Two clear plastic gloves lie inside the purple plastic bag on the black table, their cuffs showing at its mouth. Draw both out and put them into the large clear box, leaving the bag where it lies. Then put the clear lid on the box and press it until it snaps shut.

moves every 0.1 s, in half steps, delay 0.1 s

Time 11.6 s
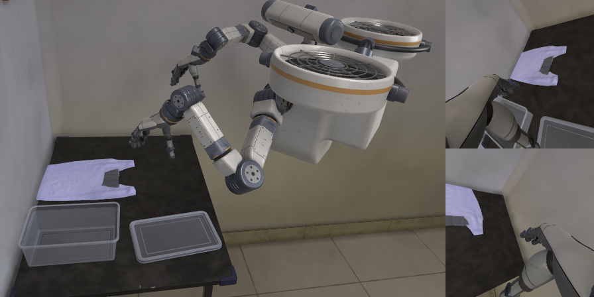C529 R477629593500600499413500550096t515488623i521606624m504606625r487607622l472604602e537586638 L462645504499600500586500450096t515512623i521394624m504394625r487393622l472396602e526642468

hold
Lm500502500
Li498500500m500519499r500511501l500502501
Li496500500m500544485r500542494l502524507
Li495500500m502555462r502563467l506554496
Lm502541456r503551448l507561468
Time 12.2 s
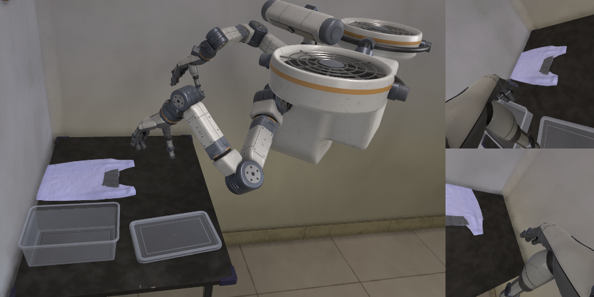C529 R477629593500600499413500550096t515488623i521606624m504606625r487607622l472604602e537586638 L462645504499600500586500450086t515512623i518395624m504428617r487423620l473411608e526642468

Li498500500m502518469l505539455
Ll501512464
Lm500501494l500500486
Lt500499500i500501500m500500495r500499495l500499494
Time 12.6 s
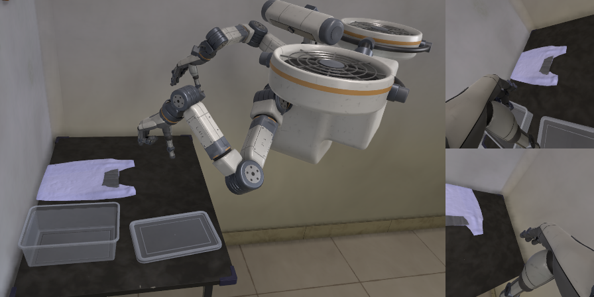C529 R477629593500600499413500550096t515488623i521606624m504606625r487607622l472604602e537586638 L462645504499600500586500450071t515512623i516395624m506457579r490461571l478462564e526642468

R504502506 L502512496500502500500t500488501i500511501
R509506513500498500500 L503532493500508500500t500486501i500512501
R514510522501496503500 L506556487500512500500t500485501i500515501
R518512528501494503500 L509576484500516500500i500503500
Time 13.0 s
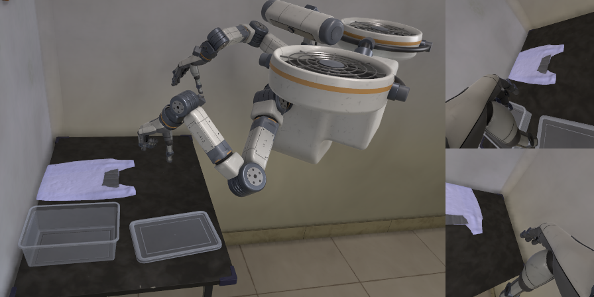C529 R478630596499600500413499548096t515488623i521606624m504606625r487607622l472604602e539586641 L463652502499600500584500445051t515498624i516408625m506457574r490460566l478461560e530646469

R523516537501494503500 L511590481500520500500t500490501i500511501m500500499r500500499l501499499
R527520543501494503500 L509594480500522500500t500495500i500505500m500500501
R530520546502494501500 L511594481500520500500t500491500i500510500m500500499r500500499
R530520546504492502500 L512594479500520500500t501479497i501520498m500500497r500500497l500500497
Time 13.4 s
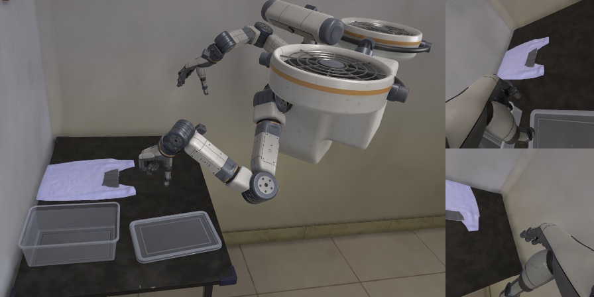C529 R483634604497600500411497545096t515488623i521606624m504606625r487607622l472604602e544588649 L464670499500600500575500434039t515490625i516416626m506457574r490460566l479461559e538652472

R531520547503492503500 L513596477500522500500t500496500i500505500m500500499r500501500l500501500
R531520547501492503500 L510594478500522500500t499507500i499493500m500500501r500500501
R530520546501494503500 L508590482498520499500t499513501l500500502
R527520543501494503500 L509586484497516501500
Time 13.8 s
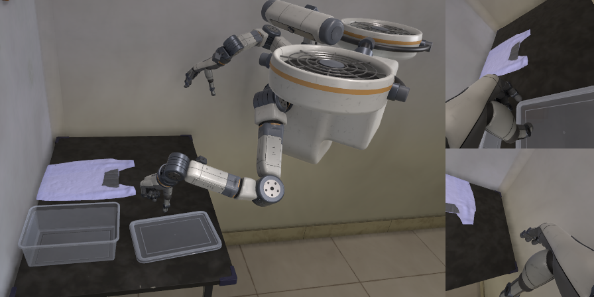C529 R490639616494600502408494539096t515488623i521606624m504606625r487607622l472604602e557593661 L467693494501600500562500422035t515488625i515418626m506457574r490460566l479461559e544657476

R525518538501494503500 L506574487499512502500m500500501
R520514533502494501500 L503562493500508500500
R515510524502496501500 L502550496500504500500
R510506516502498501500 L501540498
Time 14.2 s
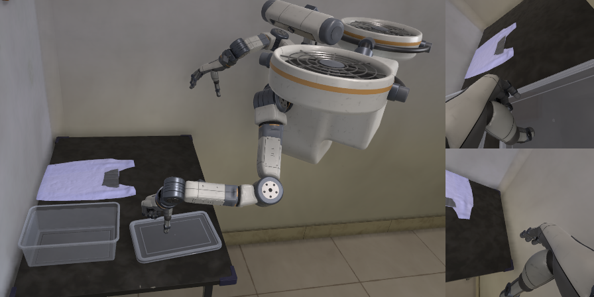C529 R494642623492600503407492535096t515488623i521606624m504606625r487607622l472604602e564596665 L468707492501600500557500418039t515490625i515416625m506457574r490460566l479461560e544659478

R507504510 L500526500
L500510500
hold
hold
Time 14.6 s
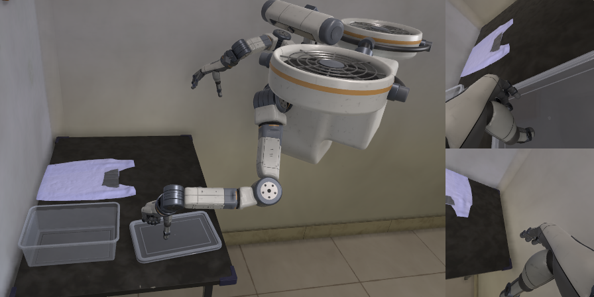C529 R495642624492600503407491535096t515488623i521606624m504606625r487607622l472604602e567597667 L468711492500600500557500418039t515491625i515416625m506457574r490460566l479461560e544661480

L500500500
L500504500
L500508500
L500510500
L500510500
L500510500
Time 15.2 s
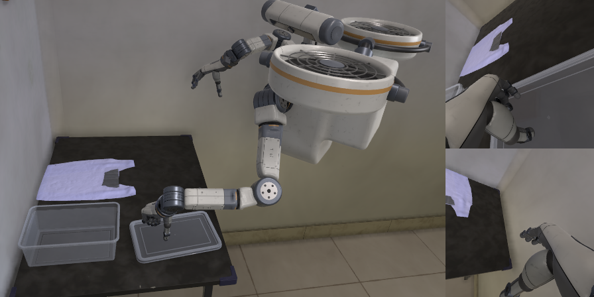C529 R495642624492600503407491535096t515488623i521606624m504606625r487607622l472604602e567597667 L468713492500600500557500418039t515491625i515416625m506457574r490460566l479461560e544661480

L500500500i500499500
hold
hold
hold
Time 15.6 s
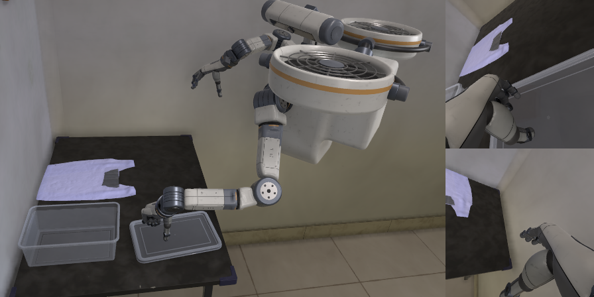C529 R495642624492600503407491535096t515488623i521606624m504606625r487607622l472604602e567597667 L468713492500600500557500418039t515491625i515416625m506457574r490460566l479461560e544661480

hold
L500500500
L500502504
L500504515
L499504532
L497504551
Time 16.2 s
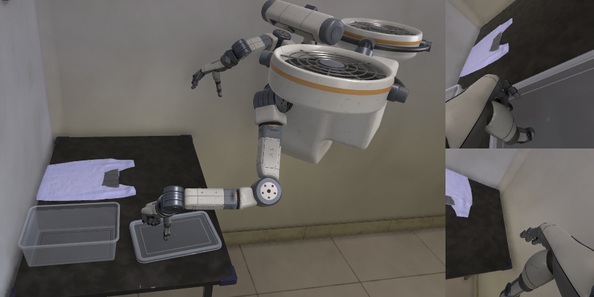C529 R495642624492600503407491535096t515488623i521606624m504606625r487607622l472604602e567597667 L467713494500600500557500418039t515491625i515416625m506457574r490460566l479461560e544662481

L495504568500502500500
L493504578
L493504583t501500499i501498500
L494504585
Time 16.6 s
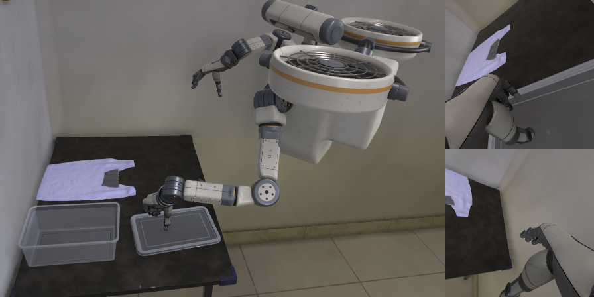C529 R495642624492600503407491535096t515488623i521606624m504606625r487607622l472604602e567597667 L466713506500600500557500418039t514491625i515417625m506457574r490460566l479461560e544664484

L494504585i501497500
L495504583
L494504585501502498500
L495504583
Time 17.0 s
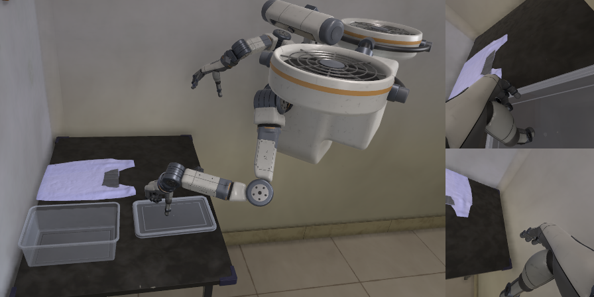C529 R495642624492600503407491535096t515488623i521606624m504606625r487607622l472604602e567597667 L465713524500600500557500418039t515491624i515416625m506457574r490460566l479461560e541668489

L495504583500502500500i500498500
L495504583t500500501
L494504585
L493504583
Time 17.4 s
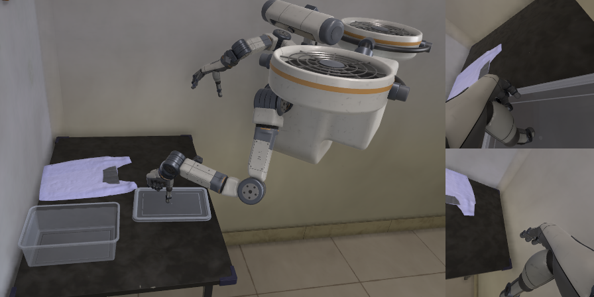C529 R495642624492600503407491535096t515488623i521606624m504606625r487607622l472604602e567597667 L463713544500600500556500417039t515491624i515416625m506457574r490460566l479461560e535672499

L494504585
L494504585
L493504583500502500500i500497501
L495504583
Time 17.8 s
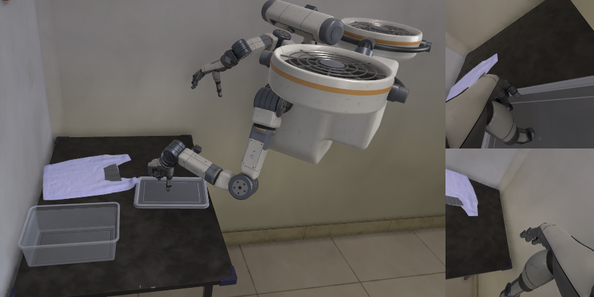C529 R495642624492600503407491535096t515488623i521606624m504606625r487607622l472604602e567597667 L461713562500600500556500417039t515491625i515416625m506457574r490460566l479461560e529675510

L495506579
L496506577i500496500
L497504565501502498500
L499504546i500498500m500500499r500500499l500500499
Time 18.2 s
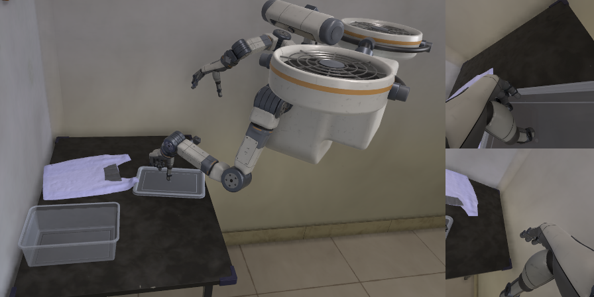C529 R495642624492600503407491535096t515488623i521606624m504606625r487607622l472604602e567597667 L459713579500600500555500417040t515491625i515416626m506457574r490460566l479461560e525675521

L498504528
Lm500500498
Lr500500499
hold
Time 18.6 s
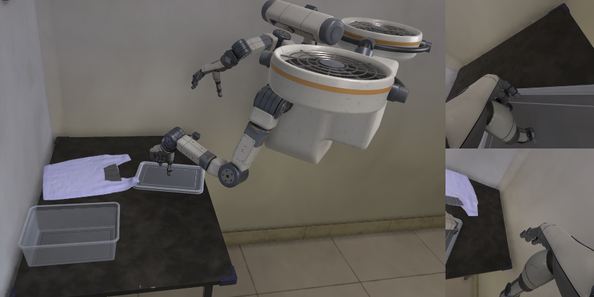C529 R495642624492600503407491535096t515488623i521606624m504606625r487607622l472604602e567597667 L459713584500600500555500416039t515491625i515416626m506456573r490460565l479461559e524675523

hold
L511504494500502500500l500500499
L523502488497504501500e509502475
L532500488498508499500e506500463
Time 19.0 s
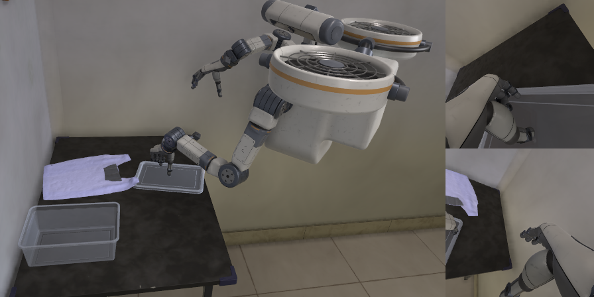C529 R495642624492600503407491535096t515488623i521606624m504606625r487607622l472604602e567597667 L460713584500600500554500416039t515490625i515415626m506457572r490460564l478461559e524675523

L542500490500512500500e512500464
L560500494500518500500
L575500494500522500500
L550500496501516498500
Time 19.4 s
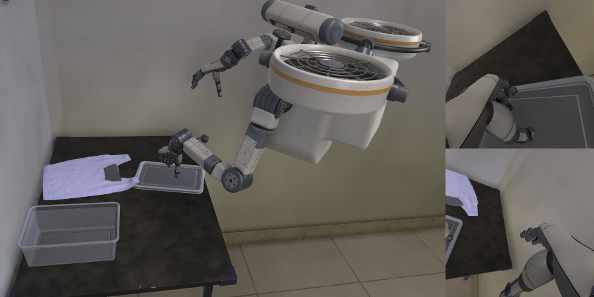C529 R495642624492600503407491535096t515488623i521606624m504606625r487607622l472604602e567597667 L469713582499600499546500411040t515491625i515414626m506457572r490460564l478461558e528675515

L516500498
hold
L500500500500500500500
hold
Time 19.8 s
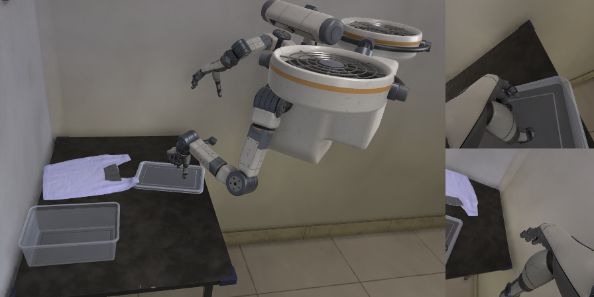C529 R495642624492600503407491535096t515488623i521606624m504606625r487607622l472604602e567597667 L476713581500600500540500408040t515491625i515414626m506457572r490460564l478461558e531675512

hold
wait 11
L522500499500506500500
L547498497500512500500t500502500m500500501r500500501l501500501
L566498495500518500500t500503499i500499499m500500502
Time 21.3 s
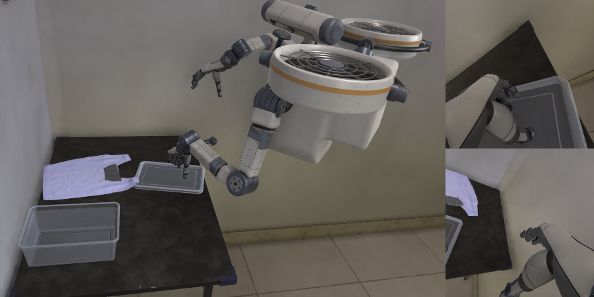C529 R495642624492600503407491535096t515488623i521606624m504606625r487607622l472604602e567597667 L478713581500600500538500408040t515491625i515414626m506457572r490460564l478461558e532676512

L574500496501520498500i500498499r500500502l500500502
L557500504501514498500t500502500l500500501
L536500517i500499500
L518500528
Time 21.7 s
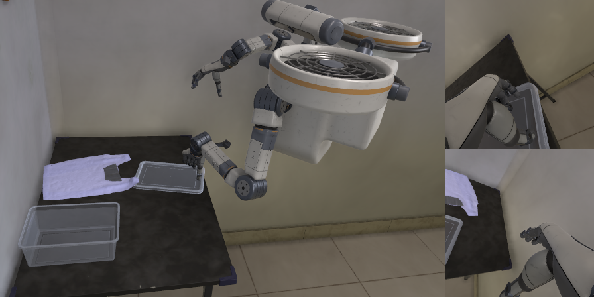C529 R495642624492600503407491535096t515488623i521606624m504606625r487607622l472604602e567597667 L492713581500600500526500404044t515493624i515412625m506457574r490460566l479461560e538675506

L508500535500498500500
L502498538500494500500
L502498538500494500500e496506529
L504500539500494500500e484502521
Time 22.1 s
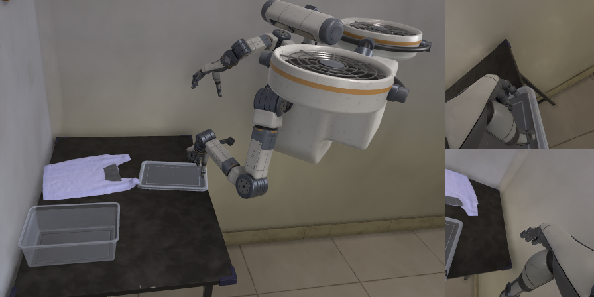C529 R495642624492600503407491535096t515488623i521606624m504606625r487607622l472604602e567597667 L494713588500600500528500404044t515494625i515413625m506457574r490460566l479461560e539677512

L504500539500494500500e477500516
L502500534500494500500e476498513
L502500529502494501500e478498510
L501500518e487498505
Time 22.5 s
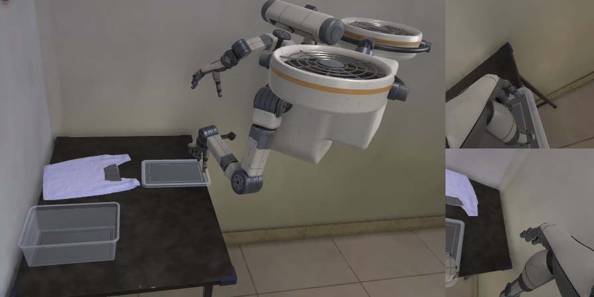C529 R495642624492600503407491535096t515488623i521606624m504606625r487607622l472604602e567597667 L495713596500600499532499405044t515494625i515413625m506457574r490460566l479461560e534677516

L501500507
hold
hold
L497480497t500495500i500506500
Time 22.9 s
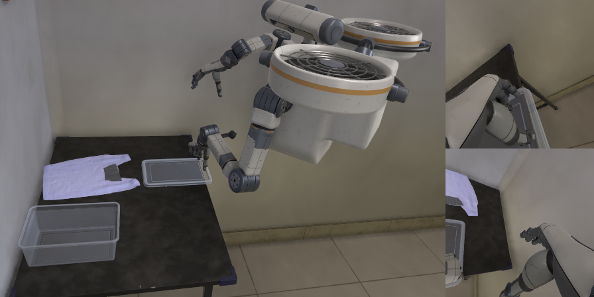C529 R495642624492600503407491535096t515488623i521606624m504606625r487607622l472604602e567597667 L495713599500600500534500406044t515494625i515413625m506457574r490460566l479461560e533677517

L489458491t500489500i500512500
L465450484498494499500i500512500
L442456478497486501500t500490500i500512500
L421474475497480503500t500491500i500511500
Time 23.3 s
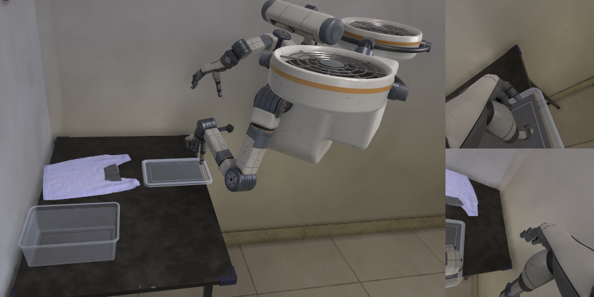C529 R495642624492600503407491535096t515488623i521606624m504606625r487607622l472604602e567597667 L490704596500600500537500407029t515484625i515424625m506457574r490460566l479461560e529676517

L407494473497476503500t500491500i500505500
L404504474497474503500t500498500
L402506473496474505500t501490498i502514497m500500499r500500498l500500499
L402506473496474505500t500497500i500503500m500499500r499500500l501500500
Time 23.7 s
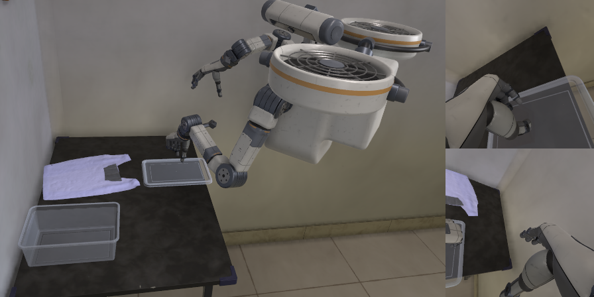C529 R495642624492600503407491535096t515488623i521606624m504606625r487607622l472604602e567597667 L467703589498600497556498417015t515475624i516433625m506457574r490460566l479461559e520673519

L404504474496474505500t501490498i501508498m500500499r500500499l500500499
L402504473498474505500t499502501i499496501m500500501r500500501l500500501
L402504473498474505500t499502501i499496501
L402504473496474505500
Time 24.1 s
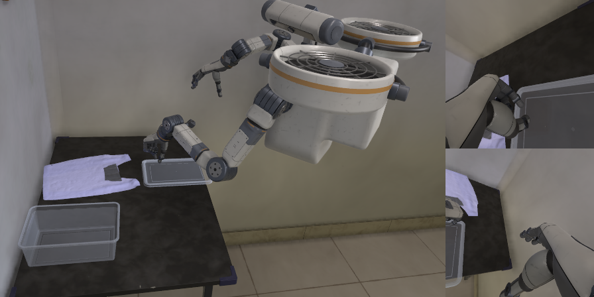C529 R495642624492600503407491535096t515488623i521606624m504606625r487607622l472604602e567597667 L449704584496600494569498428008t516470624i516437625m506456574r490460566l479461559e514671522

L402504473496474505500t500501500
L402506473496474505500
L403504476496474505500
L408504476496474505500
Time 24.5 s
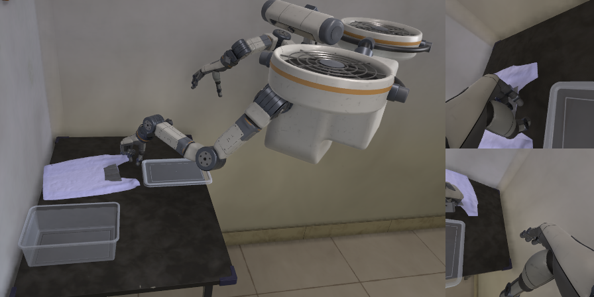C529 R495642624492600503407491535096t515488623i521606624m504606625r487607622l472604602e567597667 L427704578496599490582498443012t515473624i515434626m506456575r490460566l479461560e504665528

L418504478498478505500
L438502483498484505500
L458500490498490504500
L480500495498494504500
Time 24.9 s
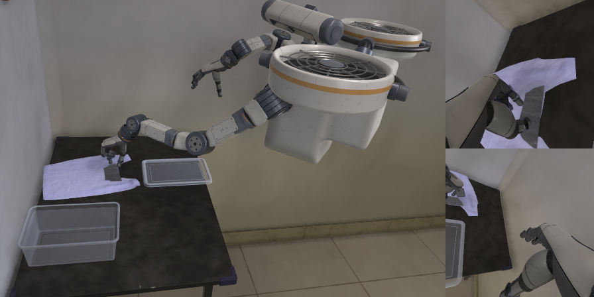C529 R495642624492600503407491535096t515488623i521606624m504606625r487607622l472604602e567597667 L411705573495599488590499456012t515473624i515434626m506456575r490460566l479461560e495655535

L496500500499498502500
L500502500
hold
L500500500
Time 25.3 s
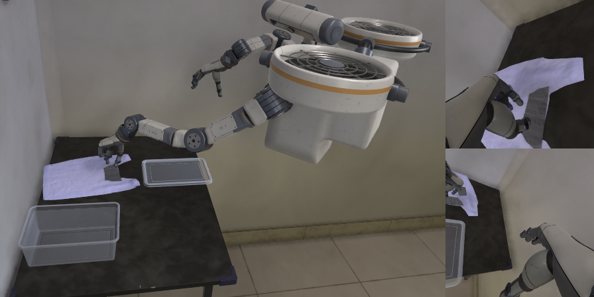C529 R495642624492600503407491535096t515488623i521606624m504606625r487607622l472604602e567597667 L410705573495599487590499457012t515473624i515434626m506456575r490460566l479461560e493653536

L500502500
L503512499
L504522500
L506524501
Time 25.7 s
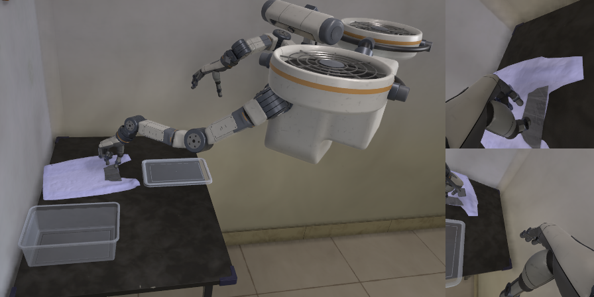C529 R495642624492600503407491535096t515488623i521606624m504606625r487607622l472604602e567597667 L410708573495599487590499457012t515473624i515434626m506456575r490460566l479461560e494654536

L504520502501500503500
L503512499
hold
hold
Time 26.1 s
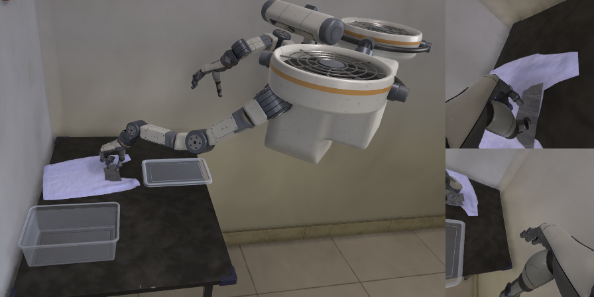C529 R495642624492600503407491535096t515488623i521606624m504606625r487607622l472604602e567597667 L411710573493599488590501457012t515473624i515434626m506456575r490460566l479461560e494655536

hold
L500502500
L500506500
L499510502
L499512502
L500510500
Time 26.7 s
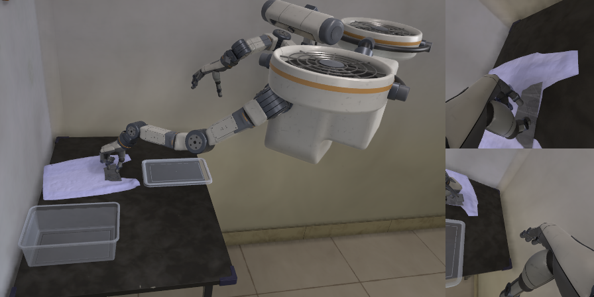C529 R495642624492600503407491535096t515488623i521606624m504606625r487607622l472604602e567597667 L410712573494599488590500457012t515473624i515434626m506456575r490460566l479461560e494654537

L500510500
L500510500
L500510500
L500500500
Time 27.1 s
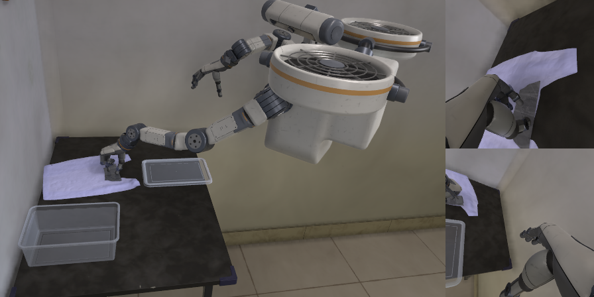C529 R495642624492600503407491535096t515488623i521606624m504606625r487607622l472604602e567597667 L410713573493599488590501457012t515473624i515434626m506456575r490460566l479461560e494654537

L501500498
hold
hold
hold
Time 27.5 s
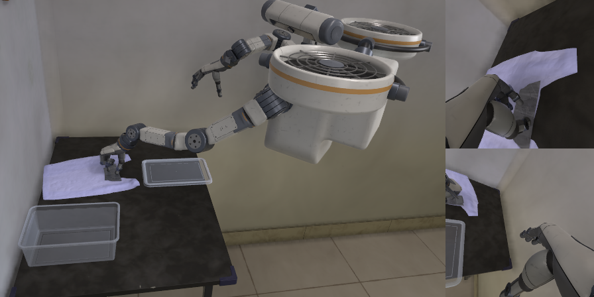C529 R495642624492600503407491535096t515488623i521606624m504606625r487607622l472604602e567597667 L410713573494599488590501457012t515473624i515434626m506456575r490460566l479461560e494654537

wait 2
L500502500
L500504500
L500506500t500497499i500503499
L500508500t501492498i501508498m500500498r500500498l500500498
Lt501487497i502512497m500500497r500500497l501500497
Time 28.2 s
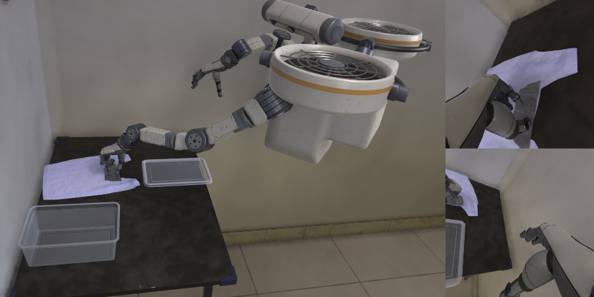C529 R495642624492600503407491535096t515488623i521606624m504606625r487607622l472604602e567597667 L410714573493599488590501457012t515473624i515435625m506456575r490460566l479461560e494654537

Lt501487497i501511497m500500497
L503504499i501507498m500500497r500500497l501499497
Lt501494499i501505499m500500497r500500497
Lm500500497r500500497l500500498
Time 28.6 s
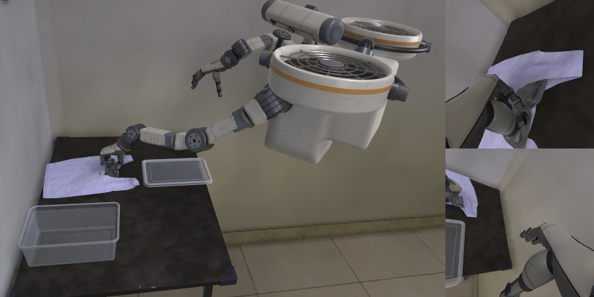C529 R495642624492600503407491535096t515488623i521606624m504606625r487607622l472604602e567597667 L410714573493599488590501457000t516461622i517446623m506456571r490460563l479460556e494654537

L500504500m500500497r500500497l500500498
L500504500t500495499i500505499m500500497l500500498
Lt500494498m500500497r500499497l500499498
Li501506498m500500497l500499498
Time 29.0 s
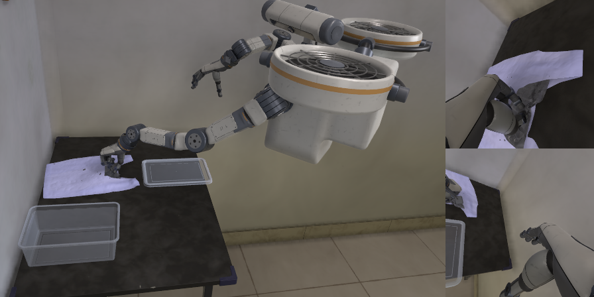C529 R495642624492600503407491535096t515488623i521606624m504606625r487607622l472604602e567597667 L410714573493599488590501457000t516461622i517446623m506456567r490460559l479460554e494654537

Lt501493498i501506498m500500497r500499498l500499498
L500498500t501494498i501505498
L502488495t500495499i500504499m500499498r499499499l500499499
L506476492t500498500i500502500
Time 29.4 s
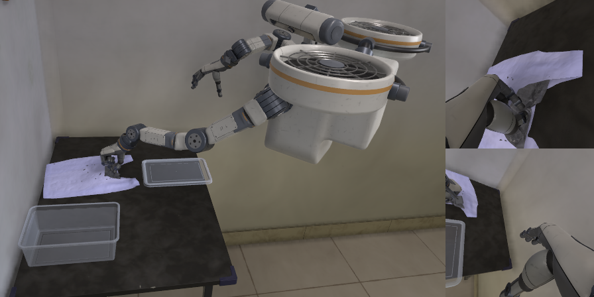C529 R495642624492600503407491535096t515488623i521606624m504606625r487607622l472604602e567597667 L410713573494599488590500457000t516461622i517446623m506456564r490459557l478459552e494654537

L507466490t500501501i500499501m500499501
L505462489m500500503r500500502l501501502
L505460489502498501500t500499500m500501504
L502458490503496503500i500501500r500500503l501501503
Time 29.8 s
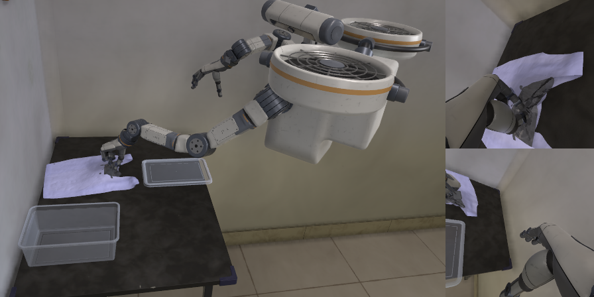C529 R495642624492600503407491535096t515488623i521606624m504606625r487607622l472604602e567597667 L412707571493599488590501457000t515462623i517446624m506455564r490458557l478458552e496657533

L501454492504494506500
L501448492505492509500m500500501
L501454492507494508500t500499500
L498466495506496507500m500500501
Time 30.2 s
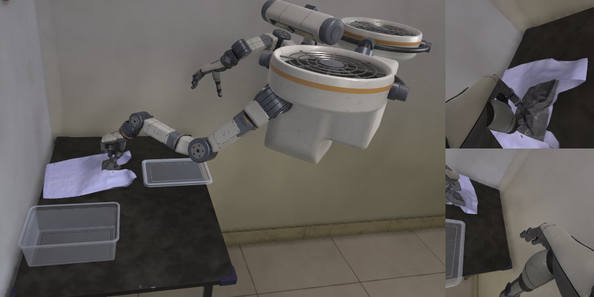C529 R495642624492600503407491535096t515488623i521606624m504606625r487607622l472604602e567597667 L412695568488599491592508462000t515461623i517446625m506456567r490458560l479459554e498659529

L499482497
L500494500500498500500i500502500
hold
Lt500498499
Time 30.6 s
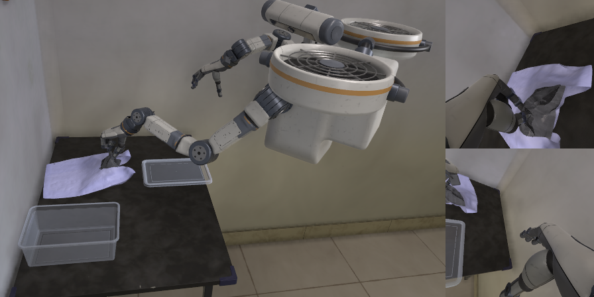C529 R495642624492600503407491535096t515488623i521606624m504606625r487607622l472604602e567597667 L412692568486599492593510464000t515461624i517446625m506456568r490458560l479459554e498660528

hold
Li500502499
Lt500497500
hold
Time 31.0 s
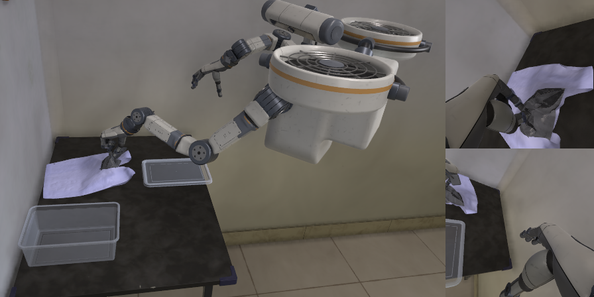C529 R495642624492600503407491535096t515488623i521606624m504606625r487607622l472604602e567597667 L412692568486599492593510464000t515461623i516446625m506456568r490458560l479459554e498659528

hold
hold
hold
hold
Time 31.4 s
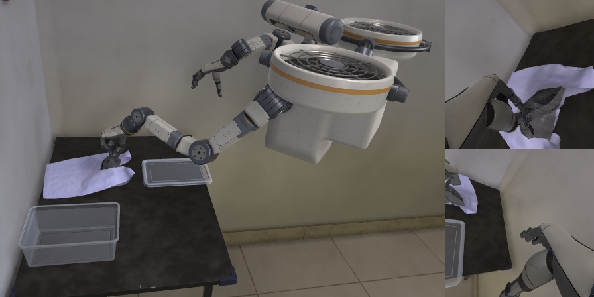C529 R495642624492600503407491535096t515488623i521606624m504606625r487607622l472604602e567597667 L412692568486599492593510464000t515460624i516446625m506456568r490458560l479459554e498659528

hold
L500480496505498504500
L501456494507494510500
L500440491508492512500
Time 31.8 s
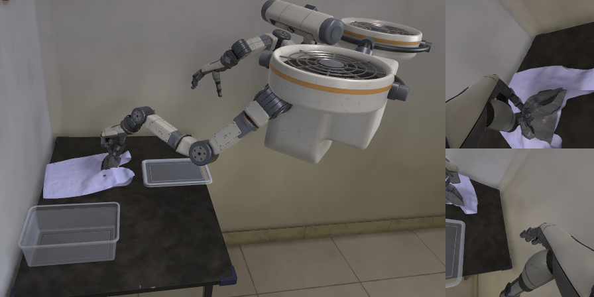C529 R495642624492600503407491535096t515488623i521606624m504606625r487607622l472604602e567597667 L412689567484599494593513466000t515460624i516446625m506456568r490458560l479459554e498660528

L498434490509490515500
L498428490509490515500
L497424492508490517500
L496418494509490519500
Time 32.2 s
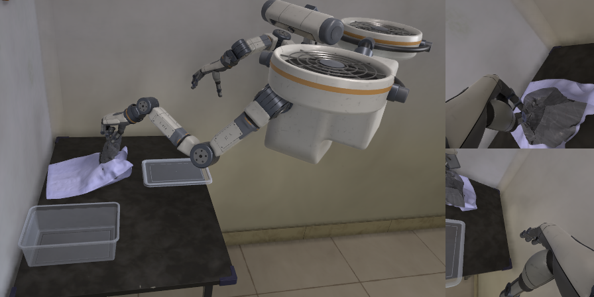C529 R495642624492600503407491535096t515488623i521606624m504606625r487607622l472604602e567597667 L411674566473596499593525474000t515460624i516446625m506456568r490458560l479459554e499661526

L497418497508492521500
L497418497506492520500
L495418496506492520500
L495418498508492521500
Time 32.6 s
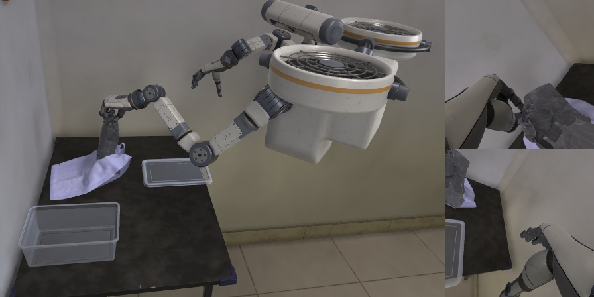C529 R495642624492600503407491535096t515488623i521606624m504606625r487607622l472604602e567597667 L410655565458591501589541482000t515460624i516446625m506456568r490458560l479459554e498660526

L496418498507492523500
L497418497507492523500
L496420498506492520500
L495422498506492520500
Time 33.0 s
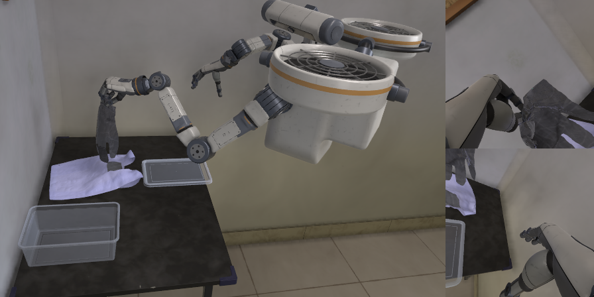C529 R495642624492600503407491535096t515488623i521606624m504606625r487607622l472604602e567597667 L409637564444582503582556490000t515460624i516446625m506456568r490458560l479459554e496658528

L495426498506492520500
L496440498506494516500
L498460499504496511500
L500480500
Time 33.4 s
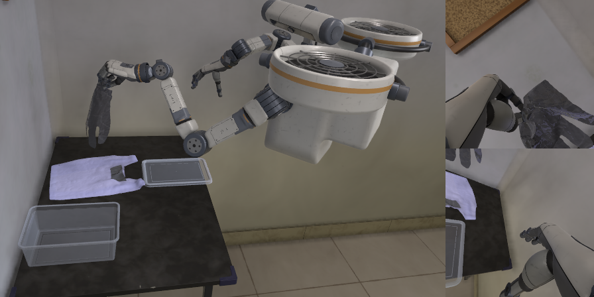C529 R495642624492600503407491535096t515488623i521606624m504606625r487607622l472604602e567597667 L407621563433574503574567497000t515460624i516446625m506456568r490458560l479459554e493653532

hold
L500502500499500502500
hold
hold
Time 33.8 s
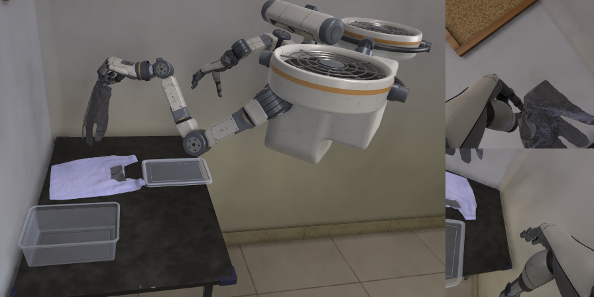C529 R495642624492600503407491535096t515488623i521606624m504606625r487607622l472604602e567597667 L407621563432573503573569497000t515460624i516446625m506456568r490458560l479459554e493654532

L500500500
hold
hold
hold
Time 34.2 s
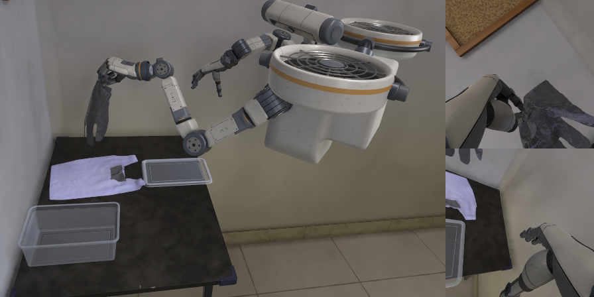C529 R495642624492600503407491535096t515488623i521606624m504606625r487607622l472604602e567597667 L407621563432573503573568497000t515460624i516446625m506456568r490458560l479459554e493654532

hold
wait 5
L499502478501498498500
L499506453500496496500
L500510428501494494500e501506454
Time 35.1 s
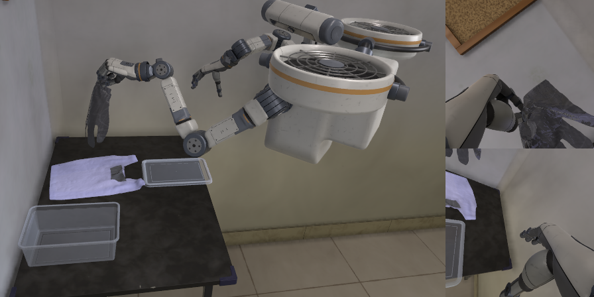C529 R495642624492600503407491535096t515488623i521606624m504606625r487607622l472604602e567597667 L407621560432574502574568498000t515460624i516446625m506456568r490458560l479459554e493654531

L500510408501492494500
L501512397501490494500
L500512394501490492500
L501512395500492491500
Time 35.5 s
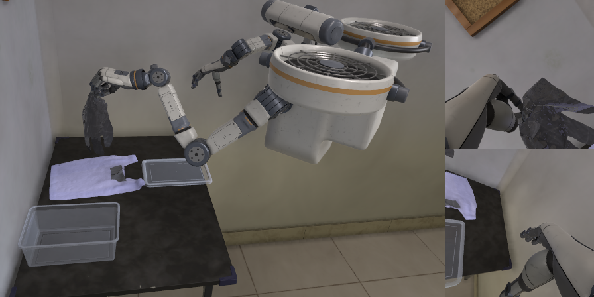C529 R495642624492600503407491535096t515488623i521606624m504606625r487607622l472604602e567597667 L408624540436577499577564503000t515460624i516446625m506456568r490458560l479459554e494655520

L501512395500492491500
L500512394499490493500
L499512396501490494500
L499512396501490492500
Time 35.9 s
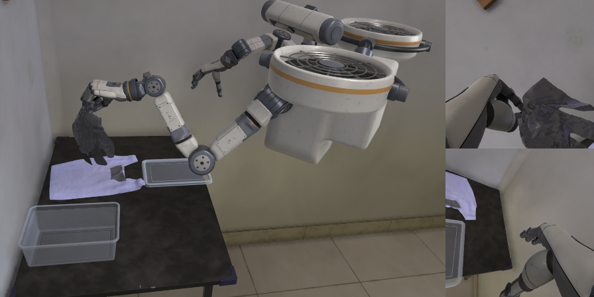C529 R495642624492600503407491535096t515488623i521606624m504606625r487607622l472604602e567597667 L408627513441581495580559509000t515460624i516446625m506456568r490458560l479459554e497655506

L501512397500490491500
L501512395500490491500
L500512394499490493500i500503499
L500514394499490493500t501497499i501504499
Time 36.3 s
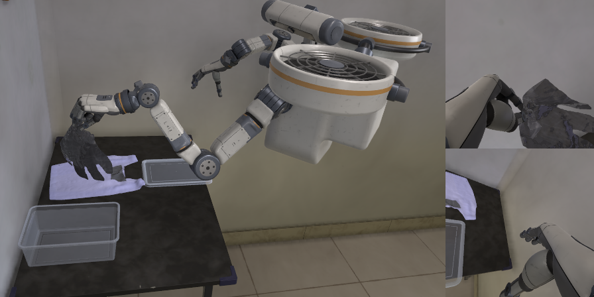C529 R495642624492600503407491535096t515488623i521606624m504606625r487607622l472604602e567597667 L409630490447584491583554515000t515460624i516446625m506456568r490458560l479459554e500653497

L500518399501490492500t501496499i501505499m500500499
L501534421501492492500t501495498i501505498r500500499l500500499
L501554445500494491500m500500498
L500568471500498491500t500494498i500505498r500500498
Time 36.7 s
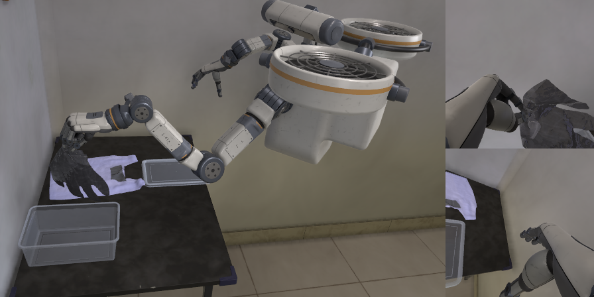C529 R495642624492600503407491535096t515488623i521606624m504606625r487607622l472604602e567597667 L409637473453588489585548520000t515460624i517446625m507456567r490458559l478459554e502652492

L500576491501500492500t500496499
L500578500501498492500t500497499i500504499r500499500
L500580500502498490500m500500501r500500501l501500501
L500580500502500490500
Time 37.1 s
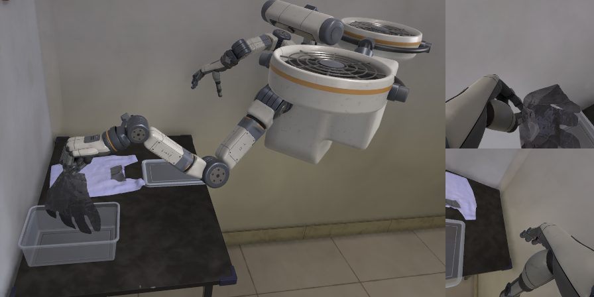C529 R495642624492600503407491535096t515488623i521606624m504606625r487607622l472604602e567597667 L410654472459591491588542521000t515461624i516446625m507456566r490458559l478459554e506657494

L500578500501500492500m500500502
L502578501501500492500r500500501
L504578500501500492500
L510576502501500492500
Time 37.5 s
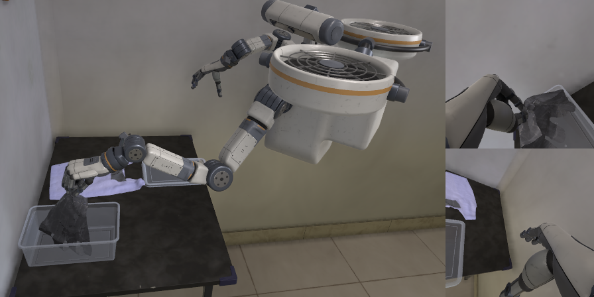C529 R495642624492600503407491535096t515488623i521606624m504606625r487607622l472604602e567597667 L410670472464593492591537521000t515461624i516446625m507456568r490458560l479459554e509660496

L514570504501500492500
L518568504502500490500
L522566505502500490500
L524564504501500492500
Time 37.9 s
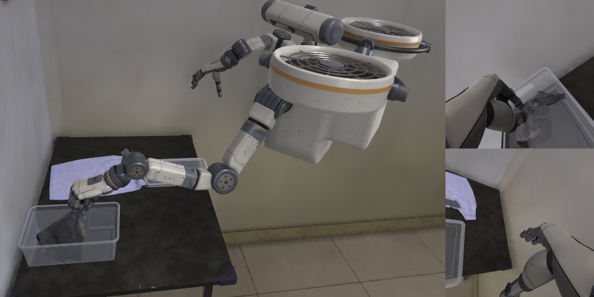C529 R495642624492600503407491535096t515488623i521606624m504606625r487607622l472604602e567597667 L413686473471595494593530522000t515461624i516446625m507456568r490458560l479459554e512663497

L524564504501500492500
L526564505501500492500
L526560505501500492500
L520548505501500492500
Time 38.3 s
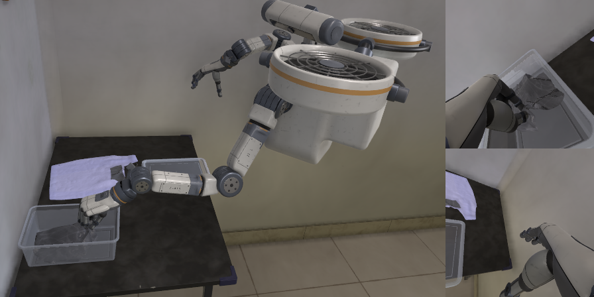C529 R495642624492600503407491535096t515488623i521606624m504606625r487607622l472604602e567597667 L419700474477597495595524522000t515461624i516446625m507456568r490458560l479459554e517667499

L514536504
L506518501501500498500
hold
hold
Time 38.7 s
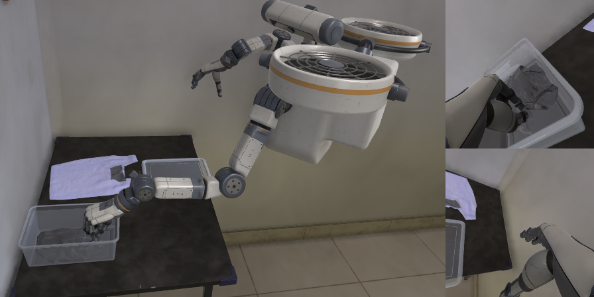C529 R495642624492600503407491535096t515488623i521606624m504606625r487607622l472604602e567597667 L422706474480598495595521522000t515461624i516446625m507456568r490458560l479459554e519668500

hold
Lt500498499i500502499m500500501l500500501
Lt500502500i500497500m500500502r500500502l501501502
Lt500508500i499491500m500500505r500501505l501502503
Lt500510501i499490501m500500505l500502503
Lm500501503r500501503l500501502
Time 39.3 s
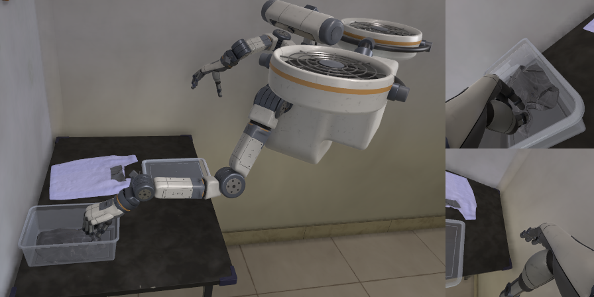C529 R495642624492600503407491535096t515488623i521606624m504606625r487607622l472604602e567597667 L422706474480598496595521522001t515465624i516441625m507456572r490459564l479461557e519668500

Lm500500502r500500502l500500502
Lt500501500
hold
L500488500t500502500i500497500
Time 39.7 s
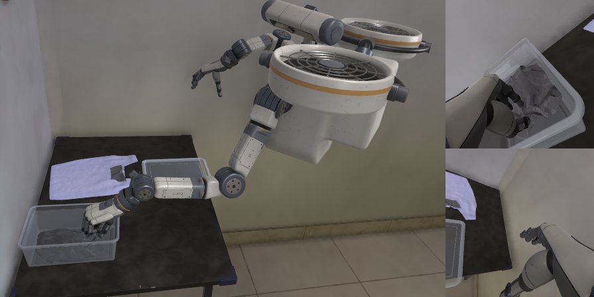C529 R495642624492600503407491535096t515488623i521606624m504606625r487607622l472604602e567597667 L422706474480598496595521522009t515471624i515436626m507456574r490459566l479461559e519668500

L500466500
L500438500
L500414500
L498406514499504497500
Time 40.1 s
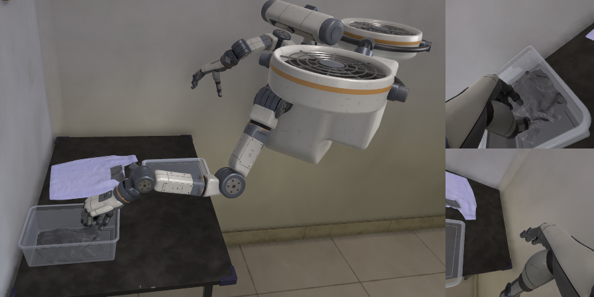C529 R495642624492600503407491535096t515488623i521606624m504606625r487607622l472604602e567597667 L422696474480598495595521522012t515472624i516434626m507456575r490459566l479461560e519667499

L496412538499510497500
L493436565497516497500e476490509
L493474589494522493500
L492500604494528493500
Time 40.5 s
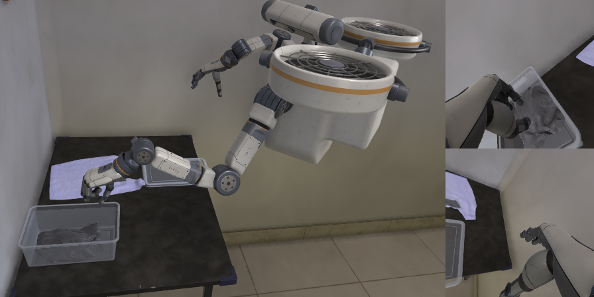C529 R495642624492600503407491535096t515488623i521606624m504606625r487607622l472604602e567597667 L421680485481598495597519513012t515472624i516434626m507456575r490459566l479461560e515665497

L492508609494530493500
L492508610494528493500
L491508606494528493500
L491510606496528494500
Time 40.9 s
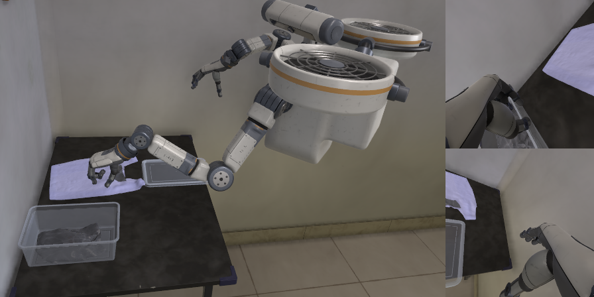C529 R495642624492600503407491535096t515488623i521606624m504606625r487607622l472604602e567597667 L419681508486599493599513491012t515472624i516434626m507456575r490459566l479461560e511665503

L492512609496528494500
L492516609496528494500
L492520604494526495500
L492528604495524496500
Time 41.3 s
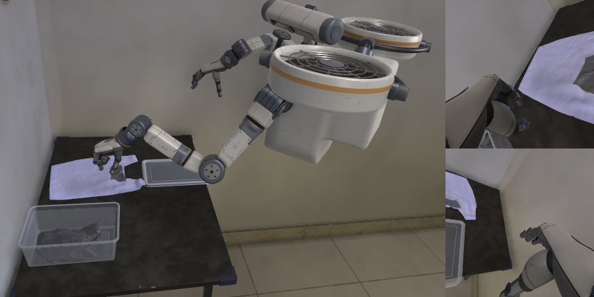C529 R495642624492600503407491535096t515488623i521606624m504606625r487607622l472604602e567597667 L417684532489599492595508470012t515472624i516434626m507456575r490459566l479461560e506664510

L493534602497522497500
L495540599497520497500
L494546596497518497500
L494550590497516497500
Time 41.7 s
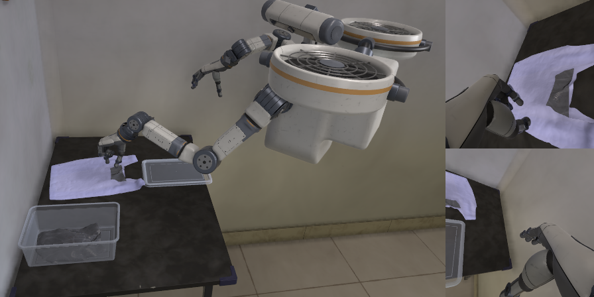C529 R495642624492600503407491535096t515488623i521606624m504606625r487607622l472604602e567597667 L415693554491599490589503455012t515472624i516434626m507456575r490459566l479461560e501662521

L495554583497514497500
L495546568498510499500
L496532547500508500500
L499518526500504500500
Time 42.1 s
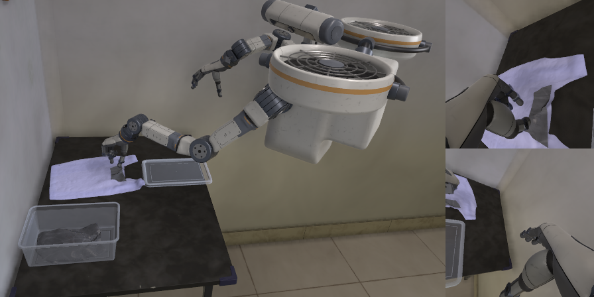C529 R495642624492600503407491535096t515488623i521606624m504606625r487607622l472604602e567597667 L414703571493599488584500446012t515472624i516434626m507456575r490459566l479461560e498659532

hold
L499500502
hold
hold
L501510498500506500500
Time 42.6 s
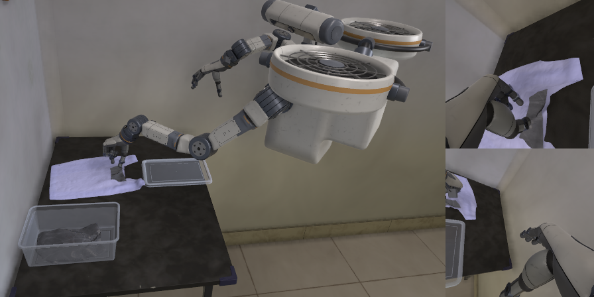C529 R495642624492600503407491535096t515488623i521606624m504606625r487607622l472604602e567597667 L414705573493599488584500446012t515472624i516434626m507456575r490459566l479461560e497658535

L503520499500512500500
L503528499500518500500
L503532499500520500500
L503528499500516500500
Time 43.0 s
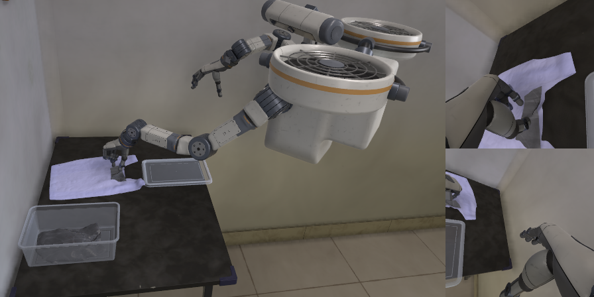C529 R495642624492600503407491535096t515488623i521606624m504606625r487607622l472604602e567597667 L414710573491599489576500436012t515472624i516434626m507456575r490459566l479461560e497658534

L503518499500512500500
L500508500
hold
hold
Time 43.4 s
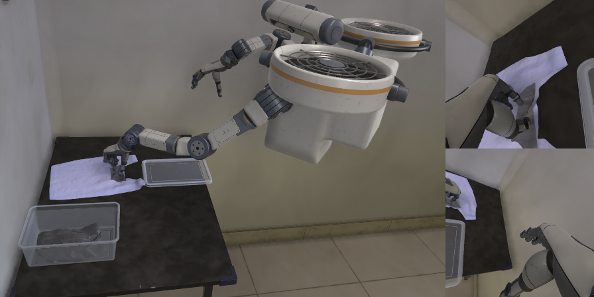C529 R495642624492600503407491535096t515488623i521606624m504606625r487607622l472604602e567597667 L415713573491599490573500431012t515472624i516434626m507456575r490459566l479461560e496657533

hold
L502504501
L502508501
L500512500
L500512500
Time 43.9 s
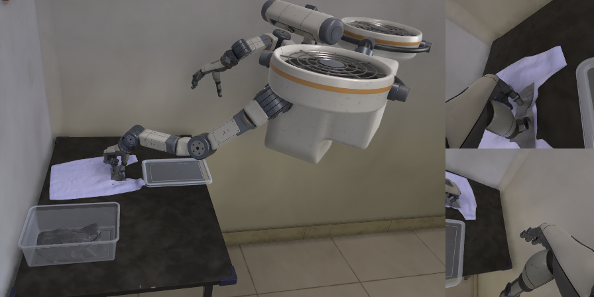C529 R495642624492600503407491535096t515488623i521606624m504606625r487607622l472604602e567597667 L415713573491599490573500432012t515472624i516434626m507456575r490459566l479461560e496657534

L500500500i499499500
L501500498
hold
hold
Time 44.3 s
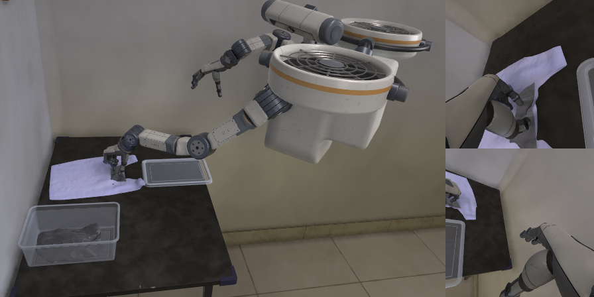C529 R495642624492600503407491535096t515488623i521606624m504606625r487607622l472604602e567597667 L414713573491599490573500432013t515473624i515434625m507456575r490459566l479461560e496657534

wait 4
L500504500
L500506500t500496500i500504500
L502508501t501494499i501505499m500500499r500500499
Lt501489497i502510497m500500497r500500497l500499498
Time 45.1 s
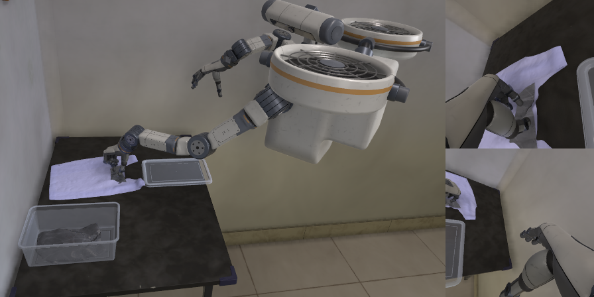C529 R496642624492600503407491535096t515488623i521606624m504606625r487607622l472604602e567597667 L415714573491599490573500432012t515473625i515434626m507456575r490459566l479461560e496657534

Lt501485496i502513496l501500497
L500506500m500500497r500500497l501500497
Lt501493498i500505499m500500497r500500497l501500497
L500502500t501495499m500500497
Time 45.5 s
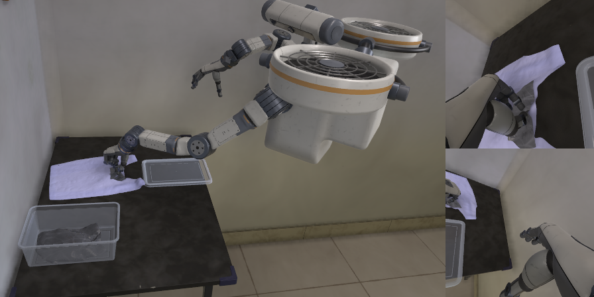C529 R495642624492600503407491535096t515488623i521606624m504606625r487607622l472604602e567597667 L415714573491599490573500432000t515461622i517446622m507456571r490459563l479461557e496657534

Li500504499m500500497r500500497l500500498
Lt501494499m500500497r500500497l500500498
Li501505498m500500497l500500498
Lt501493498m500500497r500499497l500499498
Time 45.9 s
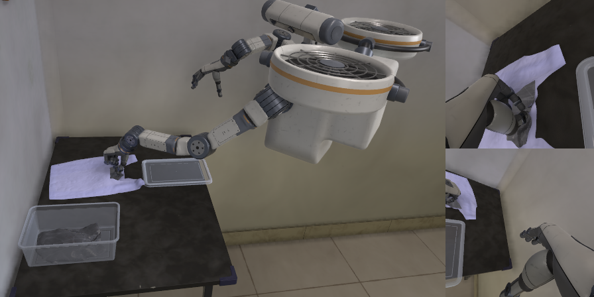C529 R495642624492600503407491535096t515488623i521606624m504606625r487607622l472604602e567597667 L415714573491599490573500432000t515461622i517446623m507456567r491460559l479461554e496657534

Lt501494498i501505498m500500497
L497502492t501496499i500504499m500500497r499499498l500499499
L493502481t501497499i500503499m500499498r499499499l500499499
L491504476i500502500
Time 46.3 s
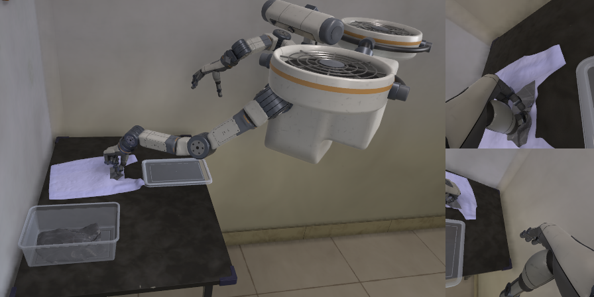C529 R495642624492600503407491535096t515488623i521606624m504606625r487607622l472604602e567597667 L414714572491599490573500432000t515461622i517446623m507456564r490459557l479460552e496657534

L490504474t501498500r500499499l500499499
L490504474i500501500l500499500
L490504474r500499500
L491504476i500502500m500500501
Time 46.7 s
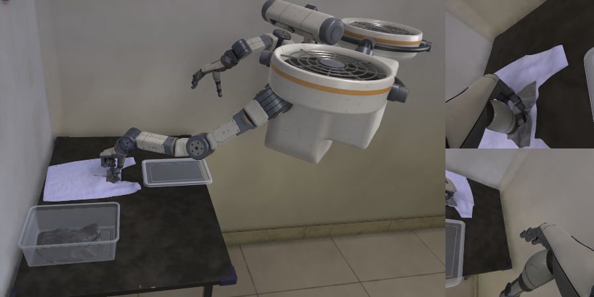C529 R495642624492600503407491535096t515488623i521606624m504606625r487607622l472604602e567597667 L412714567491599490573500431000t515460623i516446624m507455563r490458556l478458551e495656531

L493504477r500500501
L494504484l501501501
Lt500497499m500501501
hold
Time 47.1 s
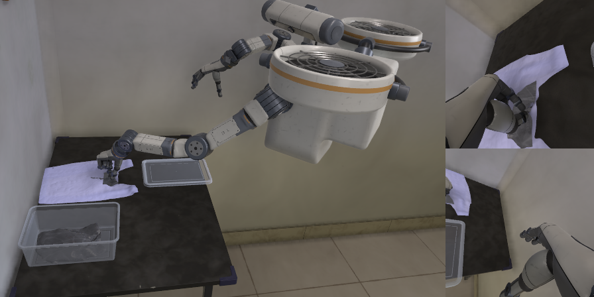C529 R495642624492600503407491535096t515488623i521606624m504606625r487607622l472604602e567597667 L411714563491599490573500431000t515461623i517446624m507455564r490458557l478458552e494655530

hold
L500488500
L500474500
L498464504
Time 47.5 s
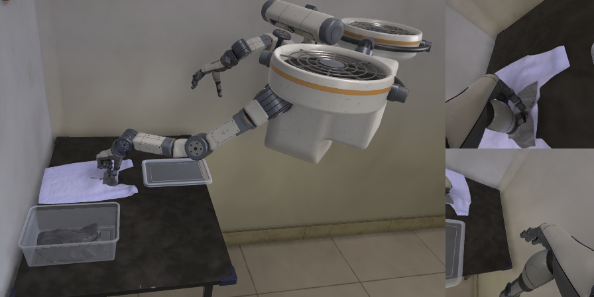C529 R495642624492600503407491535096t515488623i521606624m504606625r487607622l472604602e567597667 L411712563491599490573500431000t515461623i516446624m507456564r490458557l479459552e494655529

L498462504502500501500t501499500i500501500m499500501r500500501l500500501
L498458504503498503500m499500502r500501502l500500502
L497456501505494504500m500500503
L498452499506492505500r500501502
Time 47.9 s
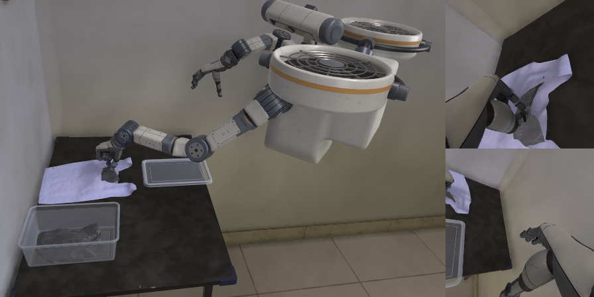C529 R495642624492600503407491535096t515488623i521606624m504606625r487607622l472604602e567597667 L410703564489599491574502432000t515461623i516446625m506456566r490458559l478459553e495656528

L497450501508490506500t500499500
L497458501508490506500l501501501
L496466498506492505500
L498480499
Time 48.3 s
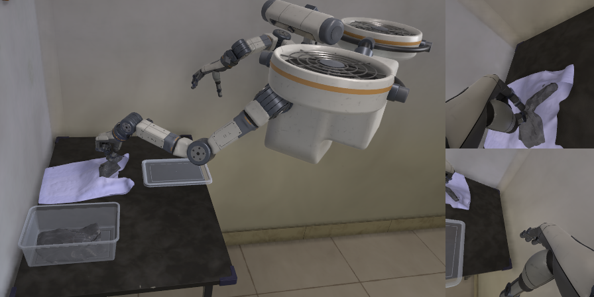C529 R495642624492600503407491535096t515488623i521606624m504606625r487607622l472604602e567597667 L410693564485599496578509438000t515461623i516446625m507456567r490459560l479460555e496658526

hold
hold
hold
hold
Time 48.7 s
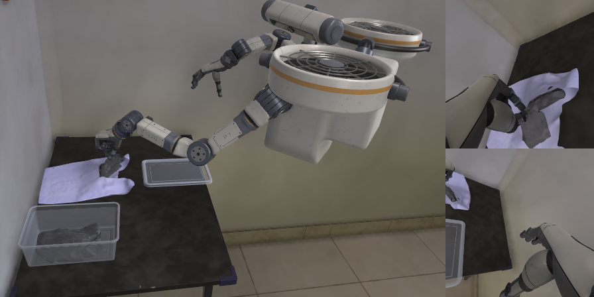C529 R495642624492600503407491535096t515488623i521606624m504606625r487607622l472604602e567597667 L410692564484599496579510439000t515460623i516446625m507456567r490459560l479460555e496658525

hold
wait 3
L498480499505496504500
L496456498508490506500
L495440498511486509500
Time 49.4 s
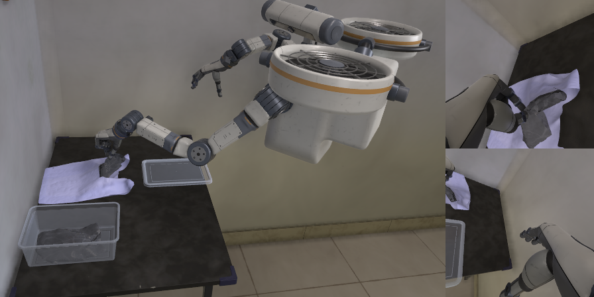C529 R495642624492600503407491535096t515488623i521606624m504606625r487607622l472604602e567597667 L409690564483599498579512440000t515460623i516446625m507456567r490459560l479460555e497658525

L494434499512486512500
L496428500512486512500
L496424498513486515500
L496420498512488517500
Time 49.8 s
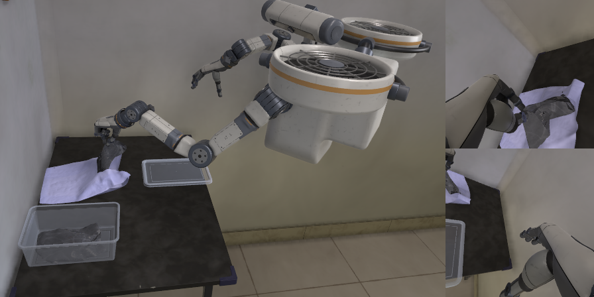C529 R495642624492600503407491535096t515488623i521606624m504606625r487607622l472604602e567597667 L408676564475597504584524450000t515460623i516446625m507456568r490459560l479460555e497659525

L495418498511488518500
L495418498511488520500
L496418498511488520500
L496418498511488518500
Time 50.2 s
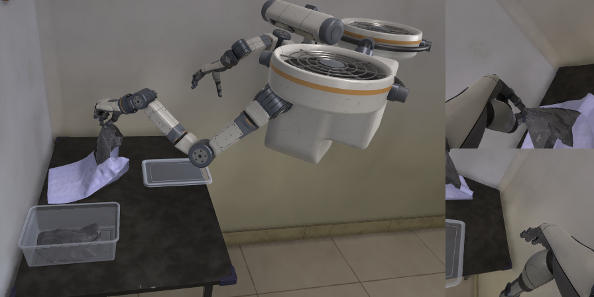C529 R495642624492600503407491535096t515488623i521606624m504606625r487607622l472604602e567597667 L407658563461592509583540461000t515460623i516446625m507456567r490459560l479460555e497659525

L495420498511488518500
L495420498511488520500
L495418498512488521500
L496420498511488520500
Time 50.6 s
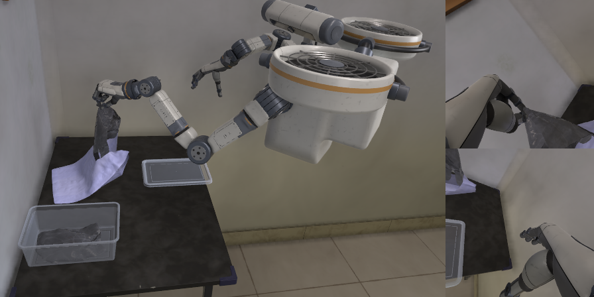C529 R495642624492600503407491535096t515488623i521606624m504606625r487607622l472604602e567597667 L405639563447584512579554473000t515460623i516446625m507456567r490459560l479460555e496657528

L496426498510488518500
L496442498509490515500
L496462498506494511500
L498480499
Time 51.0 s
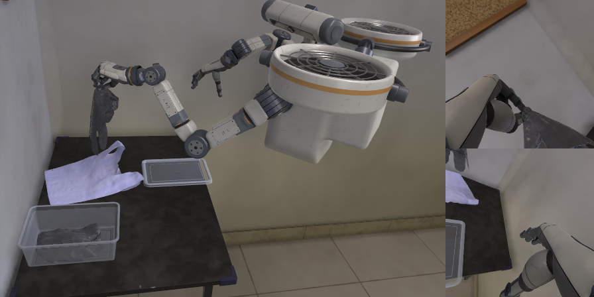C529 R495642624492600503407491535096t515488623i521606624m504606625r487607622l472604602e567597667 L404623562435575513573566485000t515460623i516446625m507456567r490459560l479460555e493654532

hold
hold
hold
hold
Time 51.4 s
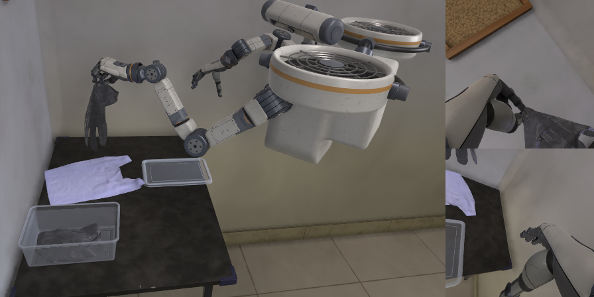C529 R495642624492600503407491535096t515488623i521606624m504606625r487607622l472604602e567597667 L404621562433573513572568486000t515460623i516446625m507456567r490459560l479460555e493654532

hold
hold
hold
hold
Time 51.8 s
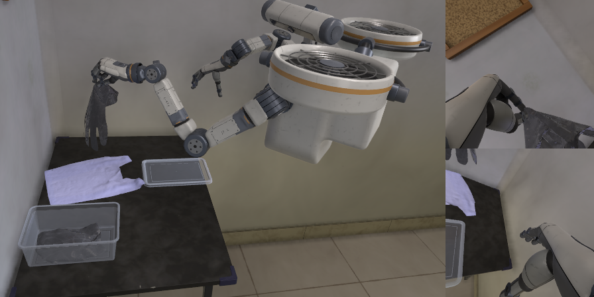C529 R495642624492600503407491535096t515488623i521606624m504606625r487607622l472604602e567597667 L404621562433573513572568486000t515460623i516446625m507456568r490459560l479460555e493654532

hold
hold
hold
L500502480501496498500
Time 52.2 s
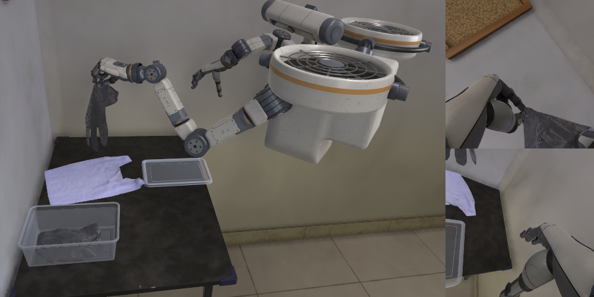C529 R495642624492600503407491535096t515488623i521606624m504606625r487607622l472604602e567597667 L404621562433573513572568486000t515460623i516446625m507456567r490459560l479460555e493654532

L501504454500494496500
L502508428500490496500
L501512410499488493500
L503512402500486491500
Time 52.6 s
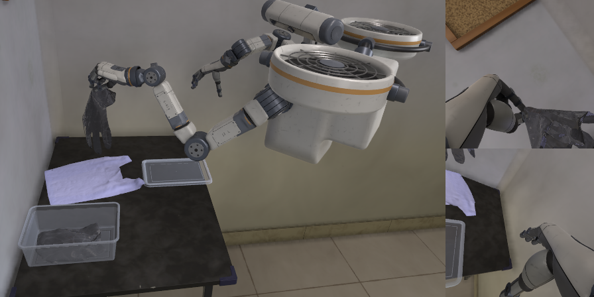C529 R495642624492600503407491535096t515488623i521606624m504606625r487607622l472604602e567597667 L404623547435576509575565491000t515460623i516446625m507456568r490459560l479460555e494655526

L502512398499486493500
L502512398499486493500
L502512398500484491500
L502512398500484491500
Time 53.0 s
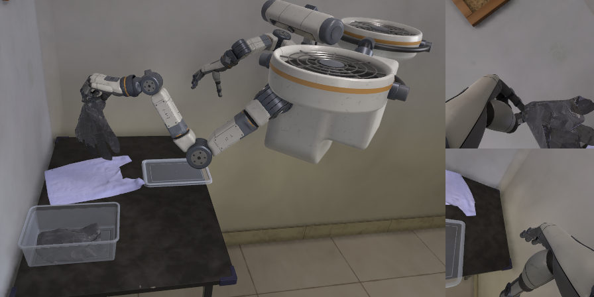C529 R495642624492600503407491535096t515488623i521606624m504606625r487607622l472604602e567597667 L405625528438579503579562498000t515460623i516446625m507456567r490459560l479460555e494655518

L501514395499486493500
L501514397499486493500e504496467
L502512398500486491500
L502512398500484491500
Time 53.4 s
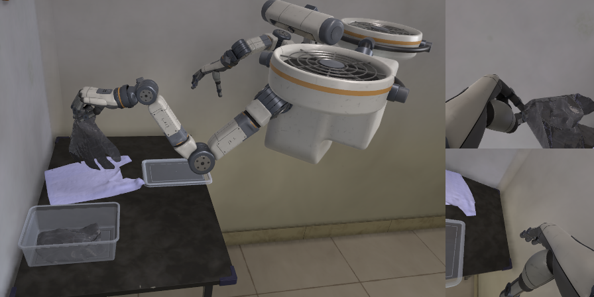C529 R495642624492600503407491535096t515488623i521606624m504606625r487607622l472604602e567597667 L406628502444583496582556508000t515460623i516446625m507456568r490459560l479460555e496654508

L502512398499484493500
L502514398499486493500
L501518402500486491500
L500538428500488491500
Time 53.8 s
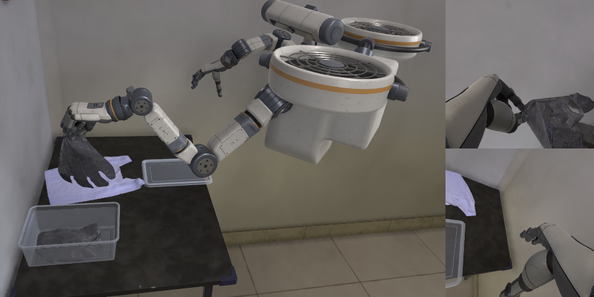C529 R495642624492600503407491535096t515488623i521606624m504606625r487607622l472604602e567597667 L407631482449586491584552516000t515460623i516446625m507456567r490459560l479460555e496652501

L500558456501492492500
L500570480501496492500t500498499i500502499
L501576494501500492500t500499500i500501500
L500578500501500492500
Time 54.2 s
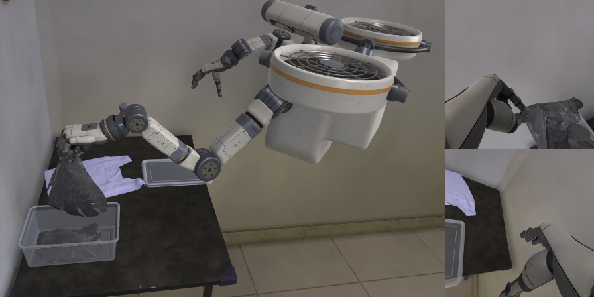C529 R495642624492600503407491535096t515488623i521606624m504606625r487607622l472604602e567597667 L407646473456589490587545520000t515460623i516446625m507456568r490459560l479460555e500655499

L500578500501500492500
L498578499501500492500t500498499i500502499
L500578500502500490500
L502578501502500490500
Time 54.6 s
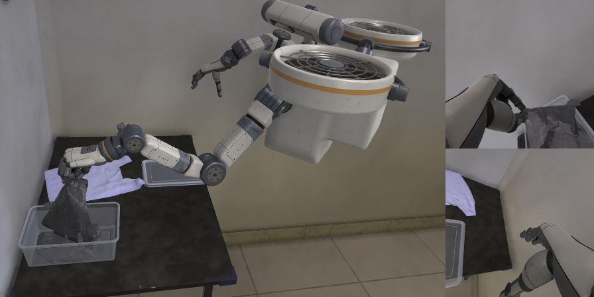C529 R495642624492600503407491535096t515488623i521606624m504606625r487607622l472604602e567597667 L407664473462592491590539521000t515460623i516446625m507456568r490459560l479460555e504659501

L505578502501500492500t500498500
L510574502501500492500
L514570502501500492500
L518566504501500492500
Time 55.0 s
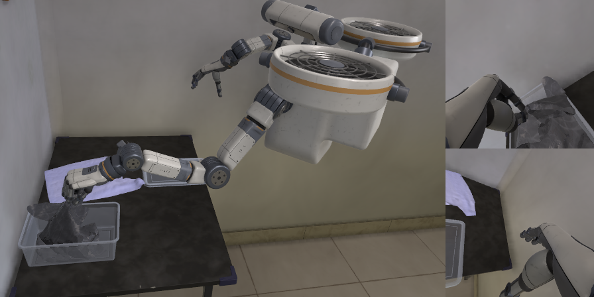C529 R495642624492600503407491535096t515488623i521606624m504606625r487607622l472604602e567597667 L409680474468594493592533521000t515460624i516446624m507456568r490459560l479460555e508663502

L520566505501498492500
L523564504501498492500
L524562504502500490500
L526564505502500490500
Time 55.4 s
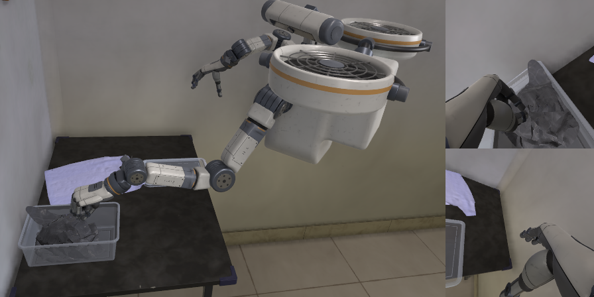C529 R495642624492600503407491535096t515488623i521606624m504606625r487607622l472604602e567597667 L414695475475597494594526522000t515460624i516446624m507456568r490459560l479460555e512666504

L524560504501500492500
L522550505501500494500
L514532502500500496500e507506510
L508518501
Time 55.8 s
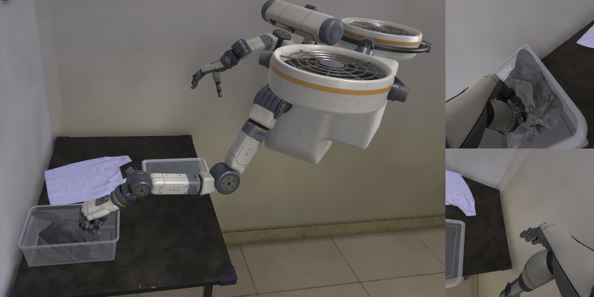C529 R495642624492600503407491535096t515488623i521606624m504606625r487607622l472604602e567597667 L419706476479598495595521522000t515460624i516446624m507456568r490459560l479460555e516668505

hold
hold
hold
hold
hold
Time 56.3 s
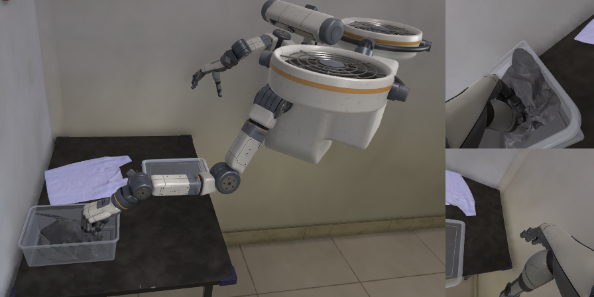C529 R495642624492600503407491535096t515488623i521606624m504606625r487607622l472604602e567597667 L419706476480598495595521522000t515460624i516446624m507456568r490459560l479460555e516668506

hold
hold
hold
hold
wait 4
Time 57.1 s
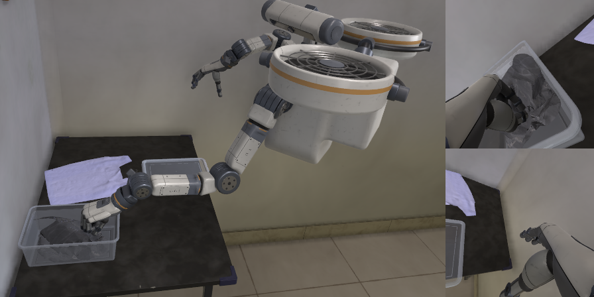C529 R495642624492600503407491535096t515488623i521606624m504606625r487607622l472604602e567597667 L419706476480598495595521522000t515460624i516446624m507456568r490459560l479460555e515668506

hold
hold
hold
hold
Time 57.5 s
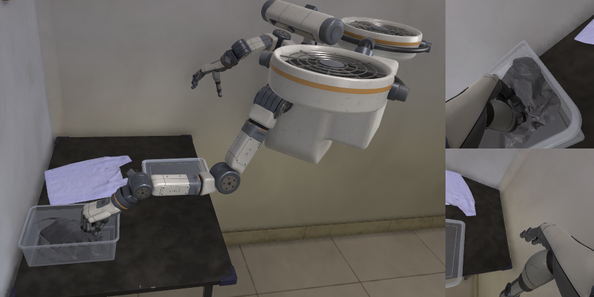C529 R495642624492600503407491535096t515488623i521606624m504606625r487607622l472604602e567597667 L419706476480598495595521522000t515460624i516446624m507456568r490459560l479460555e515668506

hold
hold
hold
hold
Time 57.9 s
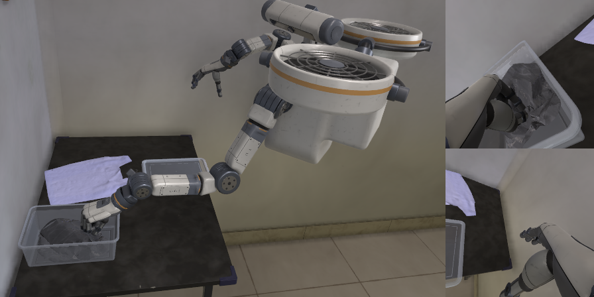C529 R495642624492600503407491535096t515488623i521606624m504606625r487607622l472604602e567597667 L419706476480598495595521522000t515460624i516446624m507456568r490459560l479460555e515668506

hold
Lt500501500i500499500m500500502r500500501l500500501
Lt500506500i499494501m500501504r500500502l500500502
Lt500510501i499490501m500501504r500500504l500501504
Li499491501m499501504l500501504
Lm499500502l500500502
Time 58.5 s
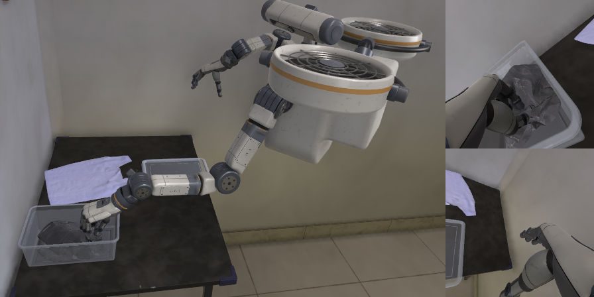C529 R495642624492600503407491535096t515488623i521606624m504606625r487607622l472604602e567597667 L419706476480598495595521522004t515467624i516439625m507457572r490459564l479461558e515668506

Lt500502500m500500502r500500502l500500501
hold
Lr500501501
hold
L500498500t500504500i500496500
L502484501t500512500i500489500
L504464500t500511500
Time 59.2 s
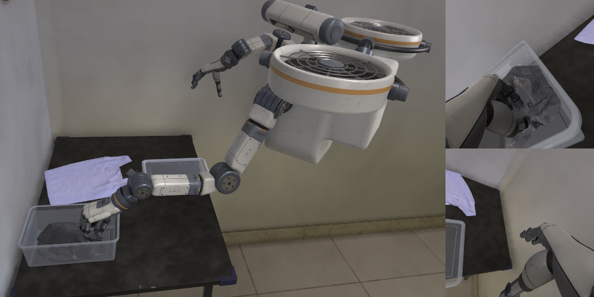C529 R495642624492600503407491535096t515488623i521606624m504606625r487607622l472604602e567597667 L419706476480598495595521522012t515472625i515434626m507457574r490460566l478461560e516668506

L506446501
L510432502
L524434506502500495500
L540444509503502488500
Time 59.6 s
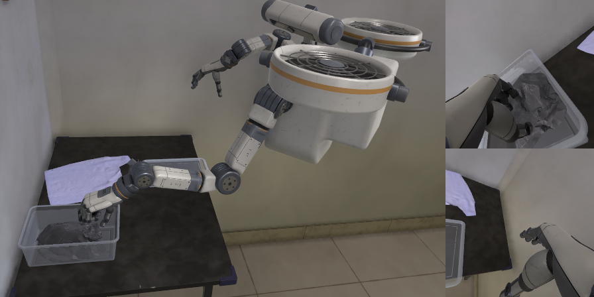C529 R495642624492600503407491535096t515488623i521606624m504606625r487607622l472604602e567597667 L421695476479598495595521522025t515481625i515425626m507457574r490460566l478461560e516668505

L556464512506502483500
L567490517505502478500
L559514516504502482500
L539530511503502488500
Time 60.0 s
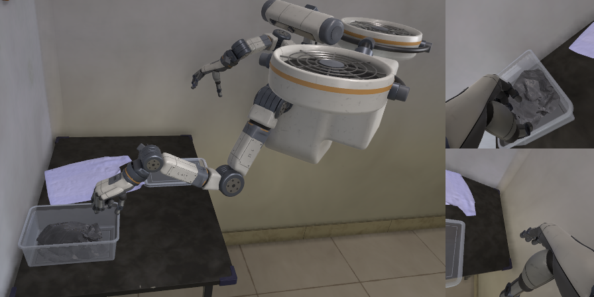C529 R495642624492600503407491535096t515488623i521606624m504606625r487607622l472604602e567597667 L435687480492600498597508522026t515482625i515425626m507457574r490460566l478461560e521670503

L522542505503502493500
L512544503
L514532504
L520516505
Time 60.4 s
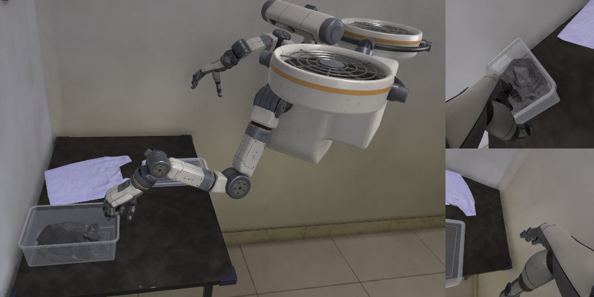C529 R495642624492600503407491535096t515488623i521606624m504606625r487607622l472604602e567597667 L439695481496600500598504521026t515482625i515425626m507457574r490460566l478461560e524671504

L523506508500498500500
L526502516
L529500528500494500500
L535500540500492500500
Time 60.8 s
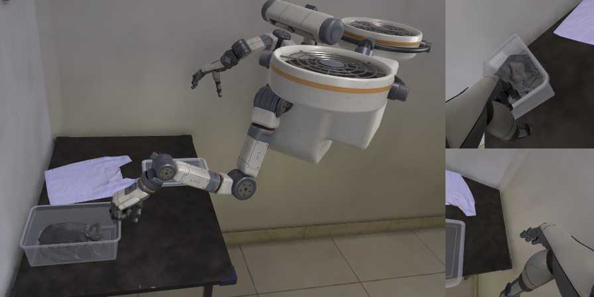C529 R495642624492600503407491535096t515488623i521606624m504606625r487607622l472604602e567597667 L445697484496600499597504522026t515482625i515425626m507457574r490460566l478461560e531674508

L538500546500490500500e538512522
L538498546501490498500e548506502
L540500547501490498500e550500487
L540500547501490498500e547498484
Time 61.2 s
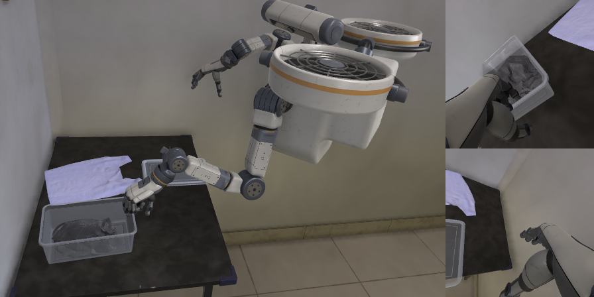C529 R495642624492600503407491535096t515488623i521606624m504606625r487607622l472604602e567597667 L452697492497600499596504529026t515482625i515425626m507457574r490460566l478461560e538676510

L538500546502490501500e543498482
L538500546502490501500e540496481
L538500546501490498500e533492480
L538500546501490498500e527490479
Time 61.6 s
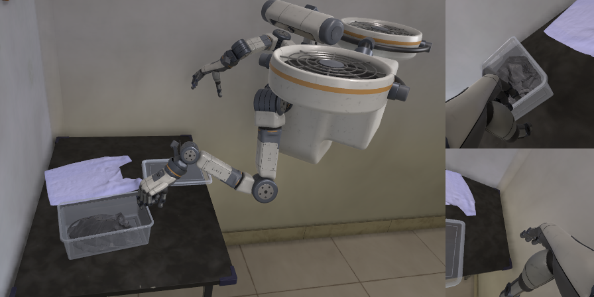C529 R495642624492600503407491535096t515488623i521606624m504606625r487607622l472604602e567597667 L460697502496600499593504537026t515482625i515425626m507457574r490460566l478461560e548675507

L540502547501490498500e525490478
L538500546501492498500e519490478
L538500546503492499500e513490477
L538500546503490499500e506494481
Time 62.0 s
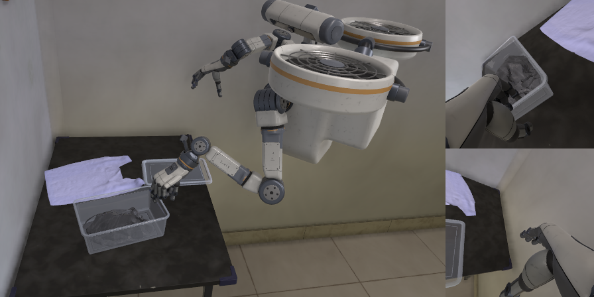C529 R495642624492600503407491535096t515488623i521606624m504606625r487607622l472604602e567597667 L469697513497600498590504543026t515482625i515425626m507457574r490460566l478461560e554673502

L539500544500490500500e507500499
L537500543500490500500e506502507
L531500538501492498500e497500501
L521500527501494498500e496500500
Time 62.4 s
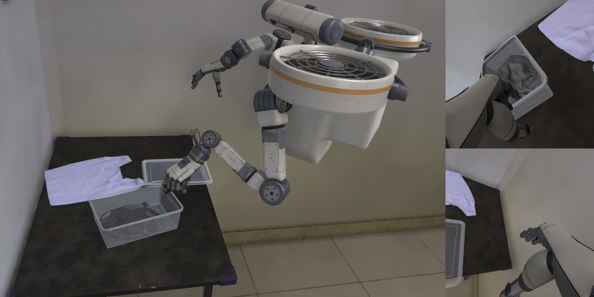C529 R495642624492600503407491535096t515488623i521606624m504606625r487607622l472604602e567597667 L477697523496600498586504550026t515482625i515425626m507457574r490460566l478461560e556673501

L511500514
hold
hold
hold
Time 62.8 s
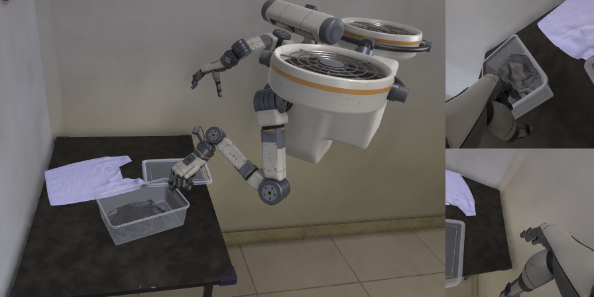C529 R495642624492600503407491535096t515488623i521606624m504606625r487607622l472604602e567597667 L480697526497600498585503553026t515482625i515425626m507457574r490460566l478461560e555673501

hold
R500496500 L500496500
R500484500e500484500 L500484500e500484500
R500466500e500466500 L500468500e500466500
R500456500e500456500 L500456500e500458500
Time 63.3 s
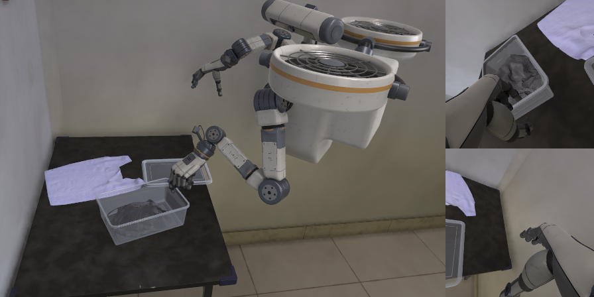C529 R495639624492600503407491535096t515488623i521606624m504606625r487607622l472604602e567593667 L480694526497600499585503553026t515482625i515425626m507457574r490460566l478461560e555669501

R500454500e500456500 L500454500e497458501
R500458500e500458500 L500458500e500460500
R500468500e500464500 L500468500e504458500
R500486500 L500486500
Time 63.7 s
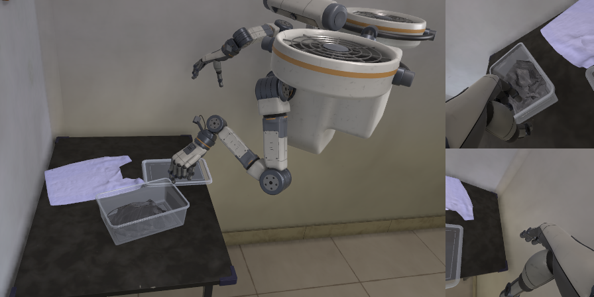C529 R495630624492600503407491535096t515488623i521606624m504606625r487607622l472604602e567584667 L480684526497600499585503553026t515482625i515425626m507457574r490460566l478461560e555660501

hold
hold
hold
R500498500
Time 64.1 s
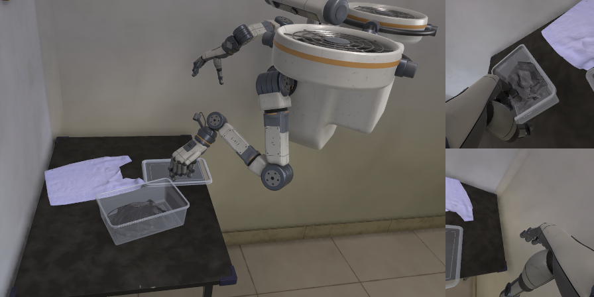C529 R495629624492600503407491535096t515488623i521606624m504606625r487607622l472604602e567584667 L480683526497600499585503553026t515482625i515425626m507457574r490460566l478461560e555659501

hold
Rt515509502i501506498m500502500
Rt545536498i502518491m500514497r499507498l499501499
Rt559566481i504527484m500523494r498516493l497504498
Rt541586461i505530477m500535485r496530482l493511492
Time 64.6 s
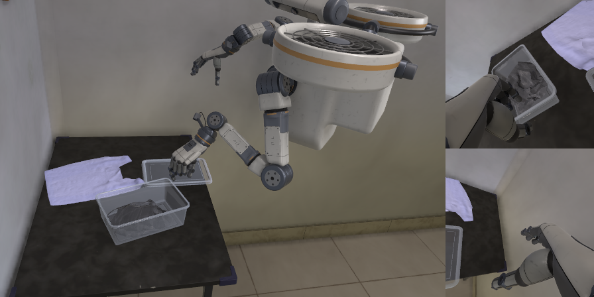C529 R495629624492600503407491535093t546508625i522616620m504615624r487611621l472604603e567584667 L480683526497600499585503553026t515482625i515425626m507457574r490460566l478461560e555659501

Rt502582454i503520483m501529484r497524485l490519483
Rt479553468i502510489m501518487r497520485l492513488
Rt480523487i501504495m500509492
Rt489505500i501500500m500498502r499504496
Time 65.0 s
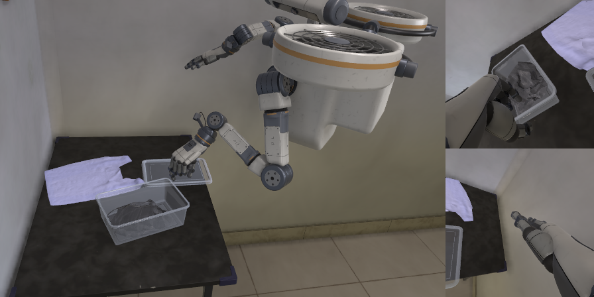C529 R495629624492600503407491535030t563599576i526639602m505648607r483641602l462619590e567584667 L480683526497600499585503553026t515482625i515425626m507457574r490460566l478461560e555659501

Rt495494509i502491508m500460520r501479514l499495504
Rt490487515i502480515m500407507r504424517l505460516
Rt482482515i502481513m501399461r507398479l514425497
Rt480484510i501482509m501435441r506422445l516427462
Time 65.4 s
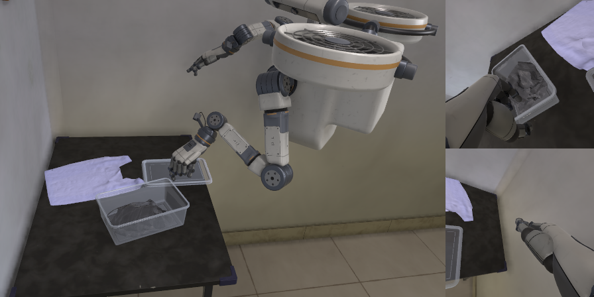C529 R495629624492600503407491535000t552592588i528622616m504580624r485592621l466594605e567584667 L480683526497600499585503553026t515482625i515425626m507457574r490460566l478461560e555659501

Rt485492503i501491503l505460450
Rt492497499i500494501m500499485r501497475l505492469
Rt497497502i500502498m500500494r500500493l504501491
Rt499499499m500501496r500501495l501501496
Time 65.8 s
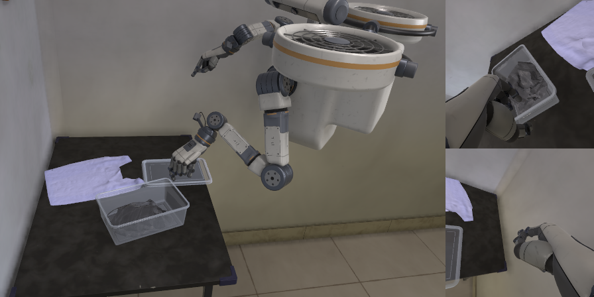C529 R495629624492600503407491535000t533580594i528605624m505539567r490536562l477536558e567584667 L480683526497600499585503553026t515482625i515425626m507457574r490460566l478461560e555659501

R501502498498500499500t500499501i501505497
R501506494492502499500t500499499i501504497r500501498l500500498
R502512486484506497500t500499500i501504497l500500499
R504520477476510496500e501506503
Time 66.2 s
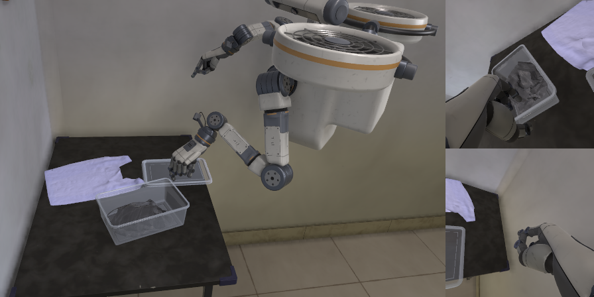C529 R496630623493600499407494536000t533579595i528606624m505540564r490537559l478537555e567584667 L480683526497600499585503553026t515482625i515425626m507457574r490460566l478461560e555659501

R504524467468512494500e499508502
R506528459459516493500e497514501
R508530453450522490500i500504497e501518503
R508528449442528487500i500504497e501522503
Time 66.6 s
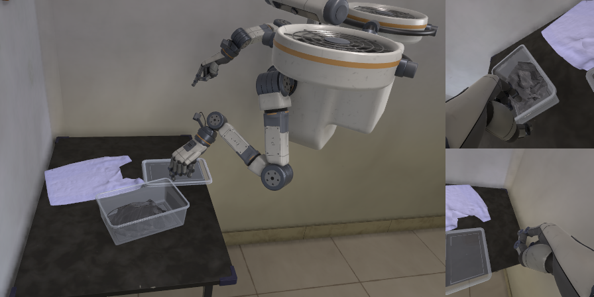C529 R497636613497595468413513547000t533578594i528606624m505540564r490537559l478537554e567587668 L480683526497600499585503553026t515482625i515425626m507457574r490460566l478461560e555659501

R509526442436534482500e499524502
R508522438429538477500i501504497e503524503
R507516437425544472500i501504497e505528504
R503510440421552466500i501504497e505536504
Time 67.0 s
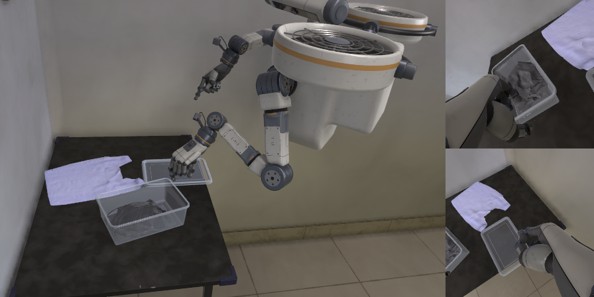C529 R499640599497571430430548552000t533578594i528606624m505540564r490537559l478537554e567591668 L480683526497600499585503553026t515482625i515425626m507457574r490460566l478461560e555659501

R499504445418558458500e506536505
R493500453414562452500i500504497e509532504
R485498465413566445500i500504497e508536501
R479498478413570441500i500504497e509538500
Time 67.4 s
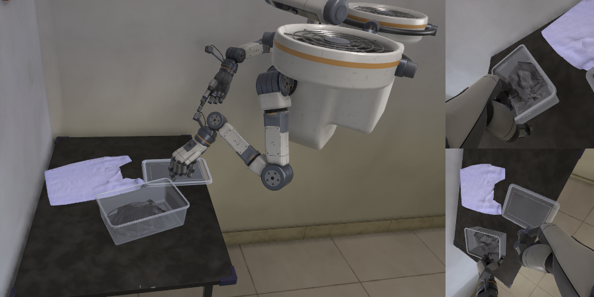C529 R497638587473520406475593527000t533578594i528606624m505540564r490537559l478537554e568599669 L480683526497600499585503553026t515482625i515425626m507457574r490460566l478461560e555659501

R474502490412572434500i501504497e511534500
R470508504411574429500i501504497
R468518516409574424500i501504497
R469530530409574424500i501504497
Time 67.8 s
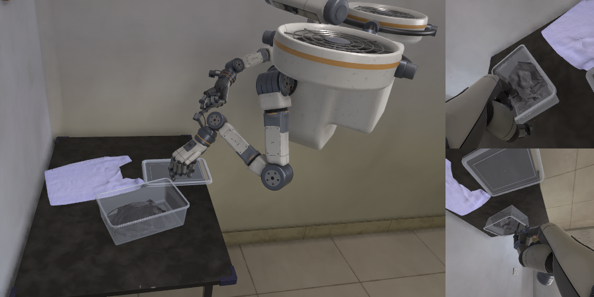C529 R489638587427490433524589460000t533578594i528606624m505540564r490537559l478537554e570606669 L480683526497600499585503553026t515482625i515425626m507457574r490460566l478461560e555659501

R471542540412574423500i500504497
R478554543414572424500i500504497
R485564548413572425500i500504497
R493572549418572430500i501504497
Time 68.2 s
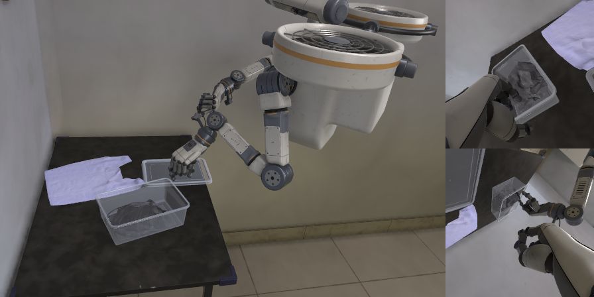C529 R482651599403520489515515402000t533578594i528606624m505540564r490537559l478537554e575616668 L480683526497600499585503553026t515482625i515425626m507457574r490460566l478461560e555659501

R503578552421570431500i501504497
R513582550425568437500i501504497e518524495
R519582546431566444500i500504498e516522494
R525580542437566450500e516522494
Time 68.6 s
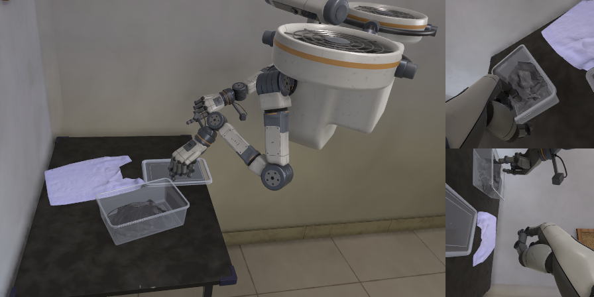C529 R484671611425565510459465416000t533578594i528606624m505540564r490537559l478537554e579622666 L480683526497600499585503553026t515482625i515425626m507457574r490460566l478461560e555659501

R531576538445562453500e515518496
R535572534451556458500e513516495
R535564529457552465500e513514495
R533556524465546471500e511512496
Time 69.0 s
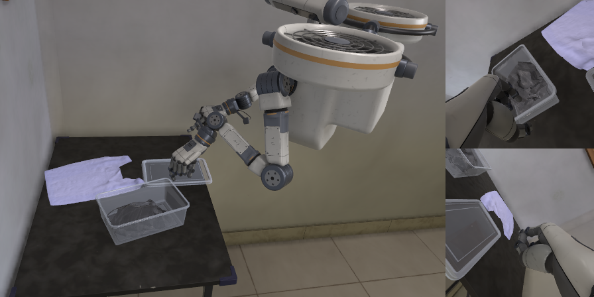C529 R493688619455589506418461459000t533578594i528606624m505540564r490537559l478537554e582626665 L480683526497600499585503553026t515482625i515425626m507457574r490460566l478461560e555659501

R531548519472540474500e508510497
R528538515479532479500e508508497
R523528513484524486500e505504498
R516518509491518491500i501504497e503502499
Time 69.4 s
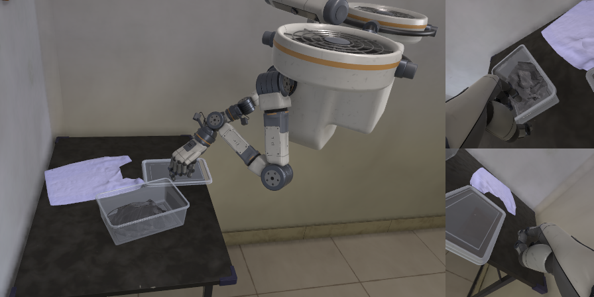C529 R499697622470595499405470488000t533578594i528606624m505540564r490537559l478537554e584628665 L480683526497600499585503553026t515482625i515425626m507457574r490460566l478461560e555659501

R507510503496510494500i501504497e501502498
Ri501504497
R500500500i501504497
Ri501504497
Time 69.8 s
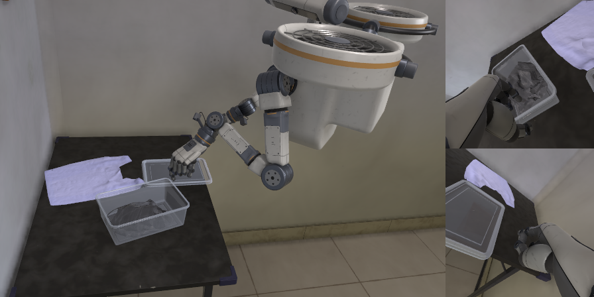C529 R501698622473596498404473493000t533578594i528606624m505540564r490537559l478537554e584628664 L480683526497600499585503553026t515482625i515425626m507457574r490460566l478461560e555659501

Ri500504497
R500502500i500504497 L502500505500502500500t500507500i500492500
R500508500i500504497 L503502523500508500500t500519500i500481500
R500514500i501504498 L504502546500514500500t500522500i500478500
R500520500 L506504569501518498500
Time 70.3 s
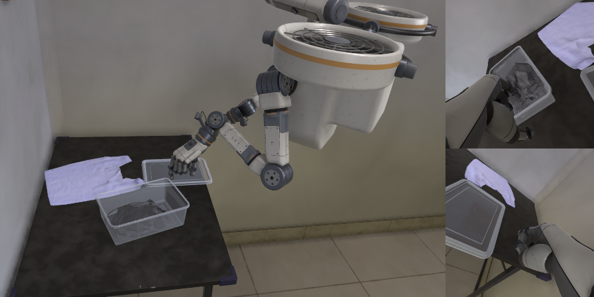C529 R501699622473596498404473492000t533578594i528606624m505540564r490537559l478537554e584629664 L481684530497600499587503549044t515494625i515412626m507457574r490460566l478461560e555659502

R498526499 L510506586502524496500e471514524
R498528499 L511506593502526496500e457512518
R501528498 L511516588501526498500e461508518
R500528500499498502500 L508538574501522498500e484504517
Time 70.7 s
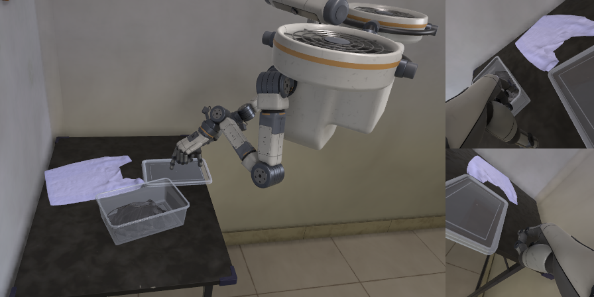C529 R500705622473596498404473493000t533578594i528606624m505540564r490537559l478537554e584632662 L483685548499600499594501533061t515505625i515401626m507457574r490460566l478461560e549662507

R500528500 L508560554501516498500e502502510
R500528500500500500500 L505576528503508499500e512500499
R501526498 L503580508e514498489
R501524498 L501568498
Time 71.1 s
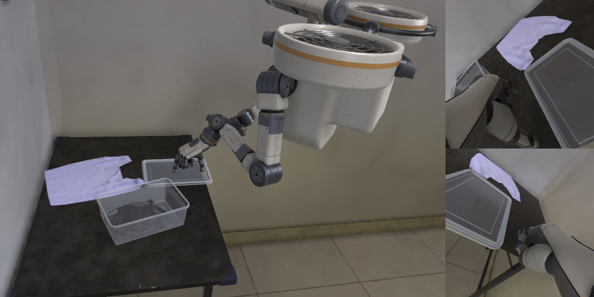C529 R500712622472596498404472492000t533578594i528606624m505540564r490537559l478537554e584637659 L484701558500600500597500524061t515505625i515401626m507457574r490460566l478461560e548662508

R500520500 L501552498
R502516501 L500538500
R500510500 L500528500
hold
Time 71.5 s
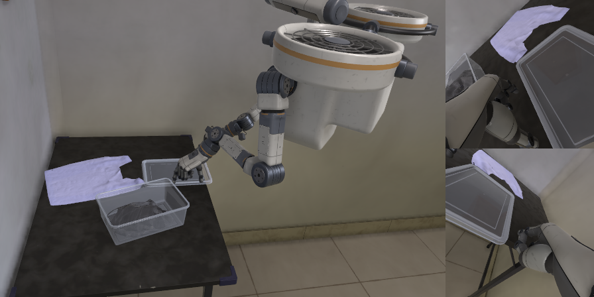C529 R501716622472596498404472492000t533578594i528606624m505540564r490537559l478537554e584639657 L484710558500600500597500524061t515505625i515401626m507457574r490460566l478461560e549662508

R500502500 L501504498
L500500500
hold
R498500499
R497502497 L498502499
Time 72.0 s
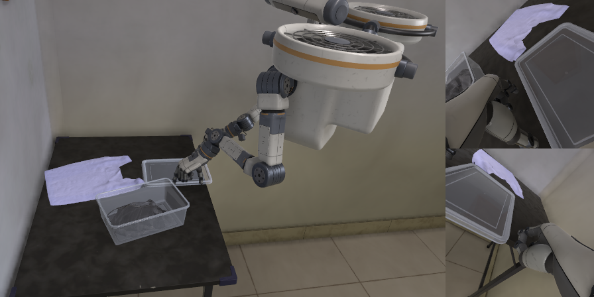C529 R501716622472596498404472492000t533578594i528606624m505540564r490537559l478537554e584639657 L484711558500600500597500524061t515505625i515401626m507457574r490460566l478461560e549662508

R494504493 L498506499
R494506493 L498506499
R494506493 L496506498
R495506491 L496506498
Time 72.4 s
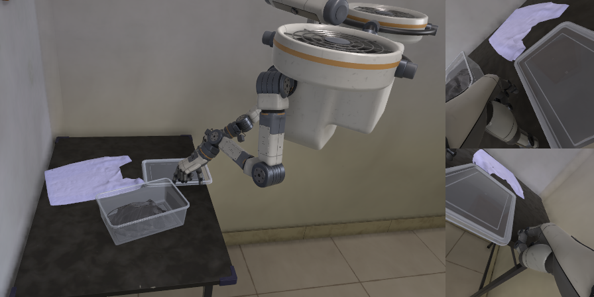C529 R500717621472596498404472492000t533578594i528606624m505540564r490537559l478537554e583640656 L483712558500600500597500524061t515505625i515401626m507457574r490460566l478461560e549662508

R496506494 L498508499
R496508498 L500508500
R498510499 L499508502
R501510498 L500508500
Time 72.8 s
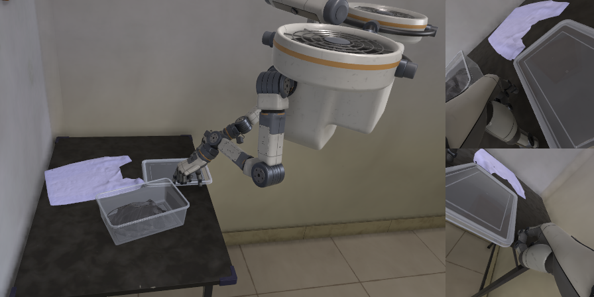C529 R498719620472596498404472492000t533578594i528606624m505540564r490537559l478537554e582642655 L483714558500600500597500524061t515505625i515401626m507457574r490460566l478461560e549662508

R503510499i500504497 L500510500
R500498500i500503497 L500498500
Ri501503497
Ri500499498
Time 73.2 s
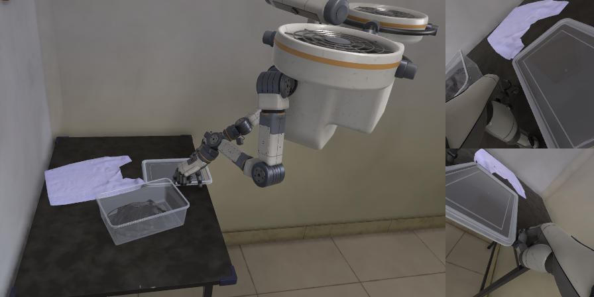C529 R499719620472596498404472492000t533578594i528609623m505540564r490537559l478537554e583642655 L483714558499600500597501524061t515505625i515401626m507457574r490460566l478461560e549662508

Ri501501499
hold
Ri500501500
L500502500
L500504500
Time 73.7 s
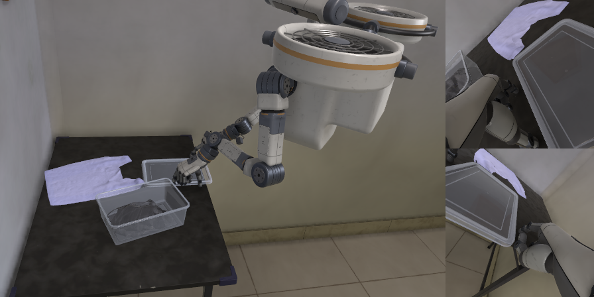C529 R498719620472596498404472492000t533578594i529610621m505540564r490537559l478537554e582642655 L483714558500600500597500524061t515505625i515401626m507457574r490460566l478461560e549662508

L500508500
L500510500
L500500500t500496501i500504501m500500499r500500499
Lt500493501i500507501m500500497r500500497l501500497
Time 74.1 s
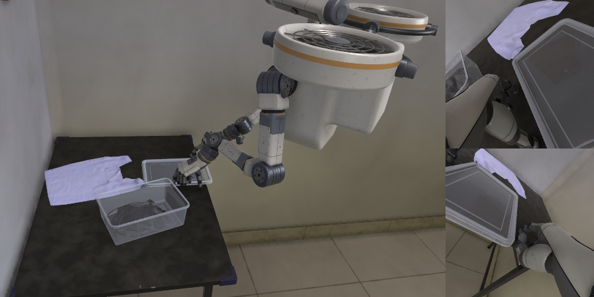C529 R499719620472596498404472492000t533578594i529610621m505540564r490537559l478537554e582642655 L483715558499600500597501524061t515506624i515401626m507457574r490460566l478461560e549662508

hold
Lm500500497r500500497
Lt500497500m500500497r500500497l501500497
Li500503500m500500497r500500497
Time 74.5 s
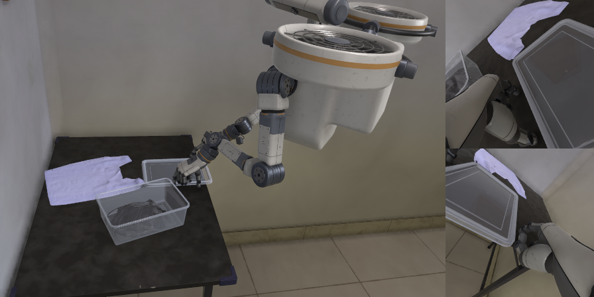C529 R499719620472596498404472492000t533578594i529610621m505540564r490537559l478537554e582642655 L482714558499600500597501524053t515500625i515406626m507457570r490460562l479461556e549662508

Lt500499500i500501500m500500497r500499498l500499498
R502500496 L501502503t500501500i501500500m500499498
R501500492 L501502507t500502500i500499500m500499500l500499500e486500498
R502500490 L500502511t501503500i501498500m500500502r499499501l500500501e479500497
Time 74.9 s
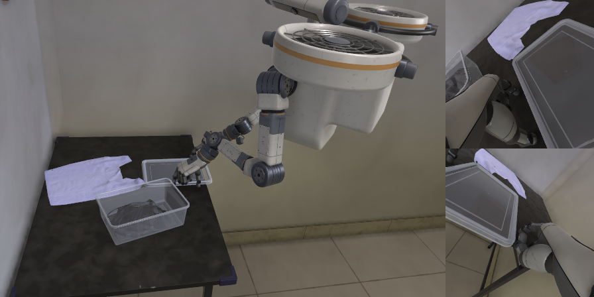C529 R499719619472596498404472492000t533578594i529610621m505540564r490537559l478537554e582642654 L483714558499600500597501524054t514500625i515406626m507456567r491459560l479460554e548662508

R502500490 L498502510i500498500m500500503r499500502l500500502e481500498
R502500490 L498502510t501502500r500500503l500501502
R502500490 L499502508i500499500m500500502l500500502
R502500490 L499500508m500500502r500500502
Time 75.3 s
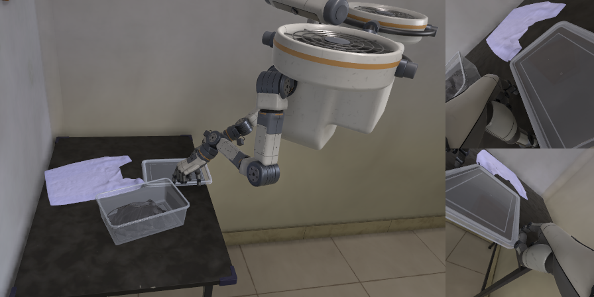C529 R499719617472596498404472492000t533578594i528610621m505540564r490537559l478537554e582643654 L482714560499600500597501524058t514503625i514403626m507456570r490459562l478461556e545662508

R502500490 L498500510
R501500487 L498500514l501500501
R502500486i503500501 L498500514
R499500502 L501500498
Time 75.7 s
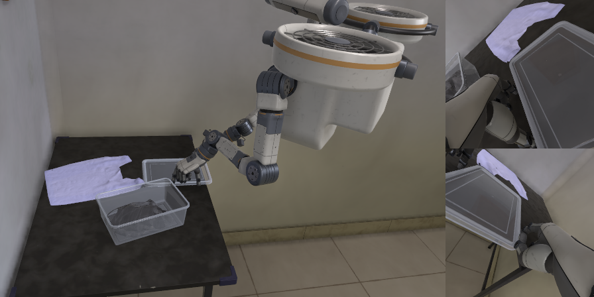C529 R500719616472596499404472494000t533578594i525609621m505540564r490537559l478537554e583643653 L482715562500600499597501524058t511502625i513403626m507456572r490459564l479460558e545663510

Ri504500500 L502500495
R500500500500498500500i504500500
Ri504500500 L499500502500500500500
Ri505501499
Ri505501499
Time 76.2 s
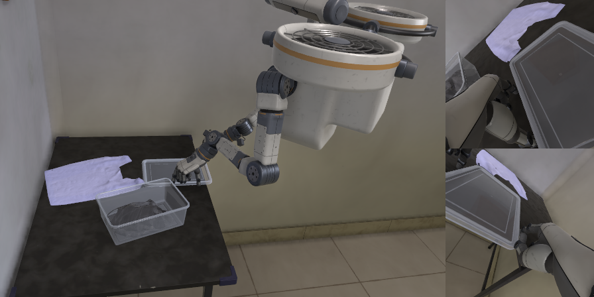C529 R500719617472596498404472493000t533578594i529610622m505540564r490537559l478537554e583643654 L482714561500600500597500524058t513502625i514403626m507456572r490459564l479460558e545663509

R500500496 L501502503
R499500493 L502502505500502500500
R498500490 L501500507501504498500
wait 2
R500500489 L501500507
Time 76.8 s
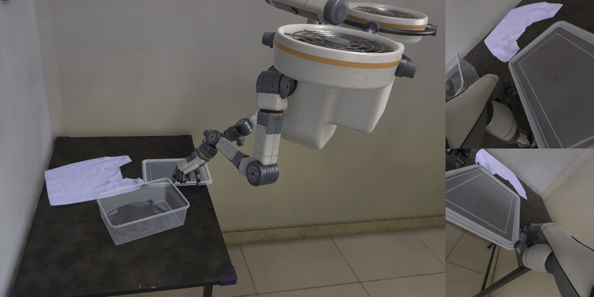C529 R499719617472596499404472494000t533578594i529609622m505540564r490537559l478537554e583643654 L482715561500600499597500522058t513502625i513402625m507456572r490459564l479460558e545663509

R501500487 L500500509
Ri504501499 L500500509
hold
hold
hold
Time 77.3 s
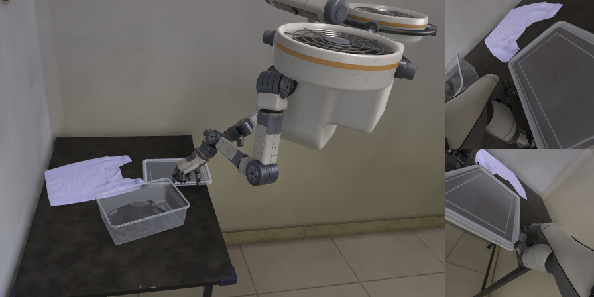C529 R499719616472596499404472494000t533578594i528609622m505540564r490537559l478537554e583643653 L482715561500600499597500523057t512502625i513402625m507456572r490459564l479460558e545663510

R499500488i505502499 L502500510
R499500487
Ri506503499
L500500509
hold
Ri507502498
hold
R499500487 L502500510
Ri508502499 L501500512
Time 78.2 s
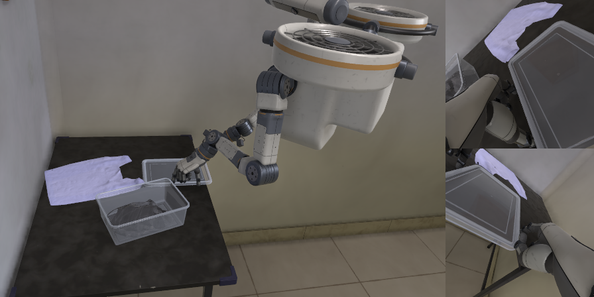C529 R499719616472596499404472495000t533578594i527609621m505540564r490537559l478537554e583644653 L482715562500600499597500523057t511501625i512401625m507456572r490459564l479460558e545663510

Ri508501499
L502500510502502501500
Ri508502499
hold
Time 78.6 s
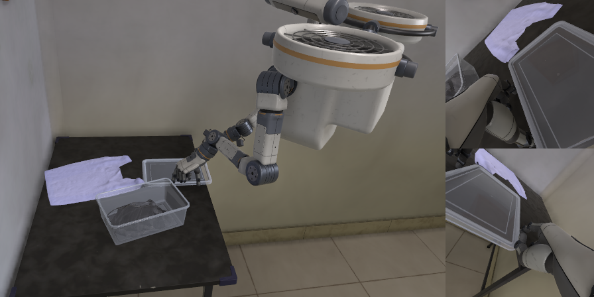C529 R499719616472596499404472495000t533578594i528609621m505540564r490537559l478537554e583644653 L482715562500600499597500523057t510501625i512401625m507456572r490459564l479460558e545663510

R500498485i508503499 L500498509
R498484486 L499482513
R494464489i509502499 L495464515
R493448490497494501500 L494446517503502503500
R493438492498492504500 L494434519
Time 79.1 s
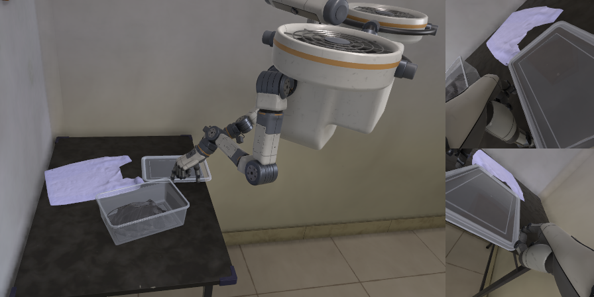C529 R498714617472596499404472495000t533578594i528610622m505540564r490537559l478537554e582642655 L481710562500600499597500523057t509501625i512401625m507456572r490459564l479460558e544663511

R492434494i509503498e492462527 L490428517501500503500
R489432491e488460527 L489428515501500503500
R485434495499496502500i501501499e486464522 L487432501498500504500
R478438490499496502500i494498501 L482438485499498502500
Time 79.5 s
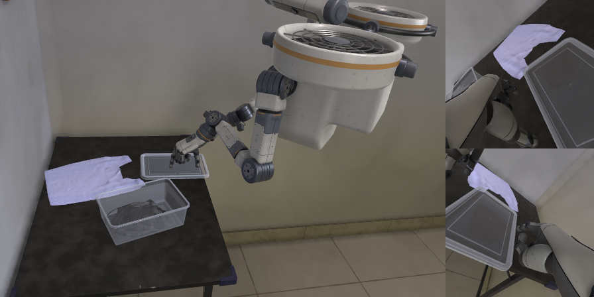C529 R496698616470595497405470492000t533578594i536612620m505540564r490537559l478537554e581633661 L479693565497600499597503522058t515503625i515403626m507456572r490459564l479460558e541664515

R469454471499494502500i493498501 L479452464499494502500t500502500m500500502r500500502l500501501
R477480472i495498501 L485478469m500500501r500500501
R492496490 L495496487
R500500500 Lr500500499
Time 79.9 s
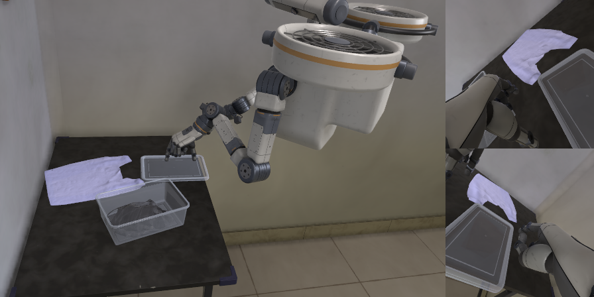C529 R492692611469595496405469490000t533578594i529610621m505540564r490537559l478537554e576631661 L476686560497600499597503525060t515505625i515403626m507456573r490460565l479461559e539663513

Ll500499499
R500500500 Lm500500499
R503514508500502500500 L505514504
R509532519501506498500 L513532510501502498500
R515548529502508496500 L519548515502504496500
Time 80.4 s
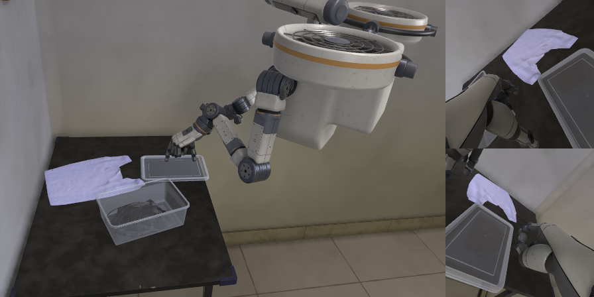C529 R492694612469595496405469491000t533578594i529610621m505540564r490537559l478537554e577632661 L477689560497600499597503525060t515505625i515403626m507456572r490460564l478460558e540663513

R517558534502510496500 L525558518e515500491
R517560534501512498500 L527562519501504498500e506498487
R519562535501512498500 L525564518502504496500e500498489
R514556526501508498500 L519556515502504496500e502498496
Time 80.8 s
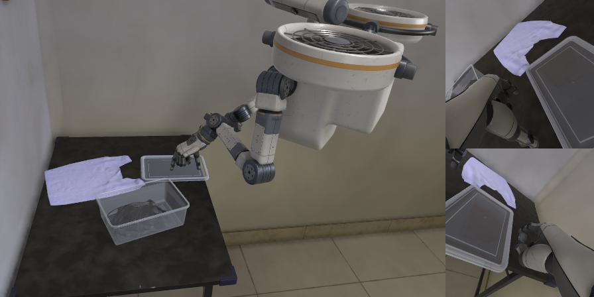C529 R496706620472596499404472499000t533578594i529610621m505540564r490537559l478537554e582638658 L482701564499600500598501522060t515505625i515403626m507456572r490460564l478460558e542663511

R508548517501504498500 L511548509e504500500
R503540508 L505538502e504500502
R501532503 L502530501
R500522500 L502522501
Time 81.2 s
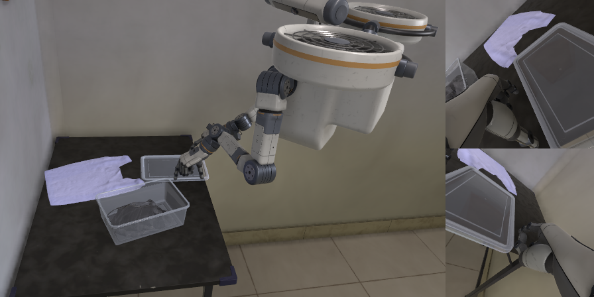C529 R498716623473596500404473501000t533578594i529610621m505540564r490537559l478537554e583641656 L484711566500600500598500520060t515505625i515403626m507456572r490460564l478460558e543663511

R501514498 L502514501
R500508500 L500508500
hold
hold
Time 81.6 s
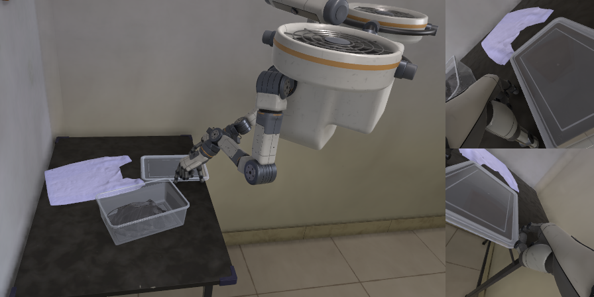C529 R498719623473596501404473501000t533578594i529610621m505540564r490537559l478537554e583643654 L484714566500600500598500520060t515505625i515403626m507456572r490460564l478460558e543663511

R501500494 L498500505
R502500490 L498500510
R502500490 L500500511
R501500492 L499500508
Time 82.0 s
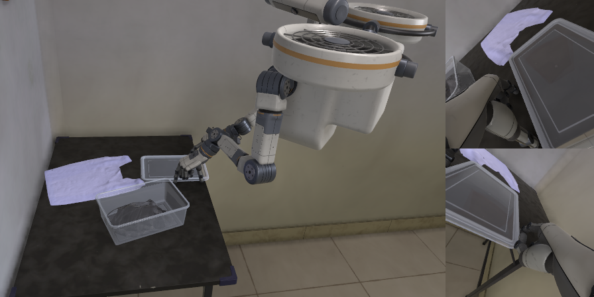C529 R498719622473596500404473501000t533578594i529610621m505540564r490537559l478537554e583643653 L484714567500600500598500521060t515505625i515403626m507456572r490460564l478460558e543663512

R500500491500500500500 L499500508e490500502
R500500491 L499500508e483498499
R500500489 L499500508e484498497
R500500489i503500500 L501500507500502500500e486500498
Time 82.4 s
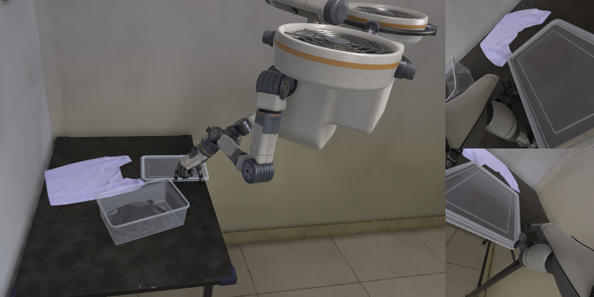C529 R498719622473596501404473502000t533578594i526610621m505540564r490537559l478537554e583644653 L483714568500600500598500521060t512504625i514403626m507456572r490460564l478460558e541663513

R500500489 Lt503500500
hold
Ri505500500
hold
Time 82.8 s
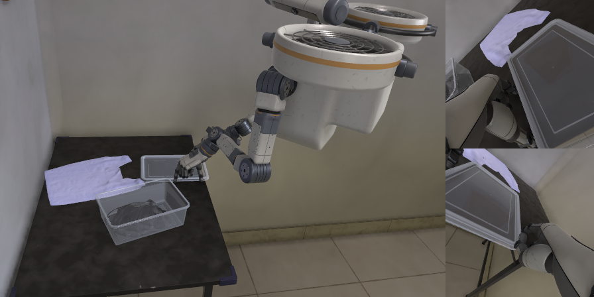C529 R498719621473596501404473503000t533578594i525610621m505540564r490537559l478537554e583644653 L483714569500600499598500520059t512504625i513402625m507456572r490460564l478460558e539663512

Ri506500500 L499500506
R501500487 L500500509
R502500486i507500500 L500498511
R500496485 L500496509
R500492485i508499500 L500490509
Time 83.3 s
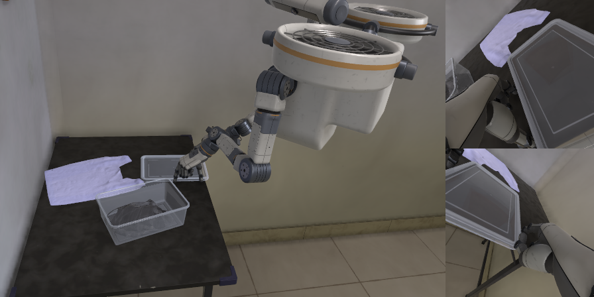C529 R498719621473596502404473504000t533578594i526610621m505540564r490537559l478537554e583644653 L483714569500600499598500520059t510504625i513402625m507456572r490460564l478460558e539663513

R499484487 L500484509
R501480487i509500499 L500478509
R501478487 L500476509
R500480485i509501499 L501480507
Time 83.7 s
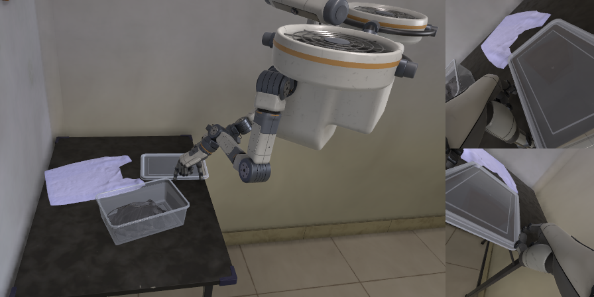C529 R498717621473596502404473504000t533578594i527609622m505540564r490537559l478537554e583643654 L483712569500600499598500520059t509503625i512402625m507456572r490460564l478460558e539663513

R500488485 L501486507
Ri509501499
Ri509500499
hold
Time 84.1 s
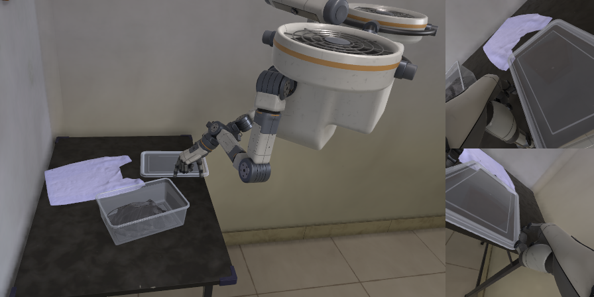C529 R498714621473596502404473504000t533578594i529609621m505540564r490537559l478537554e584642655 L483709569500600499598500520059t509503625i512402625m507456572r490460564l478460558e539663513

R498496486 L500496509
R498482486e492488507 L498482510
R496466485499494502500i508501499e493480515 L495464511
R493452486498494504500e494478517 L495450511503502503500
R491442485 L493440510
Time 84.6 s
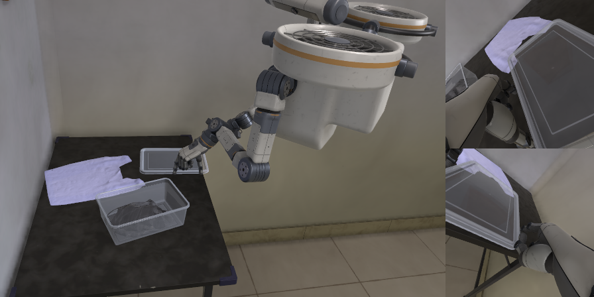C529 R497708621472596502404472505000t533578594i529609621m505540564r490537559l478537554e583638658 L482703569499600499598501520059t509503625i512401625m507456572r490460564l478460558e538663513

R489438482499492502500i508501499 L491436505503500503500
R485438476499490502500 L488436497
R478446461498490504500i508501499 L483442484501498503500
R470456449498488504500 L481454469501494503500e481494485
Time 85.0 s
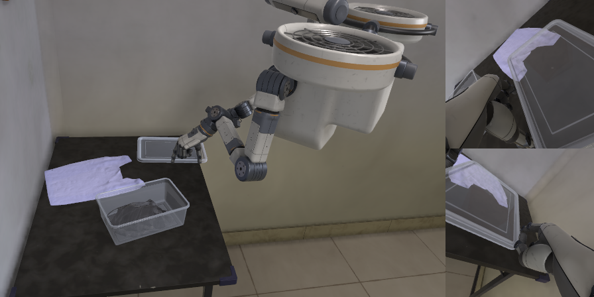C529 R494695619470595501405470503000t533578594i529610621m505540564r490537559l478537554e581634660 L480690567497600499598503522059t509503625i512401625m507456572r490460564l478460558e535663514

R465468438499484502500i508501499 L479470455502494501500
R462480430500484500500e442502483 L476482447502492501500
R461490425500484500500e439506475 L477490444502492501500
R461492425500482500500e443506472 L478492442502492501500
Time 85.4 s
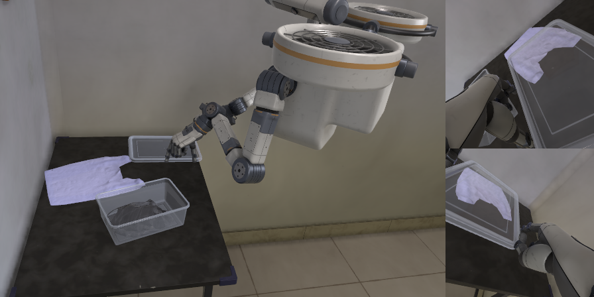C529 R486691607470595499405470497000t533578594i529610621m505540564r490537559l478537554e570635657 L475685554497600499596503528059t509503625i512401625m507456572r490460564l478460558e534661506

R466492425501482503500e447508467 L480494443502492501500
R467494423501484503500e448508465 L483496442501492503500
R469496422499484502500 L486496439501492503500
R472494421501484503500 L489496438503492503500
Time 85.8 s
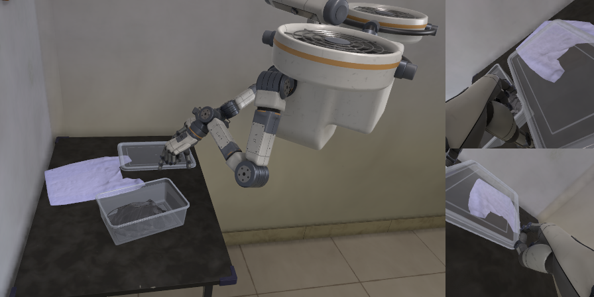C529 R479690595469595498405469491000t533578594i529610621m505540564r490537559l478537554e561636651 L472685542496600499594504534059t509503625i512401625m507456572r490460564l478460558e535659498

R478494422501484503500 L492498439503492503500
R482496424500484504500 L496500441503492503500
R486496424502484505500i507501500e466506458 L499500440505492504500
R489496423502484505500e469504457 L503500440504492506500
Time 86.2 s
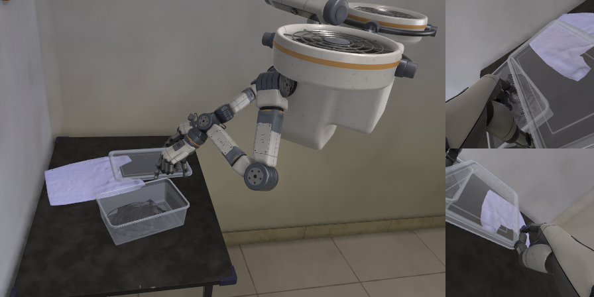C529 R474690581467594497407467484000t533578594i530610621m505540564r490537559l478537554e553639642 L471685527494600500591505541059t509503625i512401625m507456572r490460564l478460558e541654489

R493498422502486505500e474508455 L505502441504492506500
R498500422502486505500i506499500e477510454 L508502440504494506500
R500500423504486506500i506498500e479510453 L509502441504494506500
R500498423503486508500e482508452 L512504440504492506500
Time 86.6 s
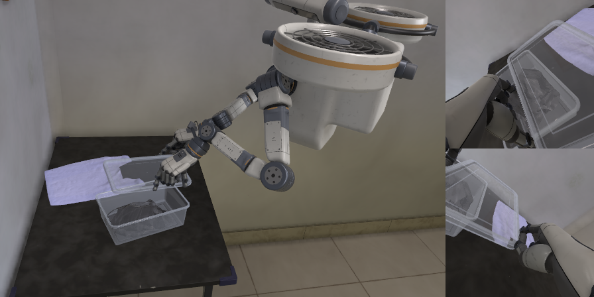C529 R472690567465593497409465477000t533578594i529610622m505540564r490537559l478537554e548641633 L472685513491600502588507546059t509503625i512401625m507456572r490460564l478460558e551648481

R500498423501486507500i506499499e487512450 L512504440503492508500
R502498422502486505500i506501498e498522446 L509504441503492508500
R503498427504486506500i506503498e507526446 L510504445504494506500
R503498435502486505500i506505497e507522451 L508502453504496506500
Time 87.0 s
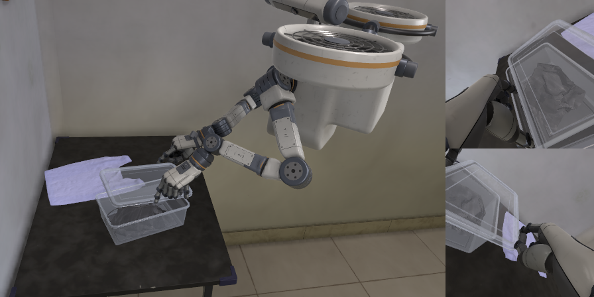C529 R471690553461592497412461471000t533578594i529608622m505540564r490537559l478537554e546644622 L475687499486599503585510552059t509503625i513402625m507456572r490460564l478460558e562641477

R503498449502488505500 L506500468504496506500
R502496461 L503498479
R503498475i505502499 L499498493
L497498503501500503500
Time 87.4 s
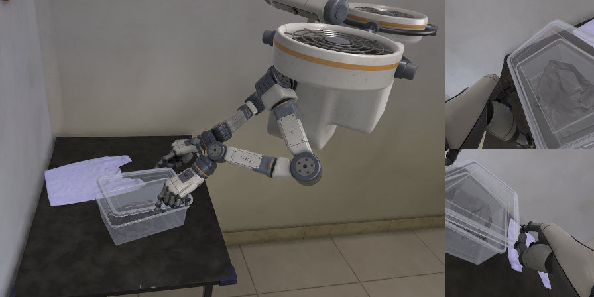C529 R470689545458591496414460468000t533578594i529611620m505540564r490537559l478537554e547647614 L476687491484599504583511554059t510503625i512402625m507456572r490460564l478460558e568636475

hold
hold
R506502487i506500500 L498500505
R508506486499496502500 L496502505501504503500
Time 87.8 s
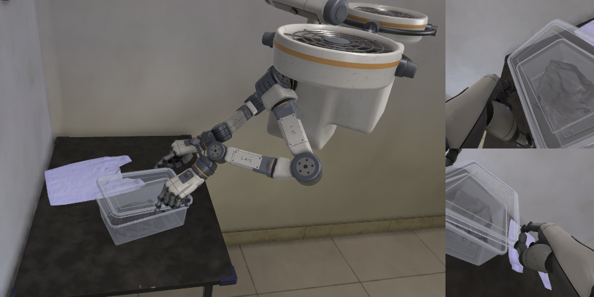C529 R471690545458591496415459468000t533578594i529612620m505540564r490537559l478537554e547647613 L476688491483599504583512555059t510503625i512402625m507456572r490460564l478460558e569636476

R508506486i506499500 L496502505
R508506486499496502500e511510490 L496502505499504502500
R506506487i506499500e515514487 L496504505
R505506489500496500500e511510490 L497504507
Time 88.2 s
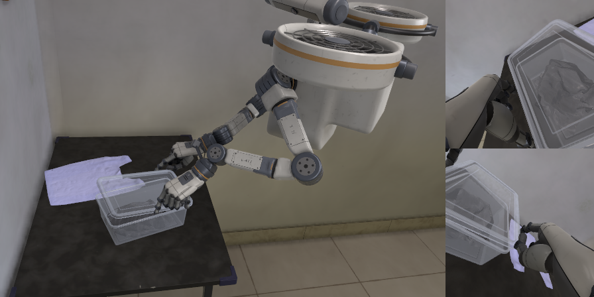C529 R471691544457590496415459469000t533578594i529610621m505540564r490537559l478537554e548649612 L476689490483599503584512553059t510503625i512402625m507456572r490460564l478460558e569636476

R505506489e505506494 L497506507502502501500
R505506489i506500500 L497506507
R500504489 L494502508
R498500490 L491498509
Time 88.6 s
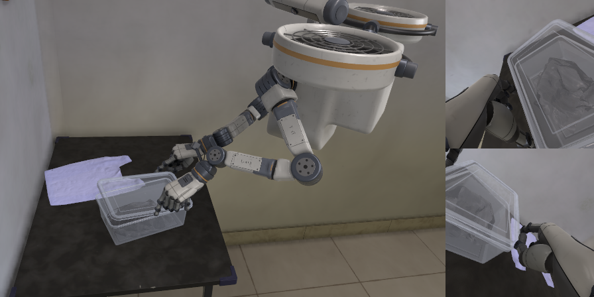C529 R471693544458591497414459469000t533578594i529610622m505540564r490537559l478537554e550651611 L476690490483599504584512553059t510503625i512402625m507456572r490460564l478460558e569637476

R498498490 L490498508
R498500490i506501499 L490498508
R497506492497494497500 L489500510499502497500
R497510492495494491500 L491504511497502492500
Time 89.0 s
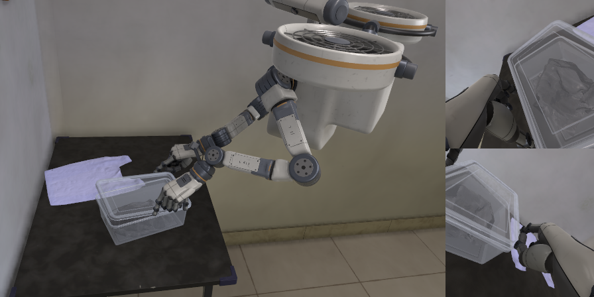C529 R470694545458591496414459469000t533578594i529610622m505540564r490537559l478537554e550650610 L475691490484599503584512553059t510503625i512402625m507456572r490460564l478460558e568637476

R498512490496494489500 L491506509498500490500
R499514488497494488500 L490506507499500488500
R500514489495494487500 L492506507497502488500
R500510491497494488500i506500499 L491504509499502488500
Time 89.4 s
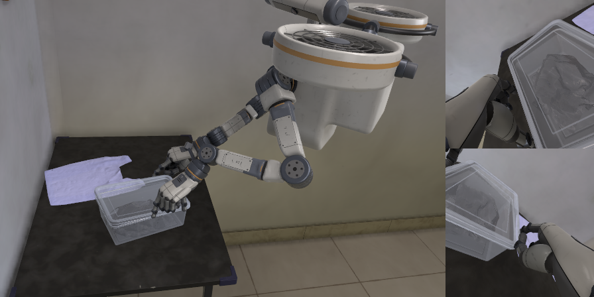C529 R469698544468594493410467470000t533578594i529610622m505540564r490537559l478537554e548649609 L474693491494600500585505553059t510503625i512402625m507456572r490460564l478460558e560639474

R500504491498494490500 L492502507500500491500
R500498489499496493500
L497500507502502496500
R502496490501494498500 L495500506503502497500
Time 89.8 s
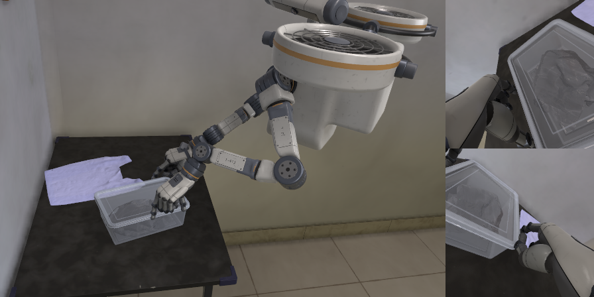C529 R469698544473596492409472470000t533578594i529609621m505540564r490537559l478537554e546647609 L474693491499600500584501554059t510503625i513402625m507456572r490460564l478460558e557639474

R502498490501494498500
hold
hold
hold
R499496502 L503498497
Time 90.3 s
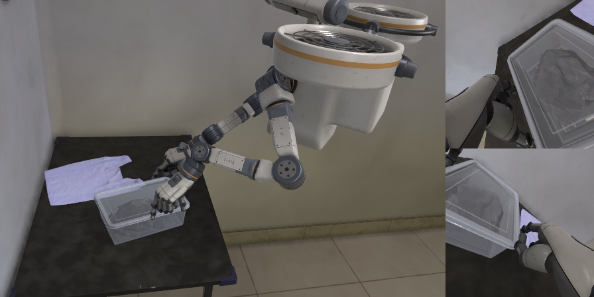C529 R469698545474596493409473470000t533578594i529610621m505540564r490537559l478537554e545647609 L473693491500600500585500553059t510503625i513402625m507456572r490460564l478460558e556639473

R496496514 L509494489t505502500i502500500m500500501
R497494525 L508478488t504504500i502498500r500500501l500500501
R500492533i503500500 L504464491t502505499i501496499m500500502r500500502
R505490537i496500501 L493454501e484484486
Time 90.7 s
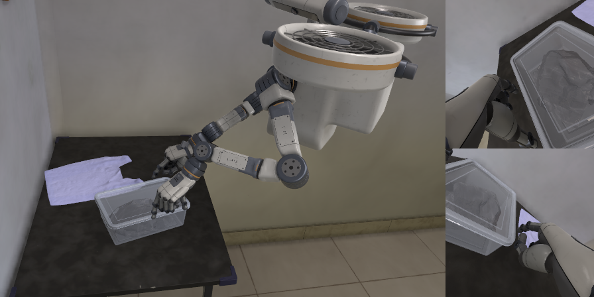C529 R468697549474596492409473468000t533578594i535610621m505540564r490537559l478537554e546646614 L475689489500600501585500553064t515507624i515400625m507456573r490460565l478460559e559636472

R509490537i494500501 L476454515e460492486
R509488537 L450472537498502499500i500499500l501501501e427510496
R509488537 L430494554e402522508
R511490538 L421504558e395520518
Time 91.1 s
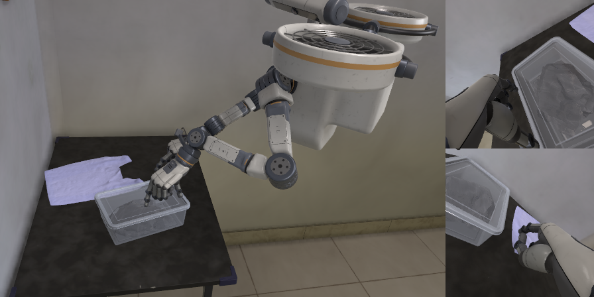C529 R470694557474596492409472468000t533578594i529610622m505540564r490537559l478537554e548646623 L465683496500600501585500552067t515509624i515398625m507456574r490460566l479461560e544638471

R512490536 L425506554499502502500e405516525
R510488535 L442516542e434516525
R510488535e507488538 L463528529e461516524
R509488533 L482536516
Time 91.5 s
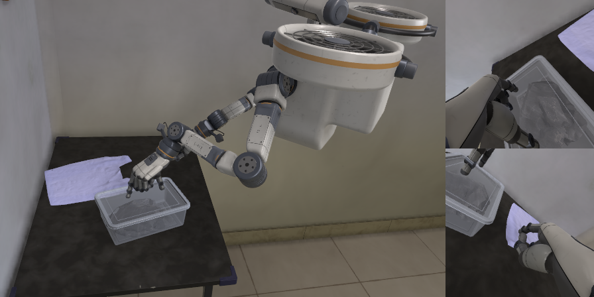C529 R473692565474596492409472468000t533578594i529610622m505540564r490537559l478537554e550645629 L452685504500600500586500552067t515509624i515398625m507456574r490460566l479461560e530640475

R509492528 L495534506
R506496516 L501520503
R502498505 L500506500
hold
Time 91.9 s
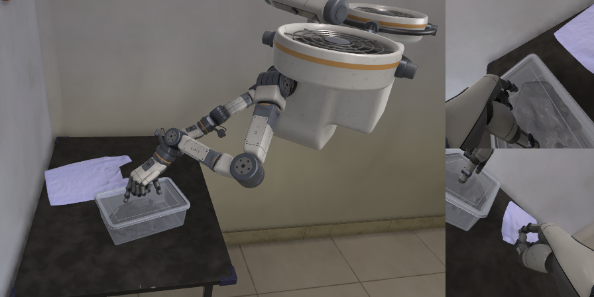C529 R474691569474596492410472468000t533578594i529610622m505540564r490537559l478537554e551643635 L451691506499600500586501552067t515509624i515398625m507456574r490460566l479461560e529643478

hold
L500502500
L500506500
L500512500
L500514500
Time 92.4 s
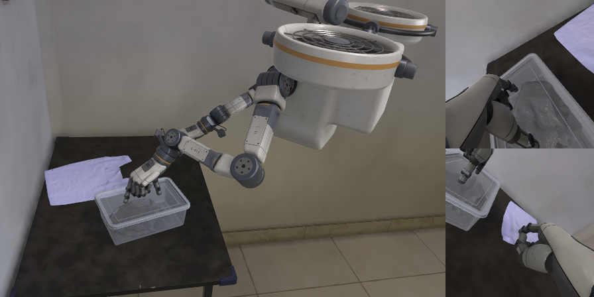C529 R474691569474596492409473468000t533578594i529610622m505540564r490537559l478537554e551643635 L451692506499600500586500552067t515509624i515398625m507456574r490460566l479461560e529643478

L500512500
L502516501
L502520501
L503522499t501498501
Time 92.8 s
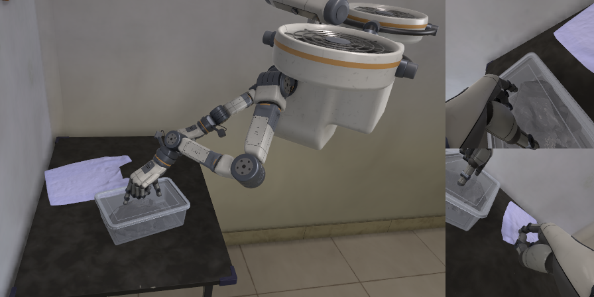C529 R474690569474596492410472468000t533578594i529610622m505540564r490537559l478537554e551643635 L451693506498600500586501552068t514510624i514398625m507456574r490460566l479461560e529644478

L504524500
L504526500t502497501
Li502499500
Lt503496501
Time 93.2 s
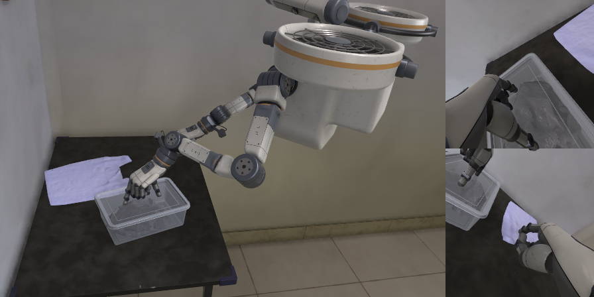C529 R474690569474596492410472468000t533578594i529610622m505540564r490537559l478537554e551643635 L450693506498600500586502552068t513511623i514398625m507456574r490460566l479461560e529644479

Li503499500
Lt504495502
hold
L498502499500500500500t504498501i503496499
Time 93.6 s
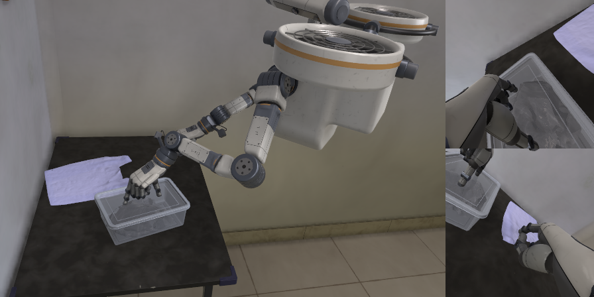C529 R474690569474596492410472468000t533578594i529610622m505540564r490537559l478537554e551643635 L450693506498600500586502552068t514511623i514398625m507456574r490460566l479461560e529644479

L502494501499500497500i503495499
L507488503t503500500i502495498
L527482517t502501500i500499500
L546482530497500503500t499503499i499500500
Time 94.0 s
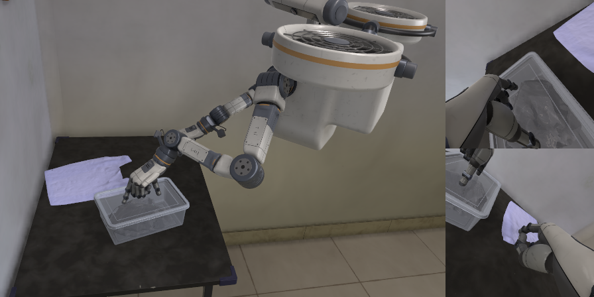C529 R474691569474596492409473468000t533578594i529610622m505540564r490537559l478537554e551643635 L451692506500600500586500552069t517509624i517394624m507456574r490460566l479461560e529644478

L558488542497500503500t498503499i498499500
L564496549497500503500t497502499
L559504544497500503500e522514510
L549512538e517512510
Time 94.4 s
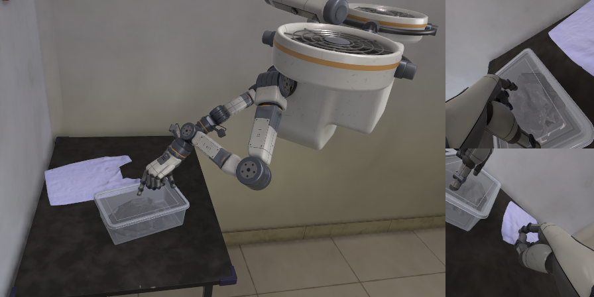C529 R474690569474596492409473468000t533578594i529610622m505540564r490537559l478537554e551643635 L465689516497600497586504552071t515512623i515394624m507456574r490460566l479461560e536647480

L526522521e514510508
L508528506500500500500e508506506
L500520500
hold
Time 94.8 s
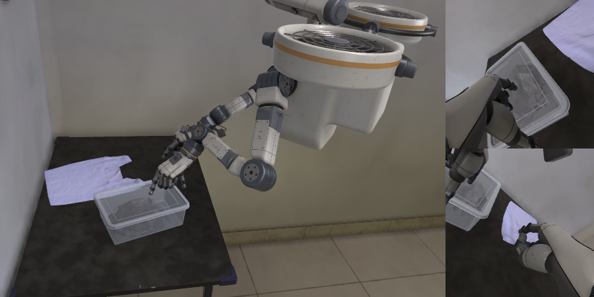C529 R474691569474596492409473468000t533578594i529610622m505540564r490537559l478537554e551643635 L469693520496600496585505552072t515512623i515394623m507456574r490460566l479461560e538648481

L500502500
hold
hold
Li500501500
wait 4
Li500502500
Li501503501
Li501505502
Li501507502
Li500508502
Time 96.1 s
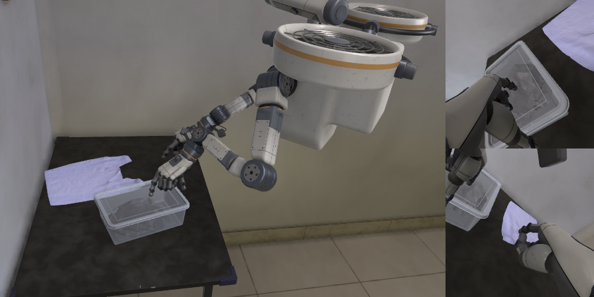C529 R474691569474596492409473468000t533578594i529610622m505540564r490537559l478537554e551643635 L469694520496600496585506552071t515512623i515395623m507456574r490460566l479461560e538648481

Li500508502
Li500508502
Li500509502
Li500509502
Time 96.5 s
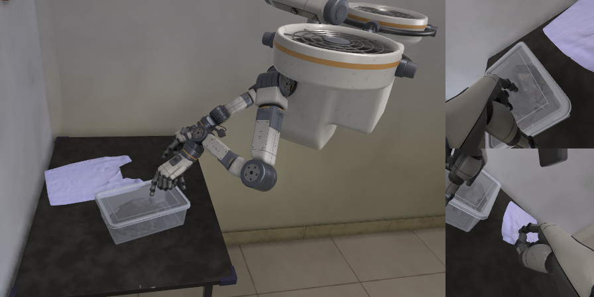C529 R474691569474596492409473468000t533578594i529610622m505540564r490537559l478537554e551643635 L469694519495600496585506552069t515512623i515399625m507456574r490460566l479461560e538648481

Li501508502
hold
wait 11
L496506500
L486504498501500498500
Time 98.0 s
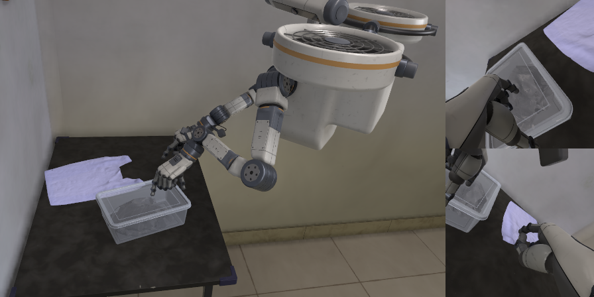C529 R474691569474596492409473468000t533578594i529610622m505540564r490537559l478537554e551643635 L469694519495600496585507552068t515512623i515402626m507456574r490460566l479461560e538648481

L479504493503500499500
L475504487
L470506475501504498500
L464504464501508498500i500501500
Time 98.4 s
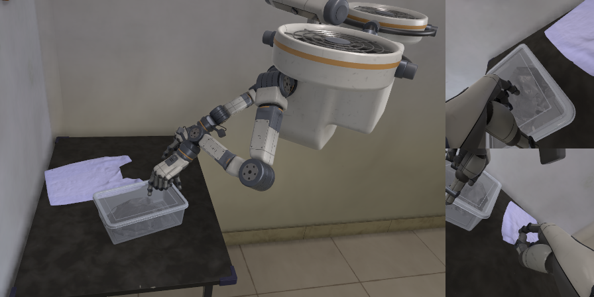C529 R474691569474596492409472468000t533578594i529610622m505540564r490537559l478537554e551643635 L465693518494600497585507552066t515512623i516407627m507456574r490460566l479461560e536648481

L459504455501510498500i501500500
L455504453501510498500i500499500
L454504455501510498500
L454504455501510498500
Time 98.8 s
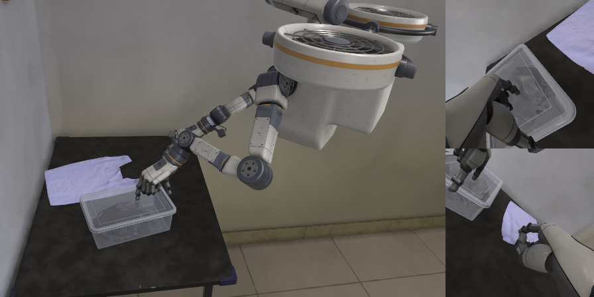C529 R474690569474596492410472468000t533578594i529610622m505540564r490537559l478537554e551643635 L455693508494600497589507545066t515512623i516406626m507456574r490460566l479461560e533642476

L455504453501510498500i500499500
L455504453498510499500
L453504453498510499500
L453502453501510498500i500499499
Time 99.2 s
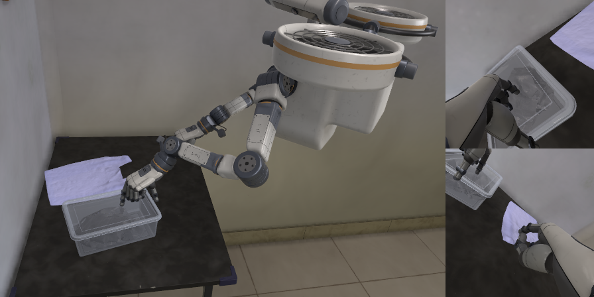C529 R474690569474596492410472468000t533578594i529610622m505540564r490537559l478537554e551643635 L447693500494600497592506539067t515512623i516404626m507456574r490460566l479461560e530638474

L455502453501510498500
L455502453500510500500
L455502453500508500500i499500500
L456502456500508500500i499501501
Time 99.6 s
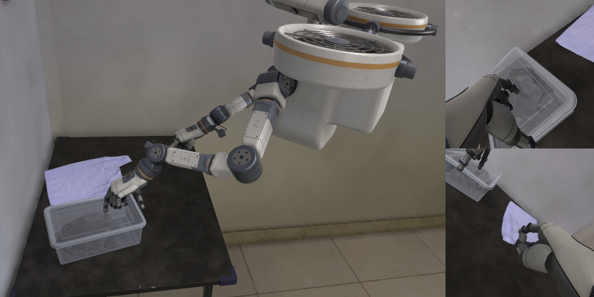C529 R474691569474596492409472468000t533578594i529610622m505540564r490537559l478537554e551643635 L437693490495600498595506531067t515512623i516403625m507456574r490460566l479461560e525634472

L464502464500508500500i499502501
L473502472500506500500
L483502484i500501500
hold
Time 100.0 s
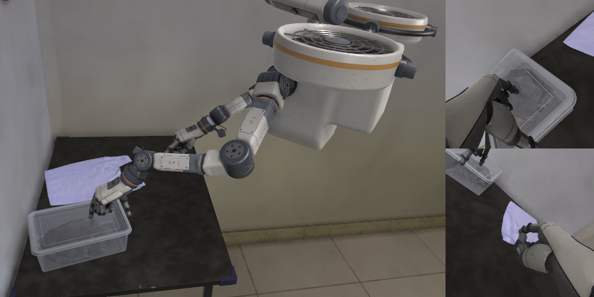C529 R474691569474596492409472468000t533578594i529610622m505540564r490537559l478537554e551643635 L428693482494600499596506526067t515512623i515404626m507456574r490460566l479461560e519630472

Li501500500
hold
Li501500500
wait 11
Li501501500
hold
hold
Li500502501
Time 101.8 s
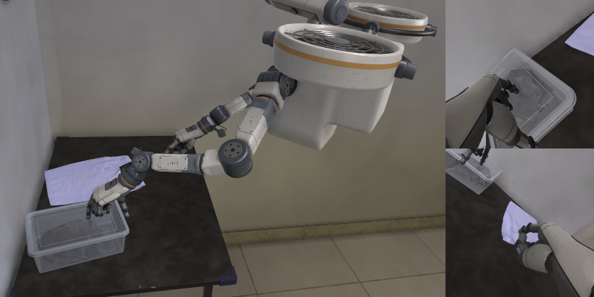C529 R474691569474596492409473468000t533578594i529610622m505540564r490537559l478537554e551643635 L428693481494600499596506526067t515512623i516403625m507456574r490460566l479461560e519630472

hold
Li500503501
hold
Li501502500
Li501501500
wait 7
L502498501500500500500
L507490503
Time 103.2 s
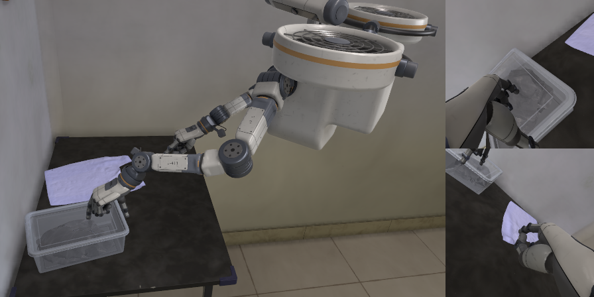C529 R474691569474596492409473468000t533578594i529610622m505540564r490537559l478537554e551643635 L428693481494600499596506526067t515512623i516404626m507456574r490460566l479461560e519630472

L514476504
L514454504i499493498
L513436506i499490498
L525430513
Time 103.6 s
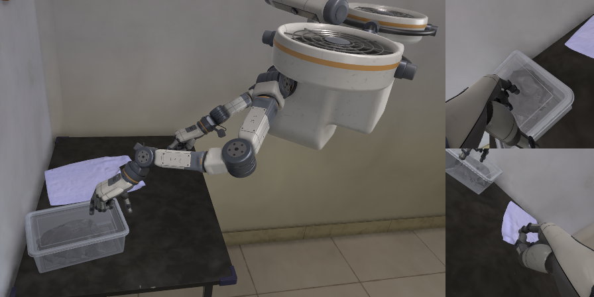C529 R474691569474596492409473468000t533578594i529610622m505540564r490537559l478537554e551643635 L431686482494600499596506526068t515512623i516401625m507456574r490460566l479461560e522626468

L542434523i500496499
L556444532
L561454534
L550468529
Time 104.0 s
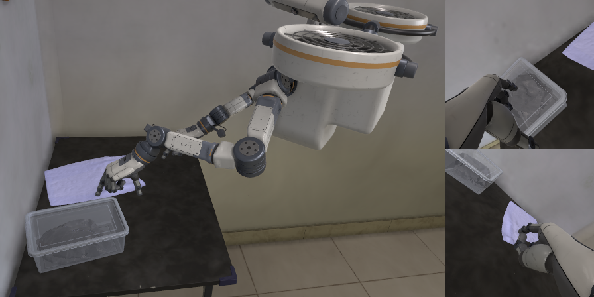C529 R474691569474596492409473468000t533578594i529610622m505540564r490537559l478537554e551643635 L441672488494600498596507526071t515512623i515395624m507456574r490460566l479461560e531626465

L533480519
L516492509
L505498502
hold
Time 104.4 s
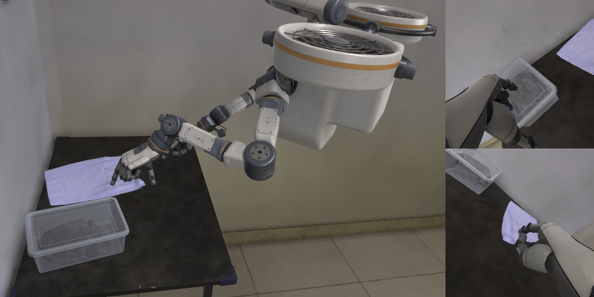C529 R474691569474596492409473468000t533578594i529610622m505540564r490537559l478537554e551643635 L447668492494600498596506526071t515512623i515395624m507456574r490460566l479461560e534627465

hold
hold
hold
hold
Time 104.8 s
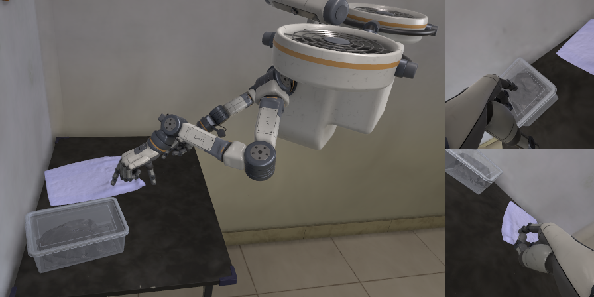C529 R474691569474596492409473468000t533578594i529610622m505540564r490537559l478537554e551643635 L447668492494600498596506526071t515512623i515395624m507456574r490460566l479461560e534627465

hold
hold
hold
hold
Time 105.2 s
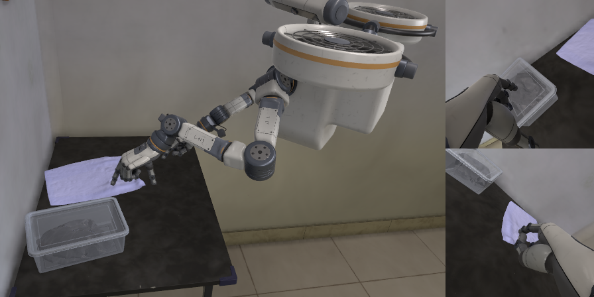C529 R474691569474596492409473468000t533578594i529610622m505540564r490537559l478537554e551643635 L447668492494600498596506526071t515512623i515395624m507456574r490460566l479461560e534627465

done
